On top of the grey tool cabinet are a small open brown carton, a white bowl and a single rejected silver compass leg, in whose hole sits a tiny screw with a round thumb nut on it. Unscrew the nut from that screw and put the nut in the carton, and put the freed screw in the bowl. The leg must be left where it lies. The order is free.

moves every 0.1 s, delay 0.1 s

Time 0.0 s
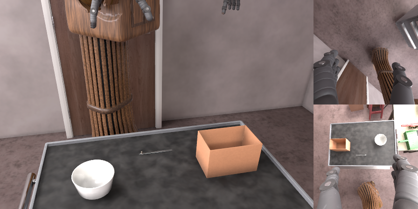C529 R477537437515590459404504473126t500425645i523574647m500574647r477574647e387503482 L595564629500600500445500416126t500576645i523426647m500426647r477426647e548464687

hold
Ri500503499r500503499
Ri500511495r500511495
Ri500517491r500517491
Ri500521487r500521487
Ri500517489r500517489
Ri500511492r500511492
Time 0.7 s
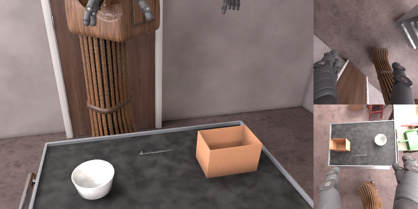C529 R477537437515590459404504473126t500425645i523589639m500574647r477589639e387503482 L595564629500600500445500416126t500576645i523426647m500426647r477426647e548464687

Ri500507494r500507494
hold
hold
hold
R500502499
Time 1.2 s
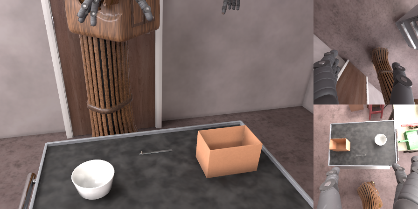C529 R477537437515590459404504473126t500424645i523602629m500574647r477602629e387503482 L595564629500600500445500416126t500576645i523426647m500426647r477426647e548464687

R501506497
R503511494
R504515492500499500500
R504519490
R505523489499499499500
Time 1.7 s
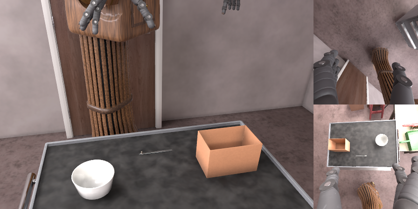C529 R479543434515590459404504472126t500424645i523602629m500574647r477602629e388507479 L595564629500600500445500416126t500576645i523426647m500426647r477426647e548464687

R506527489
R507530489
R506533489e507526493
R507536491e508537494
R508539492e508542495
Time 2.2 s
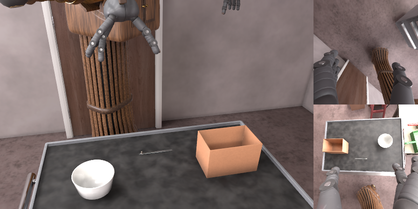C529 R482560428516590459404504472126t500424645i523602629m500574647r477602629e391525474 L595564629500600500445500416126t500576645i523426647m500426647r477426647e548464687

R507541493e509542498
R506542495e510541500
R505541497500501501500e508542502
R505540500
R505539502500501501500
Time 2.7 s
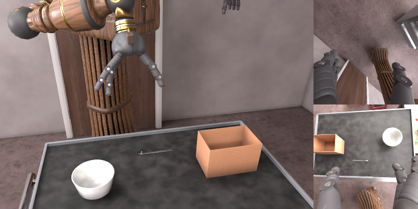C529 R486583425515590459404504472126t500424645i523602629m500574647r477602629e396549473 L595564629500600500445500416126t500576645i523426647m500426647r477426647e548464687

R504537503500502501500
R503535504
R503531505501502500500
R502526506
R501522506500501501500
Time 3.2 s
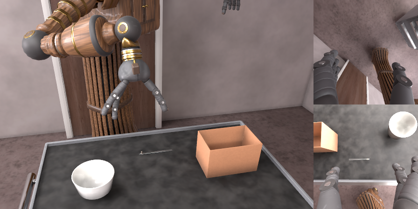C529 R488603427513591460403503475126t500424645i523602629m500574647r477602629e401568478 L595564629500600500445500416126t500576645i523426647m500426647r477426647e548464687

R501517505
R500512504500501501500
R500507502
hold
R501500500
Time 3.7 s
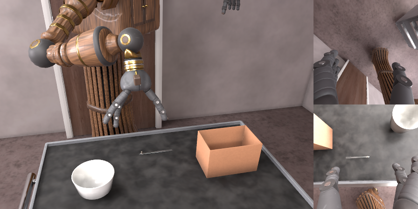C529 R488610429511591460403502477126t500424645i523602629m500574647r477602629e403576482 L595564629500600500445500416126t500576645i523426647m500426647r477426647e548464687

hold
hold
hold
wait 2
R498499500
hold
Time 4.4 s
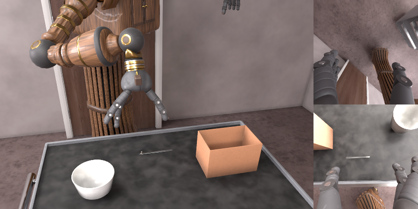C529 R488610429511591460403502477126t500424645i523602629m500574647r477602629e404577482 L595564629500600500445500416126t500576645i523426647m500426647r477426647e548464687

hold
hold
R500508501t500507500m500494500
R500517501t500512500m500488500
R500521500t500511500m500489500
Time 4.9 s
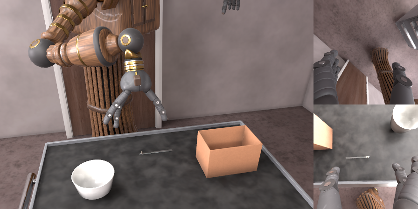C529 R488611429511591460403502477126t500425645i523602629m500573647r477602629e403577482 L595564629500600500445500416126t500576645i523426647m500426647r477426647e548464687

R500520500t500509499m500490499
R499517500t500507499m500489499
R500512500t500506500m500489500
R500507500t500506500m500488500
R500504501t500507500m500487496
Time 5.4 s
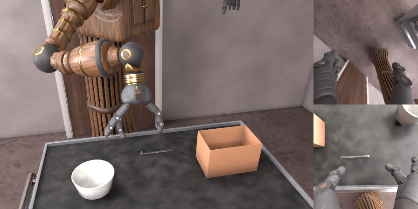C529 R488622429511591460403502477096t500440645i523602629m500553646r477602629e404583486 L595564629500600500445500416126t500576645i523426647m500426647r477426647e548464687

Rt500508500m500488493
Rt500509499m500487485
Rt500509500m500488488
Rt500509497m500489492
Rt500510493m500490497
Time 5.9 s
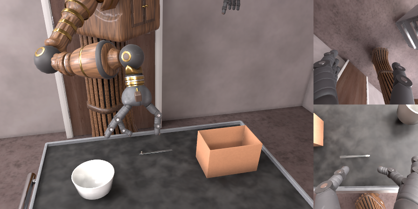C529 R488623429511591460403502477065t500450645i523602629m500532634r477602629e404584487 L595564629500600500445500416126t500576645i523426647m500426647r477426647e548464687

Rt500510490m500490499
Rt500511486m500487499
Rt500511490m500489500
Rt500509494m500495500
Rt500507498m500497500
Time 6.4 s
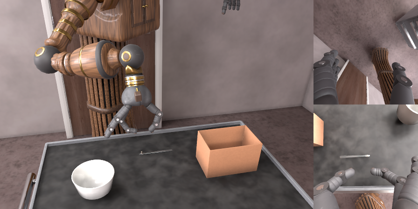C529 R488623429511591460403502477032t500467631i523602629m500516631r477602629e404584487 L595564629500600500445500416126t500576645i523426647m500426647r477426647e548464687

Rt500506500
Rt500509500
Rt500509500
Rt500504498i500499501m500494497r500499501
Rt500507496i500497503m500487493r500497503
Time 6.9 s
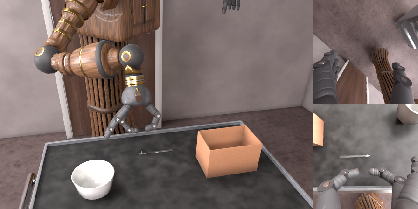C529 R488623429511591460403502477018t500478629i523602629m500514631r477602629e404584487 L595564629500600500445500416126t500576645i523426647m500426647r477426647e548464687

Rt500504500i500501500m500501500r500501500
Rt500504501
R500500498502502500500t500503502m500507504
R500501497504505501500
R501503495506509501500
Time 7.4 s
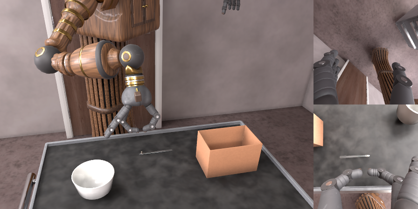C529 R488623429511591461402502478011t500484629i523603629m500512630r477603629e405584486 L595564629500600500445500416126t500576645i523426647m500426647r477426647e548464687

R501504493509512502500
R501504492510513503500
R501504492510514503500
R501504492510514503500
R501504492510514502500
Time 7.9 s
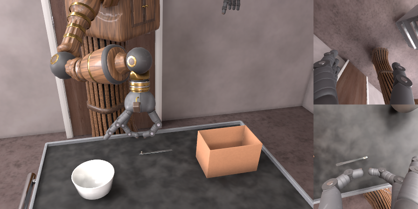C529 R488625425500597475400500500010t500485629i523603629m500513631r477603629e419589486 L595564629500600500445500416126t500576645i523426647m500426647r477426647e548464687

R501504492510514502500
R501504492510514503500
R501504493509512503500
R501504494508511502500
R500502495506508501500
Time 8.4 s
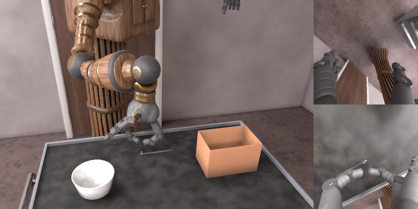C529 R489628421491600496404492525010t500485629i523603629m500513631r477603629e435588483 L595564629500600500445500416126t500576645i523426647m500426647r477426647e548464687

R500501497504508501500
R500501499502521501500
R499501500500538500500
R499501500499546500500
R500501500500547500500
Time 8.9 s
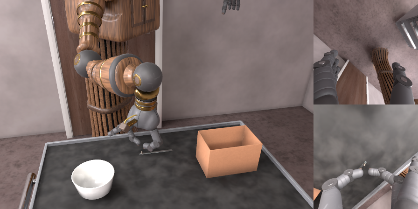C529 R489629420491599507420488559010t500485629i523603629m500513631r477603629e440586481 L595564629500600500445500416126t500576645i523426647m500426647r477426647e548464687

R500500500500547499500
R500500500500545500500
R500500500500536500500
R500500500500524500500
R499500500500512500500
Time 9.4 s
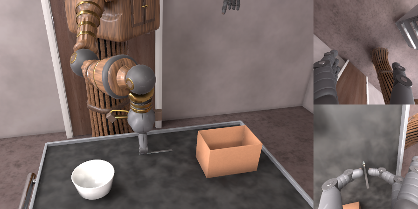C529 R489629420499599511491489599010t500485629i523603629m500513631r477603629e437584480 L595564629500600500445500416126t500576645i523426647m500426647r477426647e548464687

hold
R500500500
R500500500500500500500
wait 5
R499501500
R499502500
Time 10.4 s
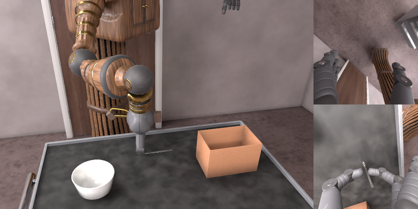C529 R489630420500599511502489599010t500485629i523603629m500513631r477603629e436584480 L595564629500600500445500416126t500576645i523426647m500426647r477426647e548464687

R499504500
R499505501
R500506501
R500507500
R500507500
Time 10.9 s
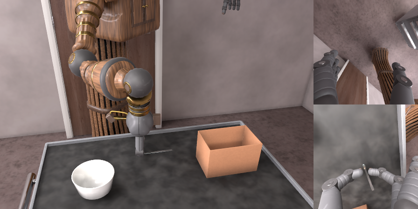C529 R489632420500599511502489599010t500485629i523603629m500513631r477603629e436585480 L595564629500600500445500416126t500576645i523426647m500426647r477426647e548464687

R499505501 L499499501
R499504501
R499504499
R500504498
R500502499
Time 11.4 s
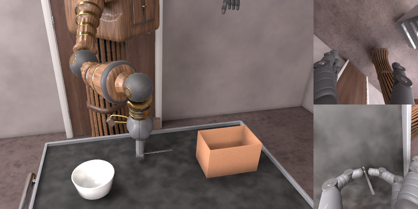C529 R489635420500599511502489599010t500485629i523603629m500513631r477603629e437586481 L595564629500600500445500416126t500576645i523426647m500426647r477426647e548463687

hold
hold
hold
hold
R501501500
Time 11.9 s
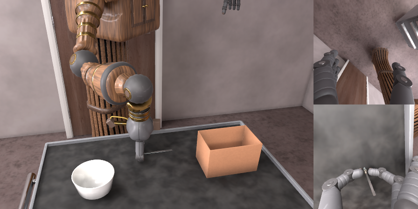C529 R489636420500599511502489599010t500485629i523603629m500513631r477603629e437586481 L595564629500600500445500416126t500576645i523426647m500426647r477426647e548463687

hold
R500501501
Rt500499500
hold
hold
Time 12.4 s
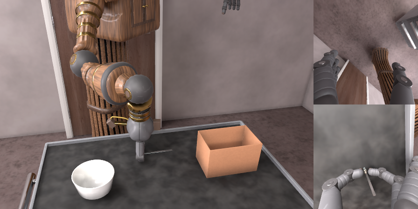C529 R489636420500599511502489599010t500485628i523603629m500513631r477603629e437586481 L595564629500600500445500416126t500576645i523426647m500426647r477426647e548464687

R500500500t500499501
R500499500
R500498500
R500496500
R500496500
R500496500
R500497500
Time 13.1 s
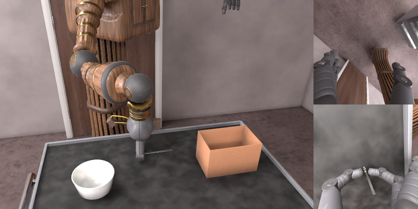C529 R489635420500599511502489599010t500485629i523603629m500513631r477603629e437586481 L595564629500600500445500416126t500576645i523426647m500426647r477426647e548464687

R500497501
hold
R499499500
R499499500
R501499500
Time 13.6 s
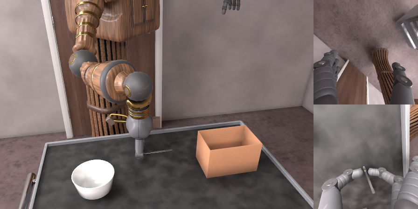C529 R488634420500599511502489599010t500485629i523603629m500513631r477603629e436586481 L595564629500600500445500416126t500576645i523426647m500426647r477426647e548464687

R502500500 L500500500
hold
hold
hold
hold
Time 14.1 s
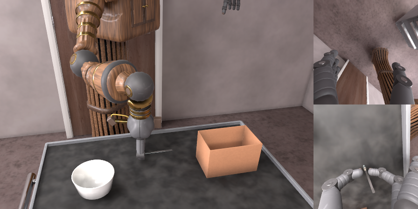C529 R489634420500599511502489599010t500485629i523603629m500513631r477603629e437586481 L595564629500600500445500416126t500576645i523426647m500426647r477426647e548464688

R497499500
hold
hold
L500500500
hold
hold
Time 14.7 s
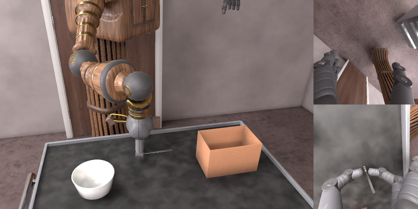C529 R488634420500599511502489599010t500485629i523603629m500513631r477603629e436586481 L595564629500600500445500416126t500576645i523426647m500426647r477426647e548464687

hold
hold
hold
hold
L499499501
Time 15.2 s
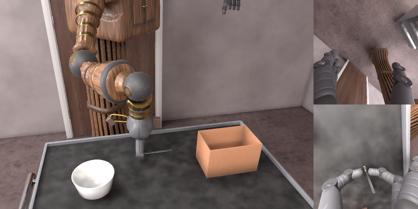C529 R489634420500599511502489599010t500485629i523603629m500513631r477603629e436586481 L595564629500600500445500416126t500576645i523426647m500426647r477426647e548464687

R500499502
hold
hold
L500500499
hold
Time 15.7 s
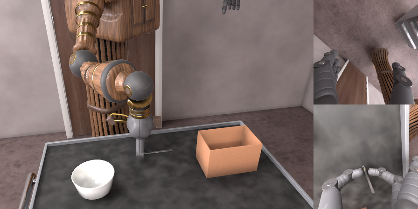C529 R489634420500599511502489599010t500485629i523603629m500513631r477603629e436586481 L595564629500600500445500416126t500576645i523426647m500426647r477426647e548463687

hold
hold
hold
hold
L500500501
hold
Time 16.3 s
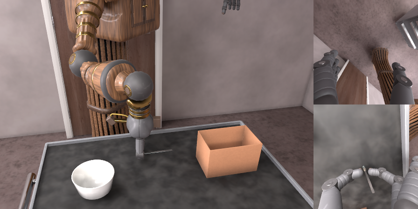C529 R489634420500599511502489599010t500485629i523603629m500513631r477603629e436586481 L595564628500600500445500416126t500576645i523426647m500426647r477426647e548463687

hold
hold
R500500500
hold
hold
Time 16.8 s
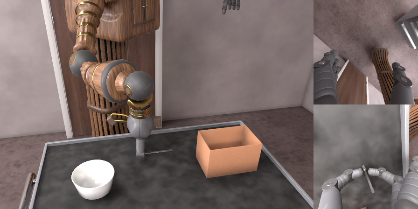C529 R489634420500599511502489599010t500485629i523603629m500513631r477603629e436586481 L595564629500600500445500416126t500576645i523426647m500426647r477426647e548464687

hold
R500499500
R502500500
hold
hold
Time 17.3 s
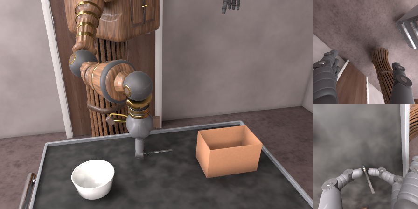C529 R489634420500599511502489599010t500485629i523603629m500513631r477603629e436586481 L595564629500600500445500416126t500576645i523426647m500426647r477426647e548464687

R499499500
hold
hold
R498500500
hold
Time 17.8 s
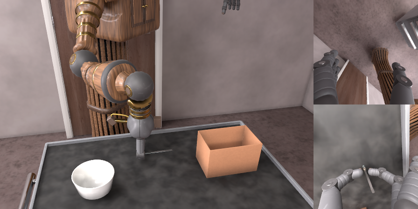C529 R489634420500599511502489599010t500485629i523603629m500513631r477603629e437586481 L595564629500600500445500416126t500576645i523426647m500426647r477426647e548464687

hold
R500499500
hold
R500499500
hold
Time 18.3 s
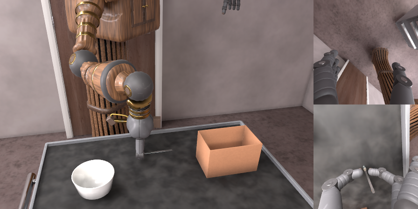C529 R489634420500599511502489599010t500485629i523603629m500513631r477603629e436586481 L595564629500600500445500416126t500576645i523426647m500426647r477426647e548464687

R500499501 L499499501
hold
R499500499
L501500498
hold
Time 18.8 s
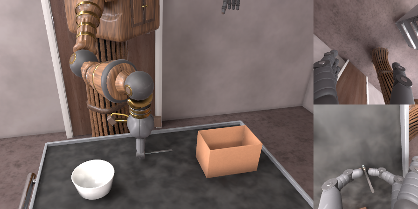C529 R489634420500599511502489599010t500485629i523603629m500513631r477603629e437586481 L595564629500600500445500416126t500576645i523426647m500426647r477426647e548463687

hold
hold
hold
R501499501
hold
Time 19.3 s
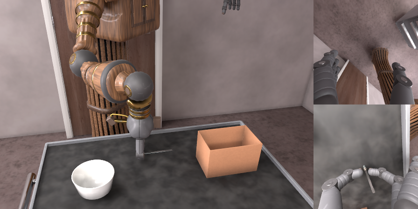C529 R489634420500599511502489599010t500485629i523603629m500513631r477603629e437586481 L595564629500600500445500416126t500576645i523426647m500426647r477426647e548463687

hold
hold
hold
R499499500
R501500500
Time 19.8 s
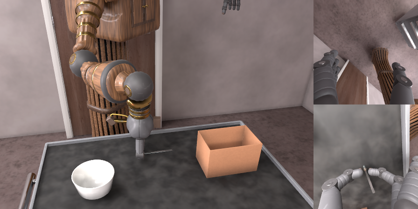C529 R489634420500599511502489599010t500485629i523603629m500513631r477603629e436586481 L595564628500600500445500417126t500576645i523426647m500426647r477426647e548464687

hold
hold
hold
hold
hold
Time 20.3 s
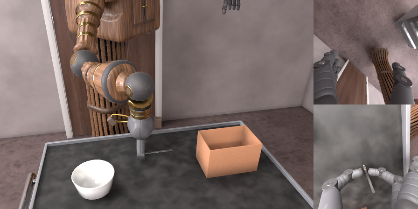C529 R489634420500599511502489599010t500485629i523603629m500513631r477603629e437586481 L595564629500600500445500416126t500576645i523426647m500426647r477426647e548464688

hold
R498500500 L500500499
R497500500
hold
hold
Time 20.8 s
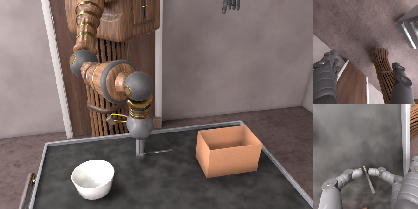C529 R489634420500599511502489599010t500485629i523603629m500513631r477603629e436586481 L595564628500600500445500416126t500576645i523426647m500426647r477426647e548464687

hold
hold
R499499501t500505500m500495500 L500500500
L501500498
R500500499t500505500m500495500
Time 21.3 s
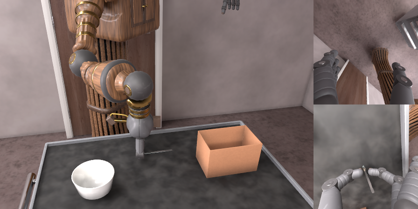C529 R489634421500599511502489599009t500485629i523603629m500512631r477603629e436586481 L594564629500600500445500416126t500576645i523426647m500426647r477426647e548464687

Rt500505500m500495500
Rm500496500
Rt500504500
Rt500501498i500499501m500497498r500499501
Rt500502498i500497503m500496497r500497503
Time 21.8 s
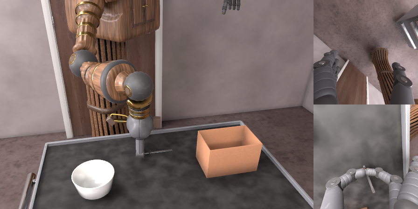C529 R489634420500599511502489599000t500491630i523603629m500506631r477603629e436586481 L595564628500600500445500416126t500576645i523426647m500426647r477426647e548463686

R500500501t500503497i500495504m500492495r500495504
Rt500506496i500493506m500489493r500493506
R502499501i500494505r500494505
R502499500i500494505m500490494r500494505
Ri500493505r500493505
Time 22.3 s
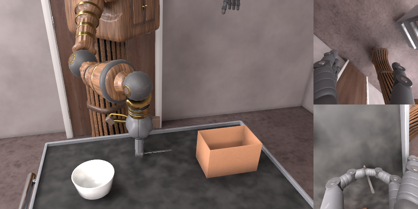C529 R488634420500599511502489599000t500492629i523597634m500505630r477597634e436586481 L595564629500600500445500416126t500576645i523426647m500426647r477426647e548464688

hold
Ri500496503r500496503
Ri500496502r500496502
hold
R499500500
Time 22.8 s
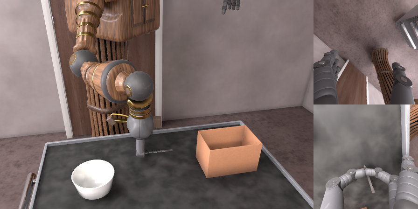C529 R489634420500599511502489599000t500492629i523589640m500505631r477589640e437586481 L595564629500600500445500416126t500576645i523426647m500426647r477426647e548464688

R499501500500499500500i500496502r500496502
R499502500500491500500i500495503r500495503
R499501500500480500500
R499501501500468500500i500496502r500496502
R499501501500458500500 L499499501
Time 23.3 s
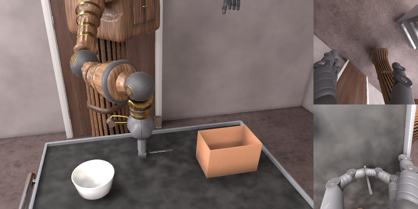C529 R489634420498599511487489598000t500492629i523583643m500505631r477583643e437586481 L595564629500600500445500416126t500576645i523426647m500426647r477426647e548464687

R500501500500453500500 L500499500
R500501499500451500500 L501500498
R499501499500451500500i500498500r500498500 L501500497
R499501500500450501500
R499501500500449501500
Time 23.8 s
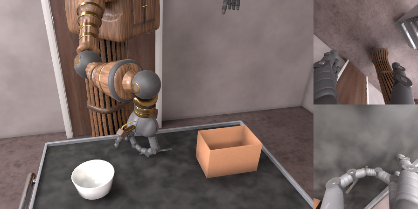C529 R489634420491599506415489552000t500492629i523579645m500505631r477579645e440587482 L595564629500600500445500416126t500576645i523426647m500426647r477426647e548463687

R499501501500449500500
R499501501500449500500
R499501500500448500500 L499500500
R500501500500446500500 L499499501
R500501500500446500500
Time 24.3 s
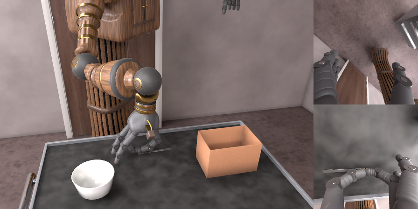C529 R488634420490599495410489458000t500492629i523578645m500505631r477578645e436590484 L595564628500600500445500417126t500576645i523426647m500426647r477426647e548463687

R501501500500446500500
R502501500500447500500
R501501500500448500500 L500500500
R500501499500449500500
R499501499500449500500
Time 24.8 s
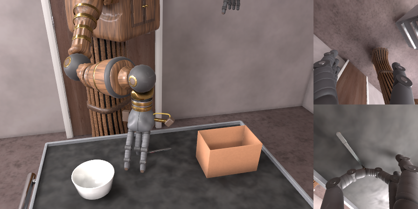C529 R489634420499599488490488401000t500492629i523578645m500505631r477578645e429590485 L595564629500600500445500416126t500576645i523426647m500426647r477426647e548464688

R498501499501455500500 L500500499
R499501500501465500500
R500501500500479500500
R500501500500492500500
hold
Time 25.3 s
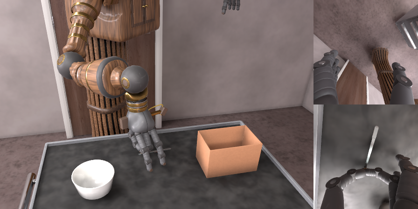C529 R489634420506599491559489420000t500492629i523578645m500505631r477578645e424588484 L595564629500600500445500416126t500576645i523426647m500426647r477426647e548464687

hold
R500500500t500504498m500493496
R500500500500503499500t500501499m500498499
R500500500500505499500t500499500m500501500
R500499500500508500500t500497500m500503500
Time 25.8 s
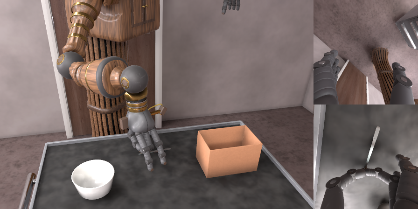C529 R489634420507599491559489420000t500492629i523578645m500505631r477578645e424588484 L595564629500600500445500416126t500576645i523426647m500426647r477426647e548464687

R500499500500517500500t500496500m500504500
R499499501500526500500t500494500i500503499m500506500r500503499
R498499501500537500500t500496500i500514493m500505500r500514493
R499499499500546500500i500517491r500517491
R500500499500551500500i500516490r500516490 L501500499
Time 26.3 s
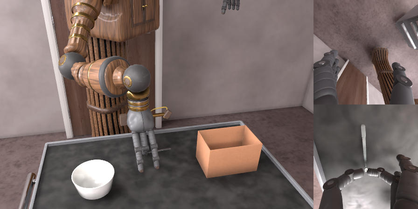C529 R489634420503599489521489403007t500486629i523582643m500511631r477582643e426589485 L594564629500600500445500416126t500576645i523426647m500426647r477426647e548463687

R500501500500553500500i500511492r500511492
R500500500500553500500i500507494r500507494
R499499501500552500500i500505495r500505495
R499499501500552500500
R501500501500553500500i500504496r500504496
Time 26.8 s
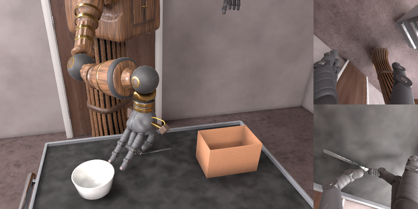C529 R488634420492599492430489430009t500486629i523599632m500512631r477599632e434590485 L595564629500600500445500416126t500576645i523426647m500426647r477426647e548464687

R501500500500553500500i500504496r500504496
R500499500500552500500
R500499500500551500500
R500499500500551500500
R499500501500551500500i500504496r500504496
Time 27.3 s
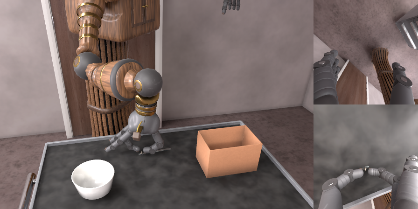C529 R489634420489599503403489522009t500486629i523598633m500512631r477598633e439588483 L595564629500600500445500416126t500576645i523426647m500426647r477426647e548464687

R499500501500550500500
R500500500500549500500
R499499500500548500500r500506494 L499499500
R499499500500548500500i500504496
R501500500500548500500
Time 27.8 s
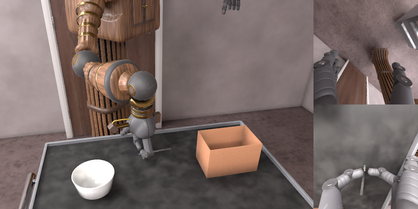C529 R488634420496599511463489592009t500486629i523598633m500512631r477598633e438586481 L595564628500600500445500416126t500576645i523426647m500426647r477426647e548464687

R502500500500548500500r500504496
R501499500500548500500
R500499501500548500500i500504496
R499499500500547500500
R499500500500546499500
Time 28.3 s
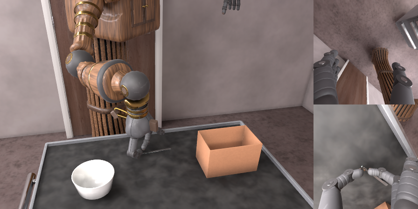C529 R489634420505599509552489585009t500486629i523598634m500512631r477599633e432586481 L595564629500600500445500416126t500576645i523426647m500426647r477426647e548464687

R499500500500546499500r500504496
R498500500500546500500
R499500500500546500500i500504497
R500499500500546499500
R500499500500544499500r500504496
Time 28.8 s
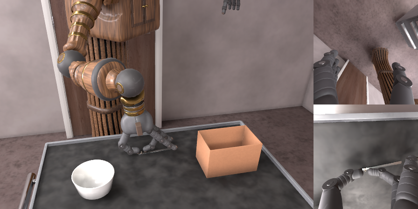C529 R489634420511599501598489514009t500486629i523597634m500512631r477598633e425586482 L595564629500600500445500416126t500576645i523426647m500426647r477426647e548464687

R500499500500537500500i500504496
R500500500501528500500
R499500501500516500500i500504497
R499499501500506500500i500503498r500504496
R499499500i500503497 L500500499
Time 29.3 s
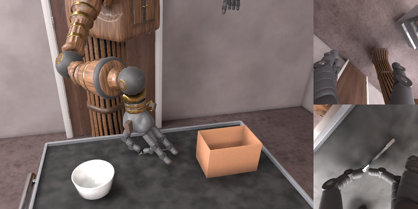C529 R489634420510599495589489455009t500486629i523600632m500512631r477598633e423587483 L595564629500600500445500416126t500576645i523426647m500426647r477426647e548464687

R499500499
R499500499500500500500i500502498
Rr500504496
R500499501
hold
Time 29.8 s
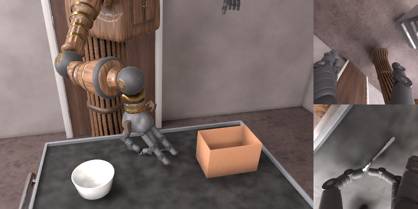C529 R489634420510599495588489453009t500486629i523601631m500512631r477598633e423587483 L595564628500600500445500416126t500576645i523426647m500426647r477426647e548463687

hold
Rr500504496
R500500500 L499499501
hold
R501499501
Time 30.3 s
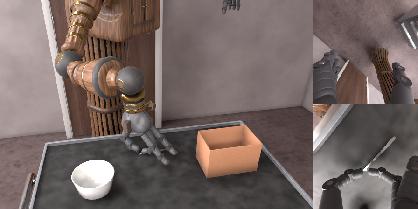C529 R488634420510599495588489453009t500486629i523601630m500512631r477597634e423587483 L595564628500600500445500417126t500576645i523426647m500426647r477426647e548464687

Rr500504497
R502500500
hold
Rr500504496
hold
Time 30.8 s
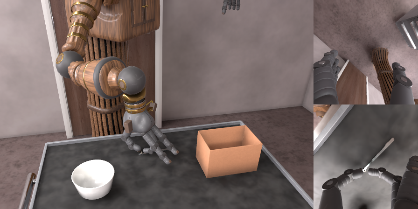C529 R489634420510599495588489454009t500486629i523601630m500512631r477599632e424587483 L595564629500600500445500416126t500576645i523426647m500426647r477426647e548464688

Rr500504497
Rr500503498
Rr500504497
Rr500501499 L500500499
hold
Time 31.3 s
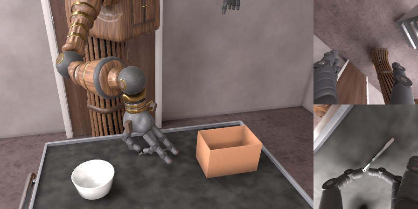C529 R489634420510599495588489454009t500486629i523601630m500512631r477602630e424587483 L595564629500600500445500416126t500576645i523426647m500426647r477426647e548464688

hold
hold
hold
hold
L500500500
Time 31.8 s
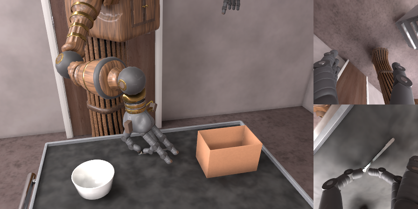C529 R489634420510599495588489454009t500486629i523601630m500512631r477602629e423587483 L595564629500600500445500416126t500576645i523426647m500426647r477426647e548464687

R499500499t500505500i500501499m500495500
R498501499
R498500499m500495500 L500499499
Rt500504500m500495500
Rt500504500i500502498m500496500
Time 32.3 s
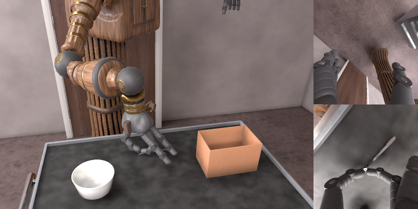C529 R488634419510599495588489454001t500490629i523601631m500508631r477602629e423587483 L595564628500600500445500416126t500576645i523426647m500426647r477426647e548463687

Rt500504500 L499500502
Rt500501499m500497498
Rt500502498i500500499m500494496r500497503
Ri500498502r500495504
R500500500t500504498i500496503m500493496r500494505
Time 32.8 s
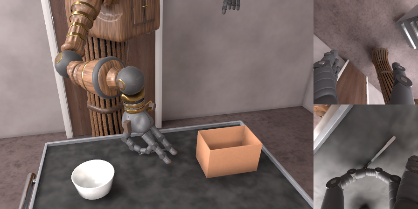C529 R489634420510599495588489454000t500492629i523599632m500506631r477602630e423587483 L595564629500600500445500416126t500576645i523426647m500426647r477426647e548464687

Rt500504497i500496503m500492495r500494505
R500500500t500505497i500496503m500491495r500494505
R501500500i500494504r500494505
Ri500493504m500490494 L501500500
Ri500494504r500496502
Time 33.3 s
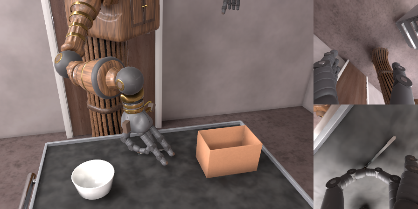C529 R488634419510599495588489454000t500492629i523593637m500505631r477593637e423587483 L595564629500600500445500416126t500576645i523426647m500426647r477426647e548464688

Ri500493504
Rt500504497m500492496r500499501
Rt500502499i500499500m500497499r500501500
Rt500499500i500504498m500501500r500501499 L500500499
R499500500t500498500m500502500
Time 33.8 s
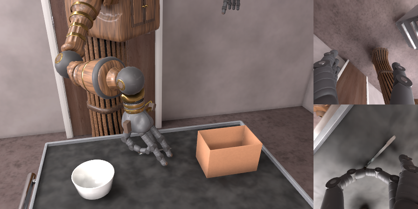C529 R489634419510599495588489454000t500491629i523584642m500505631r477590639e423587483 L595564629500600500445500416126t500576645i523426647m500426647r477426647e548464688

Rt500496500m500504500
Rt500496500i500507495m500506500r500505497
Ri500509494r500513491
Rt500498500i500509493r500511492
Ri500508493 L500499500
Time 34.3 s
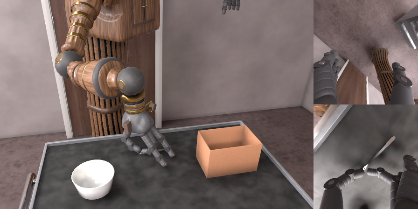C529 R489634419510599495588489454004t500488629i523591638m500510631r477588641e423587483 L595564629500600500445500416126t500576645i523426647m500426647r477426647e548464687

Ri500506495
Rr500504497
R500500500
Ri500501499r500504497
Rr500504496 L499500501
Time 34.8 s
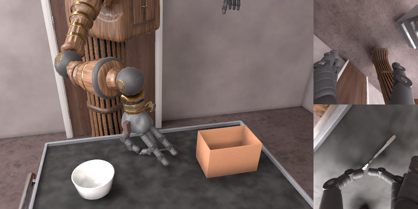C529 R488634419510599495588489454007t500487629i523602630m500512631r477598634e423587483 L595564628500600500445500416126t500576645i523426647m500426647r477426647e548463687

Rr500504496
R501500500 L500500501
R501500500
Rt500505500m500494500
R499499502
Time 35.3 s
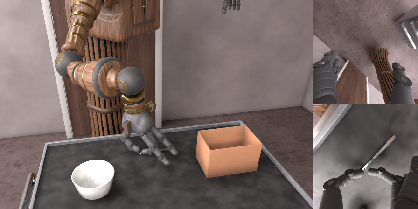C529 R488634419510599495588489453008t500487629i523603629m500512631r477598633e423587483 L595564628500600500445500416126t500576645i523426647m500426647r477426647e548464687

R500499502t500505500 L498499501
R502499501t500504500m500496499
Rt500500499m500497498 L501500500
Rt500502498i500497503m500494496r500502498
Rt500502498i500494505m500494497r500500499
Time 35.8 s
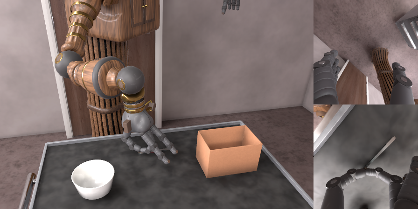C529 R489634420510599495588489454000t500492629i523603629m500506631r477598633e423587483 L595564629500600500445500416126t500576645i523426647m500426647r477426647e548464687

Rt500503498i500494505r500499501
Ri500495504m500494497r500499501
Rt500504497i500494505m500493496r500499501
Rt500505497i500494505m500492496r500498501
Ri500494504m500492495r500497502
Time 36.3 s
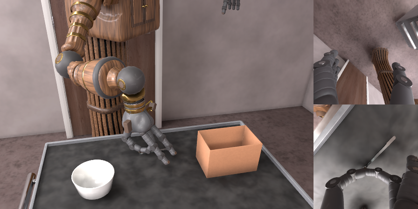C529 R489634420510599495588489454000t500491629i523596635m500505631r477596635e423587483 L595564629500600500445500416126t500576645i523426647m500426647r477426647e548464688

Rt500506496i500497502m500491494r500497502
Rr500495503
Rt500503499i500501499m500496498r500498501
Rt500499500i500502499m500501500r500502499
Rt500498500m500502500
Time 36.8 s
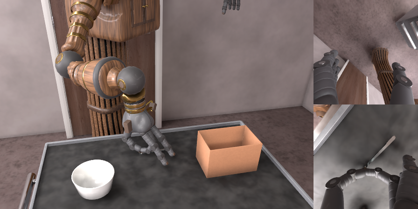C529 R489634420510599495588489454000t500491629i523591639m500505631r477590639e423587483 L595564629500600500445500416126t500576645i523426647m500426647r477426647e548464687

Rt500496500m500503500 L499499500
Rt500495500i500503498m500506500r500503498
Rt500497500i500506495r500505496
Rt500498500i500507494r500507494
Ri500507494
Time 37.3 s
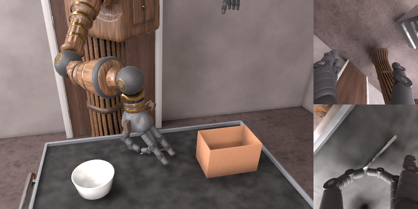C529 R488634420510599495588489454006t500487629i523594636m500510631r477595636e423587483 L595564629500600500445500416126t500576645i523426647m500426647r477426647e548464687

Ri500507494 L500500500
Ri500507494r500504496
Ri500504496
R501500501i500503497
Rt500502500m500498500r500505496
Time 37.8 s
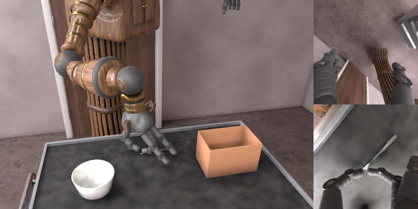C529 R488634420510599495588489454008t500487629i523601631m500512631r477598633e423587483 L595564629500600500445500416126t500576645i523426647m500426647r477426647e548463687

Rt500505500m500495500
R500499501m500495500
R500499502t500504500m500494500
R500500501t500504500
Rt500500499m500498499r500501499
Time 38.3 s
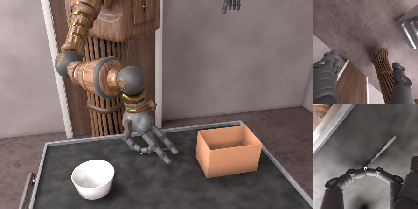C529 R489634420510599495588489453000t500491629i523602629m500507631r477601630e422587483 L595564628500600500445500416126t500576645i523426647m500426647r477426647e548464687

R500499500t500502498i500497502m500495496r500499500
R501500500500500500500t500502498i500494505m500494496r500497503
R502500500t500504498i500494505m500494496r500495504
Ri500494505m500493496r500494504
Ri500494505r500494505
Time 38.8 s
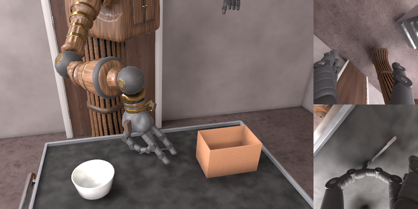C529 R489634420510599495588489453000t500491628i523598633m500505631r477597634e423587483 L595564629500600500445500416126t500576645i523426647m500426647r477426647e548464687

Ri500493505r500493505
Ri500493504r500493504
Ri500493504m500492496r500494504
Ri500493504m500492495r500495503
Rt500505497i500493504r500495503
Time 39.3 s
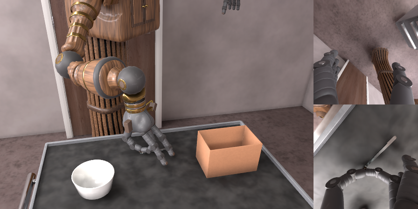C529 R489634420510599495588489454000t500491629i523588640m500505631r477587641e423587483 L595564629500600500445500416126t500576645i523426647m500426647r477426647e548464687

Ri500493504r500497502
Ri500494503r500498501
Rm500491495
Ri500497501
Rr500499500
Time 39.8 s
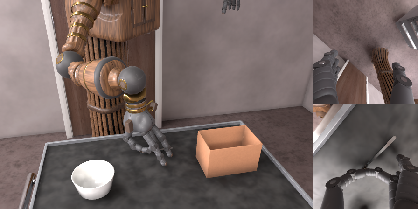C529 R490634420510599495588489454000t500491629i523579645m500505631r477583643e423587483 L595564629500600500445500416126t500576645i523426647m500426647r477426647e548464688

Rm500491494
Rt500506497r500498501
R496501498r500497501
Rm500490494
hold
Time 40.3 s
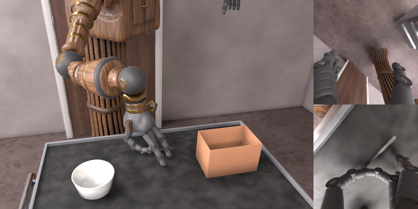C529 R489634420510599495588489454000t500492629i523577645m500505631r477581644e423587483 L595564629500600500445500416126t500576645i523426647m500426647r477426647e548463687

Rt500506496r500498501
hold
R501500501m500489493
R503500501
hold
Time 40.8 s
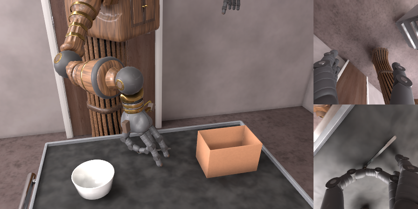C529 R488634420510599495588489453000t500492629i523577645m500505631r477577645e422587483 L595564629500600500445500416126t500576645i523426647m500426647r477426647e548464687

hold
hold
hold
R498500499t500504498i500511495m500495496r500511494
Rt500501500i500517491m500500499r500514492
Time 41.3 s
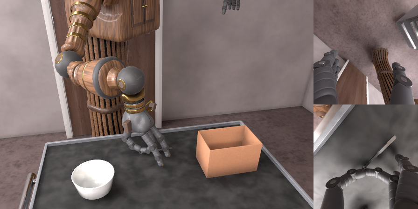C529 R489634420510599495588489454000t500492629i523577645m500505631r477577646e423587483 L595564629500600500445500416126t500576645i523426647m500426647r477426647e548464687

R500500500t500493501i500516490m500507500r500517490
Rt500494500i500512492m500507500r500513491
Ri500510492r500511492
Rr500508494
Ri500504497
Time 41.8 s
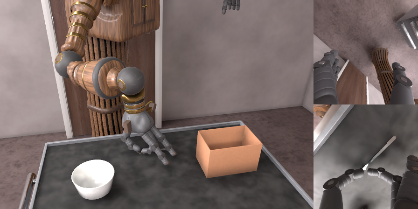C529 R489634420510599495588489453007t500487629i523599633m500512631r477597634e423587483 L595564629500600500445500416126t500576645i523426647m500426647r477426647e548464687

Ri500503498r500502498
Ri500504496
Ri500502498r500501499
Ri500502498
Ri500504497r500503498
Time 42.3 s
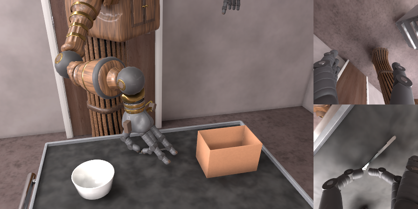C529 R489634420510599495588489453009t500486628i523600631m500513631r477599632e423587483 L595564629500600500445500416126t500576645i523426647m500426647r477426647e548464687

R500500501r500503497
R500500502i500502498r500501498
R500500502r500501499
R500499501
R500499501
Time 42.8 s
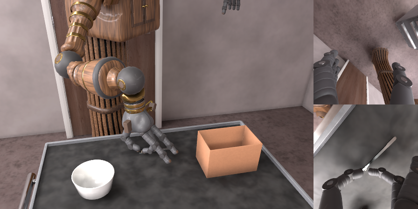C529 R489634420510599495588489453009t500486629i523603629m500513631r477602629e422587483 L595564629500600500445500416126t500576645i523426647m500426647r477426647e548464687

hold
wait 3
R500500501
R502499501
R502499501
hold
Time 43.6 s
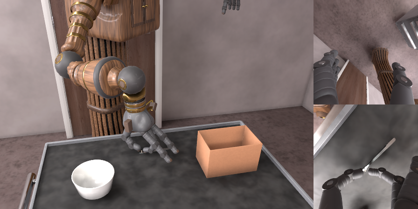C529 R489634421510599495588489453009t500486629i523603629m500513631r477603629e423587484 L595564629500600500445500416126t500576645i523426647m500426647r477426647e548464687

hold
hold
hold
hold
hold
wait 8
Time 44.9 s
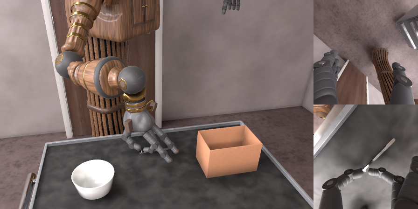C529 R489634421510599495588489453009t500486629i523603629m500513631r477603629e423588484 L595564629500600500445500416126t500576645i523426647m500426647r477426647e548464687

hold
hold
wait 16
Rt500502501m500497500
R499499500t500505501m500495500
Rt500505500m500495500
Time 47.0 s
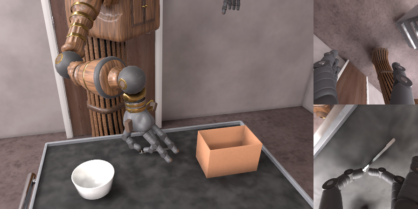C529 R489634421510599495588489453009t500486629i523603629m500512631r477603629e423588484 L595564629500600500445500416126t500576645i523426647m500426647r477426647e548464687

R499500500t500505500m500495500
Rt500504500m500495500
Rt500504500
Rt500501499i500499501m500496498r500499501
Rt500502497i500495504m500495496r500495504
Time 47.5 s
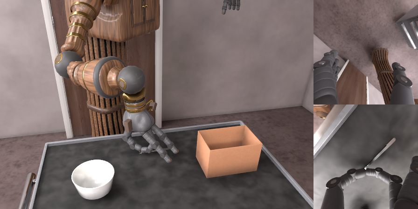C529 R489634421510599495588489453000t500492630i523603629m500506631r477603629e423587484 L595564629500600500445500416126t500576645i523426647m500426647r477426647e548464687

Ri500494505r500494505
Rt500503498i500494505m500494497r500494505
Ri500494505r500494505
Ri500494504r500495504
Ri500496503r500497502
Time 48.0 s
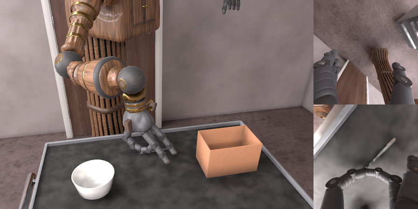C529 R489634421510599495588489453000t500491629i523596635m500505631r477596635e423587484 L595564629500600500445500416126t500576645i523426647m500426647r477426647e548464687

hold
hold
R500501500500499500500t500504498i500498501r500498501
R500501500500496500500
R500501500500486500500
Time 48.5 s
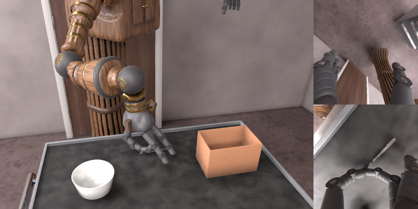C529 R489634421510599495588489454000t500491629i523592638m500505631r477592637e423587484 L595564629500600500445500416126t500576645i523426647m500426647r477426647e548464687

R500501500500475500500
R500501500500464500500
R500501500500456500500
R500501500500454500500
R500501500500453500500
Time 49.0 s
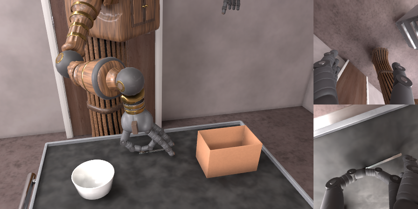C529 R489634421511599501599489506000t500491629i523590638m500505631r477590638e424587483 L595564629500600500445500416126t500576645i523426647m500426647r477426647e548464687

R500501500500453500500
R500501500500453500500
R500501500500453500500
R500501500500453501500
R500501500500454501500
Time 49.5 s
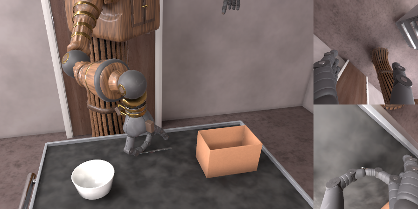C529 R489634421508599509564488576000t500492629i523590638m500505631r477590638e430586481 L595564629500600500445500416126t500576645i523426647m500426647r477426647e548464687

R500501501500453500500
R500501501500452500500
R500501500500451500500
R500501500500451500500
R500501500500451500500
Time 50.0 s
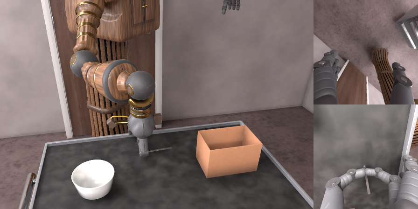C529 R489634421497599511470488595000t500492629i523590638m500505631r477590638e437586481 L595564629500600500445500416126t500576645i523426647m500426647r477426647e548464687

R500501500500450500500
R500501500499449500500
R499501500499449500500
R499501500500449501500
R500501501500448501500
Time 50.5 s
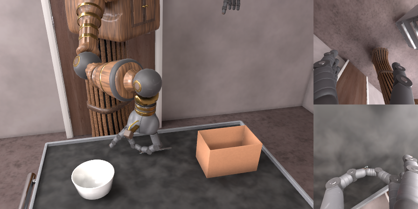C529 R489634421490599503405489529000t500492629i523590638m500505631r477590638e439588483 L595564629500600500445500416126t500576645i523426647m500426647r477426647e548464687

R500501500500447500500
R500501500500446500500
R500501500500446500500
R499501500500447500500
R499501500500447500500
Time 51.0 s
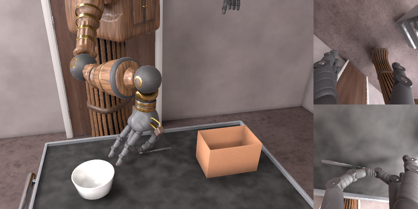C529 R489634421491599493426489434000t500492629i523590638m500505631r477590638e434591485 L595564629500600500445500416126t500576645i523426647m500426647r477426647e548464687

R500501500500447500500
R500501499500449500500
R500501499500449499500
R500501500500450499500
R500501500500458500500
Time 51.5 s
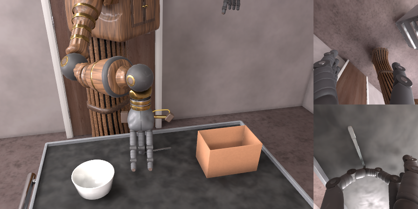C529 R489634421502599489516489402000t500492629i523590638m500505631r477590638e426590485 L595564629500600500445500416126t500576645i523426647m500426647r477426647e548464687

R500501500500469500500
R500501500500483500500
hold
hold
Rt500503499m500496498
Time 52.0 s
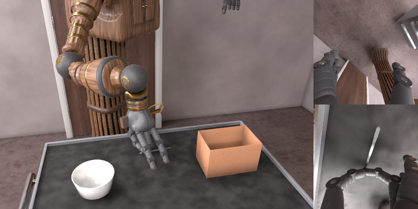C529 R489634421507599491560488421000t500492629i523590638m500505631r477590638e423589484 L595564629500600500445500416126t500576645i523426647m500426647r477426647e548464687

R500500499500503500500t500501499m500498499
R500500499500505500500t500499500m500501500
R500500500501508500500t500498500m500502500
R500500501500517500500t500496500m500504500
R500500500500526500500t500495500i500501500m500506500r500501500
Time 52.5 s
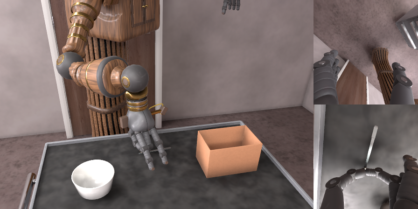C529 R489634421506599491554489417000t500491629i523590638m500506631r477590638e424589484 L595564629500600500445500416126t500576645i523426647m500426647r477426647e548464687

R500499500500537500500i500506496m500506500r500506496
R500499500500546500500i500509494m500504500r500508494
R500499501500551500500i500508493r500508493
R500500501500552500500i500506495r500507495
R500500500499553500500i500504496
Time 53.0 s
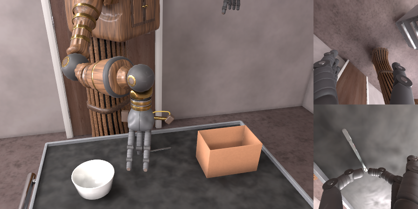C529 R489634421498599489483489402009t500486629i523598633m500512631r477598633e429590485 L595564629500600500445500416126t500576645i523426647m500426647r477426647e548464687

R500500500500553500500r500503498
R499499500500553500500
R499499500500552500500i500501499
R500499500500552500500
R500500500500553500500i500501500
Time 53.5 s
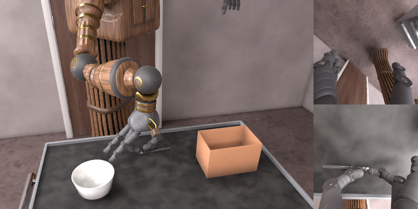C529 R488634421490599496408489463009t500486629i523602629m500513631r477603629e436590485 L595564629500600500445500416126t500576645i523426647m500426647r477426647e548464687

R500500501500552500500
R500499501500551500500
R499500500500550500500
R499500500500550500500
R500499500500549500500
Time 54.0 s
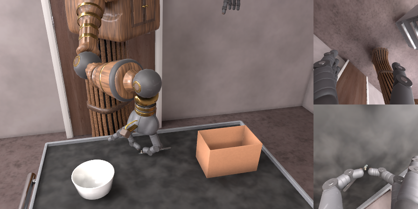C529 R489634421491599507419489558009t500486629i523603629m500513631r477603629e439588483 L595564629500600500445500416126t500576645i523426647m500426647r477426647e548464687

R500499500500548500500
R500500500500548500500
R500500500500548500500
R500499500500548500500
R499499501500548500500
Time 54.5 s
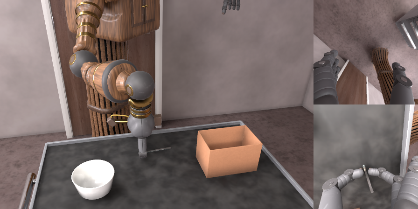C529 R489634421500599511499489599009t500486629i523603629m500513631r477603629e436586481 L595564629500600500445500416126t500576645i523426647m500426647r477426647e548464687

R500500500500548500500
R500500500500547500500
R500500500500546499500
R500500500500546499500
R500499500500546500500
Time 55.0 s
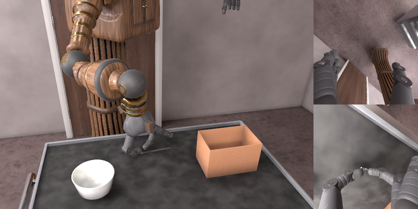C529 R489634421509599507578489562009t500486629i523603629m500513631r477603629e428586482 L595564629500600500445500416126t500576645i523426647m500426647r477426647e548464687

R499499500501546500500
R499500500500546499500
R500500500500543500500
R500499500500537500500
R500499500500528500500
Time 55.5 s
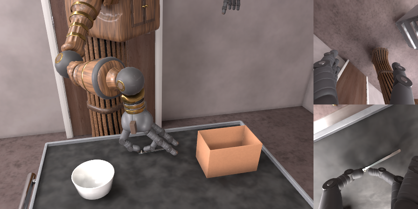C529 R489634421511599498597489480009t500486629i523603629m500513631r477603629e423587483 L595564629500600500445500416126t500576645i523426647m500426647r477426647e548464687

R499500500500516500500
R500500501500507500500
hold
hold
hold
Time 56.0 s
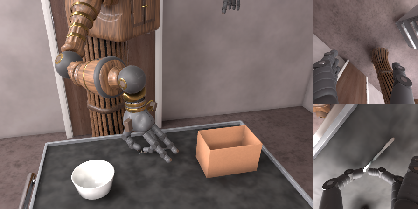C529 R489634421510599494588489453009t500486629i523603629m500513631r477603629e423588484 L595564629500600500445500416126t500576645i523426647m500426647r477426647e548464687

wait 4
Rt500501500m500499500
R499499499t500505500m500495500
hold
R499500499m500494500
R499500500t500504500m500495500
Rt500504500
Rt500500499m500498499
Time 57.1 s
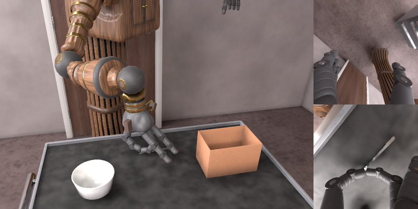C529 R489634421510599494588489453000t500491629i523603629m500507631r477603629e423587483 L595564629500600500445500416126t500576645i523426647m500426647r477426647e548464687

Rt500501498i500498501m500495496r500499501
Ri500496503m500494496r500497503
Rt500503498i500495504r500495504
Ri500494504
Ri500495504r500497503
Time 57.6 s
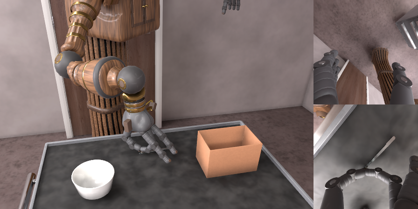C529 R489634421510599494588489453000t500491629i523599632m500505630r477600632e422587483 L595564629500600500445500416126t500576645i523426647m500426647r477426647e548464687

Ri500495504r500495504
hold
R500500500500499500500i500496503r500497502
R500501500500496500500
R500501500500486500500
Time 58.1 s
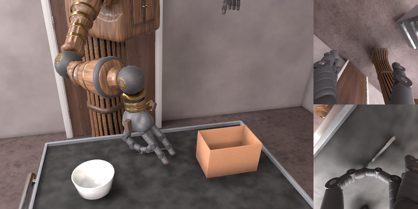C529 R489634421510599494588489454000t500491629i523593637m500505630r477593637e422587483 L595564629500600500445500416126t500576645i523426647m500426647r477426647e548464687

R500501500500475500500m500496498r500498501
R499501500500464500500
R499501500500457500500
R500500500501454500500
R500501500500454500500
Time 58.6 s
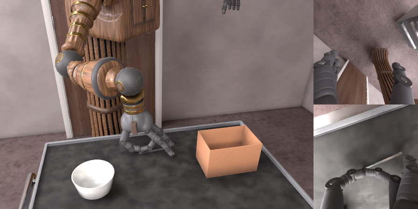C529 R489634421511599499599489497000t500491628i523591638m500505630r477591638e424586483 L595564629500600500445500416126t500576645i523426647m500426647r477426647e548464687

R500501500500454500500
R500500500500453500500
R500500500500453500500
R500501500500454500500
R500501500499454500500
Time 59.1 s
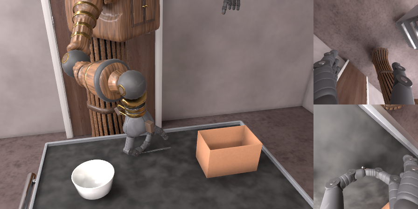C529 R489634421507599510557488581000t500491628i523591638m500505630r477591638e431586481 L595564629500600500445500416126t500576645i523426647m500426647r477426647e548464687

R500500500499452500500
R499500500500451501500
R500501500500452501500
R500501500500452500500
R500500500500451500500
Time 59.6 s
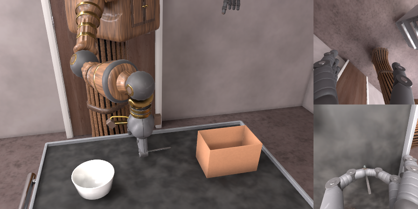C529 R488634421496599511470488595000t500491628i523591638m500505630r477591638e438586481 L595564629500600500445500416126t500576645i523426647m500426647r477426647e548464687

R500500501500450500500
R500500500500449500500
R499501500499449500500
R499501500499449500500
R499500500500448500500
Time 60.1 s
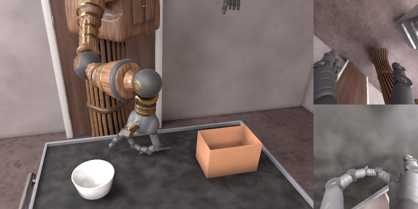C529 R488634421489599503405489529000t500491628i523591638m500505630r477591638e439588483 L595564629500600500445500416126t500576645i523426647m500426647r477426647e548464687

R500500500500447500500
R500501500500446500500
R500500500500446500500
R499500500500447500500
R500501499500447500500
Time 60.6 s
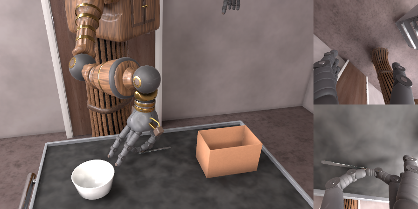C529 R488634421492599492426489434000t500491628i523591638m500505630r477591638e433591485 L595564629500600500445500416126t500576645i523426647m500426647r477426647e548464687

R500501499500448500500
R500500500500449500500
R500500500500449500500
R500501500500450500500
R500500500500458500500
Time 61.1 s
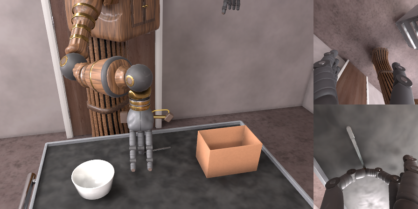C529 R489634421502599489516489402000t500491628i523591638m500505630r477591638e426590485 L595564629500600500445500416126t500576645i523426647m500426647r477426647e548464687

R499500500500469500500
R500501500500483500500
hold
R500500500
hold
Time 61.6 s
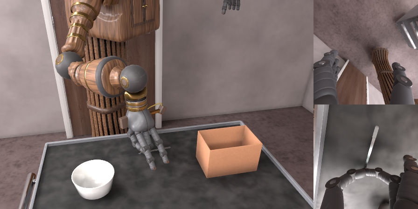C529 R489634421507599491560488421000t500491628i523591638m500505630r477591638e423588484 L595564629500600500445500416126t500576645i523426647m500426647r477426647e548464687

Rt500502499m500497499
R500500500500501500500t500501500m500499500
R500500500500502500500t500499500m500501500
R500499500500504500500t500498500m500502500
R500499500500508500500t500496500m500504500
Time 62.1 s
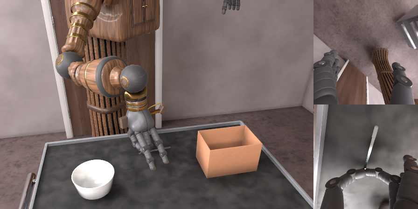C529 R489634421507599491559488420000t500491629i523591638m500505630r477591638e423588484 L595564629500600500445500416126t500576645i523426647m500426647r477426647e548464687

R500500500500516500500t500495500i500504497m500506500r500504497
R500500500500526500500i500508495r500507495
R500499500500537500500i500509493r500509494
R500499500500546500500i500507494r500507494
R500499500500551500500i500505496m500501500r500505496
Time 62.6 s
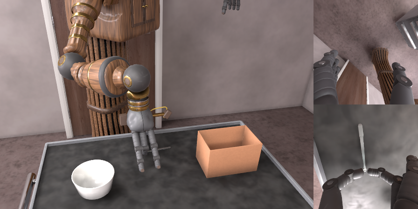C529 R489634421502599489521489403008t500486629i523597634m500512631r477597634e425589485 L595564629500600500445500416126t500576645i523426647m500426647r477426647e548464687

R500500501500552500500
R499500500500553500500
R499500500500553500500
R500499500500553500500
R500499501500552500500
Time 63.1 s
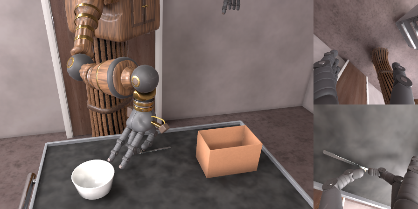C529 R488634421492599492429489430009t500486628i523602629m500513631r477602629e433590485 L595564629500600500445500416126t500576645i523426647m500426647r477426647e548464687

R500500500500552500500
R500500500500553500500
R500499500500552500500
R499499500500551500500
R499500501500550500500
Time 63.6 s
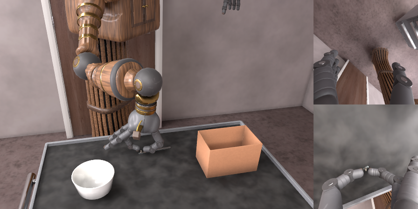C529 R488634421489599503403489523009t500486628i523602630m500513631r477602629e439588483 L595564629500600500445500416126t500576645i523426647m500426647r477426647e548464687

R500500501500550500500
R500499500500549500500
R500499500500548500500
R500500500500548500500
R500500500500548500500
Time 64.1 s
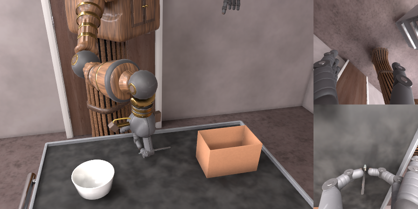C529 R489634421496599510463489592009t500486628i523602630m500513631r477602629e438586482 L595564629500600500445500416126t500576645i523426647m500426647r477426647e548464687

R499499500500548500500
R499499500500548500500
R500500500500548500500
R500500500500547499500
R500500500500546499500
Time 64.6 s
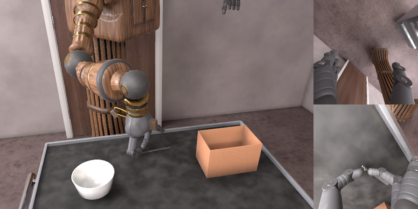C529 R489634421505599509551489585009t500486628i523602630m500513631r477602629e431586481 L595564629500600500445500416126t500576645i523426647m500426647r477426647e548464687

R500499500500546500500
R500499500500546500500
R500500501501546500500
R500500501500546499500
R499500500500543499500
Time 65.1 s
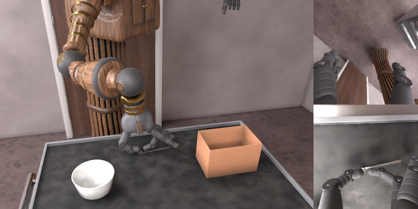C529 R489634421511599502598489513009t500486628i523602630m500513631r477602629e425586482 L595564629500600500445500416126t500576645i523426647m500426647r477426647e548464687

R499500499500537500500
R500499500500528500500
R500499501500516500500
R500500500500507500500
R500500500
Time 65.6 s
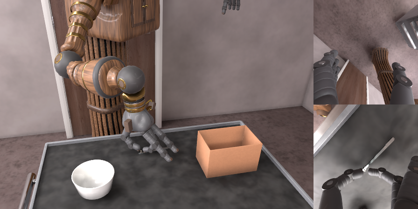C529 R489634421510599495589489455009t500486628i523602630m500513631r477602629e422587483 L595564629500600500445500416126t500576645i523426647m500426647r477426647e548464687

hold
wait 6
Rt500501501m500499500
R499500500t500505501m500495500
R498500500t500505500
Rt500505500m500495500
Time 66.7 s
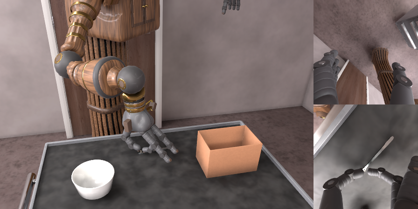C529 R489634421510599495588489453005t500488629i523602630m500510631r477602629e422587483 L595564629500600500445500416126t500576645i523426647m500426647r477426647e548464687

Rt500504500m500495500
Rt500504500
Rt500500499m500498499
Rt500502497i500499501m500495496r500498501
Ri500497503r500497503
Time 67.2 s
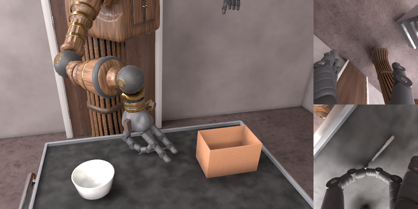C529 R489634421510599495588489453000t500492629i523602630m500506631r477602630e422587483 L595564629500600500445500416126t500576645i523426647m500426647r477426647e548464687

Rt500503498i500496504m500495497r500495504
Rt500503499i500496504r500494505
hold
Ri500498502r500495503
hold
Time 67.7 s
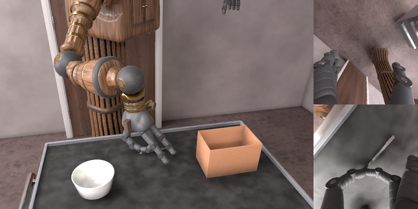C529 R489634421510599495588489453000t500492628i523597634m500506630r477596635e422587483 L595564629500600500445500416126t500576645i523426647m500426647r477426647e548464687

R500500500500499500500r500497502
R500501500500496500500
R500501500500486500500
R500501500500475500500
R500501500500464500500
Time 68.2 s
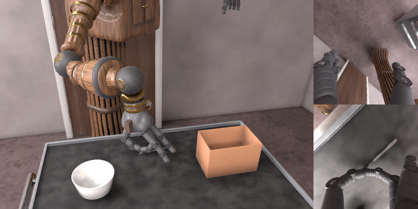C529 R489634421511599496594489468000t500492628i523595636m500506630r477592638e422587483 L595564629500600500445500416126t500576645i523426647m500426647r477426647e548464687

R500500500500457500500
R500500500500454500500
R500501500500453500500
R500501501500453500500
R499501501500454501500
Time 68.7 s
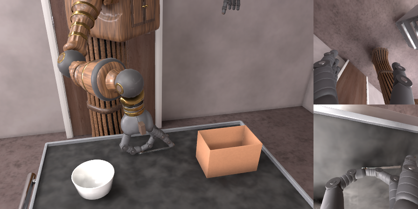C529 R489634421510599505587488549000t500492628i523595636m500506630r477591638e426586482 L595564629500600500445500416126t500576645i523426647m500426647r477426647e548464687

R499500500500454501500
R500501500500454500500
R500501500500453500500
R500500500500452500500
R500501500500452500500
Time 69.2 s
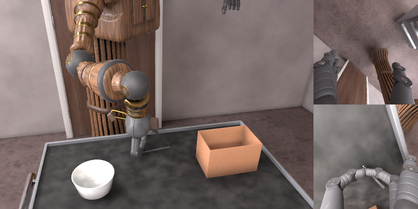C529 R488634421502599511516488598000t500492628i523595636m500506630r477591638e433586481 L595564629500600500445500416126t500576645i523426647m500426647r477426647e548464687

R500501500499452500500
R499500500499452500500
R499500500500451500500
R500501500500450501500
R500500500500449501500
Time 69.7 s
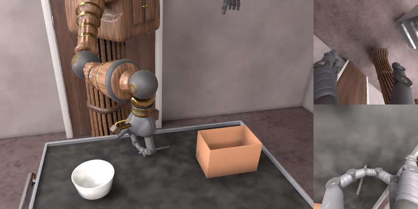C529 R488634421492599508430489571000t500492628i523595636m500506630r477591638e438587482 L595564629500600500445500416126t500576645i523426647m500426647r477426647e548464687

R500500500500449500500
R500501499500449500500
R500501500500448500500
R500500500500447500500
R499500499500446500500
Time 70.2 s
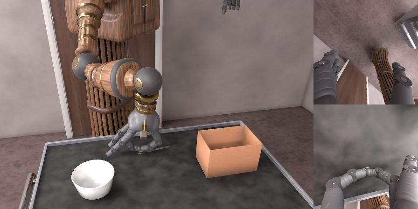C529 R488634421489599498403488480000t500492628i523595636m500506630r477591638e438589484 L595564629500600500445500416126t500576645i523426647m500426647r477426647e548464687

R499501499500446500500
R500501500500447500500
R500500500500447500500
R500500500500448500500
R500501500500449500500
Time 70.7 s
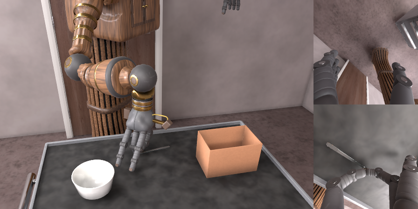C529 R488634421496599489467488406000t500492629i523595636m500506630r477591638e430591485 L595564629500600500445500416126t500576645i523426647m500426647r477426647e548464687

R500501500501449500500
R500500500501450500500
R500500500500458500500
R500501500500469500500
R500501500500483500500
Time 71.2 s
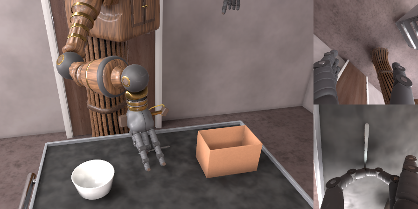C529 R488634421506599490552489415000t500492628i523595636m500506630r477591638e424589484 L595564629500600500445500416126t500576645i523426647m500426647r477426647e548464687

hold
hold
R500500500t500502499i500501499m500496498
R500500500500502500500t500501500i500501500m500499500
R500499500500505500500t500499500m500501500
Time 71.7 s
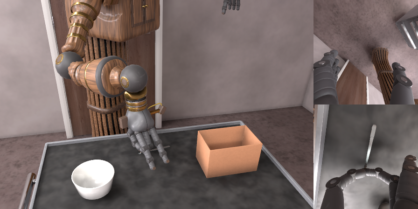C529 R488634421506599491559489420000t500492629i523594636m500506630r477591638e423588484 L595564629500600500445500416126t500576645i523426647m500426647r477426647e548464687

R500499500500508500500t500498500i500501500m500502500
R500500500500516499500t500496500m500504500
R500500500500526499500t500495500i500503498m500506500r500505497
R500499500500538500500i500504496r500508494
R500499500500546500500r500508494
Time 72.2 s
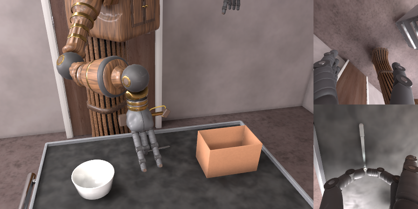C529 R488634421505599489537488408003t500489629i523595635m500510630r477593637e424589485 L595564629500600500445500416126t500576645i523426647m500426647r477426647e548464687

R500499500500550500500
R500500500500552500500i500506495r500504496
R499500500500553500500r500503497
R499500500500553500500r500503497
R499499500500553500500i500503497r500503498
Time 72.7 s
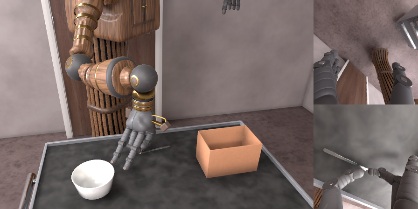C529 R488634421493599491437489423009t500486628i523600631m500513631r477599633e431590485 L595564629500600500445500416126t500576645i523426647m500426647r477426647e548464687

R500499501500553500500
R500500501500552500500i500501499r500504497
R500500500500552500500i500503497r500502498
R500499500500552500500
R500499500500551500500r500501499
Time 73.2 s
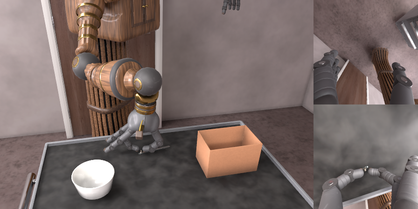C529 R488634421489599501401489513009t500486629i523600632m500513631r477601630e438589484 L595564629500600500445500416126t500576645i523426647m500426647r477426647e548464687

R499500500500550500500
R499500500500550500500r500503497
R500499500500550500500
R500499500500549500500
R500500500500548500500
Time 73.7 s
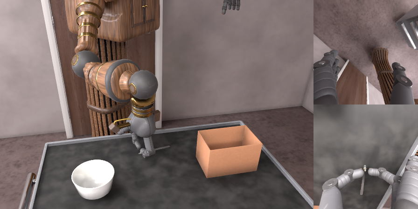C529 R488634421495599510455489589009t500486629i523600631m500513631r477601631e438587482 L595564629500600500445500416126t500576645i523426647m500426647r477426647e548464687

R500500500500548500500
R500499500500548500500
R499499501500547500500
R500500501500547499500
R500500500500547499500
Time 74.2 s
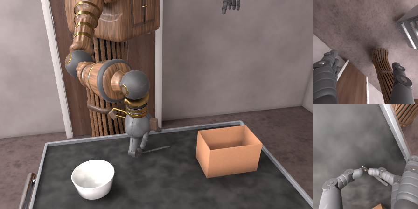C529 R488634421505599510543489590009t500486629i523600631m500513631r477600631e433586481 L595564629500600500445500416126t500576645i523426647m500426647r477426647e548464687

R500500500500546500500
R500499500500546500500
R500499500500546500500
R499500500500546500500
R499500500500546499500
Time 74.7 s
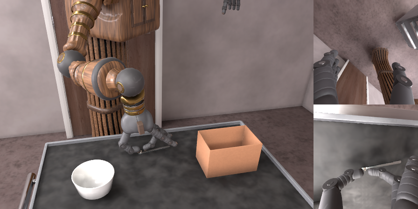C529 R489634421510599502597489523009t500486629i523600631m500513631r477600631e425586482 L595564629500600500445500416126t500576645i523426647m500426647r477426647e548464687

R500499500500544499500
R500500500500537500500
R500500500501528500500
R500500500501516500500
R500499500500506500500
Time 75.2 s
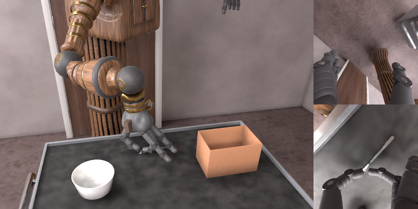C529 R489634421510599495589489456009t500486629i523600631m500513631r477600631e422587483 L595564629500600500445500416126t500576645i523426647m500426647r477426647e548464687

hold
hold
R499500501500500500500
hold
R500500500
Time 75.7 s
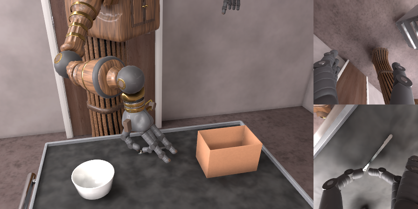C529 R489634421510599495588489453009t500486629i523600631m500513631r477600631e422587483 L595564629500600500445500416126t500576645i523426647m500426647r477426647e548464687

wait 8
Rt500505500i500503498m500495500r500502498
hold
Rm500495500
R500499500t500504500m500495500
Rt500503500m500496500
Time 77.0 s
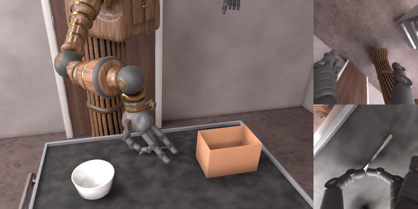C529 R489634421510599495588489454001t500490629i523602630m500508631r477600632e422587483 L595564629500600500445500416126t500576645i523426647m500426647r477426647e548464687

Rt500499500m500499499
Rt500501498i500499501m500496497r500502498
Rt500502498i500495504m500495497r500500499
Ri500494505r500499501
Ri500494505r500499501
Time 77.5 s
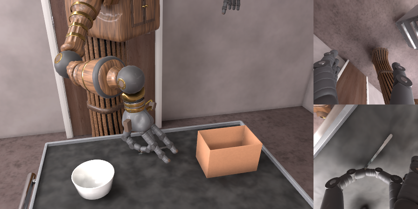C529 R489634421510599495588489454000t500491628i523601630m500506630r477598633e422587483 L595564629500600500445500416126t500576645i523426647m500426647r477426647e548464687

Ri500494504
Ri500494504r500499500
hold
hold
R500501500i500499501r500496503
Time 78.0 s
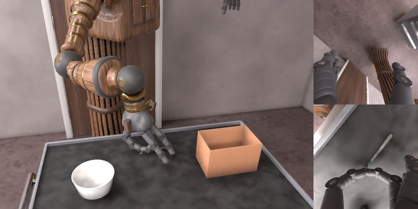C529 R489634421510599495588489454000t500491628i523593637m500505630r477596635e422587483 L595564629500600500445500416126t500576645i523426647m500426647r477426647e548464687

R500501500500497500500
R499501500500486500500
R499501500500474500500
R500501500500464500500
R500501500500457500500
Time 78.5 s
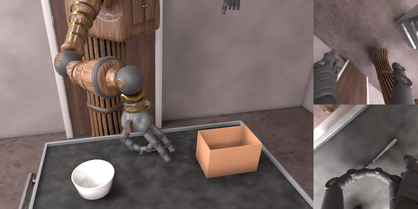C529 R489634421511599497596489473000t500491628i523591638m500505630r477592638e422587483 L595564629500600500445500416126t500576645i523426647m500426647r477426647e548464687

R500501500500454500500
R500501500500453500500
R500501500500453500500
R500501500500454500500
R500500501500454500500
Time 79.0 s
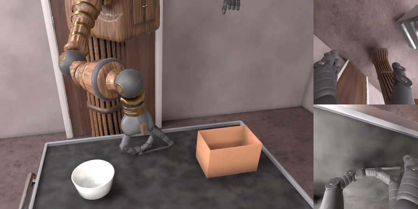C529 R489634421510599506582489556000t500491628i523591638m500505630r477591638e427586482 L595564629500600500445500416126t500576645i523426647m500426647r477426647e548464687

R500500501500454500500
R500501500500453500500
R500500500500452500500
R500500500499452501500
R500501500499452500500
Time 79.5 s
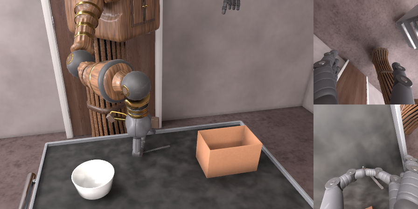C529 R488634421501599512507488599000t500491628i523591638m500505630r477591638e435586481 L595564629500600500445500416126t500576645i523426647m500426647r477426647e548464687

R500500500500451500500
R499500500500451500500
R500500500500450500500
R500500500500449500500
R500500500499449500500
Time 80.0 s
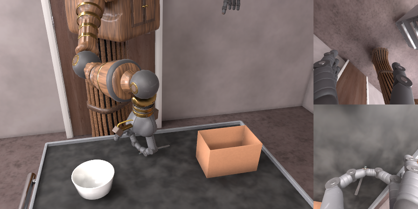C529 R488634421492599508423489563000t500491628i523591638m500505630r477591638e439587482 L595564629500600500445500416126t500576645i523426647m500426647r477426647e548464687

R499500500499449500500
R499501500500448500500
R499500500500447500500
R499500500500447500500
R500500499500447500500
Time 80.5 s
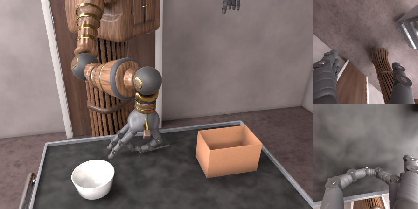C529 R488634421490599497405489470000t500491628i523591638m500505630r477591638e436590484 L595564629500600500445500416126t500576645i523426647m500426647r477426647e548464687

R500501500500446500500
R500500500500447500500
R500500500500448500500
R500501500500449500500
R500500500500449500500
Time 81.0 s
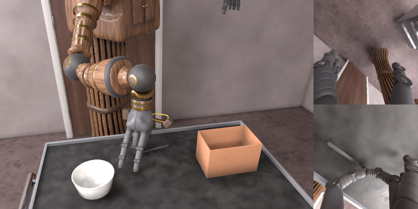C529 R488634421496599489467489406000t500491628i523591638m500505630r477591638e428590485 L595564629500600500445500416126t500576645i523426647m500426647r477426647e548464687

R500500500500450500500
R500500500500458500500
R500500499500469500500
R500501500500483500500
R500500500
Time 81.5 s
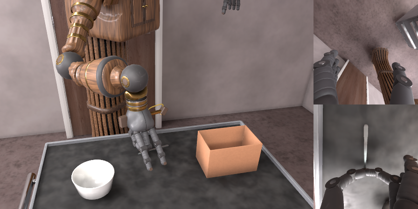C529 R489634421506599491556489418000t500491628i523591638m500505630r477591638e423588484 L595564629500600500445500416126t500576645i523426647m500426647r477426647e548464687

hold
hold
R500500500500501500500t500502499m500497498
R500500500500502500500t500501500m500499500
R500499500500504500500t500499500m500501500
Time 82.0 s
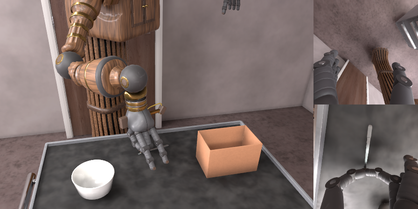C529 R489634421507599491559489420000t500491628i523591638m500505630r477591638e423588484 L595564629500600500445500416126t500576645i523426647m500426647r477426647e548464687

R500499500500508500500t500497500m500502500
R500500500500516500500t500496500m500504500
R500499500500526500500t500496500i500505497m500506500r500505497
R499499500500538500500i500508494r500508494
R499499500500546500500i500508494r500508493
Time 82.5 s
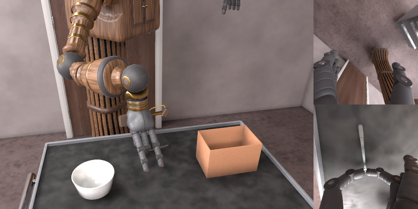C529 R489634420505599490542489410002t500489628i523592638m500508630r477592638e424589484 L595564629500600500445500416126t500576645i523426647m500426647r477426647e548464687

R500499500500550500500t500499500r500506495
R500500501500552500500r500504496
R500500500500553500500i500504497r500503498
R500500500500553500500
R499500500500553500500r500501499
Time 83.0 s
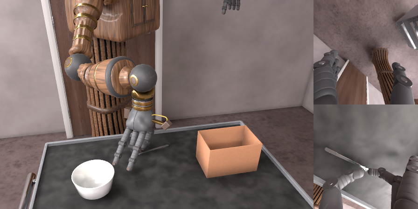C529 R488634420494599491445489417008t500487628i523600631m500512630r477601630e431590485 L595564629500600500445500416126t500576645i523426647m500426647r477426647e548464687

R499500500500553500500i500502498
R500499500500552500500
R500499501500552500500
R500500501500552500500i500503497
R500500500500551501500
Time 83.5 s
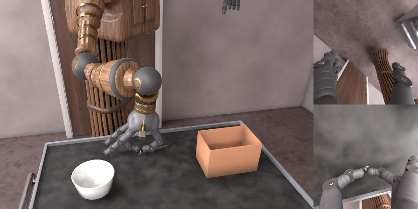C529 R488634421489599501401489503008t500487628i523600631m500512630r477602629e438589484 L595564629500600500445500416126t500576645i523426647m500426647r477426647e548464687

R500499500500550500500
R500499500500550500500
R499499500500550500500
R499500500500549500500
R500500500500548500500
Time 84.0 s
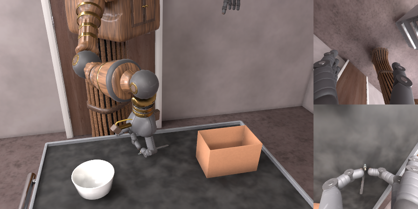C529 R488634421494599510447489584008t500487628i523601631m500512630r477602629e438586482 L595564629500600500445500416126t500576645i523426647m500426647r477426647e548464687

R500499500500547500500
R500499500500547500500
R500500501500548500500
R500500501500548500500
R499499500500547500500
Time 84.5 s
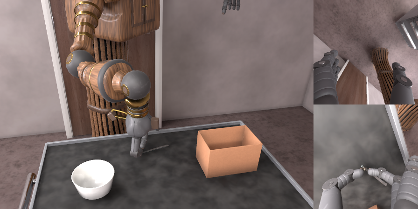C529 R489634421504599510535489593008t500487628i523601631m500512630r477602629e433586481 L595564629500600500445500416126t500576645i523426647m500426647r477426647e548464687

R500500500500546499500
R500500500500546499500
R500499500500546500500
R499500500500546500500
R499500500500546500500
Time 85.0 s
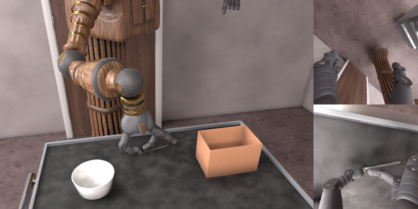C529 R489634421511599503594489531008t500487628i523601631m500512630r477602629e425586482 L595564629500600500445500416126t500576645i523426647m500426647r477426647e548464687

R500499500500544499500
R500500500500537499500
R500500500501528500500
R500499500501516500500
R500499500500506500500
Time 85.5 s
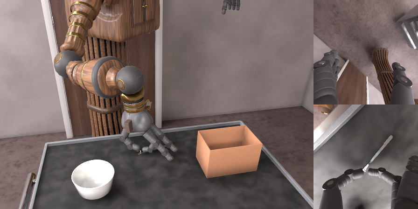C529 R489634421510599495590489459008t500487628i523601631m500512630r477602629e422587483 L595564629500600500445500416126t500576645i523426647m500426647r477426647e548464687

hold
hold
R499500500500500500500
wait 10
Rt500504500i500502498m500495500
R499499500
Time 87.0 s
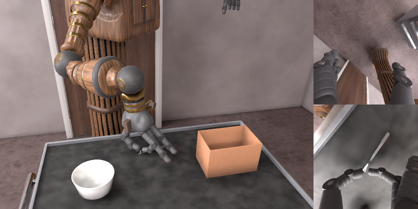C529 R489634420510599495588489454008t500487628i523601631m500512630r477602629e422587483 L595564629500600500445500416126t500576645i523426647m500426647r477426647e548464687

Rt500504500m500495500
Rt500504500m500495500
hold
Rt500504500
Rt500500499m500497498r500500501
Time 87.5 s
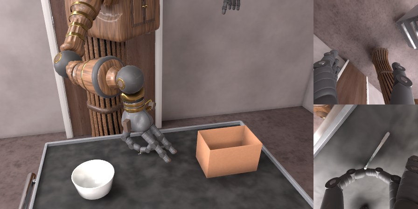C529 R488634420510599495588489454000t500491629i523600632m500507631r477602629e422587483 L595564629500600500445500416126t500576645i523426647m500426647r477426647e548464687

Rt500502498i500500499m500493495r500496503
Rt500504496i500497503m500489492r500494505
Rt500505496i500494505m500490493r500491507
Ri500494504r500494505
Rt500506497i500494504m500490494r500497502
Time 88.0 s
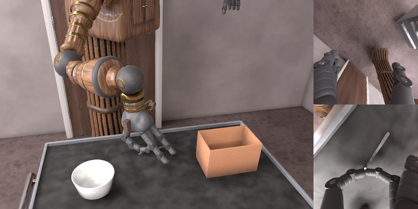C529 R488634420510599495588489454000t500491629i523597634m500506631r477595635e422587483 L595564629500600500445500416126t500576645i523426647m500426647r477426647e548464687

Ri500495503r500499501
R500501500500499500500i500493504r500499501
R500502500500496500500i500493504r500497502
R500501500500486500500i500493504m500490494r500498501
R499501500500475500500i500494503
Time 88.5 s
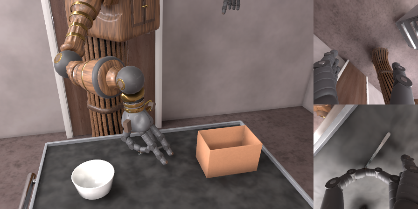C529 R488634420510599495589489456000t500491629i523586641m500505630r477589640e422587483 L595564629500600500445500416126t500576645i523426647m500426647r477426647e548464687

R499501500500464500500
R500501500500457500500
R500501500500454500500i500497501
R500501500500453500500
R500501500500453500500
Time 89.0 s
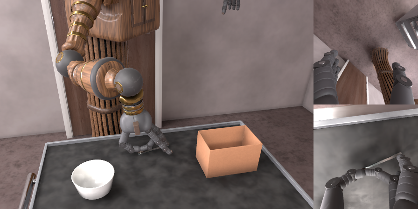C529 R488634421511599503597489523000t500491629i523580644m500505630r477584643e424586482 L595564629500600500445500416126t500576645i523426647m500426647r477426647e548464687

R500501500500454500500
R500501500500454500500
R500501500500453501500
R500501500500453501500
R500501501500453500500
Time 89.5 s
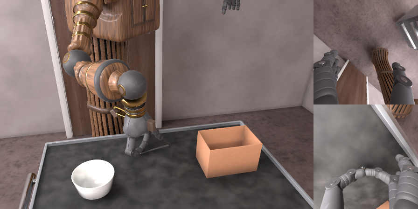C529 R488634421505599510542489590000t500491629i523578645m500505630r477584643e432586481 L595564629500600500445500416126t500576645i523426647m500426647r477426647e548464687

R500501501500452500500
R500501500500451500500
R500501500500451500500
R500501500500451500500
R500501500499450500500
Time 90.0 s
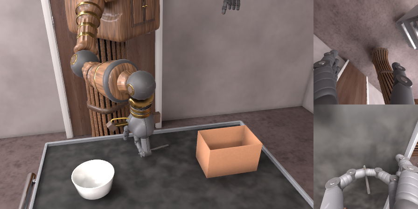C529 R488634421496599511461489591000t500491629i523578645m500505630r477584643e438586481 L595564629500600500445500416126t500576645i523426647m500426647r477426647e548464687

R499501500499449500500
R499501500500449501500
R500501500500449501500
R500501500500448500500
R499501500500447500500
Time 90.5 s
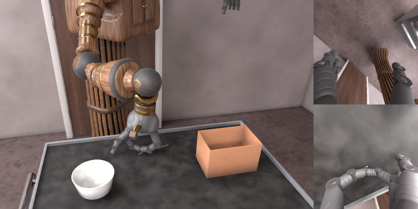C529 R488634421489599501401489510000t500491629i523578645m500505630r477584643e438589483 L595564629500600500445500416126t500576645i523426647m500426647r477426647e548464687

R499501500500447500500
R499501500500446500500
R499501500500446500500
R500501500500447500500
R500501500500448500500
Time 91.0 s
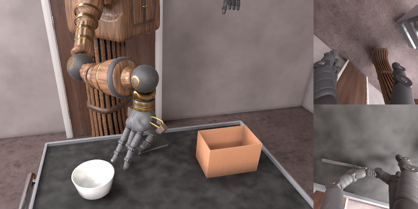C529 R488634420493599491441489420000t500491629i523578645m500505630r477584643e432590485 L595564629500600500445500416126t500576645i523426647m500426647r477426647e548464687

R500501500500449500500
R500501500500449500500
R499501499500450500500
R499501499500458499500
R500501499500469499500
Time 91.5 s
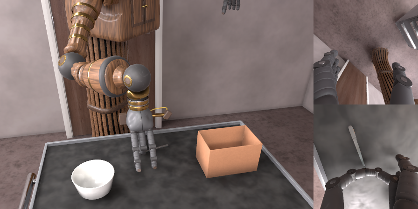C529 R488634420502599489525489404000t500491629i523578645m500505630r477584643e424589484 L595564629500600500445500416126t500576645i523426647m500426647r477426647e548464687

R500501500500483500500
hold
hold
Rt500505497m500493496r500504498
R500500500500502500500t500502499m500497499r500501499
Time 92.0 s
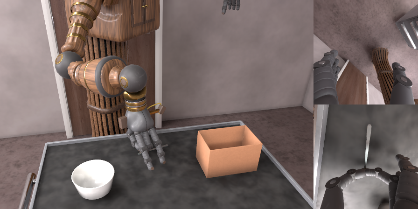C529 R488634420507599491560489421000t500491629i523578645m500505630r477584643e423588484 L595564629500600500445500416126t500576645i523426647m500426647r477426647e548464687

R500500500500505500500t500499500m500501500r500499500
R500500500500508500500t500498500m500502500r500499501
R500499500500517500500t500496500m500504500r500497502
R500499500500527500500t500495500i500502499m500506500r500498501
R500499500500537500500i500512494r500510494
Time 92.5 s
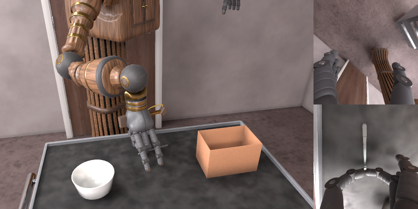C529 R488634420505599490547489412000t500490629i523578645m500507630r477584643e423588484 L595564629500600500445500416126t500576645i523426647m500426647r477426647e548464687

R500499500500546500500i500514492m500504500r500514491
R500499500500551500500i500514492r500511492
R499500500500552500500i500513491r500510492
R499500500499552500500i500510492
R500500500499553500500i500507494r500507494
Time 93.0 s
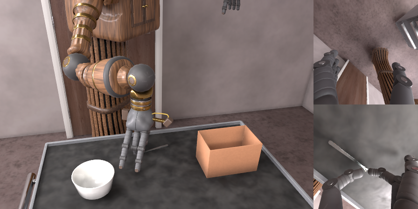C529 R488634420496599490463489408009t500486628i523595636m500512630r477595635e430590485 L595564629500600500445500416126t500576645i523426647m500426647r477426647e548464687

R500500500500553500500
R500499501500553500500i500503498
R500499501500553500500
R499500500500552500500
R499500500500551500500
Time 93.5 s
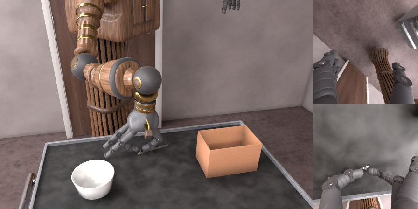C529 R488634421489599498402489483009t500486628i523603629m500513631r477602629e437589484 L595564629500600500445500416126t500576645i523426647m500426647r477426647e548464687

R500499500500551500500
R500499500500550500500
R500500500500550500500
R500500500500550500500
R500499500500549500500
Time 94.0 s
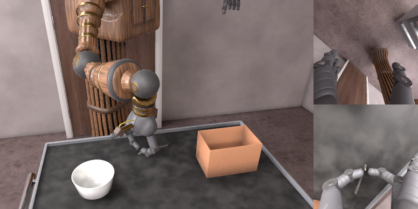C529 R488634421492599509432488572009t500486628i523603629m500513631r477602629e439587482 L595564629500600500445500416126t500576645i523426647m500426647r477426647e548464687

R499500501500548500500
R499500501500548500500
R500499500500548500500
R500499500500547500500
R500500500500547500500
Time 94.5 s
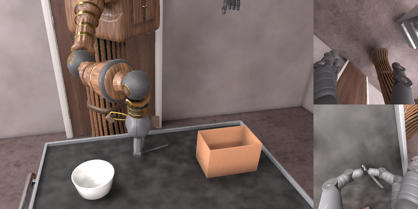C529 R488634421502599511518488598009t500486628i523603629m500513631r477602629e434586481 L595564629500600500445500416126t500576645i523426647m500426647r477426647e548464687

R500500500500547500500
R500500500500547500500
R499499500500546500500
R500499500500546499500
R500500500500546499500
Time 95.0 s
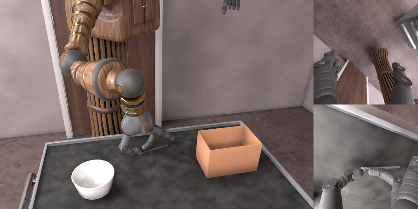C529 R488634421509599505588489547009t500486628i523603629m500513631r477602629e427586482 L595564629500600500445500416126t500576645i523426647m500426647r477426647e548464687

R499500500500546500500
R500499500500543500500
R500500500500537500500
R500500500500528500500
R500500501500516500500
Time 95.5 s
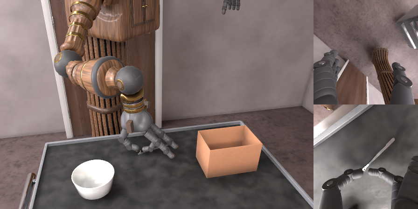C529 R488634420510599496594489467009t500486628i523603629m500513631r477602629e422587483 L595564629500600500445500416126t500576645i523426647m500426647r477426647e548464687

R500499500500507500500
hold
hold
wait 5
R499500500m500499500
Rt500505500m500495500
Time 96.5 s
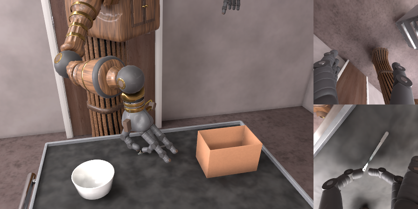C529 R488634420510599495588489453009t500486628i523603629m500513631r477602629e422587483 L595564629500600500445500416126t500576645i523426647m500426647r477426647e548464687

R498500500
Rm500495500
Rt500504500m500495500
Rt500503500m500496500
Rt500504500
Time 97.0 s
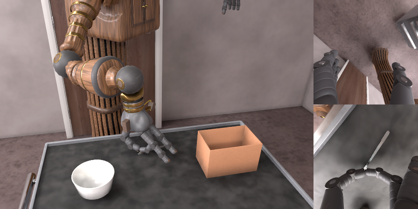C529 R488634420510599495588489453000t500491629i523603629m500506631r477602629e422587483 L595564629500600500445500416126t500576645i523426647m500426647r477426647e548464687

Rt500500499m500497498
Rt500501498i500497502m500495496r500496503
Rt500501498i500496504r500494505
Rt500503498i500496504m500495497r500494505
Ri500494505r500495504
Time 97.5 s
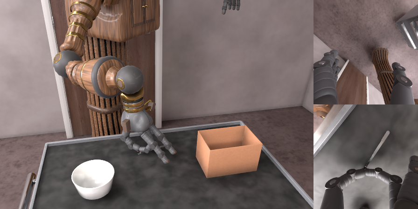C529 R488634420510599495588489453000t500491628i523600632m500505630r477598633e422587483 L595564629500600500445500416126t500576645i523426647m500426647r477426647e548464687

Rt500504498i500496503m500494497r500494504
Ri500497502m500493497r500493505
R500500500500499500500t500505497i500499500m500492496r500493504
R500501500500496500500i500500499r500494504
R500501500500486500500t500506497i500501500m500491495r500493504
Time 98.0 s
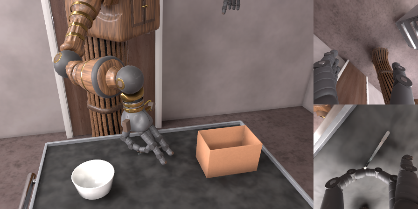C529 R488634420510599495588489454000t500491629i523591639m500505630r477590638e422587483 L595564629500600500445500416126t500576645i523426647m500426647r477426647e548464687

R500501500500474500500t500506496i500501499m500490494r500494503
R500501500500464500500i500501499r500493504
R500501500500457500500i500498501r500494503
R500501501500454500500i500495503
R499501501500453500500
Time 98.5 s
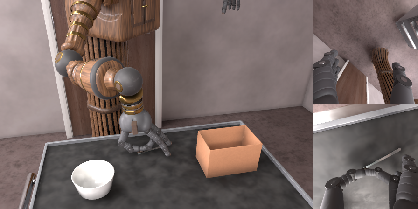C529 R488634420511599501598489514000t500491629i523589640m500505630r477580644e423586482 L595564629500600500445500416126t500576645i523426647m500426647r477426647e548464687

R499501500500453500500i500495503r500498501
R500501500500454500500
R500501500500454501500
R500501500500453501500
R500501500500453500500
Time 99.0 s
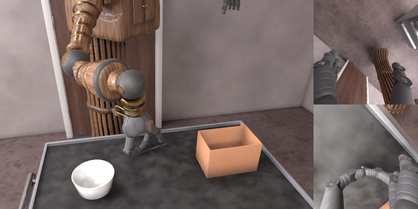C529 R488634421506599510550489586000t500491628i523584643m500505630r477578645e430586481 L595564629500600500445500416126t500576645i523426647m500426647r477426647e548464687

R500501500500453500500
R499501500500452501500
R499501499500452501500
R500501499500451500500
R500501500500451500500
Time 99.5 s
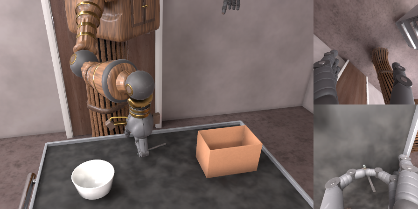C529 R488634421496599511462488592000t500491628i523583643m500505630r477578645e437586481 L595564629500600500445500416126t500576645i523426647m500426647r477426647e548464687

R499501500500450500500
R500501500500449500500
R500501499499449500500
R500501499499449500500
R500501500500448500500
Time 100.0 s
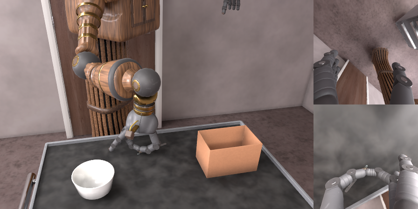C529 R487634421489599503405489529000t500491628i523583643m500505630r477578645e438588483 L595564629500600500445500416126t500576645i523426647m500426647r477426647e548464687

R500501500500447500500
R499501499500446500500
R499501499500446500500
R500501500500447500500
R500501500500447500500
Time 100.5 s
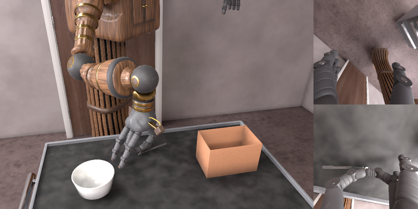C529 R487634420492599493426489434000t500491628i523583643m500505630r477578645e433590485 L595564629500600500445500416126t500576645i523426647m500426647r477426647e548464687

R500501499500448500500
R500501500500449500500
R500501500500449500500
R500501500500450499500
R500501500500458499500
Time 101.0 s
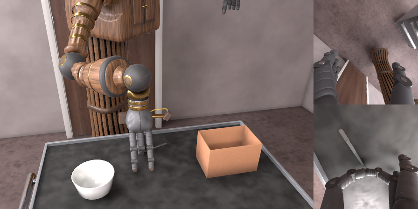C529 R488634420501599489515489402000t500491628i523583643m500505630r477578645e425589485 L595564629500600500445500416126t500576645i523426647m500426647r477426647e548464687

R499501500500468500500
R500501500500483500500
R500501500500495500500
hold
hold
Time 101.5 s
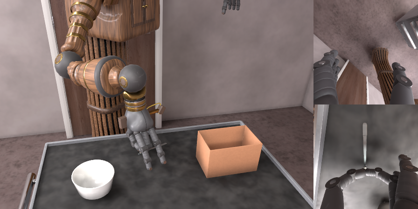C529 R488634420507599491560489421000t500491628i523583643m500505630r477578645e422588484 L595564629500600500445500416126t500576645i523426647m500426647r477426647e548464687

R500499500500501500500
R500498500500503500500
R500497499500504500500
R500497499500505500500
R503497494500509500500
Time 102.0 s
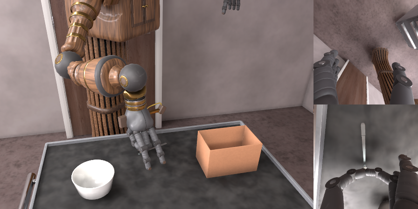C529 R488633420506599491557489418000t500491629i523583643m500505630r477578645e423588484 L595564629500600500445500416126t500576645i523426647m500426647r477426647e548464687

R507498489500514500500
R508500489500516500500
R506502491500515500500
R503503495499513499500
R500503499498510499500
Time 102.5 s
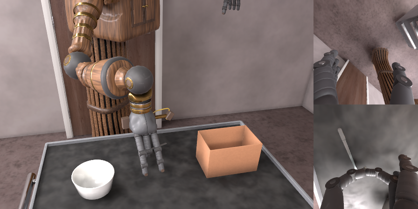C529 R491633415504599490534489407000t500491629i523583643m500505630r477578645e430588483 L595564629500600500445500416126t500576645i523426647m500426647r477426647e548464687

R499503501498507500500
R499503501499505500500
R500502500
L500500500
hold
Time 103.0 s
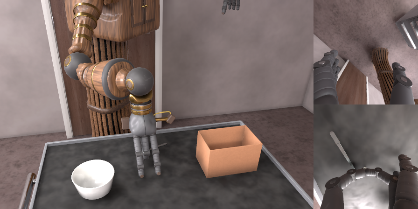C529 R491635415503599487524487404000t500491629i523583643m500505630r477578645e431589484 L595564629500600500445500416126t500576645i523426647m500426647r477426647e548464687

hold
R500500500500501500500t500505497m500493496
R500500500500502500500t500502499m500497499
R500500500500504500500t500499500m500501500
R500500500500507500500t500498500m500502500
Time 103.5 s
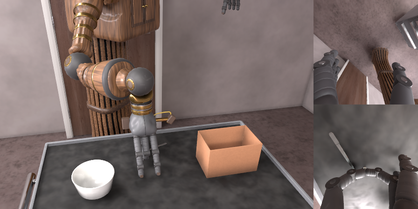C529 R491634415503599487522487403000t500491629i523583643m500505631r477578645e431589484 L595564629500600500445500416126t500576645i523426647m500426647r477426647e548464687

R500500500500510500500t500496500m500504500
R500499500500513500500t500495500i500504497m500507500r500506497
R499499500500519500500i500511493r500515492
R499499500500527500500i500515490r500517490
R500499500500535500500i500512491r500516490
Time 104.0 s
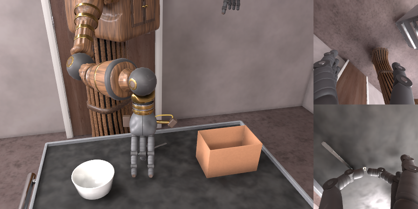C529 R491635415499599487494487401008t500486629i523590639m500512631r477587641e433589484 L595564629500600500445500416126t500576645i523426647m500426647r477426647e548464687

R500500500500542500500i500508493r500512491
R500500501500547500500
R500499500500551500500i500502498r500503497
R500499500500552500500r500504497
R500500501500552500500
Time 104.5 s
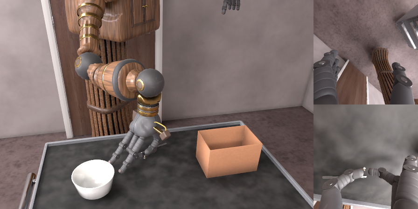C529 R491634415491599492426487434009t500486628i523596635m500513631r477599632e440589484 L595564629500600500445500416126t500576645i523426647m500426647r477426647e548464687

R499500500500553500500i500504496
R499499500500553500500r500501499
R500499500500552500500
R500500500500552501500
R500500501500551500500
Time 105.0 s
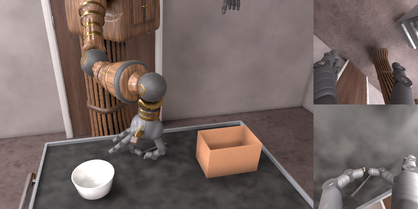C529 R490634415488599504405487528009t500486628i523595636m500513631r477603629e446585481 L595564629500600500445500416126t500576645i523426647m500426647r477426647e548464687

R500500501500550500500
R500499500500550500500
R500499500500550500500
R499499500500549500500
R499500500500548500500
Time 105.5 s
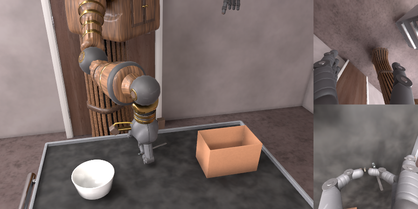C529 R491634416497599513479487597009t500486628i523595636m500513631r477602629e445583479 L595564629500600500445500416126t500576645i523426647m500426647r477426647e548464687

R499500500500548500500
R500499500500547500500
R500499500500546500500
R500500500500545500500
R500500500500545499500
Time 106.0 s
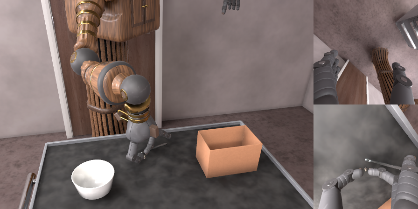C529 R491634415508599510563487576009t500486628i523595636m500513631r477602629e438584479 L595564629500600500445500416126t500576645i523426647m500426647r477426647e548464687

R500499500500546499500
R499499500500546500500
R500500501500545500500
R500500501500545500500
R500500500500540499500
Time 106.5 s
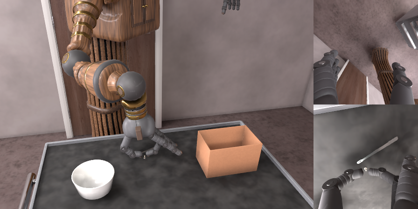C529 R491634415513599500599487501009t500486628i523595636m500513631r477602629e430586481 L595564629500600500445500416126t500576645i523426647m500426647r477426647e548464687

R500500500500533499500
R499499500500525500500
R499499500500517500500
R500500500500511500500
R500500500500506500500
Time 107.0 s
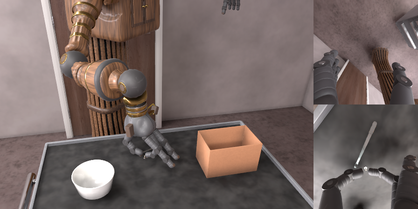C529 R491634415511599493587487452009t500486628i523595636m500513631r477602629e427587482 L595564629500600500445500416126t500576645i523426647m500426647r477426647e548464687

hold
hold
R500499500500500500500
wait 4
Rt500505500i500508493m500495500
R501500500
Rm500495500
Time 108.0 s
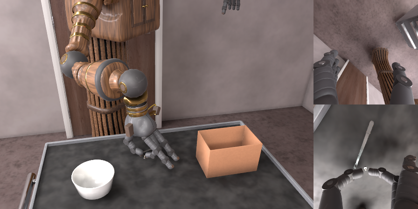C529 R491634415511599493585487449008t500486629i523596635m500512631r477602629e428587482 L595564629500600500445500416126t500576645i523426647m500426647r477426647e548464687

Rt500504500m500495500
Rm500496500
Rt500504501
Rt500500499i500503497m500497498
Rt500502498i500501499m500494496r500497503
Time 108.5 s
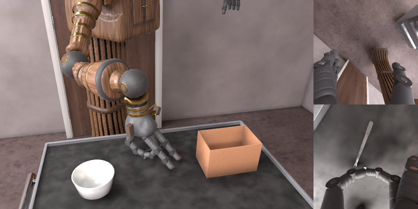C529 R492634415511599493585487449000t500491629i523599632m500506631r477602629e428587482 L595564629500600500445500416126t500576645i523426647m500426647r477426647e548464687

Ri500499501r500494505
Rt500503498i500499501
Ri500499501
Ri500499501r500496503
Rr500496503
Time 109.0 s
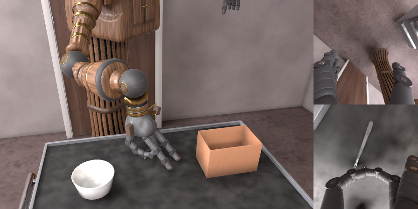C529 R492634415511599493585487449000t500491629i523598634m500505630r477597634e428587482 L595564629500600500445500416126t500576645i523426647m500426647r477426647e548464687

R500501500500499500500
R500501500500498500500i500499501r500497502
R500501501500493500500
R500501500500488500500
R499501500500481500500
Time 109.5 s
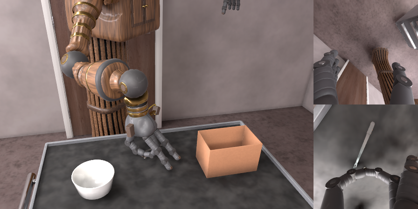C529 R492635415511599494588487454000t500491629i523596635m500505630r477592637e428587482 L595564629500600500445500416126t500576645i523426647m500426647r477426647e548464687

R499501500500473500500
R500501500501464500500
R500501500500458500500
R500501500500455500500
R500501500500454501500
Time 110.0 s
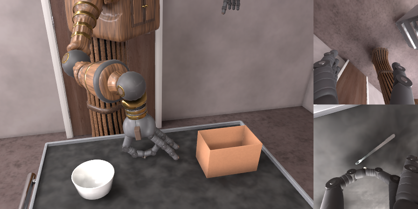C529 R492635415513599500599487501000t500491629i523596635m500505630r477592638e430586481 L595564629500600500445500416126t500576645i523426647m500426647r477426647e548464687

R500501500500454500500
R500501500500454500500r500498501
R500501500500455500500t500504498i500498501m500493497r500497502
R500501500500455500500t500505497i500497502r500495503
R500501500500454501500i500497502m500492496r500495503
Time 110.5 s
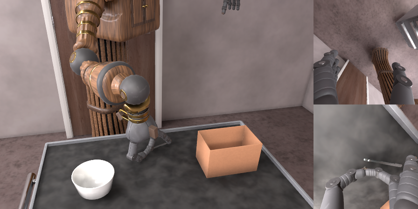C529 R491635416508599511556487582000t500491629i523595635m500506630r477590638e438584479 L595564629500600500445500416126t500576645i523426647m500426647r477426647e548464687

R500501500499453501500i500494504m500491496r500494503
R500501500499452500500t500506496i500493504m500490495r500494503
R499501500500452500500i500493504r500494503
R499501499500452500500i500494504r500495503
R500501499500451500500i500493504
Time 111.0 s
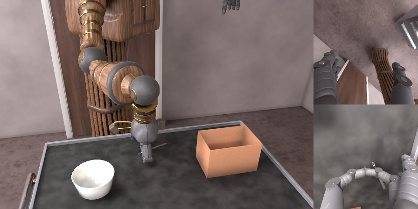C529 R491635416497599513478487597000t500491629i523588640m500505630r477583642e446583480 L595564629500600500445500416126t500576645i523426647m500426647r477426647e548464687

R500501500500450501500
R500501500499449500500i500498501r500498501
R500501500500448500500i500499500
R500501499500448500500
R500501500500447500500i500498501
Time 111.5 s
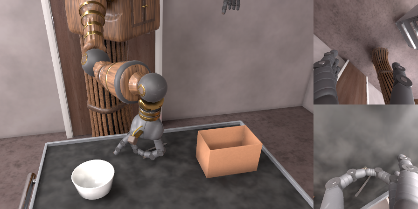C529 R491635416487599504405487528000t500491629i523581644m500505631r477578645e447585482 L595564629500600500445500416126t500576645i523426647m500426647r477426647e548464687

R500501500499447500500i500497501
R500501500500447500500
R500501500500447500500
R500501499500447500500
R500501499500447500500
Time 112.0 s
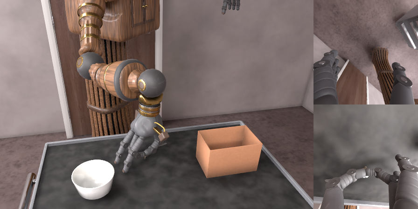C529 R491635415489599492420487441000t500491629i523578645m500505631r477578645e441589484 L595564629500600500445500416126t500576645i523426647m500426647r477426647e548464687

R500501500500448500500
R500501500500450500500
R500501500500452500500
R500501500501458500500
R500501500501466500500
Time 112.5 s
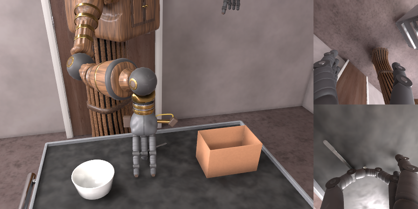C529 R491635415500599487505487401000t500491629i523577645m500505631r477578645e432589484 L595564629500600500445500416126t500576645i523426647m500426647r477426647e548464687

R500501500500475499500
R500501501500482499500
R500500500500489500500
R500500500
hold
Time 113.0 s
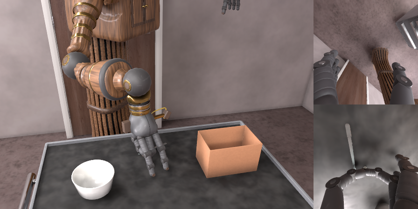C529 R491635415507599489555487418000t500491629i523577645m500505631r477578645e429588483 L595564629500600500445500416126t500576645i523426647m500426647r477426647e548464687

hold
R500500500500501500500t500505497m500494497
R500500500500503500500t500501499m500498499
R500500500500505500500t500499500m500501500
R500499500500506500500t500497500m500502500
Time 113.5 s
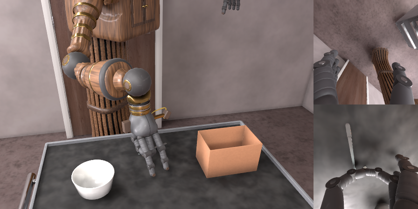C529 R491635415507599489554487417000t500491629i523577645m500505631r477578645e429588483 L595564629500600500445500416126t500576645i523426647m500426647r477426647e548464687

R502499501500509500500t500496500m500504500
R503499501500513500500t500495500i500512494m500507500r500512494
R502499500500520500500i500517491r500515491
R501499500500527500500i500518489m500504500r500514492
R500500501500535500500i500513491r500511492
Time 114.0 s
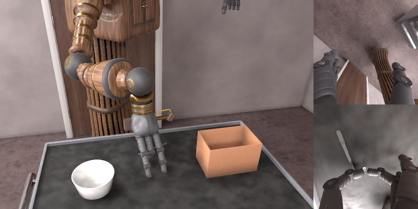C529 R492634415504599488533487407007t500487629i523587641m500511631r477587641e431589484 L595564629500600500445500416126t500576645i523426647m500426647r477426647e548464687

R499500500500541500500i500509493r500510492
R499500500500547500500i500506495r500505496
R500500501500550500500i500503497r500506494
R501499500500551500500r500507494
R500499500500552500500i500502498r500504496
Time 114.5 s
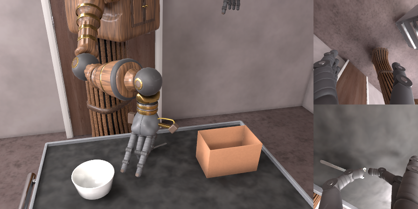C529 R492634415494599489454487412009t500486629i523601631m500513631r477598633e438590484 L595564629500600500445500416126t500576645i523426647m500426647r477426647e548464687

R500500500500552500500i500504496r500504496
R500500500500552500500i500504496r500502498
R499500501500552500500
R499499501500552500500
R500499500500552500500
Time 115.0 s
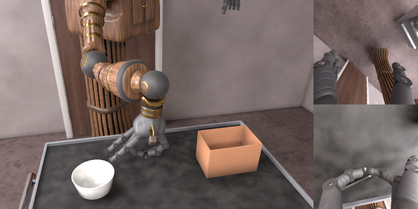C529 R492635416487599499401487491010t500486629i523600632m500513631r477603629e446587483 L595564629500600500445500416126t500576645i523426647m500426647r477426647e548464687

R500500500500552500500
R500500500500551500500
R500499500500550500500
R500499500500549500500
R499500500500549500500
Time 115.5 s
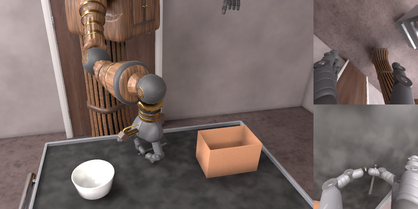C529 R492634416492599510439487578010t500486629i523600632m500513631r477603629e448583480 L595564629500600500445500416126t500576645i523426647m500426647r477426647e548464687

R499500500500549500500
R500499500500548500500
R500499500500547500500
R499500500500547500500
R500500500500547500500
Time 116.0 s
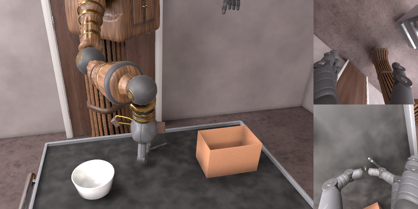C529 R492634416503599512526487596010t500486629i523600632m500513631r477603629e442583479 L595564629500600500445500416126t500576645i523426647m500426647r477426647e548464687

R500500501501546500500
R499499500500545499500
R499499500500545499500
R500500500500545500500
R500500500500545500500
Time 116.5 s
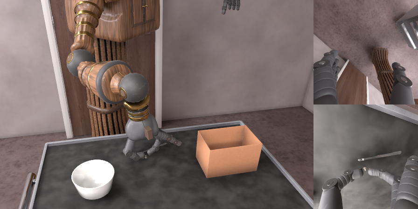C529 R493634416512599505591487540010t500486629i523600632m500513631r477603629e434585481 L595564629500600500445500416126t500576645i523426647m500426647r477426647e548464687

R500500501500544500500
R500499500500539499500
R500499500500532499500
R500500500500524500500
R500500500501517500500
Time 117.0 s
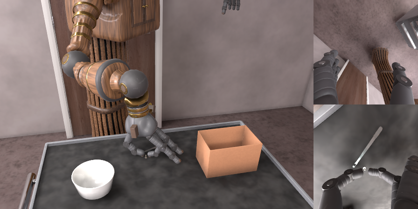C529 R493634415512599495593487466010t500486629i523600632m500513631r477603629e429587482 L595564629500600500445500416126t500576645i523426647m500426647r477426647e548464687

R499500500500510500500
R500500500500505500500
hold
R500499501500501500500
hold
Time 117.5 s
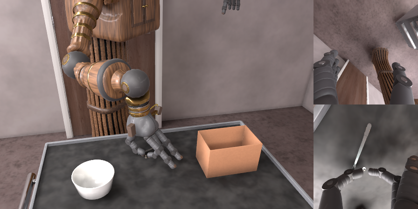C529 R493634415511599493585487449010t500486629i523600632m500513631r477603629e429587483 L595564629500600500445500416126t500576645i523426647m500426647r477426647e548464687

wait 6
R499500500t500501500i500503497m500498500
Rt500505500m500495500
R499500501m500495500
Rm500495500
Rt500504500m500495499
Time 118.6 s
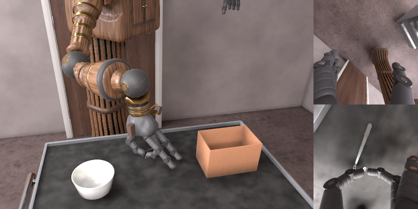C529 R492634416511599493585487449003t500489629i523599632m500509631r477603629e429587483 L595564629500600500445500416126t500576645i523426647m500426647r477426647e548464687

R500499500m500496500
Rt500504500
Rt500501498i500503497m500495497r500498502
Rt500501498i500501499r500495504
Rt500503498i500500499m500493496r500494505
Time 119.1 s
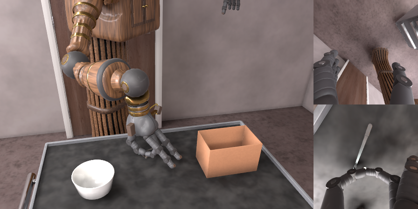C529 R492634416511599493585487449000t500492629i523599632m500506632r477603629e429587483 L595564629500600500445500416126t500576645i523426647m500426647r477426647e548464687

Ri500500499r500495504
Ri500501499m500495497r500495504
Ri500502498
R500501500500499500500
R500502500500497500500
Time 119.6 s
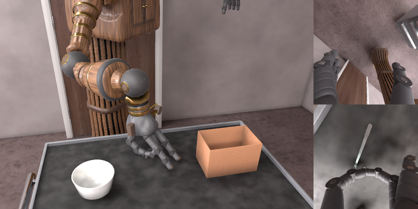C529 R492634416511599493585487449000t500491629i523594636m500505631r477595635e429587483 L595564629500600500445500416126t500576645i523426647m500426647r477426647e548464687

R500501500500493500500
R499501500500488500500
R499501500500481500500
R500501500500474500500
R500501500500466500500
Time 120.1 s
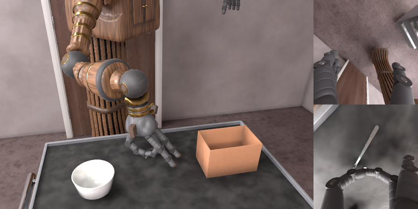C529 R492634416512599495593487466000t500492629i523593637m500505631r477594636e429587482 L595564629500600500445500416126t500576645i523426647m500426647r477426647e548464687

R499501500500459500500
R499501500500455500500
R500501500500454501500
R500501500500454501500
R499501501500454500500
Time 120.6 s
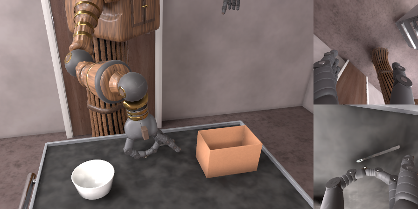C529 R492634416512599505590487541000t500492629i523593637m500505631r477594636e434585481 L595564629500600500445500416126t500576645i523426647m500426647r477426647e548464687

R499501501500454500500
R500501500500456500500
R500501500500461501500
R500501500500467501500
R500501499500475500500
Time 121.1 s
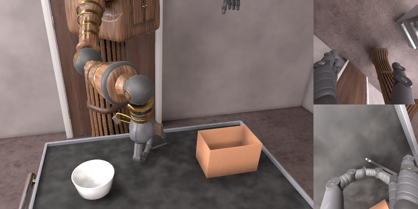C529 R492634416504599512530487595000t500492629i523593637m500505631r477594636e442583480 L595564629500600500445500416126t500576645i523426647m500426647r477426647e548464687

R499501499500482500500
R499501500500490500500
hold
hold
R499501500500495500500
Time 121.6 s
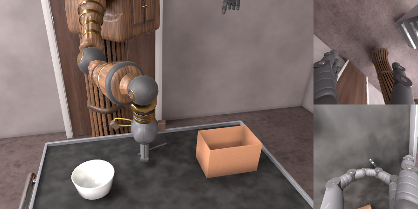C529 R492634416500599513501487599000t500492629i523593637m500505630r477594636e444583479 L595564629500600500445500416126t500576645i523426647m500426647r477426647e548464687

R499501500500489500500
R499501500500482500500
R500501500500475500500
R500501500499468500500
R500501499499462500500
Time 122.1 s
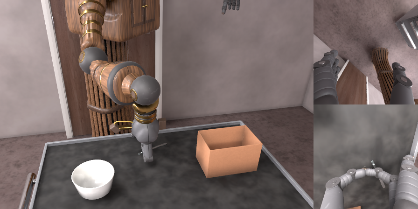C529 R492634416497599513473487595000t500492629i523593637m500505630r477594636e446583480 L595564629500600500445500416126t500576645i523426647m500426647r477426647e548464687

R500501499500456501500
R500501500500453501500
R500501500500452500500
R500501499500452500500
R500501499500454500500
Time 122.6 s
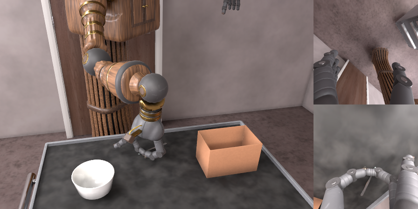C529 R492634416488599506411487544000t500492629i523593637m500506630r477594636e448585481 L595564629500600500445500416126t500576645i523426647m500426647r477426647e548464687

R500501500500458500500
R500501500500465500500
R499501500500472500500
R499501500500479500500
R500501500500486500500
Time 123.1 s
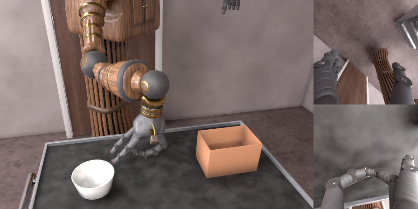C529 R492634416487599497405487473000t500492629i523593637m500505630r477594636e445588483 L595564629500600500445500416126t500576645i523426647m500426647r477426647e548464687

R500501500500493499500
hold
hold
R500501500499495500500
R500501500499488500500
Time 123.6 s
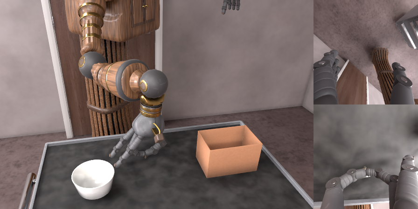C529 R492634416488599495409487460000t500492629i523593637m500506630r477594636e444588483 L595564629500600500445500416126t500576645i523426647m500426647r477426647e548464687

R500501500500480500500
R500501500500473500500
R500501500500465500500
R500501499500458500500
R500501500500453500500
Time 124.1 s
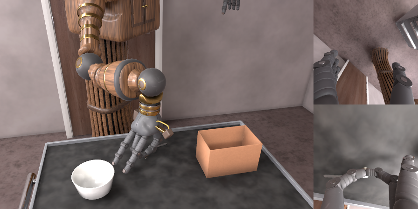C529 R492634416491599490435487425000t500492629i523593637m500506630r477594636e440590484 L595564629500600500445500416126t500576645i523426647m500426647r477426647e548464687

R500501500500450500500
R500501500500451500500
R500501500500454500500
R500501500500461500500
R500501500501469500500
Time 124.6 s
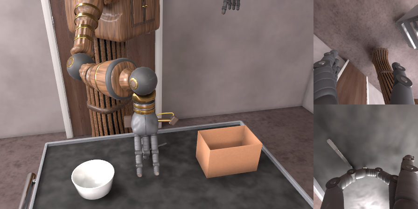C529 R492634415502599487520487403000t500492629i523593637m500506630r477594636e432590484 L595564629500600500445500416126t500576645i523426647m500426647r477426647e548464687

R501501500501477500500
R500501500500485499500
R500501500500493499500
R499501500500498500500
hold
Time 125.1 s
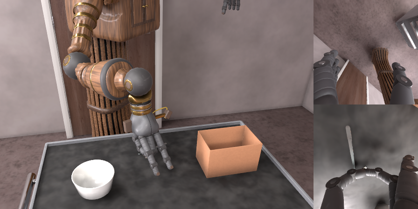C529 R492634415507599489555487418000t500492629i523593637m500506630r477594636e430589484 L595564629500600500445500416126t500576645i523426647m500426647r477426647e548464687

hold
R500500500500502500500t500501499i500502498m500497499
R500500500500503500500t500500501i500501500m500499500
R500500500500505500500t500498500m500502500
R499499500500507500500t500497500m500503500
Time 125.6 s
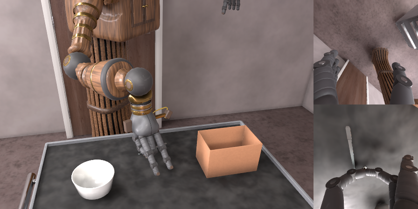C529 R492634415507599489554487417000t500492629i523592638m500506631r477594636e430589484 L595564629500600500445500416126t500576645i523426647m500426647r477426647e548464687

R500499500500509500500t500495500i500501500m500505500
R501499500500513500500i500504497m500506500r500503498
R501499501500520500500t500497500i500506495r500506496
R500500501500527500500r500506495
R500500500500534499500t500499500i500507494m500501500r500504496
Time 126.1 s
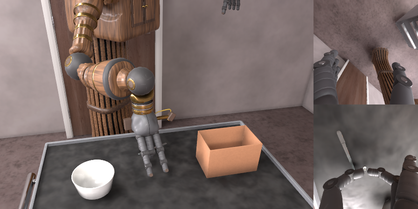C529 R492634416504599488533487406007t500487629i523595636m500512631r477597634e431589484 L595564629500600500445500416126t500576645i523426647m500426647r477426647e548464687

R500499500500541500500i500507494r500504496
R500499500500547500500i500507494r500504496
R500500500500551500500i500504496r500504496
R500500500500552500500
R500500500500552500500
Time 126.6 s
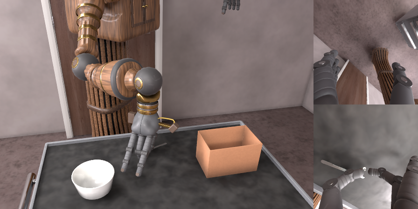C529 R492634415494599489454487412009t500486629i523602630m500513631r477598633e438590484 L595564629500600500445500416126t500576645i523426647m500426647r477426647e548464687

R499499500500552500500
R499499500500552500500
R500500501500551500500r500504496
R500500501500551500500
R500500500500552500500
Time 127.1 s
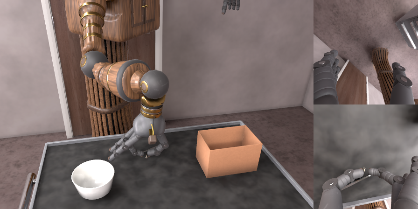C529 R492634416487599499401487491009t500486629i523602629m500513631r477598634e446587483 L595564629500600500445500416126t500576645i523426647m500426647r477426647e548464687

R500500500500552501500
R500499500500551500500
R499499500500550500500r500504496
R499499500500550500500
R500500500500549500500
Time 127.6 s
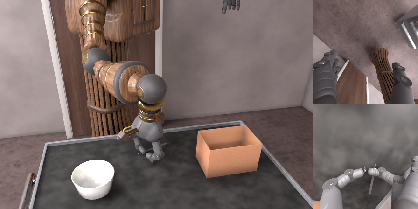C529 R492634416492599511438487578009t500486629i523602629m500513631r477597634e448583480 L595564629500600500445500416126t500576645i523426647m500426647r477426647e548464687

R500500500500548500500
R500499500500548500500
R500499500500548500500r500504497
R499500500500547500500
R499500500500547500500
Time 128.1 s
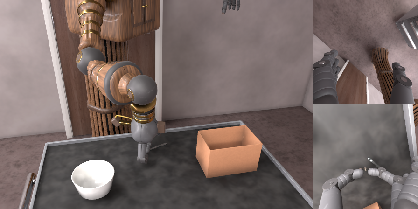C529 R493634416503599513526487596009t500486629i523602629m500513631r477597634e442583479 L595564629500600500445500416126t500576645i523426647m500426647r477426647e548464687

R499500501500546500500r500504496
R500499500500545499500
R500499500500545499500r500504497
R500500500500545500500r500502498
R500500500500545500500r500504497
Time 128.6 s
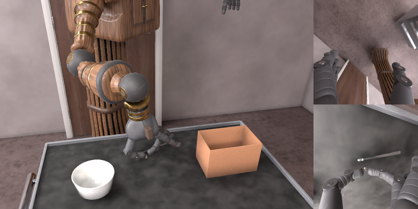C529 R493634416512599505591487540009t500486629i523602629m500513631r477599632e434585481 L595564629500600500445500416126t500576645i523426647m500426647r477426647e548464687

R499500501500544500500
R500499500500539499500r500501499
R500500500501532499500
R500500500501524500500r500501499
R500500500500517500500
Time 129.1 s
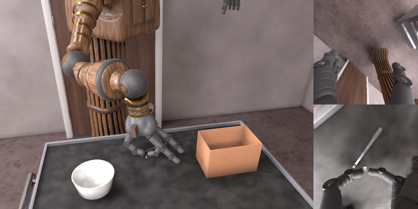C529 R493634416512599496593487466009t500486629i523602629m500513631r477601631e429587482 L595564629500600500445500416126t500576645i523426647m500426647r477426647e548464687

R500499500500510500500
R499499500500505500500
hold
hold
R500500501500500500500
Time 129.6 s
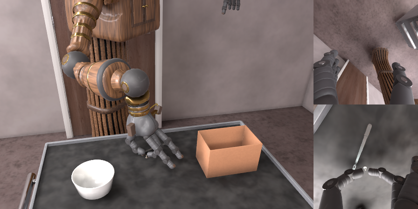C529 R492634416511599493585487449009t500486629i523602629m500513631r477601631e429587483 L595564629500600500445500416126t500576645i523426647m500426647r477426647e548464687

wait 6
Rt500501500m500498500
R501500500t500505500m500495500
Rm500495500
Rm500495500
Rt500504500m500495500
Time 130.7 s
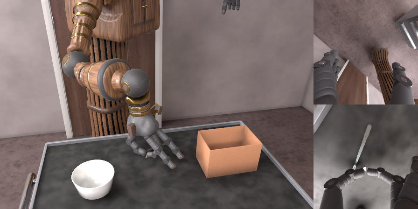C529 R493634416511599493585487449002t500489629i523602629m500509631r477601631e429587483 L595564629500600500445500416126t500576645i523426647m500426647r477426647e548464687

Rt500504500
Rt500500499m500498498
Rt500502498i500497503m500495496r500499500
Ri500496503r500498501
Ri500495504m500495498r500498502
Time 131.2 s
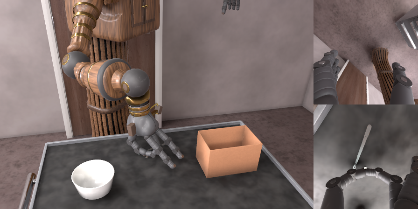C529 R493634416511599493585487449000t500491629i523602629m500506630r477600631e429587483 L595564629500600500445500416126t500576645i523426647m500426647r477426647e548464687

Rt500503498i500494504
Ri500497503r500501499
Ri500498502
R500501500500499500500i500497502
R500501500500498500500
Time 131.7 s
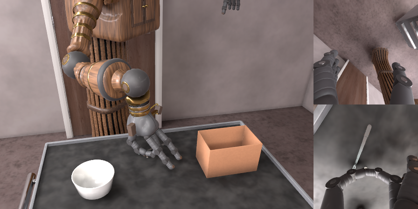C529 R493634416511599493585487449000t500491629i523596634m500505630r477597634e429587483 L595564629500600500445500416126t500576645i523426647m500426647r477426647e548464687

R500501500500494500500
R500501500500488500500
R499501500500481500500
R499501500500474500500
R500501500500467500500
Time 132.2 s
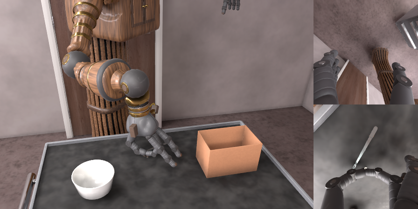C529 R493634416512599495591487462000t500491629i523593636m500505630r477594636e430587482 L595564629500600500445500416126t500576645i523426647m500426647r477426647e548464687

R500501500500460500500
R500501500500456500500
R500501500500455501500
R500501500500455501500
R500501500500455500500
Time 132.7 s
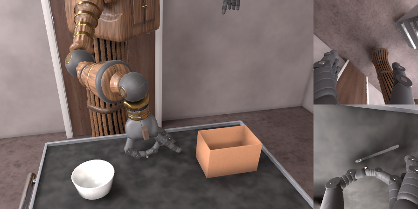C529 R493635416512599505591487539000t500491629i523593636m500505630r477594636e434585481 L595564629500600500445500416126t500576645i523426647m500426647r477426647e548464687

R500501500500454500500
R499501500500453500500
R499501501500452500500
R500501500500452501500
R500500500500453501500
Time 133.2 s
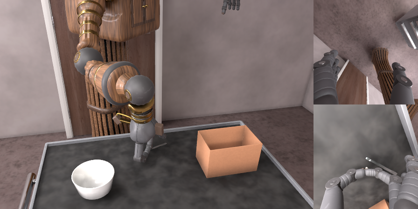C529 R493635416504599513526487596000t500491629i523593636m500505630r477594636e442583479 L595564629500600500445500416126t500576645i523426647m500426647r477426647e548464687

R500500500500453500500
R500500500499453500500
R499500500499455500500m500495498
R499500500500460500500t500503498
R500500500500466500500
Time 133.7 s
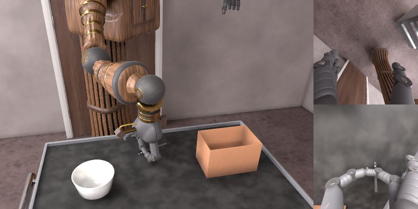C529 R493635416493599511448487585000t500491629i523593636m500505630r477594636e448583480 L595564629500600500445500416126t500576645i523426647m500426647r477426647e548464687

R500500500500473500500
R500500500500481500500
R500500500500488500500
hold
R500500500500499500500
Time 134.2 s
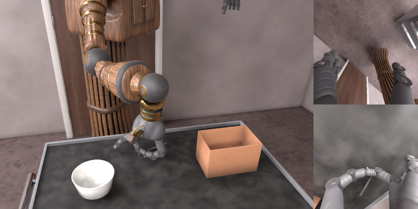C529 R492635416489599506412487545000t500491629i523593636m500505630r477594636e448584481 L595564629500600500445500416126t500576645i523426647m500426647r477426647e548464687

hold
hold
hold
R499499500
R498499501
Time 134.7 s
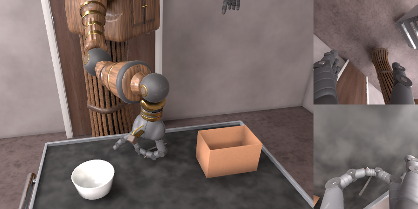C529 R492635416488599506411487545000t500491629i523593636m500505630r477594636e449584481 L595564629500600500445500416126t500576645i523426647m500426647r477426647e548464687

R498499501
R498499501
R498499501
R498499501
R498499501
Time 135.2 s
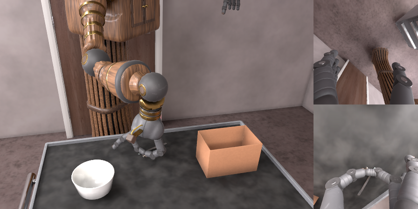C529 R491634416488599506412487545000t500491629i523593636m500505630r477594636e447585481 L595564629500600500445500416126t500576645i523426647m500426647r477426647e548464687

R499499501
hold
hold
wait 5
R499500501
hold
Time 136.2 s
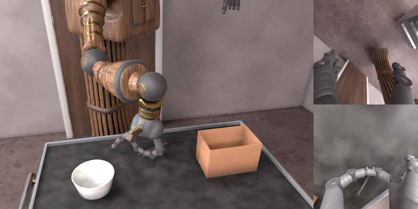C529 R491634417488599506411487545000t500491629i523593636m500505630r477594636e447585481 L595564629500600500445500416126t500576645i523426647m500426647r477426647e548464687

R500501500
hold
R500500500
R499500500
R498500501
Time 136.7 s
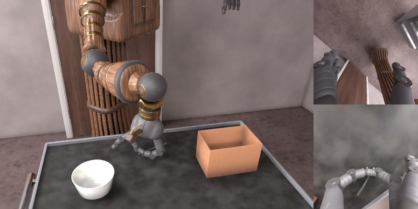C529 R491634417488599506412487545000t500491629i523593636m500505630r477595636e447585481 L595564629500600500445500416126t500576645i523426647m500426647r477426647e548464687

hold
R498499501
hold
R499500500
R499500500
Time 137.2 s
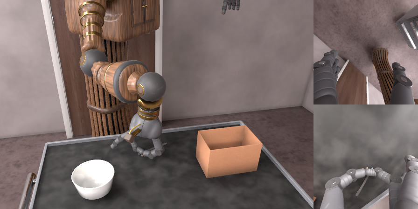C529 R490634417488599506411487545000t500491629i523593636m500505630r477595636e445585482 L595564629500600500445500416126t500576645i523426647m500426647r477426647e548464687

hold
hold
hold
hold
hold
hold
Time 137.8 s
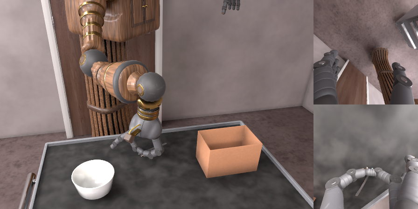C529 R490634417488599506412487545000t500491629i523593636m500505630r477595636e445585482 L595564629500600500445500416126t500576645i523426647m500426647r477426647e548464687

hold
R499499501
R500498501
R501498499499500499500
R502498498499500498500
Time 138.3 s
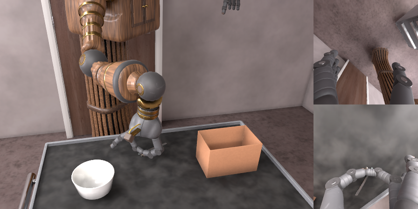C529 R490634417489599506411487545000t500491629i523593636m500505630r477595636e445585482 L595564629500600500445500416126t500576645i523426647m500426647r477426647e548464687

R503498498499500497500
R504499497498500497500
R505500496498500496500
R505500497498500496500
R504500497498500497500
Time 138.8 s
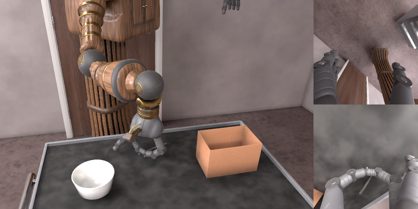C529 R493634415495600503411494545000t500491629i523593636m500505630r477595636e444585481 L595564629500600500445500416126t500576645i523426647m500426647r477426647e548464687

R503501498499500498500
hold
R500501500500500499500
hold
hold
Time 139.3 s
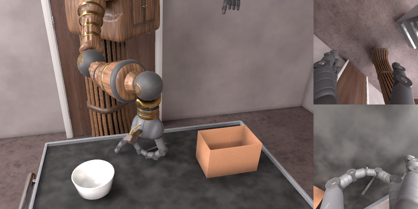C529 R494634414498600501411497545000t500491629i523593636m500505630r477595636e443586481 L595564629500600500445500416126t500576645i523426647m500426647r477426647e548464687

hold
R499500501t500502499i500504497m500499499r500504497
R498500502t500499500i500506496m500501500r500505496
Rt500493500i500506496m500508500
R497499501t500492500i500505496r500504496
R497499501t500495500i500504497r500503497
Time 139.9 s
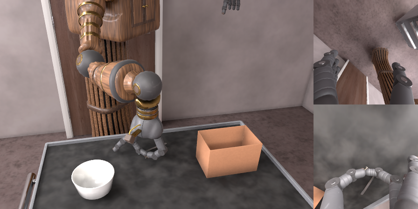C529 R493634415498600501411497545000t500490629i523599632m500507630r477599633e442586482 L595564629500600500445500416126t500576645i523426647m500426647r477426647e548464687

R498499501r500503497
Rr500503498
hold
Rr500504496
Rr500502498
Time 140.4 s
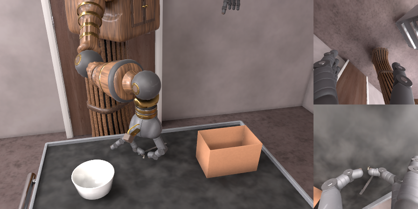C529 R492634415498600501411497545011t500485629i523603629m500513630r477600631e441586482 L595564629500600500445500416126t500576645i523426647m500426647r477426647e548464687

hold
Rr500501499
hold
hold
hold
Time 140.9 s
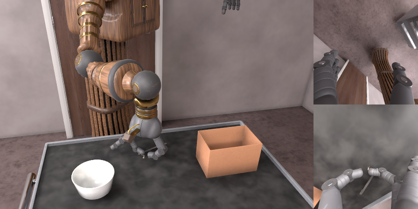C529 R492634415498600501411497545011t500485629i523603629m500513630r477602629e441586481 L595564629500600500445500416126t500576645i523426647m500426647r477426647e548464687

hold
R499500501
hold
R499499500500500501500
R498499500501500502500
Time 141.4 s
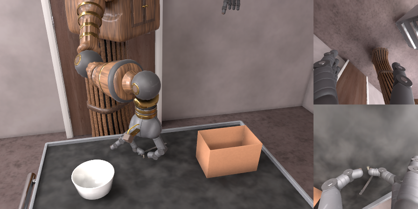C529 R492634415498600501411497545011t500485629i523603629m500513630r477603629e441586482 L595564629500600500445500416126t500576645i523426647m500426647r477426647e548464687

R497500501501500503500
R497500501502500504500
R497500501503501505500
R498500501503504505500
R499500501502508503500
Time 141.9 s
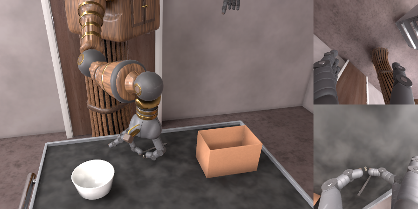C529 R491634416491600505412490546011t500485629i523603629m500513630r477603629e444585481 L595564629500600500445500416126t500576645i523426647m500426647r477426647e548464687

R500500500500511501500
R500500500500517500500
R500500500500524500500
R499499500500532500500
R499499500500539500500
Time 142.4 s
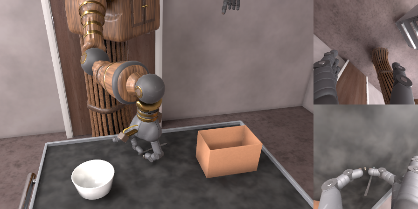C529 R491634416491599509428487569011t500485629i523603629m500513630r477603629e447584480 L595564629500600500445500416126t500576645i523426647m500426647r477426647e548464687

R500500500500544500500
R500500500500547500500
R500499500500548500500
R500499500500548500500
R500500501500547500500
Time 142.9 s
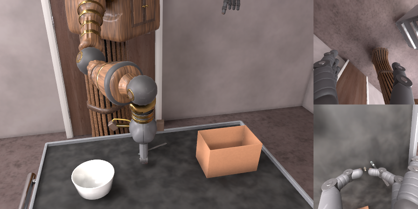C529 R491634416500599513504487599011t500485629i523603629m500513630r477603629e443583479 L595564629500600500445500416126t500576645i523426647m500426647r477426647e548464687

R499500501500547499500
R499499500500547499500
R500499500500546500500
R500500500500546500500
R500500500500547500500
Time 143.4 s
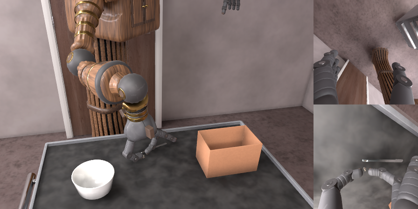C529 R491634416510599507580487558011t500485629i523603629m500513630r477603629e434585480 L595564629500600500445500416126t500576645i523426647m500426647r477426647e548464687

R500499500500546499500
R500499500500544499500
R499500500501539500500
R500500500501532500500
R500500500500525500500
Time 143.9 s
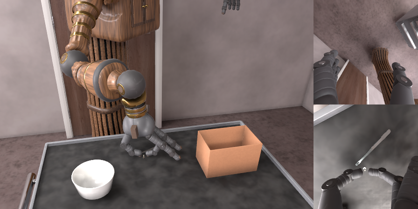C529 R491634416513599498598487485011t500485629i523603629m500513630r477603629e428586482 L595564629500600500445500416126t500576645i523426647m500426647r477426647e548464687

R500500500500518500500
R500500500500511500500
R500499501500506500500
R499499501500503500500
hold
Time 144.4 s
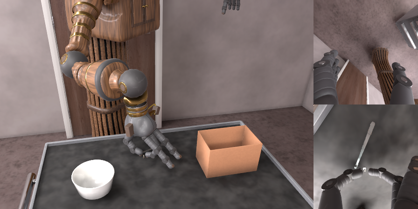C529 R491634416511599494585487449011t500485629i523603629m500513630r477603629e428587482 L595564629500600500445500416126t500576645i523426647m500426647r477426647e548464687

hold
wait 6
Rt500505500m500495500
hold
Rt500505500
Rt500504500m500495500
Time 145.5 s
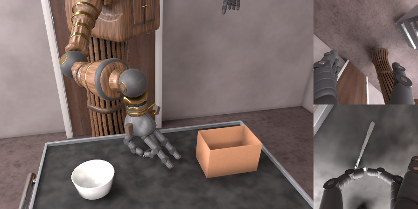C529 R491634416511599494585487449004t500488629i523603629m500509630r477603629e427587482 L595564629500600500445500416126t500576645i523426647m500426647r477426647e548464687

Rt500504500m500495500
Rt500504500
Rt500500499m500499500
Rt500502498i500499501m500496497r500497502
Rt500502498i500497503m500494496r500495504
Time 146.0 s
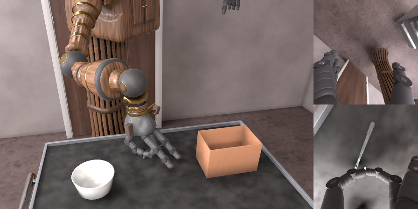C529 R491634416511599494585487449000t500491629i523603629m500506631r477603629e427587482 L595564629500600500445500416126t500576645i523426647m500426647r477426647e548464687

R500500499i500495504m500495497r500495504
hold
Rt500503498i500497503r500496503
Ri500495503r500496503
hold
Ri500496503r500497503
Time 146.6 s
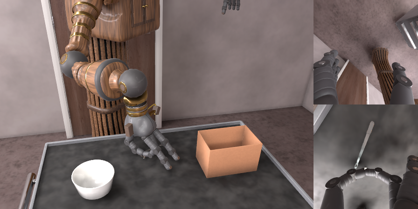C529 R491634415511599494585487449000t500491629i523595635m500505630r477595635e428587482 L595564629500600500445500416126t500576645i523426647m500426647r477426647e548464687

Ri500497502r500497503
hold
hold
Rr500500499
R500501500
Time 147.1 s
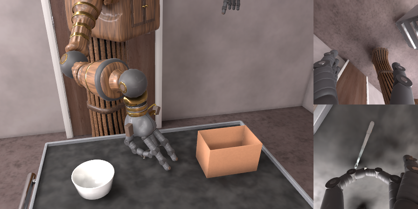C529 R491634415511599494585487449000t500491629i523591638m500505630r477592638e428587482 L595564629500600500445500416126t500576645i523426647m500426647r477426647e548464687

R501501500r500500499
R501501500r500499501
R501501499
hold
hold
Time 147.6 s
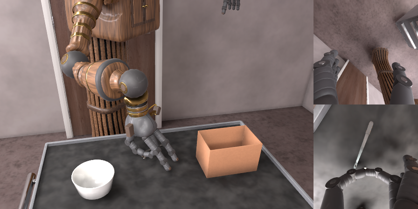C529 R491634415511599494585487449000t500491629i523590638m500505630r477591638e428587482 L595564629500600500445500416126t500576645i523426647m500426647r477426647e548464687

hold
R500501500500499500500
R500501500500497500500
R500501500500493500500
R500501500500489500500
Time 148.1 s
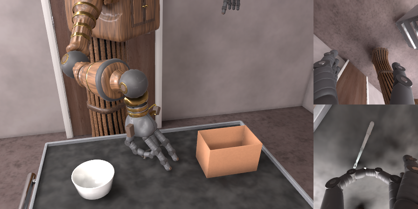C529 R492634415511599494587487452000t500491628i523590638m500505630r477591638e429587482 L595564629500600500445500416126t500576645i523426647m500426647r477426647e548464687

R500501500500482500500
R500501500500474500500
R500501500500466500500
R500501500500460500500
R500501500500458500500
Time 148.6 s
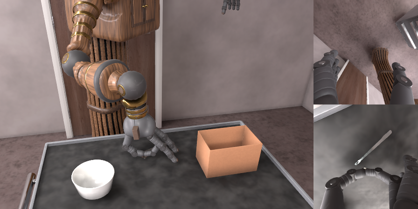C529 R492634415513599500599487498000t500491628i523590638m500505630r477591638e430586482 L595564629500600500445500416126t500576645i523426647m500426647r477426647e548464687

R500501500500459500500
R501501500500464500500
R500501500500470500500
R500501500500478500500
R500501500500486500500
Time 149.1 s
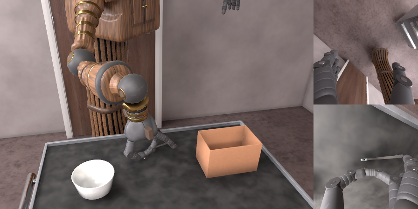C529 R492634415511599508579487560000t500491628i523590638m500505630r477591638e435584480 L595564629500600500445500416126t500576645i523426647m500426647r477426647e548464687

R500501500500493500500
hold
hold
R500501500500495500500
R500501500500489500500
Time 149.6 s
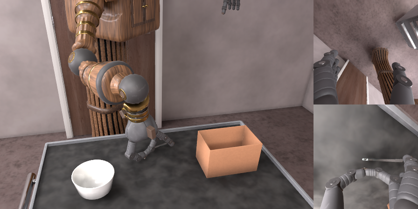C529 R492634415510599509572487568000t500491628i523590638m500505630r477591638e436584480 L595564629500600500445500416126t500576645i523426647m500426647r477426647e548464687

R500501500500483500500
R500501500500477500500
R500501500500469501500
R500501500500463501500
R500500500500459500500
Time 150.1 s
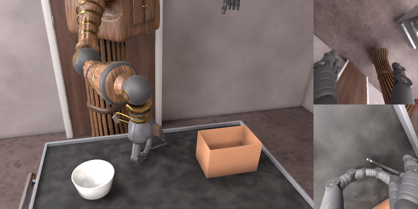C529 R491634415505599512535487593000t500491628i523590638m500505630r477591638e440583479 L595564629500600500445500416126t500576645i523426647m500426647r477426647e548464687

R500501500500456500500
R500501500500455500500
R500500501500454501500
R500501500500454501500
R500501500500455500500
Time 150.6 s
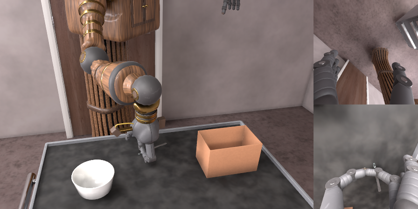C529 R491634416494599511453487587000t500491628i523590638m500505630r477591638e446583480 L595564629500600500445500416126t500576645i523426647m500426647r477426647e548464687

R499500500500458500500
R499501500500461500500
R500501500500467500500
R500500500500473500500
R500501500500480500500
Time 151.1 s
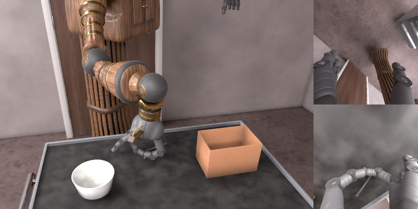C529 R491634415488599505407487534000t500491628i523590638m500505630r477591638e447584481 L595564629500600500445500416126t500576645i523426647m500426647r477426647e548464687

R500501500500487500500
R500501500500494500500
hold
R500501500500500500500
hold
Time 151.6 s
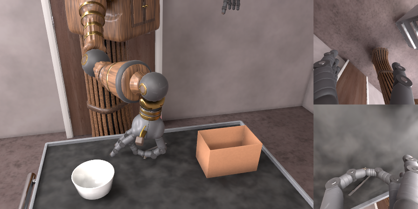C529 R491634415487599502402487517000t500491628i523590638m500505630r477591638e447585482 L595564629500600500445500416126t500576645i523426647m500426647r477426647e548464687

R500501500500500500500
R500501500500496500500
R500501500500490500500
R500501500500482500500
R500501500500476500500
R499501500500469500500
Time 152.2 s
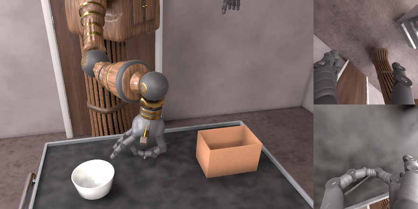C529 R491634415487599500401487500000t500491628i523590638m500505630r477591638e446586482 L595564629500600500445500416126t500576645i523426647m500426647r477426647e548464687

R499501500500462500500
R500501500500456500500
R500501500500453500500
R499501500500452500500m500496498
R499500499500452500500
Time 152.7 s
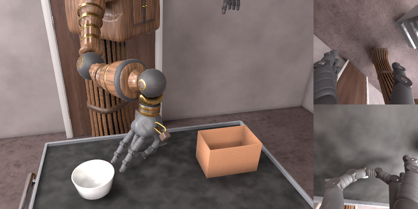C529 R491634415490599491428487432000t500491628i523590638m500505630r477591638e441589484 L595564629500600500445500416126t500576645i523426647m500426647r477426647e548464687

R500501499500452500500
R500501500500453500500
R500500500500455500500
R500501500501459500500
R500501500501466500500
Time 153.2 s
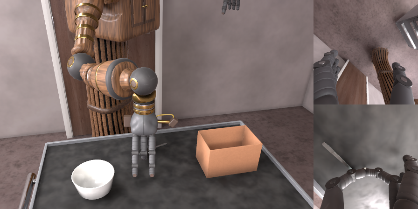C529 R491634415501599487509487401000t500491628i523590638m500505630r477591638e433589484 L595564629500600500445500416126t500576645i523426647m500426647r477426647e548464687

R500501500500472500500
R499500500500479500500
R499500500500486500500
R500501499500493500500
hold
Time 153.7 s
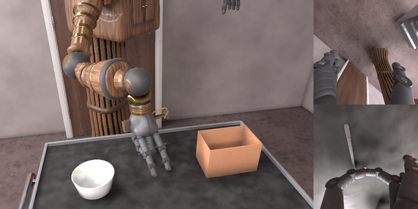C529 R491634415507599489554487417000t500491628i523590638m500505630r477591638e429588483 L595564629500600500445500416126t500576645i523426647m500426647r477426647e548464687

hold
R500500500500502500500m500497499
R500499500500503500500t500501500m500499500
R500499500500504500500t500499500m500501500
R500499500500506500500t500497500m500502500
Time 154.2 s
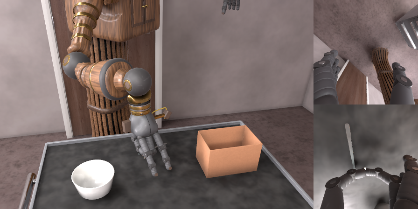C529 R492634415507599489554487417000t500491628i523590638m500506630r477591638e430588483 L595564629500600500445500416126t500576645i523426647m500426647r477426647e548464687

R500499500500510500500t500496500m500504500
R500499500500513500500t500496500i500505497m500506500r500505497
R500500500500519500500t500497500i500508494r500508494
R500500500500527500500i500509493r500509493
R500500500500535500500i500507494r500504496
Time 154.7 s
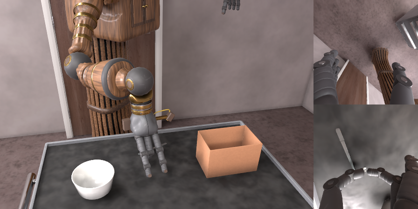C529 R492634415504599488534487407006t500487629i523594636m500511631r477596635e431589484 L595564629500600500445500416126t500576645i523426647m500426647r477426647e548464687

R500499500500541500500t500499500i500505496r500506494
R500499500500547500500r500504496
R500500501499551500500r500502498
R500500501499552500500r500502498
R500499500500552500500
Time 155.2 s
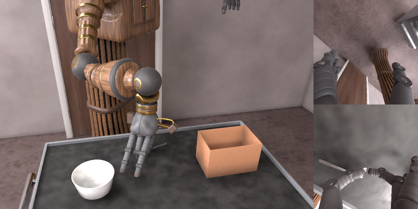C529 R491634415494599489454487412008t500486628i523602629m500512631r477597634e438589484 L595564629500600500445500416126t500576645i523426647m500426647r477426647e548464687

R500499500500552500500
R500500500500552500500
R500500500500551500500
R500500500500551500500
R499499501500552500500
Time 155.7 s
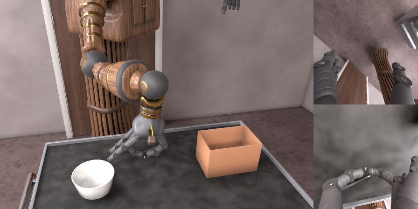C529 R491634415487599499401487491009t500486628i523602629m500512631r477595635e446586482 L595564629500600500445500416126t500576645i523426647m500426647r477426647e548464687

R499499501499552500500
R500500500499551500500
R500500500500550500500
R500499500500550500500
R500499500500549500500
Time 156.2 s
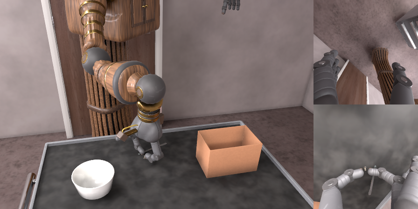C529 R491634415491599509431487572009t500486628i523602629m500512631r477595635e448583480 L595564629500600500445500416126t500576645i523426647m500426647r477426647e548464687

R499499500500548500500
R499500500500548500500
R500500500500548499500
R499500500500547499500
R500499500500547500500
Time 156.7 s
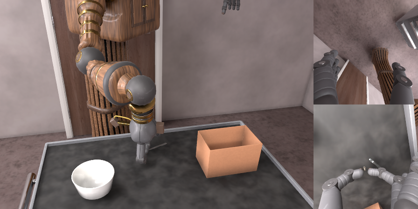C529 R492634415503599513526487596009t500486628i523602629m500512631r477595635e442583479 L595564629500600500445500416126t500576645i523426647m500426647r477426647e548464687

R500499500500546500500
R500500500500545500500
R499500501500545500500
R499499500500545499500
R500499500500545499500
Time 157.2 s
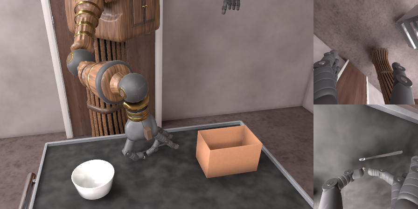C529 R492634415511599505591488540009t500486628i523602629m500512631r477595635e434585480 L595564629500600500445500416126t500576645i523426647m500426647r477426647e548464687

R500500501501544500500
R500500500500539500500
R500500500500532500500
R500499500500524499500
R500499500500517499500
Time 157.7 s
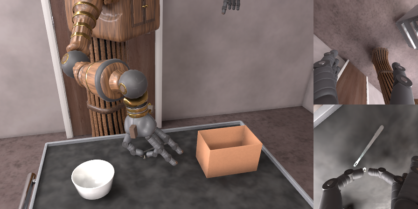C529 R492634415512599495593487466009t500486628i523602629m500512631r477595635e429587482 L595564629500600500445500416126t500576645i523426647m500426647r477426647e548464687

R499500500500510500500
R499500500500505500500
hold
hold
R500500500500500500500
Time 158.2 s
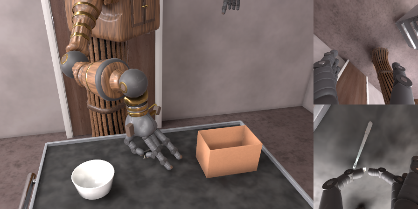C529 R492634415512599493585487449009t500486628i523602629m500512631r477595635e428587482 L595564629500600500445500416126t500576645i523426647m500426647r477426647e548464687

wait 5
R499500500
hold
hold
hold
Rt500505501m500495500r500507494
hold
Rm500495500
Rt500504500m500495500
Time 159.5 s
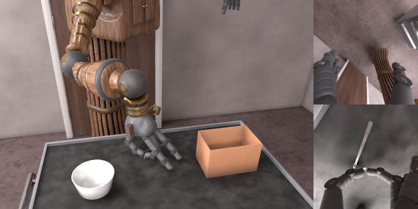C529 R492634415511599493585487449002t500490629i523602629m500509631r477599633e428587482 L595564629500600500445500416126t500576645i523426647m500426647r477426647e548464687

Rt500504500m500496500
Rt500501498i500499501m500497498
Rt500502497i500496504m500495496r500500499
Ri500494505r500498501
Rt500504498i500494505m500495497r500496503
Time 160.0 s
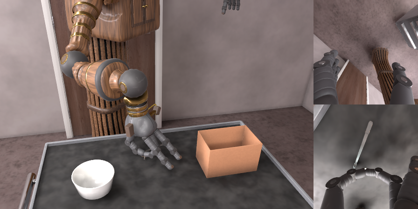C529 R492634415512599493585487449000t500491629i523601631m500506630r477598633e428587482 L595564629500600500445500416126t500576645i523426647m500426647r477426647e548464687

Ri500494505r500496503
Ri500494505r500497502
Ri500493505r500499501
Ri500496503m500494497
hold
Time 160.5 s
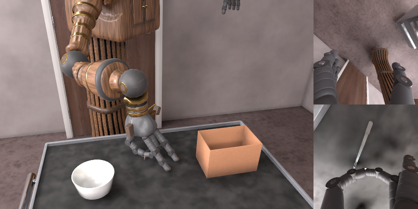C529 R492634415511599493585487449000t500492629i523591639m500506630r477589640e428587482 L595564629500600500445500416126t500576645i523426647m500426647r477426647e548464687

Ri500499501r500500499
Rt500502499m500497498r500499500
Rt500499500i500500499m500499500
Rt500498500i500501500m500502500r500498502
Rt500497500m500503500
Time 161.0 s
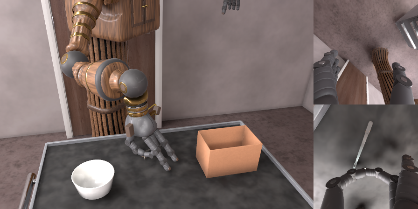C529 R492634415511599493585487449000t500491629i523589640m500506630r477589639e428587482 L595564629500600500445500416126t500576645i523426647m500426647r477426647e548464687

Rt500495500i500504498m500506500r500502499
Ri500508495m500505500r500508494
Ri500509493m500504500r500510493
Rt500498500r500507495
Rr500504496
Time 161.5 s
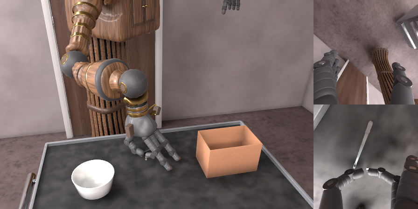C529 R492634415511599493585487449008t500487629i523597634m500512630r477595635e428587482 L595564629500600500445500416126t500576645i523426647m500426647r477426647e548464687

R500499499i500504497r500505495
Rr500504497
R500499499i500504496r500503497
Ri500503497r500504497
Rr500504496
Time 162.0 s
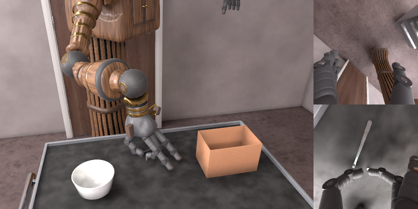C529 R492634414512599493585487449009t500486629i523601631m500512630r477599633e429587482 L595564629500600500445500416126t500576645i523426647m500426647r477426647e548464687

hold
hold
hold
hold
hold
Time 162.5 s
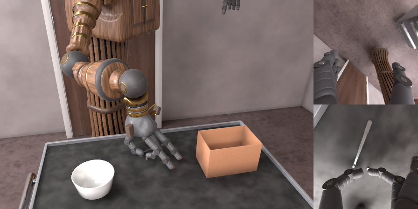C529 R492634414512599493585487449009t500486629i523602629m500512630r477602629e429587482 L595564629500600500445500416126t500576645i523426647m500426647r477426647e548464687

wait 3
R500500499
R501500498
R503499497
R503499497
R503499498
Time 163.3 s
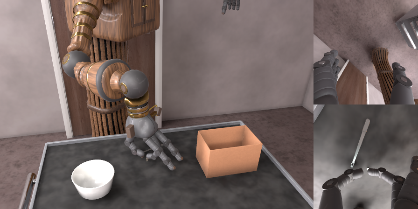C529 R492634413511599493585487449009t500486629i523602629m500512630r477602629e430587482 L595564629500600500445500416126t500576645i523426647m500426647r477426647e548464687

R502500498
hold
hold
hold
hold
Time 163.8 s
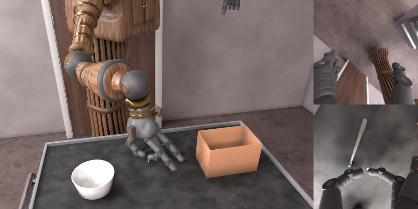C529 R493634413512599493585487449009t500486629i523602629m500512630r477602629e432587482 L595564629500600500445500416126t500576645i523426647m500426647r477426647e548464687

hold
hold
hold
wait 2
R500500500
R500501500
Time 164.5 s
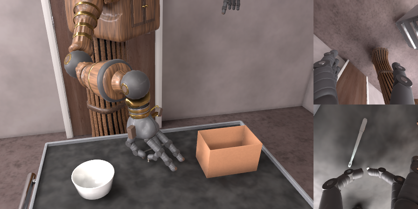C529 R493634413512599493585487449009t500486629i523602629m500512630r477602629e432587482 L595564629500600500445500416126t500576645i523426647m500426647r477426647e548464687

hold
R501500499
R502500498
R502499498
R502499498
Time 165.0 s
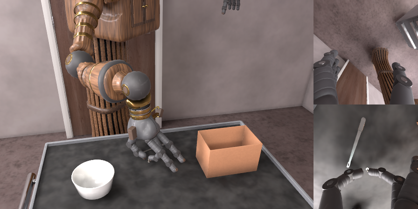C529 R494635412512599493585487449009t500486629i523602629m500512630r477602629e433587482 L595564629500600500445500416126t500576645i523426647m500426647r477426647e548464687

R502499499
R502499499
R501499499
hold
R500499500
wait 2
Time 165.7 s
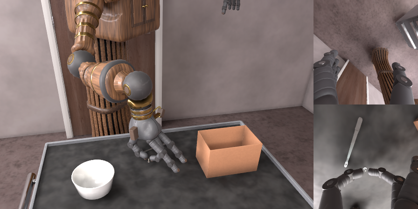C529 R495634411511599493585487449009t500486629i523602629m500512630r477602629e435586481 L595564629500600500445500416126t500576645i523426647m500426647r477426647e548464687

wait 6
Rt500505500m500495500
R500500500
Rm500495500
Rt500504500m500495500
Rt500504500m500496500
Rt500504500
Rt500501499i500499501m500497498r500499501
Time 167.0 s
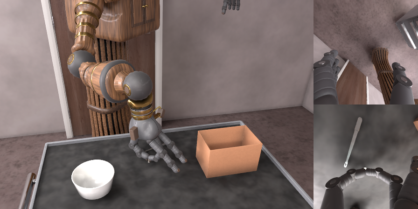C529 R495634411512599493585487449000t500491629i523602629m500506631r477602629e435586481 L595564629500600500445500416126t500576645i523426647m500426647r477426647e548464687

Rt500501498i500496504m500494496r500497503
Ri500494505r500496504
Rt500503498i500494505m500494497r500494505
Rr500494505
Ri500496503
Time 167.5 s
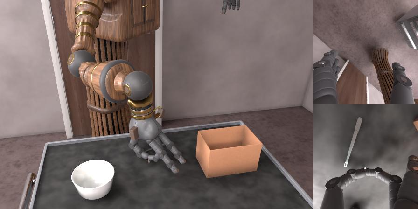C529 R495634411512599493585487449000t500491629i523597634m500505630r477599632e435586481 L595564629500600500445500416126t500576645i523426647m500426647r477426647e548464687

Rr500496503
hold
Ri500497502
hold
R500501500
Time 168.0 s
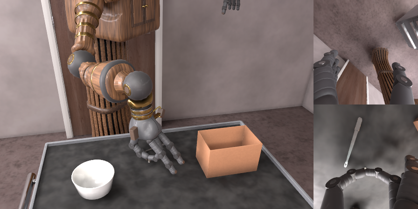C529 R495634411512599493585487449000t500491629i523594636m500505631r477593637e435586481 L595564629500600500445500416126t500576645i523426647m500426647r477426647e548464687

R500501499
R500501499r500498501
hold
R501501500500498500500
R501501500500494500500
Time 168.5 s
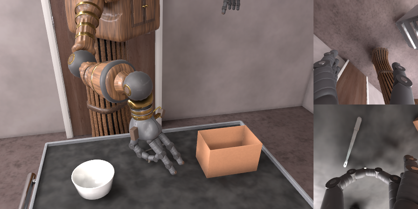C529 R495634411512599493585487449000t500491629i523592638m500505631r477591638e435586481 L595564629500600500445500416126t500576645i523426647m500426647r477426647e548464687

R500501500500490500500
R500501500500484500500
R500501500500477501500
R500501500500470501500
R500501500500462500500
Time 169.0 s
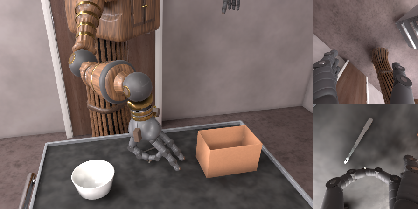C529 R495634411512599496595487472000t500491629i523592638m500505631r477591638e436585481 L595564629500600500445500416126t500576645i523426647m500426647r477426647e548464687

R500501500500456500500
R500501500500455500500
R500501500500455500500
R500501500500454500500
R500501500500453500500
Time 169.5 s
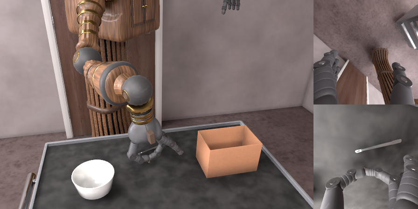C529 R495634411511599506586487550000t500491629i523592638m500505631r477591638e441582479 L595564629500600500445500416126t500576645i523426647m500426647r477426647e548464687

R500501500500453501500
R500501500500454501500
R500501500500455500500
R500501500500455500500
R500501500500459500500
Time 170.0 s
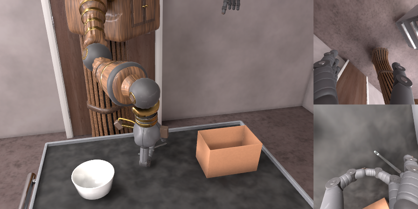C529 R495634411502599513515487598000t500491629i523592638m500505631r477591638e450579478 L595564629500600500445500416126t500576645i523426647m500426647r477426647e548464687

R500501500500466500500
R500501500500474501500
R500501500500482501500
R500501500500490500500
hold
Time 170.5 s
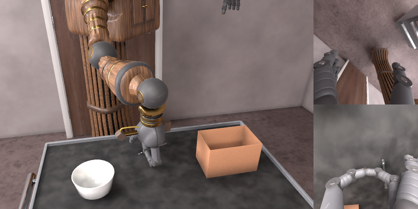C529 R495634411494599512458487590000t500491629i523592638m500505631r477591638e454577478 L595564629500600500445500416126t500576645i523426647m500426647r477426647e548464687

hold
R499501500500495500500
R499501500500488500500
R500501500499482500500
R500501500499475500500
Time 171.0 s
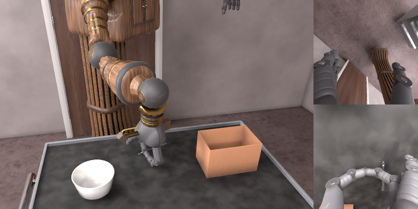C529 R495634411493599512447487584000t500491629i523592638m500505631r477591638e455578478 L595564629500600500445500416126t500576645i523426647m500426647r477426647e548464687

R500501500500467500500
R500501500500461500500
R499501500500455500500
R499501500500452500500
R500501500500452500500
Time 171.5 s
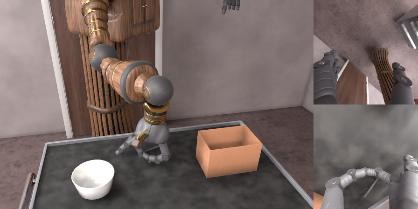C529 R495634411488599505406487532000t500491629i523592638m500505631r477591638e454580480 L595564629500600500445500416126t500576645i523426647m500426647r477426647e548464687

R500501500499452500500
R499501500499451500500
R499501500500451500500
R500501500500451500500
R500501500500451500500
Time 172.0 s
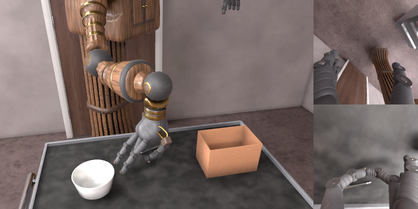C529 R495634411489599493418487444000t500491629i523592638m500505631r477591638e449586482 L595564629500600500445500416126t500576645i523426647m500426647r477426647e548464687

R499501500500451500500
R499501499500451500500
R500501500500453500500
R500501499500457500500
R499501499500464500500
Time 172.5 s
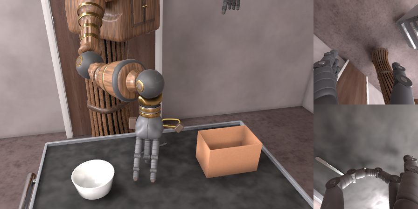C529 R495634411499599487497487401000t500491629i523592638m500505631r477591638e441588483 L595564629500600500445500416126t500576645i523426647m500426647r477426647e548464687

R500501500500471500500
R500501500500479500500
R500501500500486499500
R500501500500493499500
hold
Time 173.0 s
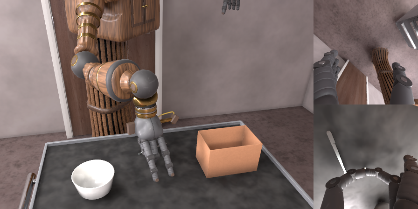C529 R495634411506599488545487412000t500491629i523592638m500505631r477591638e437588483 L595564629500600500445500416126t500576645i523426647m500426647r477426647e548464687

hold
R500500499500501500500t500503499m500496498
R500500499500503500500t500501499m500499499
R500500500500505500500t500499500m500501500
R500499500500507500500t500497500m500502500
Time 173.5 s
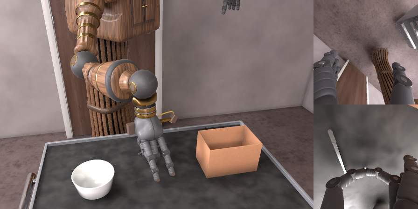C529 R495634411506599488545487412000t500491629i523592638m500505631r477591638e437587482 L595564629500600500445500416126t500576645i523426647m500426647r477426647e548464687

R500499500500509500500t500496500m500504500
R499499501500513500500t500495500i500503498m500506500r500503498
R499500501500519500500i500507495r500507495
R500500500500526500500i500508494r500509494
R500499500500535500500i500507494r500508494
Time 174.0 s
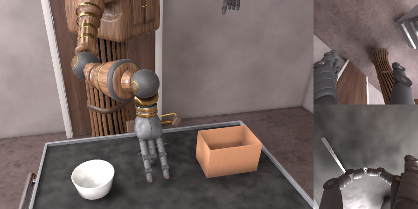C529 R495634411503599487524487404006t500487629i523594636m500511631r477594636e438588483 L595564629500600500445500416126t500576645i523426647m500426647r477426647e548464687

R500499500500541500500i500505496m500501500r500505496
R500499500500546500500
R500500500500550500500i500502498r500501499
R500500500500551500500
R500500500500551500500
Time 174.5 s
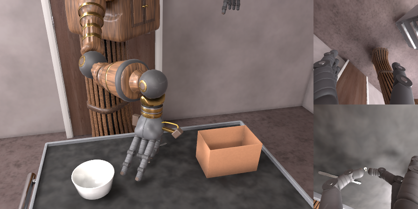C529 R495634411493599489446487417009t500486629i523602630m500513631r477602630e445587483 L595564629500600500445500416126t500576645i523426647m500426647r477426647e548464687

R499499500500551500500r500502498
R499499500500550500500
R500500501500550500500
R500500501500550500500
R500499500500551500500
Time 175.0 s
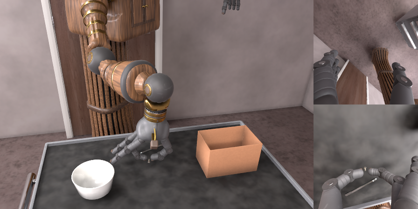C529 R494634411487599500401487498009t500486629i523602629m500513631r477601631e453582481 L595564629500600500445500416126t500576645i523426647m500426647r477426647e548464687

R500499500500551500500
R500500500500551500500
R500500500500551500500
R499499500500550500500
R499499500500549500500
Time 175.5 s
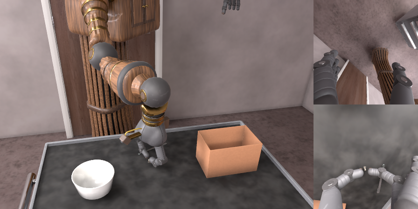C529 R495634411493599511444487582009t500486629i523602629m500513631r477601631e454578478 L595564629500600500445500416126t500576645i523426647m500426647r477426647e548464687

R499500500500548500500
R500500500500547500500
R500499500500547500500
R500499500500547500500
R499500501500547500500
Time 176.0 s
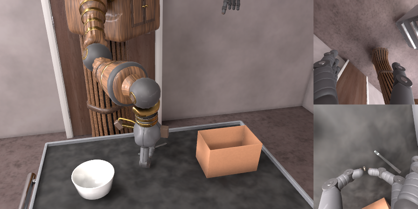C529 R495634411504599512531487594009t500486629i523602629m500513631r477601631e449579478 L595564629500600500445500416126t500576645i523426647m500426647r477426647e548464687

R499500501500546500500
R500499500500545499500
R500499500501546499500
R500500500501546500500
R499500500500545500500
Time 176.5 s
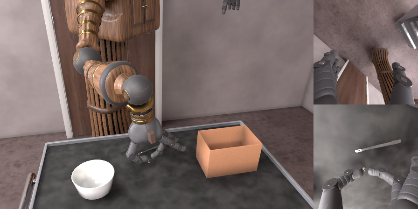C529 R495634411512599505593487535009t500486629i523602629m500513631r477601631e440583479 L595564629500600500445500416126t500576645i523426647m500426647r477426647e548464687

R500500500500542500500
R500500500500536500500
R500500500500529500500
R500499500500521499500
R500499500500515500500
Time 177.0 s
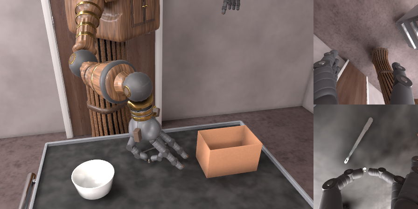C529 R495634411512599495592487463009t500486629i523602629m500513631r477601631e436586481 L595564629500600500445500416126t500576645i523426647m500426647r477426647e548464687

R499500500500509500500
R500500501500504500500
hold
hold
hold
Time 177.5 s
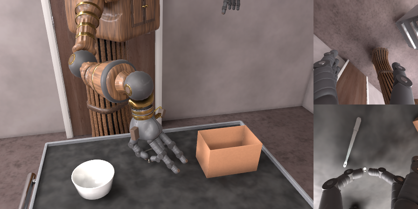C529 R495634411511599493585487449009t500486629i523602629m500513631r477601631e436586481 L595564629500600500445500416126t500576645i523426647m500426647r477426647e548464687

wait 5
R499500499
hold
hold
hold
Rt500505500m500495500r500502498
hold
Rm500495500
Rt500504500m500495500r500502498
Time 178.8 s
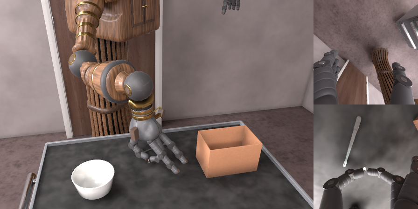C529 R495634411511599493585487449004t500488629i523602629m500510631r477601631e436586481 L595564629500600500445500416126t500576645i523426647m500426647r477426647e548464687

Rt500504500m500496500
hold
Rt500500499i500499501m500497498r500502498
Rt500501498i500496504m500494496r500499500
Ri500495504r500498501
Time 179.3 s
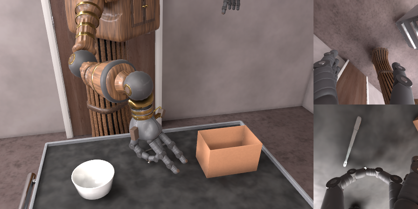C529 R495634411511599493585487449000t500492629i523602629m500506631r477600631e436586481 L595564629500600500445500416126t500576645i523426647m500426647r477426647e548464687

Rt500503498i500494505m500494497r500498501
hold
Ri500494504r500502499
hold
hold
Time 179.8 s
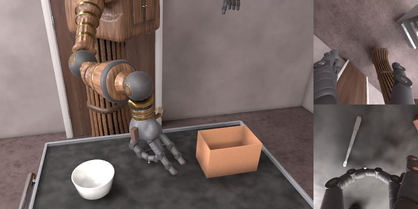C529 R495634411511599493585487449000t500491629i523595635m500505631r477593637e436586481 L595564629500600500445500416126t500576645i523426647m500426647r477426647e548464687

hold
R500501500
Ri500499501r500499501
R500501500
R500501499500498500500
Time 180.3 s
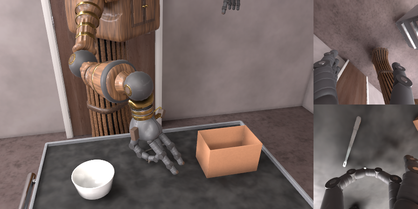C529 R495634410511599493585487449000t500491629i523592637m500505631r477596635e436586481 L595564629500600500445500416126t500576645i523426647m500426647r477426647e548464687

R500501499500496500500
R500501500500492500500
R500501500500487500500
R500501500500480500500
R500501500500473500500
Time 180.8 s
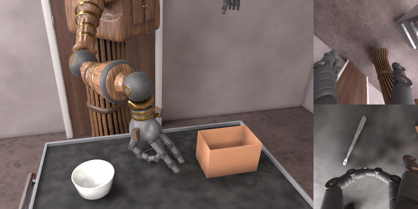C529 R495634410512599495591487460000t500491629i523591638m500505631r477595636e436586481 L595564629500600500445500416126t500576645i523426647m500426647r477426647e548464687

R500501500500465500500
R500501500500458500500
R500501500500454500500
R500501500500453500500
R500501499500454500500
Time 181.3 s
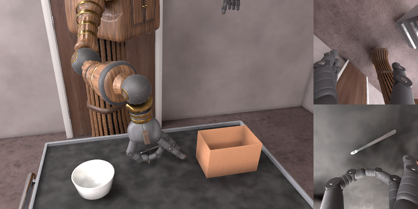C529 R495634411513599502597487520000t500491629i523591638m500505631r477595636e440583479 L595564629500600500445500416126t500576645i523426647m500426647r477426647e548464687

R500501500500454501500
R501501500500453501500
R501501500500454500500
R500501500500454500500
R499501500500454500500
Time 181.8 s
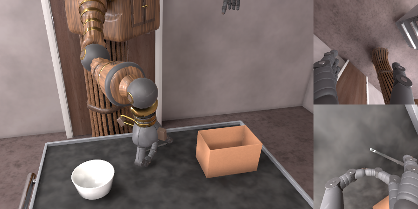C529 R495634411505599512537487592000t500491629i523591638m500505630r477595636e448579478 L595564629500600500445500416126t500576645i523426647m500426647r477426647e548464687

R500501500500458500500
R500501500500464501500
R500501500500471501500
R500501500500480500500
R499501500500487500500
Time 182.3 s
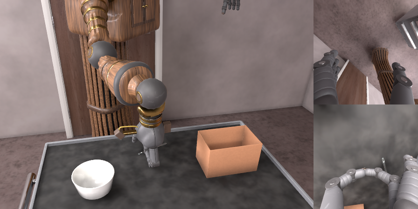C529 R495634411495599513465487593000t500491629i523591638m500505631r477595636e454577477 L595564629500600500445500416126t500576645i523426647m500426647r477426647e548464687

hold
hold
R499501500499495500500t500504498m500496498r500501499
R499501500499489500500
R499501500500482500500
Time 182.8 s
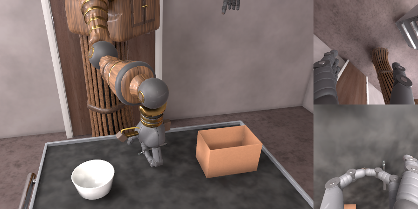C529 R495634411494599511452487587000t500491629i523591638m500505631r477595636e455577478 L595564629500600500445500416126t500576645i523426647m500426647r477426647e548464687

R499501500500475500500
R500501500500467500500
R500501500500460500500
R500501500500455500500
R499501500500452501500
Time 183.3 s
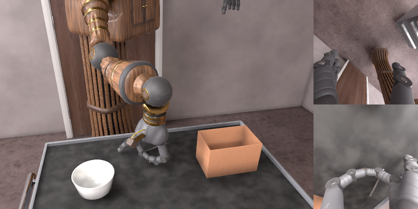C529 R495634411489599507414487549000t500491629i523591638m500505631r477593637e455579479 L595564629500600500445500416126t500576645i523426647m500426647r477426647e548464687

R499501500499452500500
R500501500499452500500
R499501500500452500500
R499501500500452500500
R499501499500451500500
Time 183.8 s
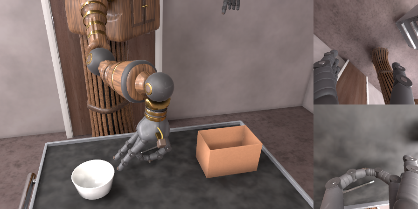C529 R495634410488599495409487460000t500491629i523591638m500505631r477593637e451584482 L595564629500600500445500416126t500576645i523426647m500426647r477426647e548464687

R499501499500451500500
R499500500500451500500
R500501500500451500500
R500501499500453500500
R500500499500457500500
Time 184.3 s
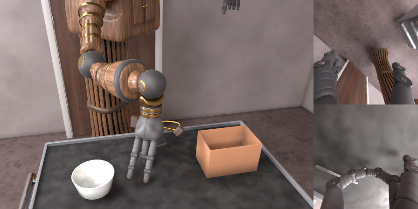C529 R495634410497599487479487403000t500491629i523591638m500505631r477593637e442588483 L595564629500600500445500416126t500576645i523426647m500426647r477426647e548464687

R500501500500464500500
R500501500500471499500
R499500500500479499500
R499501499500486500500
R500501499500493500500
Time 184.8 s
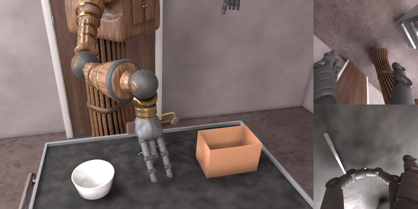C529 R495634410505599488538487408000t500491629i523591638m500505631r477593637e437587482 L595564629500600500445500416126t500576645i523426647m500426647r477426647e548464687

R500501500500498500500
hold
hold
R500500500500501500500t500502499m500498499r500501499
R500499500500503500500t500500499m500499500r500501500
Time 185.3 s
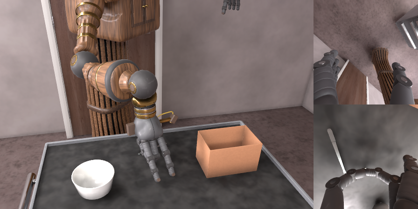C529 R495634410506599488547487413000t500491629i523591638m500505631r477593637e437587482 L595564629500600500445500416126t500576645i523426647m500426647r477426647e548464687

R500499500500505500500t500498500m500502500
R500499500500507500500t500497500m500503500r500501499
R500499500500509500500t500495500i500501499m500507500r500502499
R500499500500513500500i500506495r500505496
R499500500500519500500i500509493r500507494
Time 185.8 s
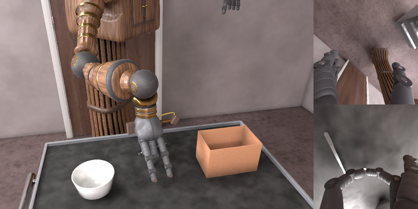C529 R495634410505599488539487409000t500489629i523591638m500507631r477593637e437587482 L595564629500600500445500416126t500576645i523426647m500426647r477426647e548464687

R499500500500526500500i500508494r500507494
R500499500500535500500i500505496
R500499500500541500500i500504497r500503497
R500500500500546500500
R500500500500550500500
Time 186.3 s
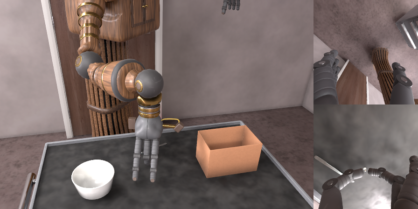C529 R495634410498599487482487403009t500486628i523600631m500512631r477601630e442588483 L595564629500600500445500416126t500576645i523426647m500426647r477426647e548464687

R500499500500552500500r500501499
R500500500500551500500
R499500500500550500500
R499499500500550500500
R500499501500550500500
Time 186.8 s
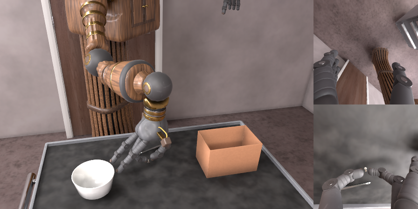C529 R494634410488599495409487461009t500486628i523602629m500512631r477602629e450584482 L595564629500600500445500416126t500576645i523426647m500426647r477426647e548464687

R500499501500550500500
R500500500500551500500
R500500500500551500500
R500499500500551500500
R499499500500551500500
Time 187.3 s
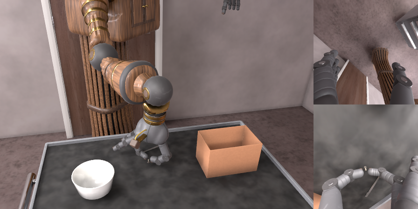C529 R495634411489599507417487554009t500486628i523602629m500512631r477602629e455579479 L595564629500600500445500416126t500576645i523426647m500426647r477426647e548464687

R500499500500550500500
R500500500500550500500
R499500500500549500500
R499500500500547500500
R500499500500546500500
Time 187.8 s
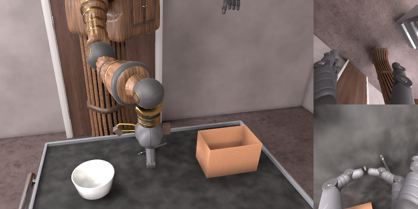C529 R495634411500599513497487599009t500486628i523602629m500512631r477602629e452578477 L595564629500600500445500416126t500576645i523426647m500426647r477426647e548464687

R500499500500547500500
R500500501500547500500
R500500501500545500500
R499499500500545499500
R499499500500546499500
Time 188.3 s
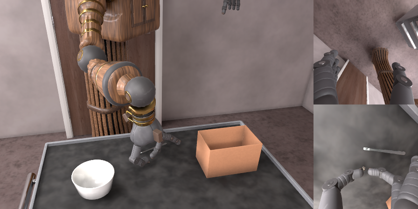C529 R495634411509599508575488565009t500486628i523602629m500512631r477602629e444581478 L595564629500600500445500416126t500576645i523426647m500426647r477426647e548464687

R500500500500545500500
R500500500501544500500
R500500500500543499500
R500500500500537499500
R500499500500529500500
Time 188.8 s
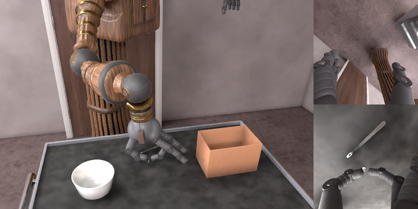C529 R495634410513599498598487485009t500486628i523602629m500512631r477602629e437585480 L595564629500600500445500416126t500576645i523426647m500426647r477426647e548464687

R500499500500521500500
R500500501500514500500
R499500500500509500500
R500500500500505500500
hold
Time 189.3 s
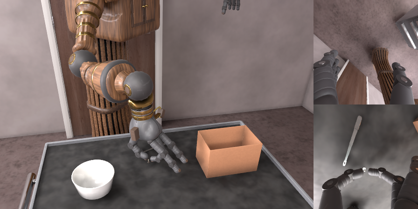C529 R495634410511599493586487450009t500486628i523602629m500512631r477602629e436586481 L595564629500600500445500416126t500576645i523426647m500426647r477426647e548464687

hold
hold
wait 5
R498499500
hold
hold
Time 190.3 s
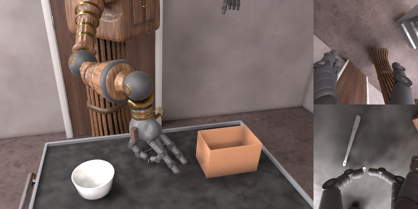C529 R495634410511599493585487449009t500486628i523602629m500512631r477602629e436586481 L595564629500600500445500416126t500576645i523426647m500426647r477426647e548464687

R499500501
hold
hold
Rt500504501m500496500
Rm500495500
Rt500505500m500495500
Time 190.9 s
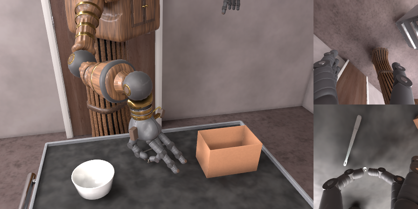C529 R495634410511599493585487449006t500487629i523602629m500511631r477602629e435586481 L595564629500600500445500416126t500576645i523426647m500426647r477426647e548464687

Rt500504500m500495500
Rt500504500m500496500
Rt500502500m500499500
Rt500502498i500499501m500496497r500499501
R500500500t500502498i500495504m500494496r500498502
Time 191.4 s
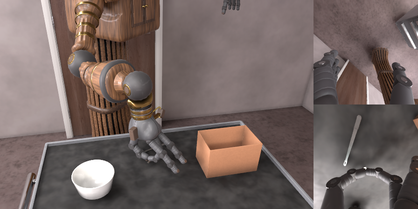C529 R495634410511599493585487449000t500492629i523602629m500506631r477602629e435586481 L595564629500600500445500416126t500576645i523426647m500426647r477426647e548464687

Ri500494505r500497503
Ri500494505r500496504
Rt500503498i500494505r500494504
Rm500495498r500494505
Ri500497502r500495504
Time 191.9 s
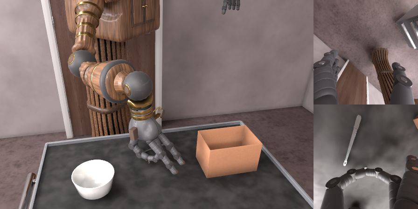C529 R495634410511599493585487449000t500491629i523595636m500505630r477596634e435586481 L595564629500600500445500416126t500576645i523426647m500426647r477426647e548464687

Ri500500499r500496503
Ri500500499r500497502
Ri500498501
hold
R500501500
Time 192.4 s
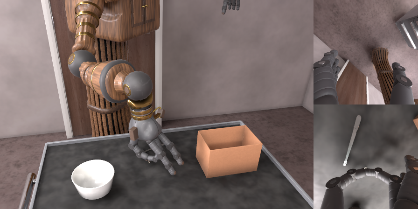C529 R495634410511599493585487449000t500491629i523592637m500505631r477592638e435586481 L595564629500600500445500416126t500576645i523426647m500426647r477426647e548464687

hold
R501501500
R501501499
R501501499
R501501499
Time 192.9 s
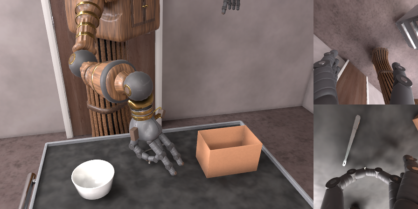C529 R495634410511599493585487449000t500492629i523591638m500505631r477592638e436586481 L595564629500600500445500416126t500576645i523426647m500426647r477426647e548464687

R501501499
hold
hold
hold
R500501500500499500500
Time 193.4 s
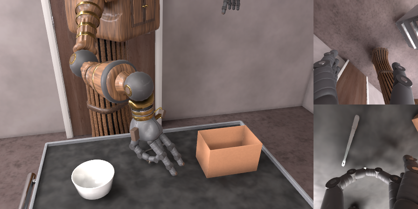C529 R495634410511599493585487449000t500492629i523591638m500505631r477592638e437586481 L595564629500600500445500416126t500576645i523426647m500426647r477426647e548464687

R500501500500497500500
R500501500500493500500
R500501500500488500500
R500501500501480500500
R500501500501472500500
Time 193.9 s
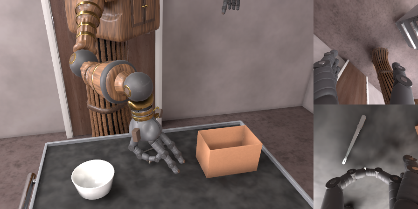C529 R495634410512599495592487462000t500492629i523591638m500505631r477592638e437585481 L595564629500600500445500416126t500576645i523426647m500426647r477426647e548464687

R500501499500464500500
R500501500500458500500
R500501500500454500500
R500501500500453500500
R500501500500454500500
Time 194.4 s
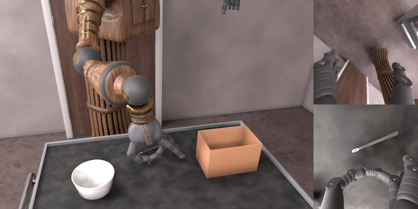C529 R495634410512599505592487536000t500492629i523591638m500505631r477592638e441583479 L595564629500600500445500416126t500576645i523426647m500426647r477426647e548464687

R500501500500454500500
R500501500500454500500
R500501500500454500500
R500501500499454500500
R500501500499454501500
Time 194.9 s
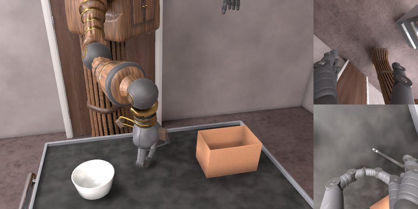C529 R495634410505599513530486594000t500491629i523591638m500505631r477592638e449578477 L595564629500600500445500416126t500576645i523426647m500426647r477426647e548464687

R500501500500457501500
R500501500500463500500
R500501500500471500500
R499501500500479500500
R499501500500487500500
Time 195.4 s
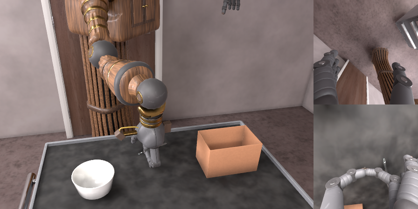C529 R495634410495599512462487592000t500491629i523591638m500505631r477592638e455576477 L595564629500600500445500416126t500576645i523426647m500426647r477426647e548464687

hold
R500501500500499500500
hold
hold
R499501500500495500500
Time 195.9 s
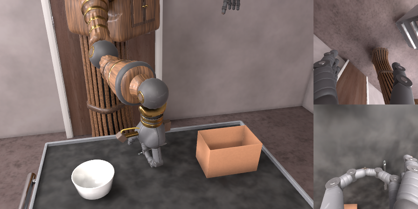C529 R495634410494599512454487588000t500491629i523591638m500505631r477592638e455576477 L595564629500600500445500416126t500576645i523426647m500426647r477426647e548464687

R499501500500489501500
R500501500500482501500
R500501500500475500500
R499501500500467500500
R499501500500460500500
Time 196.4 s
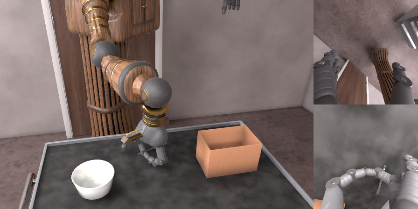C529 R495634410490599509427487568000t500491629i523591638m500505631r477592638e456577478 L595564629500600500445500416126t500576645i523426647m500426647r477426647e548464687

R500501500499455500500
R500501500499452500500
R499501500500452500500
R499501500500453500500
R499501500500453500500
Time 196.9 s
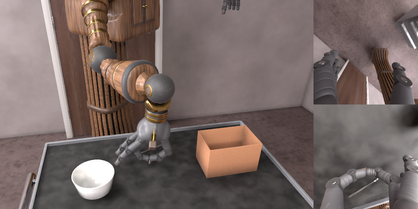C529 R495634410487599498402487487000t500491629i523591638m500505631r477592638e454582481 L595564629500600500445500416126t500576645i523426647m500426647r477426647e548464687

R499501500500452500500
R499501499500451500500
R499501499500451500500
R499501500500450500500
R500501500500450500500
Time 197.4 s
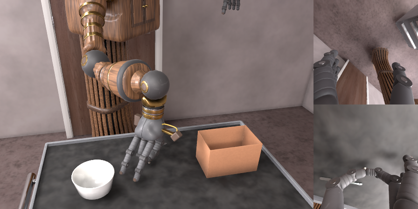C529 R495634410494599489452487413000t500491629i523591638m500505631r477592638e446586482 L595564629500600500445500416126t500576645i523426647m500426647r477426647e548464687

R500501500500453500500
R500501499500457500500
R500501499500464500500
R500501500500471499500
R499501500500479499500
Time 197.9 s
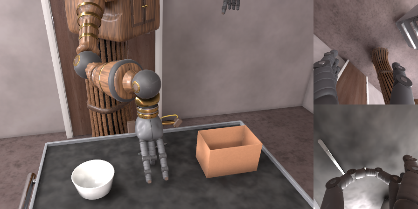C529 R495634410504599487530487405000t500491629i523591638m500505631r477592638e440587482 L595564629500600500445500416126t500576645i523426647m500426647r477426647e548464687

R499501499500486500500
R500501499500493500500
R500501500
hold
hold
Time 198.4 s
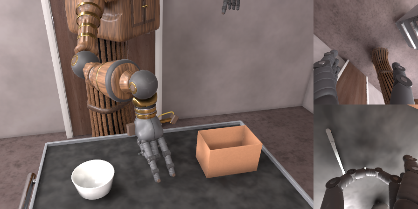C529 R495634410506599488547487413000t500491629i523591638m500505631r477592638e438587482 L595564629500600500445500416126t500576645i523426647m500426647r477426647e548464687

R500500500t500502499m500496498r500499500
R500500500500503500500t500501499m500499499r500499500
R500500500500505500500t500499500m500501500r500501500
R500499500500507500500t500498500m500502500r500501500
R500499500500510500500t500496500m500504500
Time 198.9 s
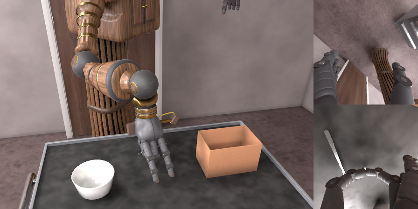C529 R495634410505599488542487410000t500491629i523591638m500506631r477593637e438587482 L595564629500600500445500416126t500576645i523426647m500426647r477426647e548464687

R500499500500513500500t500495500i500504497m500506500r500503498
R500499500500519500500i500508495r500507495
R500499500500526500500i500509494r500508494
R500500500500535500500i500507494
R500500500500542500500i500504496r500504496
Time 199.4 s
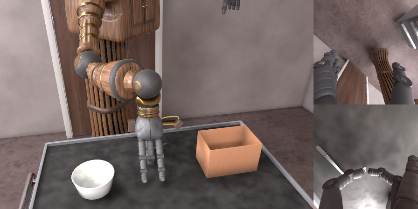C529 R495634410500599487505487401008t500486629i523599632m500512631r477599633e440587482 L595564629500600500445500416126t500576645i523426647m500426647r477426647e548464687

R500500500500546500500i500503497r500503497
R500499500500550500500i500502498
R499499500500552500500
R499500500499551500500r500501499
R500500500499550500500
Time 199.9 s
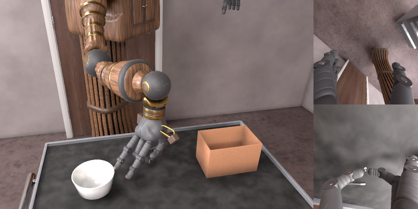C529 R495634410490599492423487437009t500486629i523598634m500512631r477602630e448586482 L595564629500600500445500416126t500576645i523426647m500426647r477426647e548464687

R500499501500549500500i500505495
R500499501500549500500
R500500500500550500500
R500500500500551500500
R500499500500551500500
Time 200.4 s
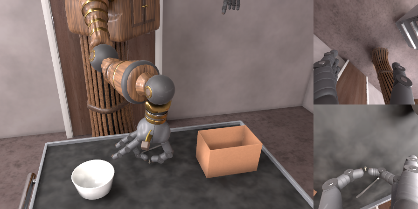C529 R495634410487599502402487517009t500486629i523598633m500512631r477602629e455580480 L595564629500600500445500416126t500576645i523426647m500426647r477426647e548464687

R499499500500551500500
R499499500500551500500
R500500500500551500500
R500500500500550500500
R500499500500549500500
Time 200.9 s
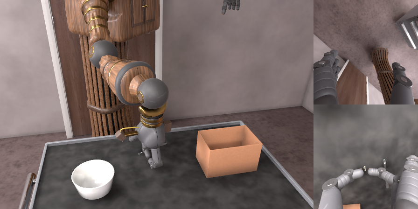C529 R495634410495599512461487591009t500486629i523598633m500512631r477602629e455576477 L595564629500600500445500416126t500576645i523426647m500426647r477426647e548464687

R499499500500547500500
R499500501500547500500
R500500500500547500500
R500500500500547500500
R500499500500546500500
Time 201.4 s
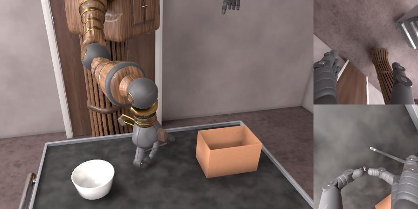C529 R495634410506599511549487586009t500486629i523598633m500512631r477602629e448579477 L595564629500600500445500416126t500576645i523426647m500426647r477426647e548464687

R500499500500546499500
R500499500500546499500
R500500501500545500500
R499500500500545500500
R499500500500542500500
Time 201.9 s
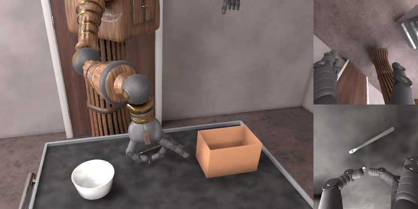C529 R496634410513599501599487508009t500486629i523598633m500512631r477602629e440583479 L595564629500600500445500416126t500576645i523426647m500426647r477426647e548464687

R500499500500536500500
R500499500500529499500
R500500500500521499500
R500500500500514500500
R500500501500508500500
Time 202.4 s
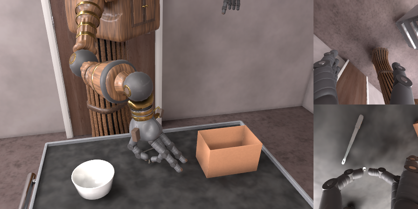C529 R496634410512599494588487454009t500486629i523598633m500512631r477602629e437585481 L595564629500600500445500416126t500576645i523426647m500426647r477426647e548464687

R500500501500504500500
hold
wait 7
R499499500
hold
R499500500
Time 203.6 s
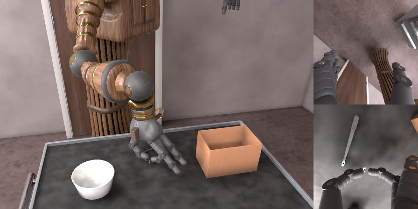C529 R496634410511599493585487449009t500486629i523598633m500512631r477602629e436586481 L595564629500600500445500416126t500576645i523426647m500426647r477426647e548464687

R499500500
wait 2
Rt500504500m500496500
Rt500505500m500495500
Rm500495500
Rt500504500m500495499
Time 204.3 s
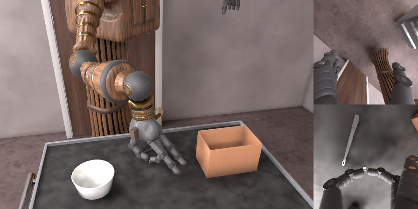C529 R495634410511599493585487449004t500488629i523598633m500510631r477602629e436586481 L595564629500600500445500416126t500576645i523426647m500426647r477426647e548464687

Rt500504500
Rm500497500
Rt500500499i500504496m500497498r500499501
Rt500502498i500502498m500493496r500496504
Rt500505496i500499501m500489493r500494505
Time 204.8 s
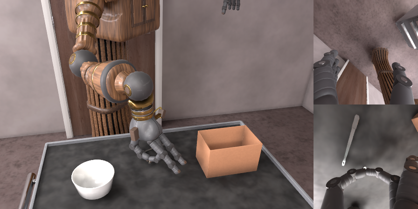C529 R495634410511599493585487449000t500492629i523598633m500507631r477602629e436586481 L595564629500600500445500416126t500576645i523426647m500426647r477426647e548464687

Ri500496503r500494505
Ri500495504r500494505
Ri500495504r500494505
Rt500503498i500496503m500494497r500493505
Ri500500499m500495497r500498502
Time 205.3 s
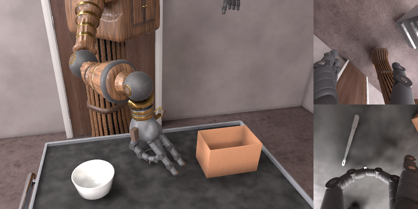C529 R495634410511599493585487449000t500491629i523592638m500505630r477595636e436586481 L595564629500600500445500416126t500576645i523426647m500426647r477426647e548464687

Ri500503498r500502499
Ri500504497r500502498
R500500500r500502498
R500501500
Ri500503498r500505496
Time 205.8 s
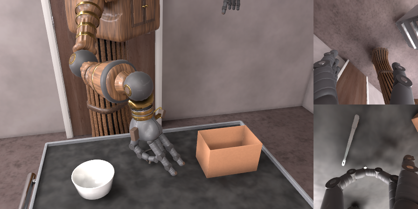C529 R495634410511599493585487449000t500491629i523593638m500505631r477591639e436586481 L595564629500600500445500416126t500576645i523426647m500426647r477426647e548464687

R500501500
R501501500500498500500
R501501500500495500500
R500501500500492500500
R500501500500488500500
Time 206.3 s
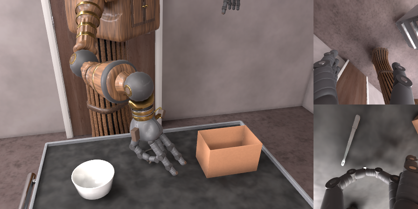C529 R496634410511599493587487452000t500491629i523595636m500505630r477591639e437586481 L595564629500600500445500416126t500576645i523426647m500426647r477426647e548464687

R500501500500480500500
R500501500500472500500
R500501500500464500500
R500501500500458501500
R500501500500455501500
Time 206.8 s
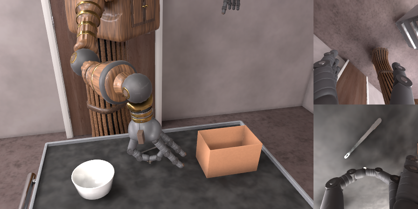C529 R496634410513599499599487494000t500491628i523595635m500506630r477591639e438584480 L595564629500600500445500416126t500576645i523426647m500426647r477426647e548464687

R500501500500454500500
R500501500500454500500
R500501500500454500500
R500500500500454500500
R499500500500454501500m500496498
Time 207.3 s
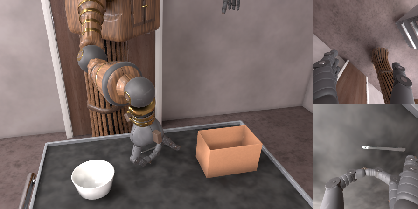C529 R496634410509599509567487573000t500491628i523595635m500506630r477591639e446580478 L595564629500600500445500416126t500576645i523426647m500426647r477426647e548464687

R499501500500454501500
R500501500500454500500
R500500500500457500500
R500500500500464500500
R500501500499472500500
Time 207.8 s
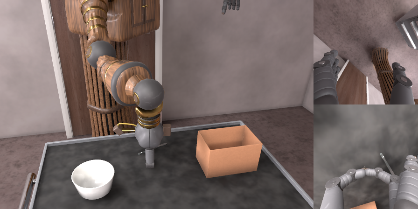C529 R495634410499599513488487598000t500491628i523595635m500506630r477591639e454576477 L595564629500600500445500416126t500576645i523426647m500426647r477426647e548464687

R500501500499479500500
R500501500500487500500
R500501500500494500500
hold
hold
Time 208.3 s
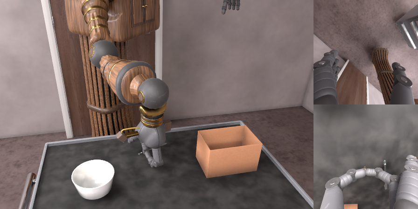C529 R495634410494599512455487588000t500491628i523595635m500506630r477591638e455576477 L595564629500600500445500416126t500576645i523426647m500426647r477426647e548464687

R499501500500496500500
R499501500500489500500
R500501500500482500500
R500501500500475500500
R500501500500467500500
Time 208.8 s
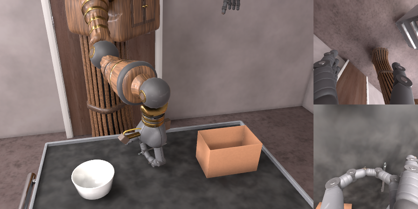C529 R495634410493599511444487582000t500491628i523595635m500506630r477591638e456577478 L595564629500600500445500416126t500576645i523426647m500426647r477426647e548464687

R500501500500460500500
R500501500500455500500
R499500500500452500500
R499500500500452500500
R499501499499453500500
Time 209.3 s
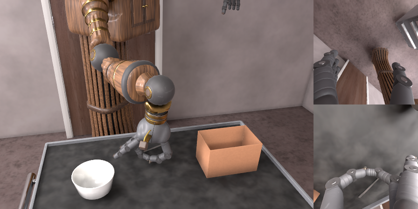C529 R495634410487599502402487514000t500491628i523595635m500506630r477591638e455580480 L595564629500600500445500416126t500576645i523426647m500426647r477426647e548464687

R500501499499453500500
R500500500500452500500
R500501500500451500500
R500501500500451500500m500496499
R500500500500451500500
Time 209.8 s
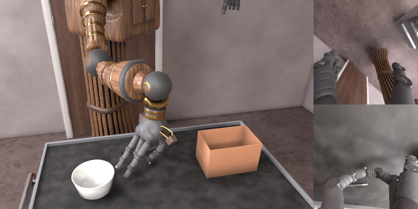C529 R495634410491599491430487430000t500491628i523595635m500506630r477591638e448586482 L595564629500600500445500416126t500576645i523426647m500426647r477426647e548464687

R500501500500451500500
R500501500500453500500t500503498
R499500500500457500500
R500501500500464500500
R500501500500471500500
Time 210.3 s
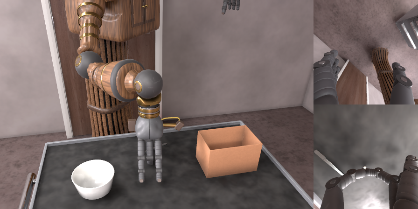C529 R495634409502599487512487402000t500491629i523595635m500506631r477591638e440587483 L595564629500600500445500416126t500576645i523426647m500426647r477426647e548464687

R499500500501478500500
R500501500501486500500
R500501499500493500500
hold
hold
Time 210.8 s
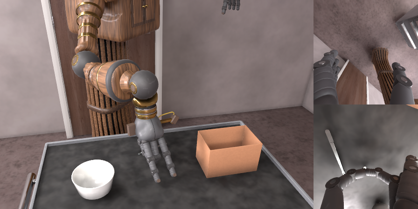C529 R495634409506599489547487412000t500491628i523595635m500506631r477591638e438587482 L595564629500600500445500416126t500576645i523426647m500426647r477426647e548464687

R500500500500502500500t500502498m500497499r500504497
R500500500500503500500t500501500m500499500r500501499
R500500500500504500500t500499500m500501500r500501500
R500499500500507500500t500498500m500502500
R501499500500510500500t500496500m500504500r500501499
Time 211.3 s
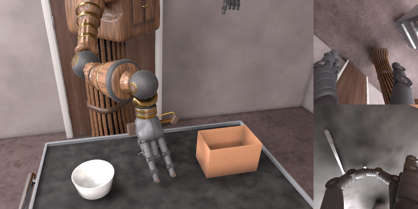C529 R495634409506599488544487411000t500491629i523595635m500506631r477590639e438587482 L595564629500600500445500416126t500576645i523426647m500426647r477426647e548464687

R501499500500513500500t500495500i500502498m500506500r500504497
R500499501500519500500i500505496r500508494
R500499501500527500500i500506495r500509493
R499500500500535500500i500505496r500507494
R500500500500541500500i500503497r500504496
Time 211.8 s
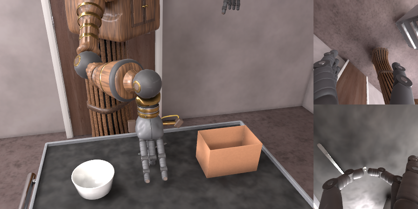C529 R496634410502599487512487402008t500486629i523599632m500512631r477598634e440587483 L595564629500600500445500416126t500576645i523426647m500426647r477426647e548464687

R500500500500547500500r500503497
R500499500500550500500
R500499500500551500500i500503497r500503498
R500500500500552500500
R499500500500551500500r500504496
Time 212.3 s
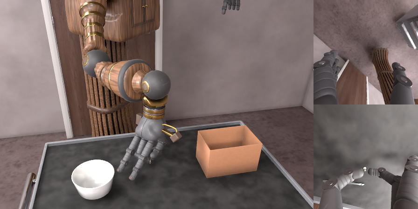C529 R495634410491599491430487429009t500486628i523599632m500512631r477599632e448586482 L595564629500600500445500416126t500576645i523426647m500426647r477426647e548464687

R500499501500549500500r500503497
R500499501500548500500r500502498
R500500500500549500500
R500500500500551500500
R500499500500551500500
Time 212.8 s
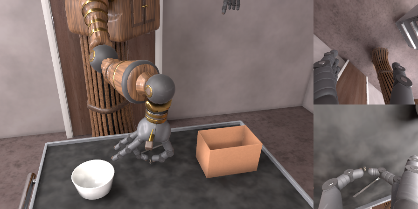C529 R495634410488599503402487517009t500486629i523600632m500512631r477603629e455580480 L595564629500600500445500416126t500576645i523426647m500426647r477426647e548464687

R499499500500551500500
R499499500500552500500
R499500500500551500500
R500500500500550500500
R500500501500549500500
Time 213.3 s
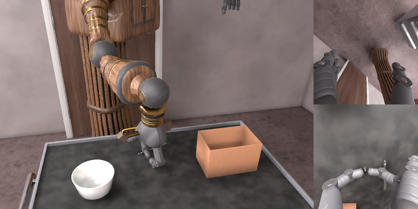C529 R495634410494599511452487587009t500486629i523600632m500512631r477603629e455576477 L595564629500600500445500416126t500576645i523426647m500426647r477426647e548464687

R500499500500547500500
R500499500500547500500
R499500500500547500500
R499500500500547500500
R500500500500546499500
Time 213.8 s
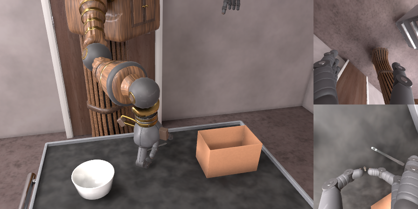C529 R496634410506599511549488586009t500486629i523600632m500512631r477603629e448579477 L595564629500600500445500416126t500576645i523426647m500426647r477426647e548464687

R500499500500546499500
R500499500501546500500
R500500501501545500500
R500500501500544500500
R499500500500542499500
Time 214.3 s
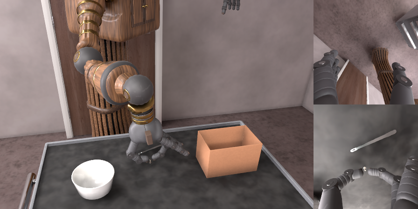C529 R496634410512599502598487517009t500486629i523600632m500512631r477603629e441583479 L595564629500600500445500416126t500576645i523426647m500426647r477426647e548464687

R499499500500536499500
R500499500500529500500
R500500500500521500500
R500500500500514500500
R500500500500508500500
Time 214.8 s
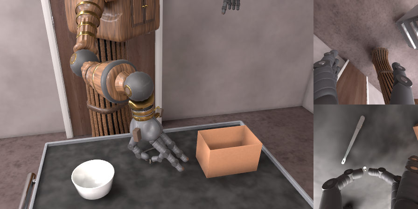C529 R496634410512599494589487456009t500486629i523600632m500512631r477603629e437585481 L595564629500600500445500416126t500576645i523426647m500426647r477426647e548464687

R500500500500504500500
hold
hold
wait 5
Rt500505501i500503497m500495500
R500499501
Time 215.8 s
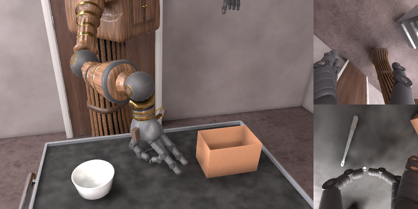C529 R496634410511599493585487449009t500486629i523600632m500512631r477603629e437586481 L595564629500600500445500416126t500576645i523426647m500426647r477426647e548464687

Rt500505500m500495500
Rt500504500i500503497m500495500
Rt500504500
Rt500500499m500498499
Rt500502498i500502498m500495497r500497502
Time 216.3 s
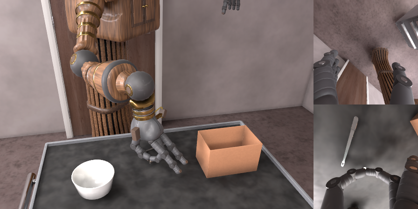C529 R496634410511599493585487449000t500492630i523599632m500506631r477603629e437586481 L595564629500600500445500416126t500576645i523426647m500426647r477426647e548464687

Ri500500499m500494496r500495505
Rt500503498i500499501r500495504
Rm500495497r500495504
Ri500500499r500494504
Rr500495504
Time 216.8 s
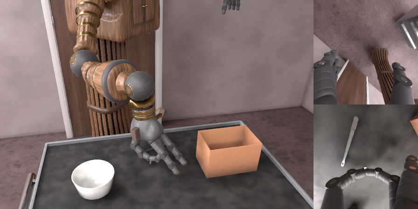C529 R496634410511599493585487449000t500491629i523597634m500505631r477596634e437586481 L595564629500600500445500416126t500576645i523426647m500426647r477426647e548464687

Ri500499500r500496503
Ri500496503r500497502
hold
hold
R500500500
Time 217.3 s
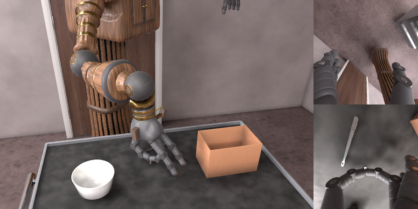C529 R496634410511599493585487449000t500491629i523592637m500505631r477591638e437586481 L595564629500600500445500416126t500576645i523426647m500426647r477426647e548464687

R500501500
hold
R500501499
R501501499500498500500
R501501500500495500500
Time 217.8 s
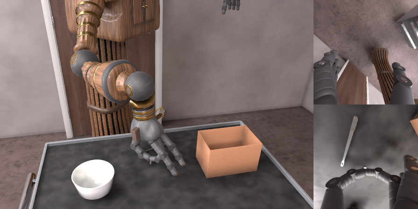C529 R496634410511599493585487449000t500491629i523591638m500505631r477591638e437586481 L595564629500600500445500416126t500576645i523426647m500426647r477426647e548464687

R500501500500491500500
R500501500500487500500
R500501500500480500500
R500501500500472500500
R500501500500463500500
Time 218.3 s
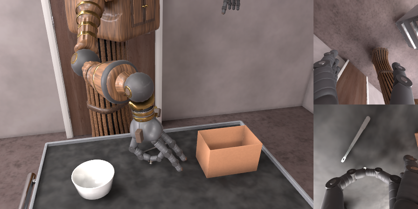C529 R496634410513599496596487475000t500491629i523591638m500505631r477591638e438585480 L595564629500600500445500416126t500576645i523426647m500426647r477426647e548464687

R500501500500456500500
R500501500500454500500
R500501500500454500500
R500501500500455500500
R500501500500455501500
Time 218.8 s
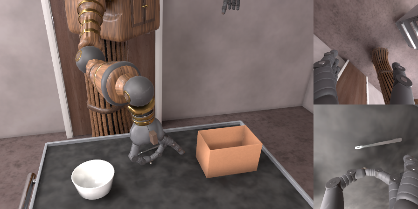C529 R496634410511599507583487554000t500491629i523591638m500505630r477591638e443581478 L595564629500600500445500416126t500576645i523426647m500426647r477426647e548464687

R501501500500455501500
R500501500500454500500
R500501500500454500500
R500501500500454500500
R500501500500457500500
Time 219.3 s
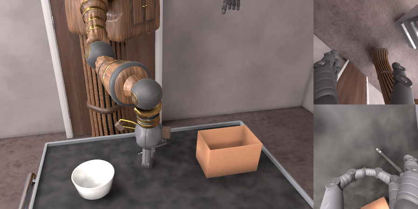C529 R496634410502599513511487598000t500491629i523591638m500505630r477591638e452577477 L595564629500600500445500416126t500576645i523426647m500426647r477426647e548464687

R500501501499464500500
R500501501499472500500
R500501500500480501500
R500501500500488501500
R500501500500495500500
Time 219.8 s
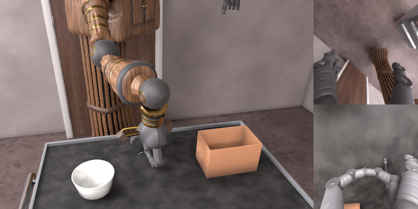C529 R496634410494599512457487589000t500491629i523591638m500505630r477591638e456576477 L595564629500600500445500416126t500576645i523426647m500426647r477426647e548464687

hold
hold
R499501500500495500500
R500501500500489500500
R500501500500482500500i500499500m500496498
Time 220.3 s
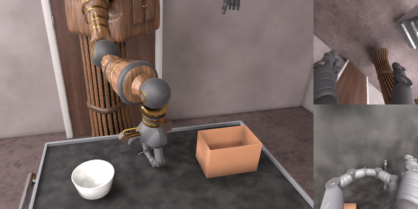C529 R496634410493599511449487585000t500491629i523591638m500505630r477591638e457576477 L595564629500600500445500416126t500576645i523426647m500426647r477426647e548464687

R500501500500475500500
R500501500500466500500
R500501500500460500500
R499501500499455500500
R499501500499452500500
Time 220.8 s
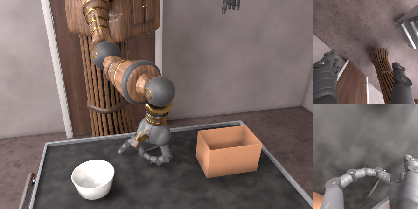C529 R496634410488599506410487541000t500491629i523590638m500505630r477591638e457578479 L595564629500600500445500416126t500576645i523426647m500426647r477426647e548464687

R499501500500452500500
R499501500500453500500
R499501500500453500500
R499500500500453500500
R499501500500452500500
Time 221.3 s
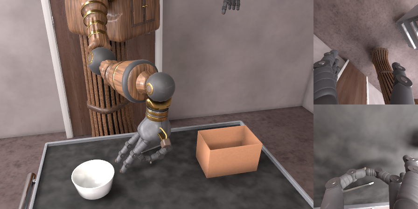C529 R496634410489599494413487453000t500491629i523590638m500505630r477591638e452584481 L595564629500600500445500416126t500576645i523426647m500426647r477426647e548464687

R500501499500450500500
R500501500500450500500
R500501500500451500500
R500501499500453500500
R500500499500457500500
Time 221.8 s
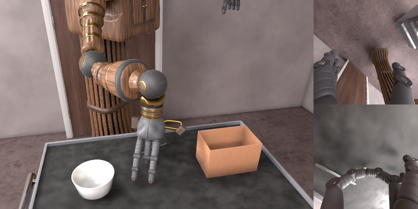C529 R496634410498599487487487402000t500491629i523590638m500505630r477591638e444587483 L595564629500600500445500416126t500576645i523426647m500426647r477426647e548464687

R499500500500464500500
R500501500500470499500
R500501500500478499500
R500501500500486500500
R500501499500493500500
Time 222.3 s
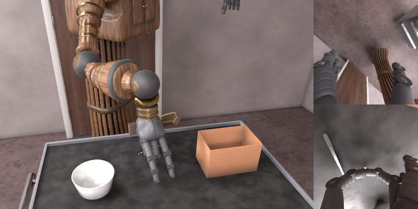C529 R496634410506599488541487410000t500491629i523590638m500505630r477591638e439587482 L595564629500600500445500416126t500576645i523426647m500426647r477426647e548464687

hold
hold
hold
R500500500
R500499500
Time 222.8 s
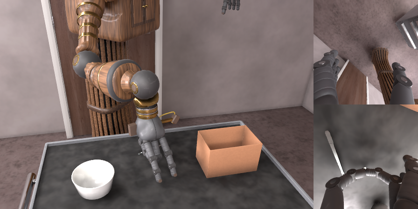C529 R496634409506599488547487413000t500491629i523590638m500505630r477591638e439587482 L595564629500600500445500416126t500576645i523426647m500426647r477426647e548464687

R500498500500501500500
R500498500500503500500
R500498500500507500500
R500498500500512500500
R499499500500520500500
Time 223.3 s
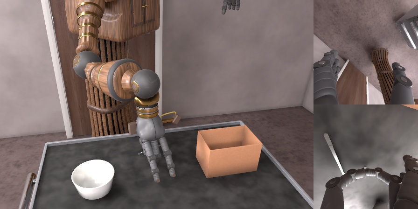C529 R496633409505599488540487409000t500491629i523590638m500505631r477591638e439587482 L595564629500600500445500416126t500576645i523426647m500426647r477426647e548464687

R499500500500528500500
R500500500500535500500
R500500500500542500500
R500499501500547500500
R500499501500551500500
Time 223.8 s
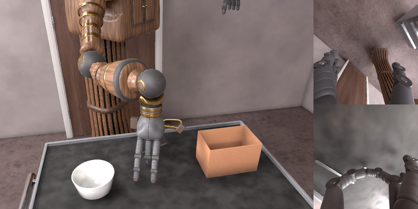C529 R496633409497599488476487404000t500491629i523590638m500505631r477591638e443587482 L595564629500600500445500416126t500576645i523426647m500426647r477426647e548464687

R500499500500552500500
R500500500500552500500
R500500500500551500500
R500500500500550500500
R500499500500549500500
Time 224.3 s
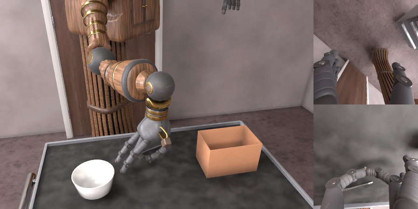C529 R496633410488599496406487467000t500491629i523590638m500505631r477591638e452583481 L595564629500600500445500416126t500576645i523426647m500426647r477426647e548464687

R500499501500549500500
R499500501500550500500
R499500500500551500500
R500499499500551500500
R500499500500551500500
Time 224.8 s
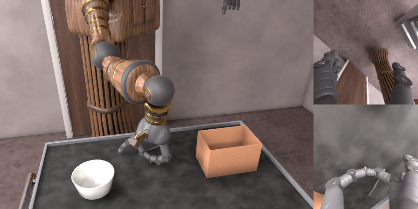C529 R496633410489599507415487551000t500491629i523590638m500505631r477591638e457578479 L595564629500600500445500416126t500576645i523426647m500426647r477426647e548464687

R500499500500550500500
R500500500500550500500
R499499500500550500500
R499499500500548500500t500504497m500496499
R500500500500547500500
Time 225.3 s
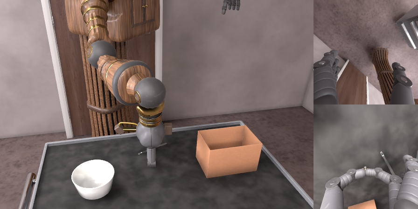C529 R496633410500599513494487599000t500491629i523590638m500505631r477591638e454576477 L595564629500600500445500416126t500576645i523426647m500426647r477426647e548464687

R500500500500546500500
R499500500500546500500
R500499501500546500500
R500499501500546500500
R499500500501545499500
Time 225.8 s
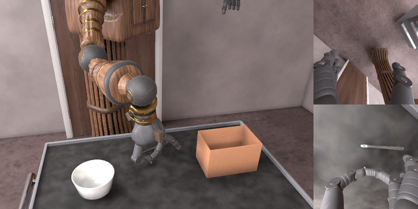C529 R497633410510599507579488560000t500491629i523590638m500505631r477591638e446580478 L595564629500600500445500416126t500576645i523426647m500426647r477426647e548464687

R499500500500545499500
R500500500500545500500
R500500500500544500500
R500499500500538500500
R500499500500531499500
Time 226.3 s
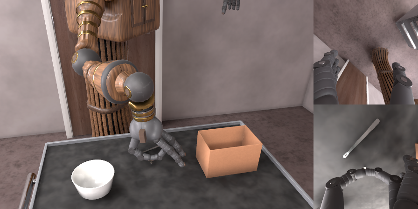C529 R496633410513599498598487487000t500491629i523590638m500505631r477591638e439584480 L595564629500600500445500416126t500576645i523426647m500426647r477426647e548464687

R500499500500523499500
R499500500500515500500
R500501500500509500500
R500501500500505500500
hold
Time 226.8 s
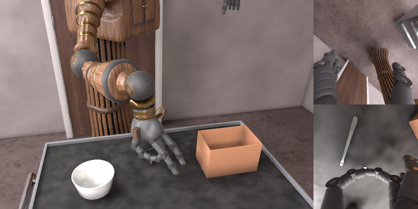C529 R496633409511599493585487449000t500491629i523590638m500505631r477591638e438585481 L595564629500600500445500416126t500576645i523426647m500426647r477426647e548464687

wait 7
R500500501
R500501501
R500501500
hold
R500501500
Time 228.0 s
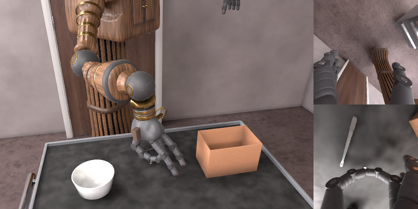C529 R497634409511599493585487449000t500491629i523590638m500505631r477591638e438586481 L595564629500600500445500416126t500576645i523426647m500426647r477426647e548464687

R500501500500498500500
R500501500500495500500
R500501500501492500500
R500501499501488500500
R500501500500480500500
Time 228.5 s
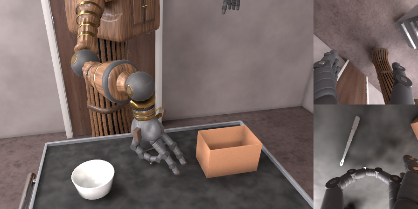C529 R497634409512599494588487455000t500491629i523590638m500505631r477591638e438585481 L595564629500600500445500416126t500576645i523426647m500426647r477426647e548464687

R500501500500472500500
R500501500500464500500
R500501500500457500500
R500501500500455500500
R500501500500454500500
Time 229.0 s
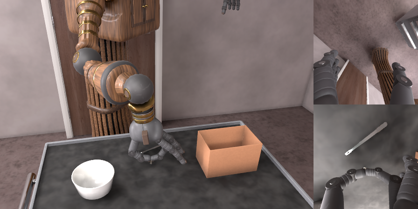C529 R497634410513599502598487512000t500491629i523590638m500505631r477591638e441583479 L595564629500600500445500416126t500576645i523426647m500426647r477426647e548464687

R500501500500454500500
R500501500500454500500
R500501500500453500500
R500501500499453500500
R500501500499454501500
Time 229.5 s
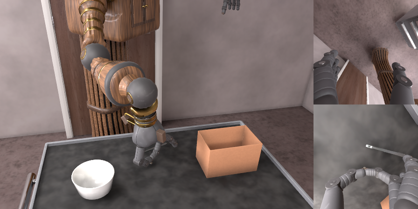C529 R496634410507599511552486584000t500491629i523590638m500505631r477591638e449578477 L595564629500600500445500416126t500576645i523426647m500426647r477426647e548464687

R500501500500454501500
R500501500500457500500
R500501500500464500500
R500501500500472500500
R500501500500480500500
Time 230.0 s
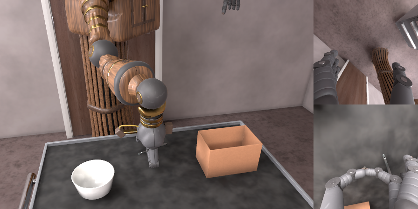C529 R496634410497599513474487596000t500491629i523590638m500505631r477591638e456575477 L595564629500600500445500416126t500576645i523426647m500426647r477426647e548464687

R500501500500488500500
hold
hold
R500501500499495500500
R500501500499488500500
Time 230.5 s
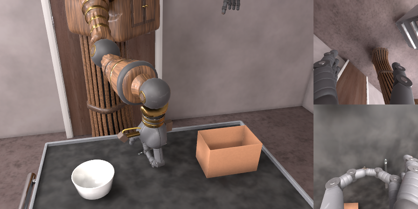C529 R496634410494599512455487588000t500491629i523590638m500505631r477591638e457575477 L595564629500600500445500416126t500576645i523426647m500426647r477426647e548464687

R500501501500481500500
R500501500500475500500
R500501500500467500500
R500501500500460500500
R500501500500455501500
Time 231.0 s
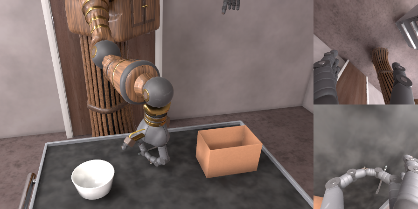C529 R496634410490599508422487562000t500491629i523590638m500505631r477591638e457577478 L595564629500600500445500416126t500576645i523426647m500426647r477426647e548464687

R500501500500452500500
R499501500500452500500
R499501500499453500500
R500501500500454500500
R500501500500453500500
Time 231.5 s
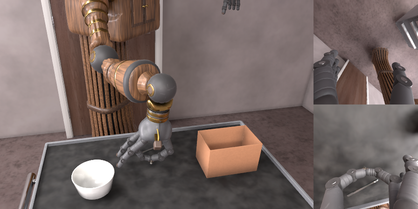C529 R496634409487599497403487478000t500491629i523590638m500505631r477591638e454582481 L595564629500600500445500416126t500576645i523426647m500426647r477426647e548464687

R499501500500452500500
R499501500500451500500
R500501500500450500500
R500501500500450500500
R500501500500453500500
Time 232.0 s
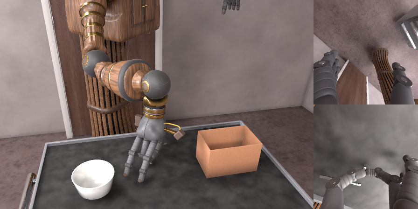C529 R496634409494599488460487409000t500491629i523590638m500505631r477591638e446587483 L595564629500600500445500416126t500576645i523426647m500426647r477426647e548464687

R500501500500457499500
R500501500500463499500
R500501499500470500500
R500501500500478500500
R499501500500486500500
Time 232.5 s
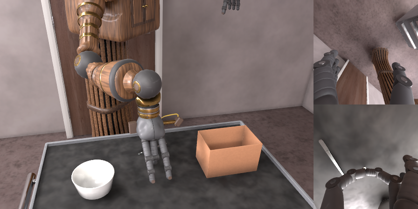C529 R496634409504599487534487407000t500491629i523590638m500505631r477591638e440587482 L595564629500600500445500416126t500576645i523426647m500426647r477426647e548464687

R499500500500493500500
R500498499
hold
R500498500
hold
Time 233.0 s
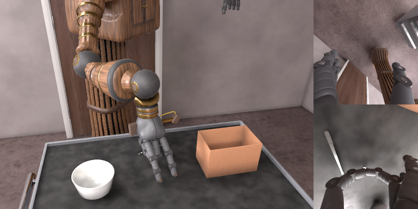C529 R496634409506599488547487413000t500491629i523590638m500505631r477591638e439587482 L595564629500600500445500416126t500576645i523426647m500426647r477426647e548464687

hold
hold
R500499500
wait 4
R499493499
R497486495499501499500
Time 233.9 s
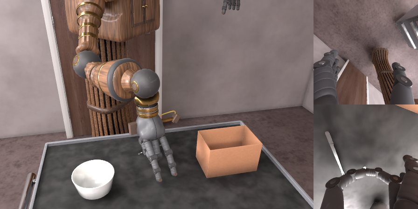C529 R496633409506599488546487412000t500491629i523590638m500505631r477591638e439587482 L595564629500600500445500416126t500576645i523426647m500426647r477426647e548464687

R492478483495504498500
R486472470491507498500
R481470464490510497500
R478473463491511497500
R475476464494512497500
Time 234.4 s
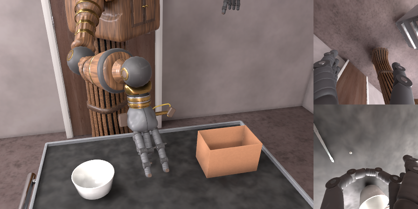C529 R491621397508597476536475410000t500491629i523590638m500505631r477591638e435581478 L595564629500600500445500416126t500576645i523426647m500426647r477426647e548464687

R471479466497513497500
R465483470501514497500
R463489475504515498500
R466496483505513498500
R472502491505511498500
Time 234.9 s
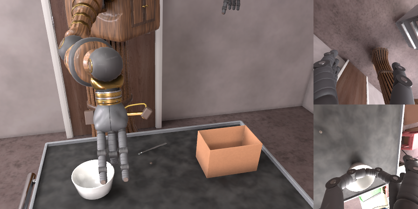C529 R473611379505596473511472405000t500491629i523590638m500505631r477591638e433569471 L595564629500600500445500416126t500576645i523426647m500426647r477426647e548464687

R480505495504508499500
R486504498503505500500
R493502500
hold
R500500500500500500500
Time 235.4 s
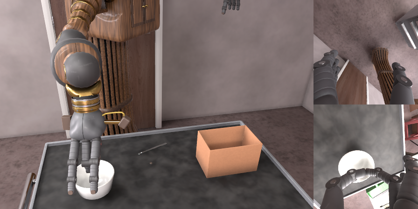C529 R463612377504598479497479402000t500491629i523590638m500505631r477591638e432565469 L595564629500600500445500416126t500576645i523426647m500426647r477426647e548464687

hold
hold
R496504500501501500500
R492509499502503500500
R493512499
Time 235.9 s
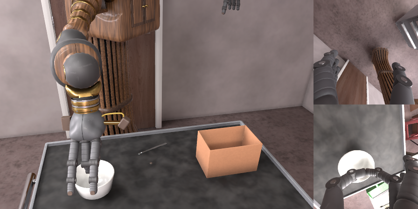C529 R463613376504598480497480402000t500491629i523590638m500505631r477591638e432565469 L595564629500600500445500416126t500576645i523426647m500426647r477426647e548464687

R496513500501501500500
R498511500
R499507500
R500505500
R500503500
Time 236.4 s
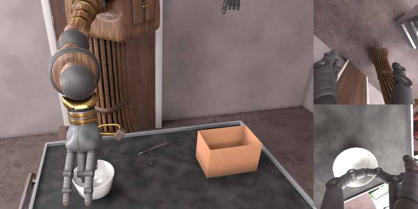C529 R460619376504598481494482402000t500491629i523590638m500505631r477591638e433565469 L595564629500600500445500416126t500576645i523426647m500426647r477426647e548464687

hold
hold
hold
Rt500502498m500498499
Rt500499500m500499500
Rt500498500m500502500
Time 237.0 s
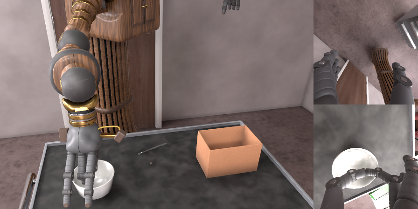C529 R460620376504598481494481402000t500491629i523590638m500505631r477591638e434565469 L595564629500600500445500416126t500576645i523426647m500426647r477426647e548464687

Rt500497500m500503500
Rt500495500i500503498m500507500r500503498
Rt500496500i500507495r500507495
Ri500509494r500509494
Ri500508494r500508494
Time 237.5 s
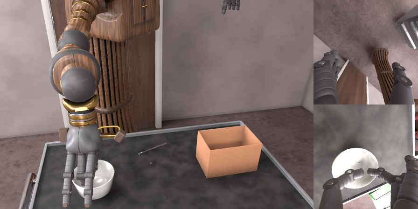C529 R460620376504598481494481402007t500487629i523595635m500511631r477595635e434565469 L595564629500600500445500416126t500576645i523426647m500426647r477426647e548464687

Ri500505496r500505496
Ri500503497
Ri500502498r500502498
hold
hold
R501492501t500496500i500501500m500504499
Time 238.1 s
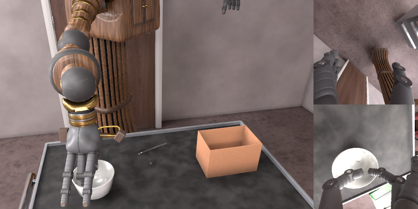C529 R460620376504598481494481402009t500486629i523602629m500512631r477602630e434565469 L595564629500600500445500416126t500576645i523426647m500426647r477426647e548464687

R506485504499498500500
R520484513498492502500
R535487522498486503500
R541493530498484503500
R539499535498484504500
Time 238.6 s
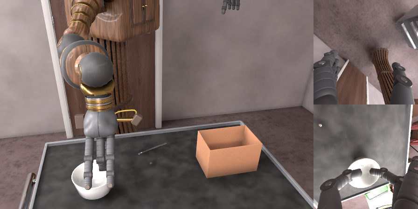C529 R469614381504598479506479402016t500483629i523603629m500516630r477602629e432569471 L594564629500600500445500416126t500576645i523426647m500426647r477426647e548464687

R535506539500484503500
R530510541502485502500
R525514543504487502500
R522517543505488502500
R520520543507488502500
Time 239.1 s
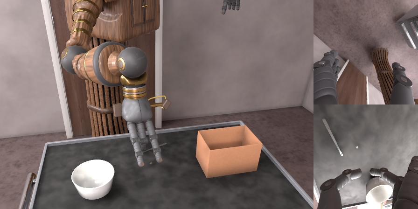C529 R489619406504598481538481409016t500482629i523603629m500516630r477602629e431581478 L595564629500600500445500416126t500576645i523426647m500426647r477426647e548464687

R518522542508489502500
R513520534507492502500
R509517524506494501500
R505514515504496500500
R502511509502498500500
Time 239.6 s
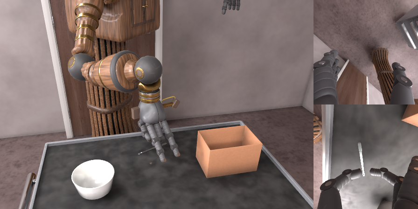C529 R497629424503600494553493415016t500482629i523603629m500516630r477602629e433590485 L595564629500600500445500416126t500576645i523426647m500426647r477426647e548464687

R501507504
R500504501
R500502500
hold
hold
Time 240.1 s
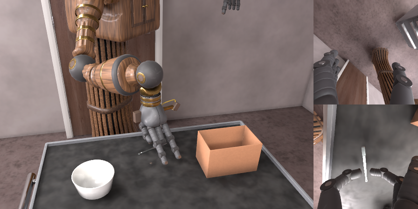C529 R497633426503600495554494416016t500482629i523603629m500516630r477602629e434592486 L595564629500600500445500416126t500576645i523426647m500426647r477426647e548464687

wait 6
R500501500
R501503500
R501504500
R500505500
R500505501
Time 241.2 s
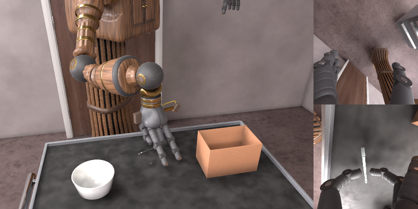C529 R497633426503600495554494416016t500482629i523603629m500516630r477602629e434592486 L595564629500600500445500416126t500576645i523426647m500426647r477426647e548464687

R500505501
R500504500
R500503500
hold
hold
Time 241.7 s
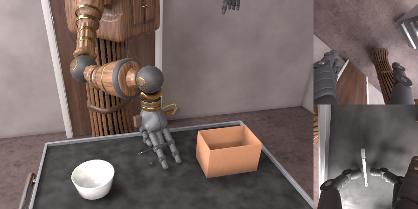C529 R498636426503600495553494416016t500482629i523603629m500516630r477602629e434593487 L595564629500600500445500416126t500576645i523426647m500426647r477426647e548464687

hold
Rt500505500m500495500
hold
hold
Rt500504500m500495500
Rm500495500
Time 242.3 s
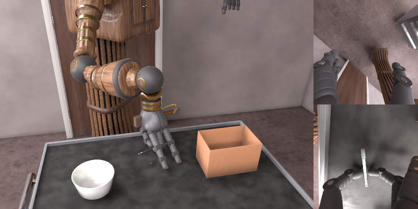C529 R498636426503600495554494416008t500487628i523603629m500512630r477602629e434593487 L595564629500600500445500416126t500576645i523426647m500426647r477426647e548464687

Rt500503500
Rt500504500m500495500
Rt500504500
Rt500500499m500499499
Rt500501498i500498502m500496497r500497503
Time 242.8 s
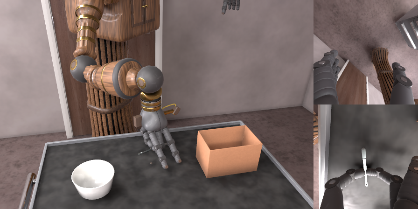C529 R498636426503600495554494416001t500489630i523603629m500508631r477602629e434593487 L595564629500600500445500416126t500576645i523426647m500426647r477426647e548464687

Rt500502497i500494505m500494495r500494505
Ri500493506
Rt500504498i500493505m500494497r500494505
R500500500500501500500i500494505r500494505
R500499499500502500500i500493505r500493505
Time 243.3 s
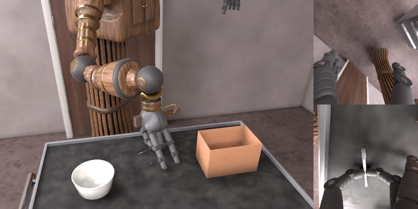C529 R498636426503600495553494416001t500489629i523595636m500507630r477596635e434593487 L595564629500600500445500416126t500576645i523426647m500426647r477426647e548464687

R501499498500505500500i500493504r500493505
R502500496500509500500i500496503
R502500496500511500500r500495503
R501501495501511500500
R501501494501512500500
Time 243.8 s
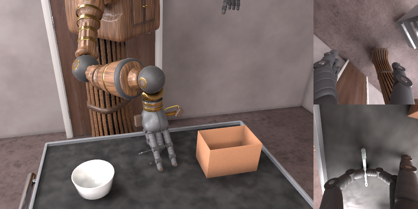C529 R499636425503600494541494409001t500489629i523589640m500507630r477588640e436592487 L595564629500600500445500416126t500576645i523426647m500426647r477426647e548464687

R502501494500512501500i500499500r500496502
R502501496500511501500
R501501497501509500500r500495503
R500501498501506500500i500496502r500495503
R500502498501504500500i500494503
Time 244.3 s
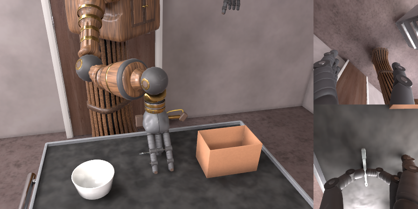C529 R500636422502600494523493403001t500489629i523588640m500507630r477586641e440592486 L595564629500600500445500416126t500576645i523426647m500426647r477426647e548464687

Ri500494504r500496502
Ri500494503
hold
Ri500497502r500496502
Ri500495502r500496502
R500500500500500500500
Ri500497502r500495502
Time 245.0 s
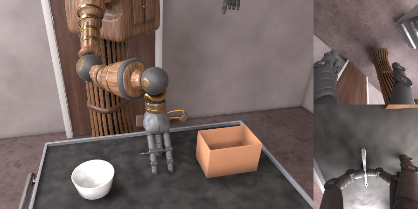C529 R500636422502600493521493402001t500489629i523585642m500507630r477585642e440592486 L595564629500600500445500416126t500576645i523426647m500426647r477426647e548464687

Ri500495502
Rr500496502
R500500500500500500500i500497501r500495502
Ri500496502
hold
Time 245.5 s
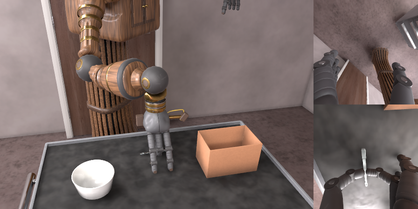C529 R500635421502600491521491403001t500489629i523581644m500507630r477581644e440592486 L595564629500600500445500416126t500576645i523426647m500426647r477426647e548464687

hold
Rt500503499i500498501m500496498r500498501
Rt500501499i500499500m500499499r500499500
Rt500499500i500501500m500501500r500501500
Rt500497500i500501500m500503500
Rt500496500i500499500m500504500
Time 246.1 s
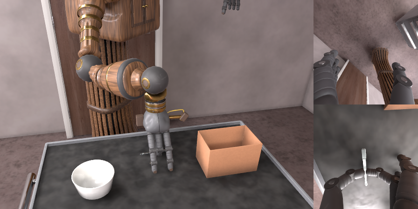C529 R500635421502600492521491403001t500489629i523582643m500508630r477581643e440592486 L595564629500600500445500416126t500576645i523426647m500426647r477426647e548464687

Rt500495500i500500499m500506500r500501500
Rt500495500i500509494m500507500r500510494
Ri500513492r500513492
Ri500518489r500517488
hold
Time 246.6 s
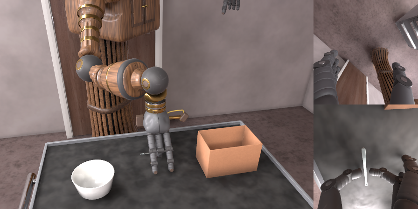C529 R500636421502600492521492403015t500483629i523591638m500516630r477591638e440592486 L595564629500600500445500416126t500576645i523426647m500426647r477426647e548464687

Ri500508494r500508493
Rr500504497
Ri500502498r500503498
hold
hold
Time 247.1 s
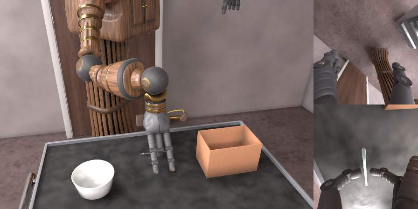C529 R500636421502600492521492403017t500482629i523602630m500516631r477603629e440592486 L595564629500600500445500416126t500576645i523426647m500426647r477426647e548464687

R499500501501500500500i500503498
R498500501502501501500
R498498500502501501500i500502498
R499495500
R500492500
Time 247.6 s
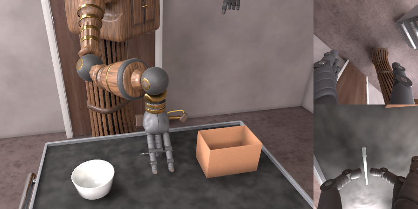C529 R500635422501600495520494402017t500482629i523603629m500516631r477603629e441591486 L595564629500600500445500416126t500576645i523426647m500426647r477426647e548464687

R500491501
R500494501
hold
hold
hold
R500493499500501500500
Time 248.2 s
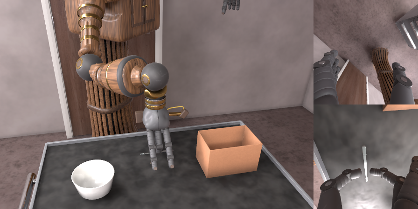C529 R500632422501600494520494402017t500482629i523603629m500516631r477603629e440591485 L595564629500600500445500416126t500576645i523426647m500426647r477426647e548464687

R500486499499503499500
R500488497498509498500
R501494495497515497500
R502496493497517496500
R501498493497517495500
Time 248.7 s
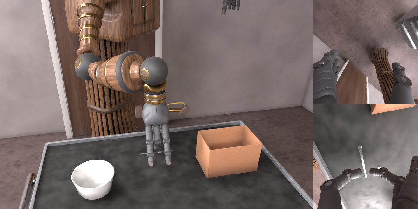C529 R500628420503600491506491401017t500482629i523603629m500516631r477603629e440589484 L595564629500600500445500416126t500576645i523426647m500426647r477426647e548464687

R501499494497518495500
R501498494497518496500
R501498494497518496500
R501498494497518496500
R501498495498517496500
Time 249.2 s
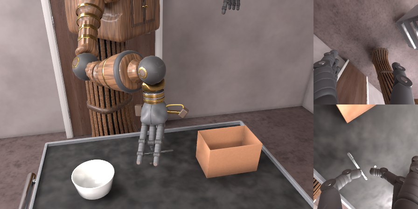C529 R501627416507598484471487405017t500482629i523603629m500516631r477603629e437589484 L595564629500600500445500416126t500576645i523426647m500426647r477426647e548464687

R501499495498517495500
R500499495498518495500
R499499495499518496500
R499499495499518496500
R500499495500518496500
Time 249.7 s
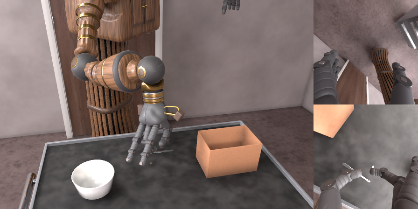C529 R502627414509597478443487419017t500482629i523603629m500516631r477603629e437590484 L595564629500600500445500416126t500576645i523426647m500426647r477426647e548464687

R500499496500518496500
R499499496500518496500
R499499496500517497500
R499499496501517497500
R499500497502518496500
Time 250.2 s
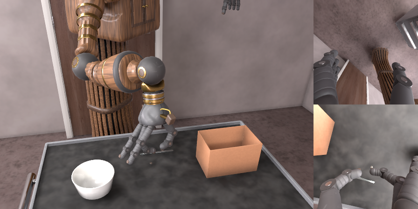C529 R501626410507597475416493447017t500482629i523603629m500516631r477603629e438589484 L595564629500600500445500416126t500576645i523426647m500426647r477426647e548464687

R498500497502518497500
R498499497502518497500
R498500498502518497500
R497500498502518498500
R498500498503518498500
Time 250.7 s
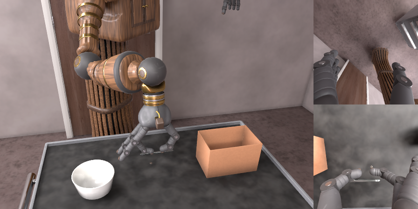C529 R500626409505597477402500479017t500482629i523603629m500516631r477603629e440588483 L595564629500600500445500416126t500576645i523426647m500426647r477426647e548464687

R498500499503518498500
R498501499504518499500
R498500499504518499500
R497500500504517499500
R497501500504517499500
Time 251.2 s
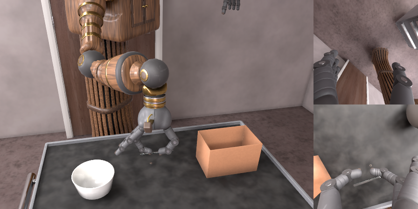C529 R499627408500598482401503515017t500482629i523603629m500516631r477603629e444586482 L595564629500600500445500416126t500576645i523426647m500426647r477426647e548464687

R497501500504518499500
R497502500505518499500
R497502500505518499500
R497503501505517500500
R498503501505517500500
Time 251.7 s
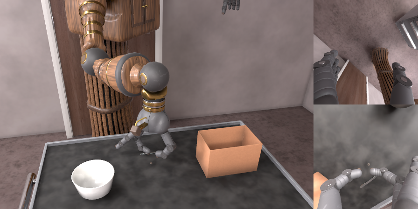C529 R497628408498600491412502548017t500482629i523603629m500516631r477603629e447583480 L595564629500600500445500416126t500576645i523426647m500426647r477426647e548464687

R498503501505518500500
R498503502505517500500
R498503502504514500500
R498503501503510500500
R498503501502507500500
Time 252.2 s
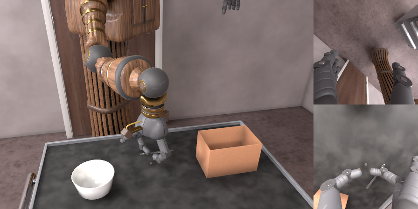C529 R496630409496600502432496573017t500482629i523603629m500516631r477603629e451580479 L595564629500600500445500416126t500576645i523426647m500426647r477426647e548464687

R499504501501504500500
R499505500501502500500
R500504500
R500502500
hold
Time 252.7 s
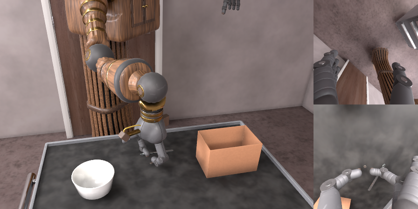C529 R496632409497600505438494578017t500482629i523603629m500516631r477603629e451580479 L595564629500600500445500416126t500576645i523426647m500426647r477426647e548464687

hold
hold
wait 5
R500501501
R500503501
R500505500
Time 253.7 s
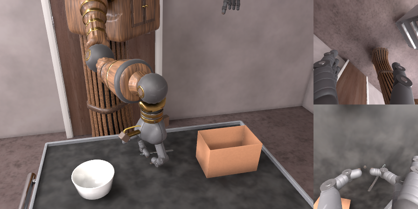C529 R496633410497600505438494578017t500482629i523603629m500516631r477603629e451580479 L595564629500600500445500416126t500576645i523426647m500426647r477426647e548464687

R500506500
R500505500
R500505500
R500504500
R500502500
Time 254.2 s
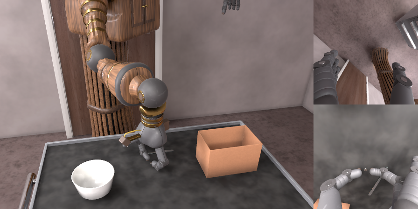C529 R496636410497600505438494578017t500482629i523603629m500516631r477603629e452580479 L595564629500600500445500416126t500576645i523426647m500426647r477426647e548464687

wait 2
Rt500505500m500495500
hold
Rm500495500
Rt500504500m500495500
Rm500495500
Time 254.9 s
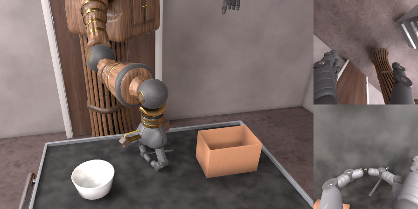C529 R496636409497600505438494578008t500486629i523603629m500512631r477603629e452580479 L595564629500600500445500416126t500576645i523426647m500426647r477426647e548464687

Rt500503500m500495500
Rt500504500m500495500
Rt500499500m500499500
Rt500501499i500498502m500497498r500499501
Rt500502498i500494505m500495496r500495504
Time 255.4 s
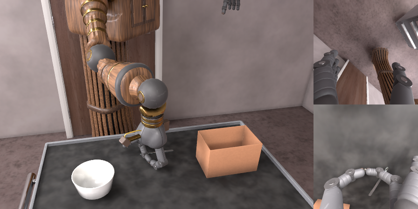C529 R496636410497600505438494578002t500488629i523603629m500508631r477603629e452580479 L595564629500600500445500416126t500576645i523426647m500426647r477426647e548464687

Rr500493506
Rt500503498i500494505m500494497r500493505
Ri500494505r500494505
R500497500i500494505r500493505
R501491500499501500500i500494504r500493504
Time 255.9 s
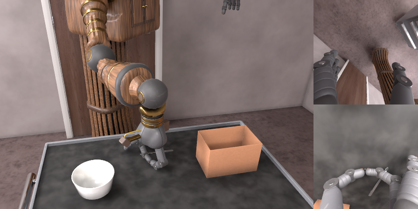C529 R496636410497600505438494578002t500488629i523596635m500507631r477595636e452580479 L595564629500600500445500416126t500576645i523426647m500426647r477426647e548464687

R507482498498505498500i500497502r500496502
R517474496498511495500r500496502
R523471495497515493500i500497502r500494503
R525474495497516493500
R524477496498516493500
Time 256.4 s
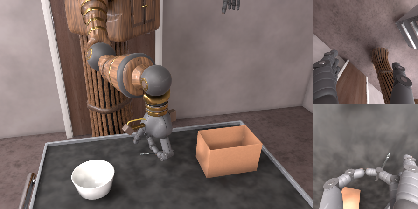C529 R503626408504600501450501587002t500488629i523590639m500507631r477587641e453578478 L595564629500600500445500416126t500576645i523426647m500426647r477426647e548464687

R523478496498516493500
R521480497499516493500
R521480498499516493500
R521481499500516493500
R521482500501516493500
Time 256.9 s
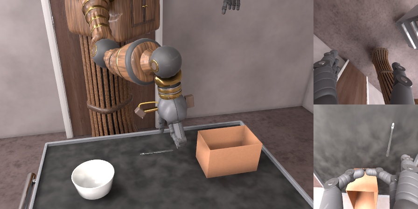C529 R516614406516599495480508598002t500488629i523588641m500507631r477583642e458575477 L595564629500600500445500416126t500576645i523426647m500426647r477426647e548464687

R520484501501516493500
R519486501502516493500
R519489501503516494500
R518492502503516494500
R517494502503516494500
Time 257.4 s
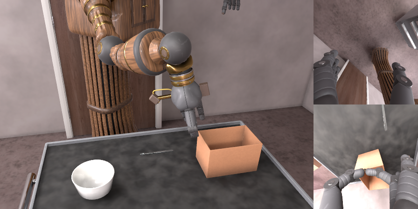C529 R527606406526596491512505599002t500488629i523588641m500507631r477583642e463572478 L595564629500600500445500416126t500576645i523426647m500426647r477426647e548464687

R517496501503516494500
R517498501504516495500
R516500502505516495500
R516501502505516494500
R516501502505516494500
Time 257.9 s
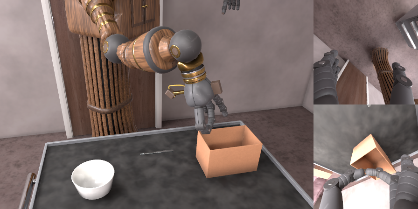C529 R537604407533594489543495590002t500488629i523588641m500507631r477583642e468571479 L595564629500600500445500416126t500576645i523426647m500426647r477426647e548464687

R514502503505514495500
R512502503504512496500
R509502502504509497500
R507501501503506498500
R504501501502504499500
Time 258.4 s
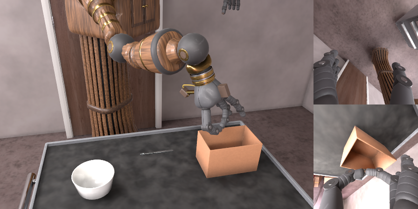C529 R545605408538592489563483576002t500488629i523588641m500507631r477583642e471571480 L595564629500600500445500416126t500576645i523426647m500426647r477426647e548464687

hold
hold
hold
R502500501501502499500
R505501502502506497500
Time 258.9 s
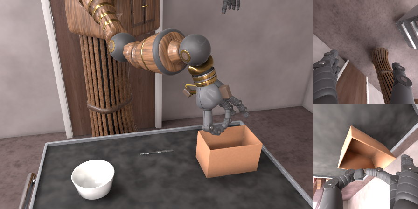C529 R546606408538592489566481573002t500488629i523588641m500507631r477583642e472571481 L595564629500600500445500416126t500576645i523426647m500426647r477426647e548464687

R510503503504510496500
R513505503507512495500
R514505504508513495500
R514506504508514495500
R514507504508514494500
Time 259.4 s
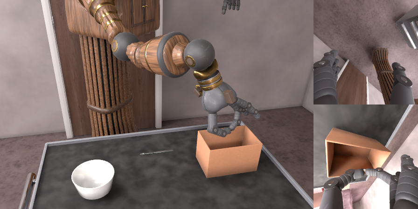C529 R553608410544590490578468554002t500488629i523588641m500507631r477583642e474570482 L595564629500600500445500416126t500576645i523426647m500426647r477426647e548464687

R512508503508514494500
R510510502508514495500
R508511502508513495500
R505510501507510496500
R502509501505507497500
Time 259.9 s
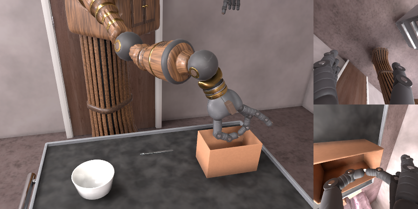C529 R559614411550586492584454527002t500488629i523588641m500507631r477583642e476570483 L595564629500600500445500416126t500576645i523426647m500426647r477426647e548464687

R501506500503504498500
R501506500502503499500
R501504501
R500504501501501500500
hold
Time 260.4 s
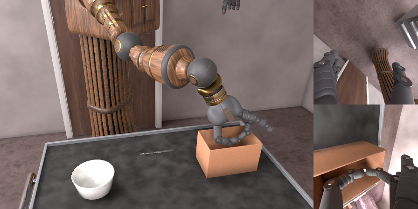C529 R559617411552585493585450519002t500488629i523588641m500507631r477583642e477571483 L595564629500600500445500416126t500576645i523426647m500426647r477426647e548464687

hold
hold
Rt500502499m500497499
Rt500501500m500499500
Rt500498500m500502500
Rt500497500m500503500
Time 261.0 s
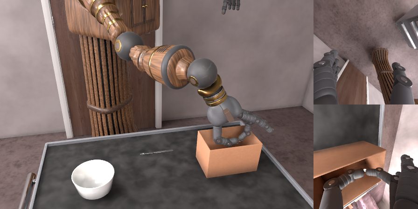C529 R559618411552585493585450518002t500488629i523588641m500507631r477583642e477570483 L595564629500600500445500416126t500576645i523426647m500426647r477426647e548464687

Rt500495500i500501499m500506500r500501499
Rt500497500i500508495m500506500r500510494
Ri500510493r500512493
Ri500510492r500511493
Ri500508494r500509494
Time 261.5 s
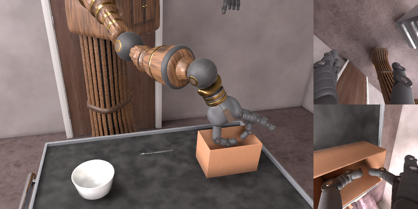C529 R559618411551585493585450518012t500484629i523595636m500514631r477592637e477570483 L595564629500600500445500416126t500576645i523426647m500426647r477426647e548464687

Ri500506495r500508494
Rr500507495
Ri500502498
hold
R500495500
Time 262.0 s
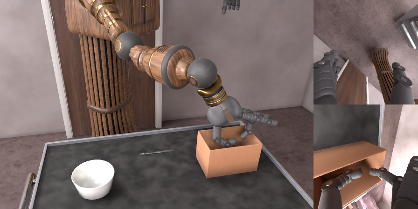C529 R559618411551585493585450518013t500484629i523602630m500514631r477602630e477570483 L595564629500600500445500416126t500576645i523426647m500426647r477426647e548464687

R500488500i500503497
R500476500498501501500
R501461500496502503500
R501457501495503504500
R500462502495504503500
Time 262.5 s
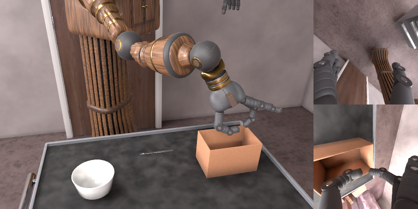C529 R560605411549586488587453518013t500484629i523600631m500514631r477602629e477570483 L595564629500600500445500416126t500576645i523426647m500426647r477426647e548464687

R500471501496503502500
R500479500497502502500
R499488500498502502500
R499496501499501501500
R500499501
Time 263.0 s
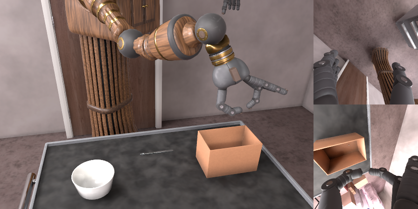C529 R559593411545587480589458516013t500484629i523601631m500514631r477602629e479568483 L595564629500600500445500416126t500576645i523426647m500426647r477426647e548464687

hold
hold
hold
hold
hold
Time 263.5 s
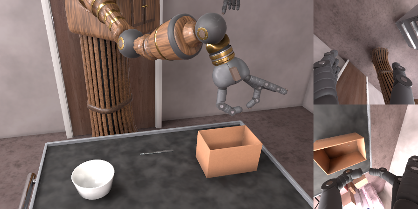C529 R560593411545587480589458517013t500484629i523601631m500514631r477602629e479568483 L595564629500600500445500416126t500576645i523426647m500426647r477426647e548464687

hold
hold
hold
hold
hold
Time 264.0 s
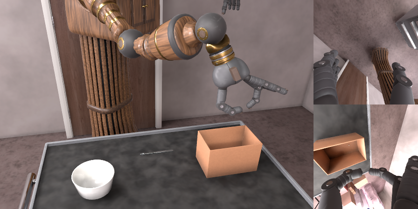C529 R560593411545587481589458517013t500484629i523601631m500514631r477602629e479568483 L595564629500600500445500416126t500576645i523426647m500426647r477426647e548464687

done
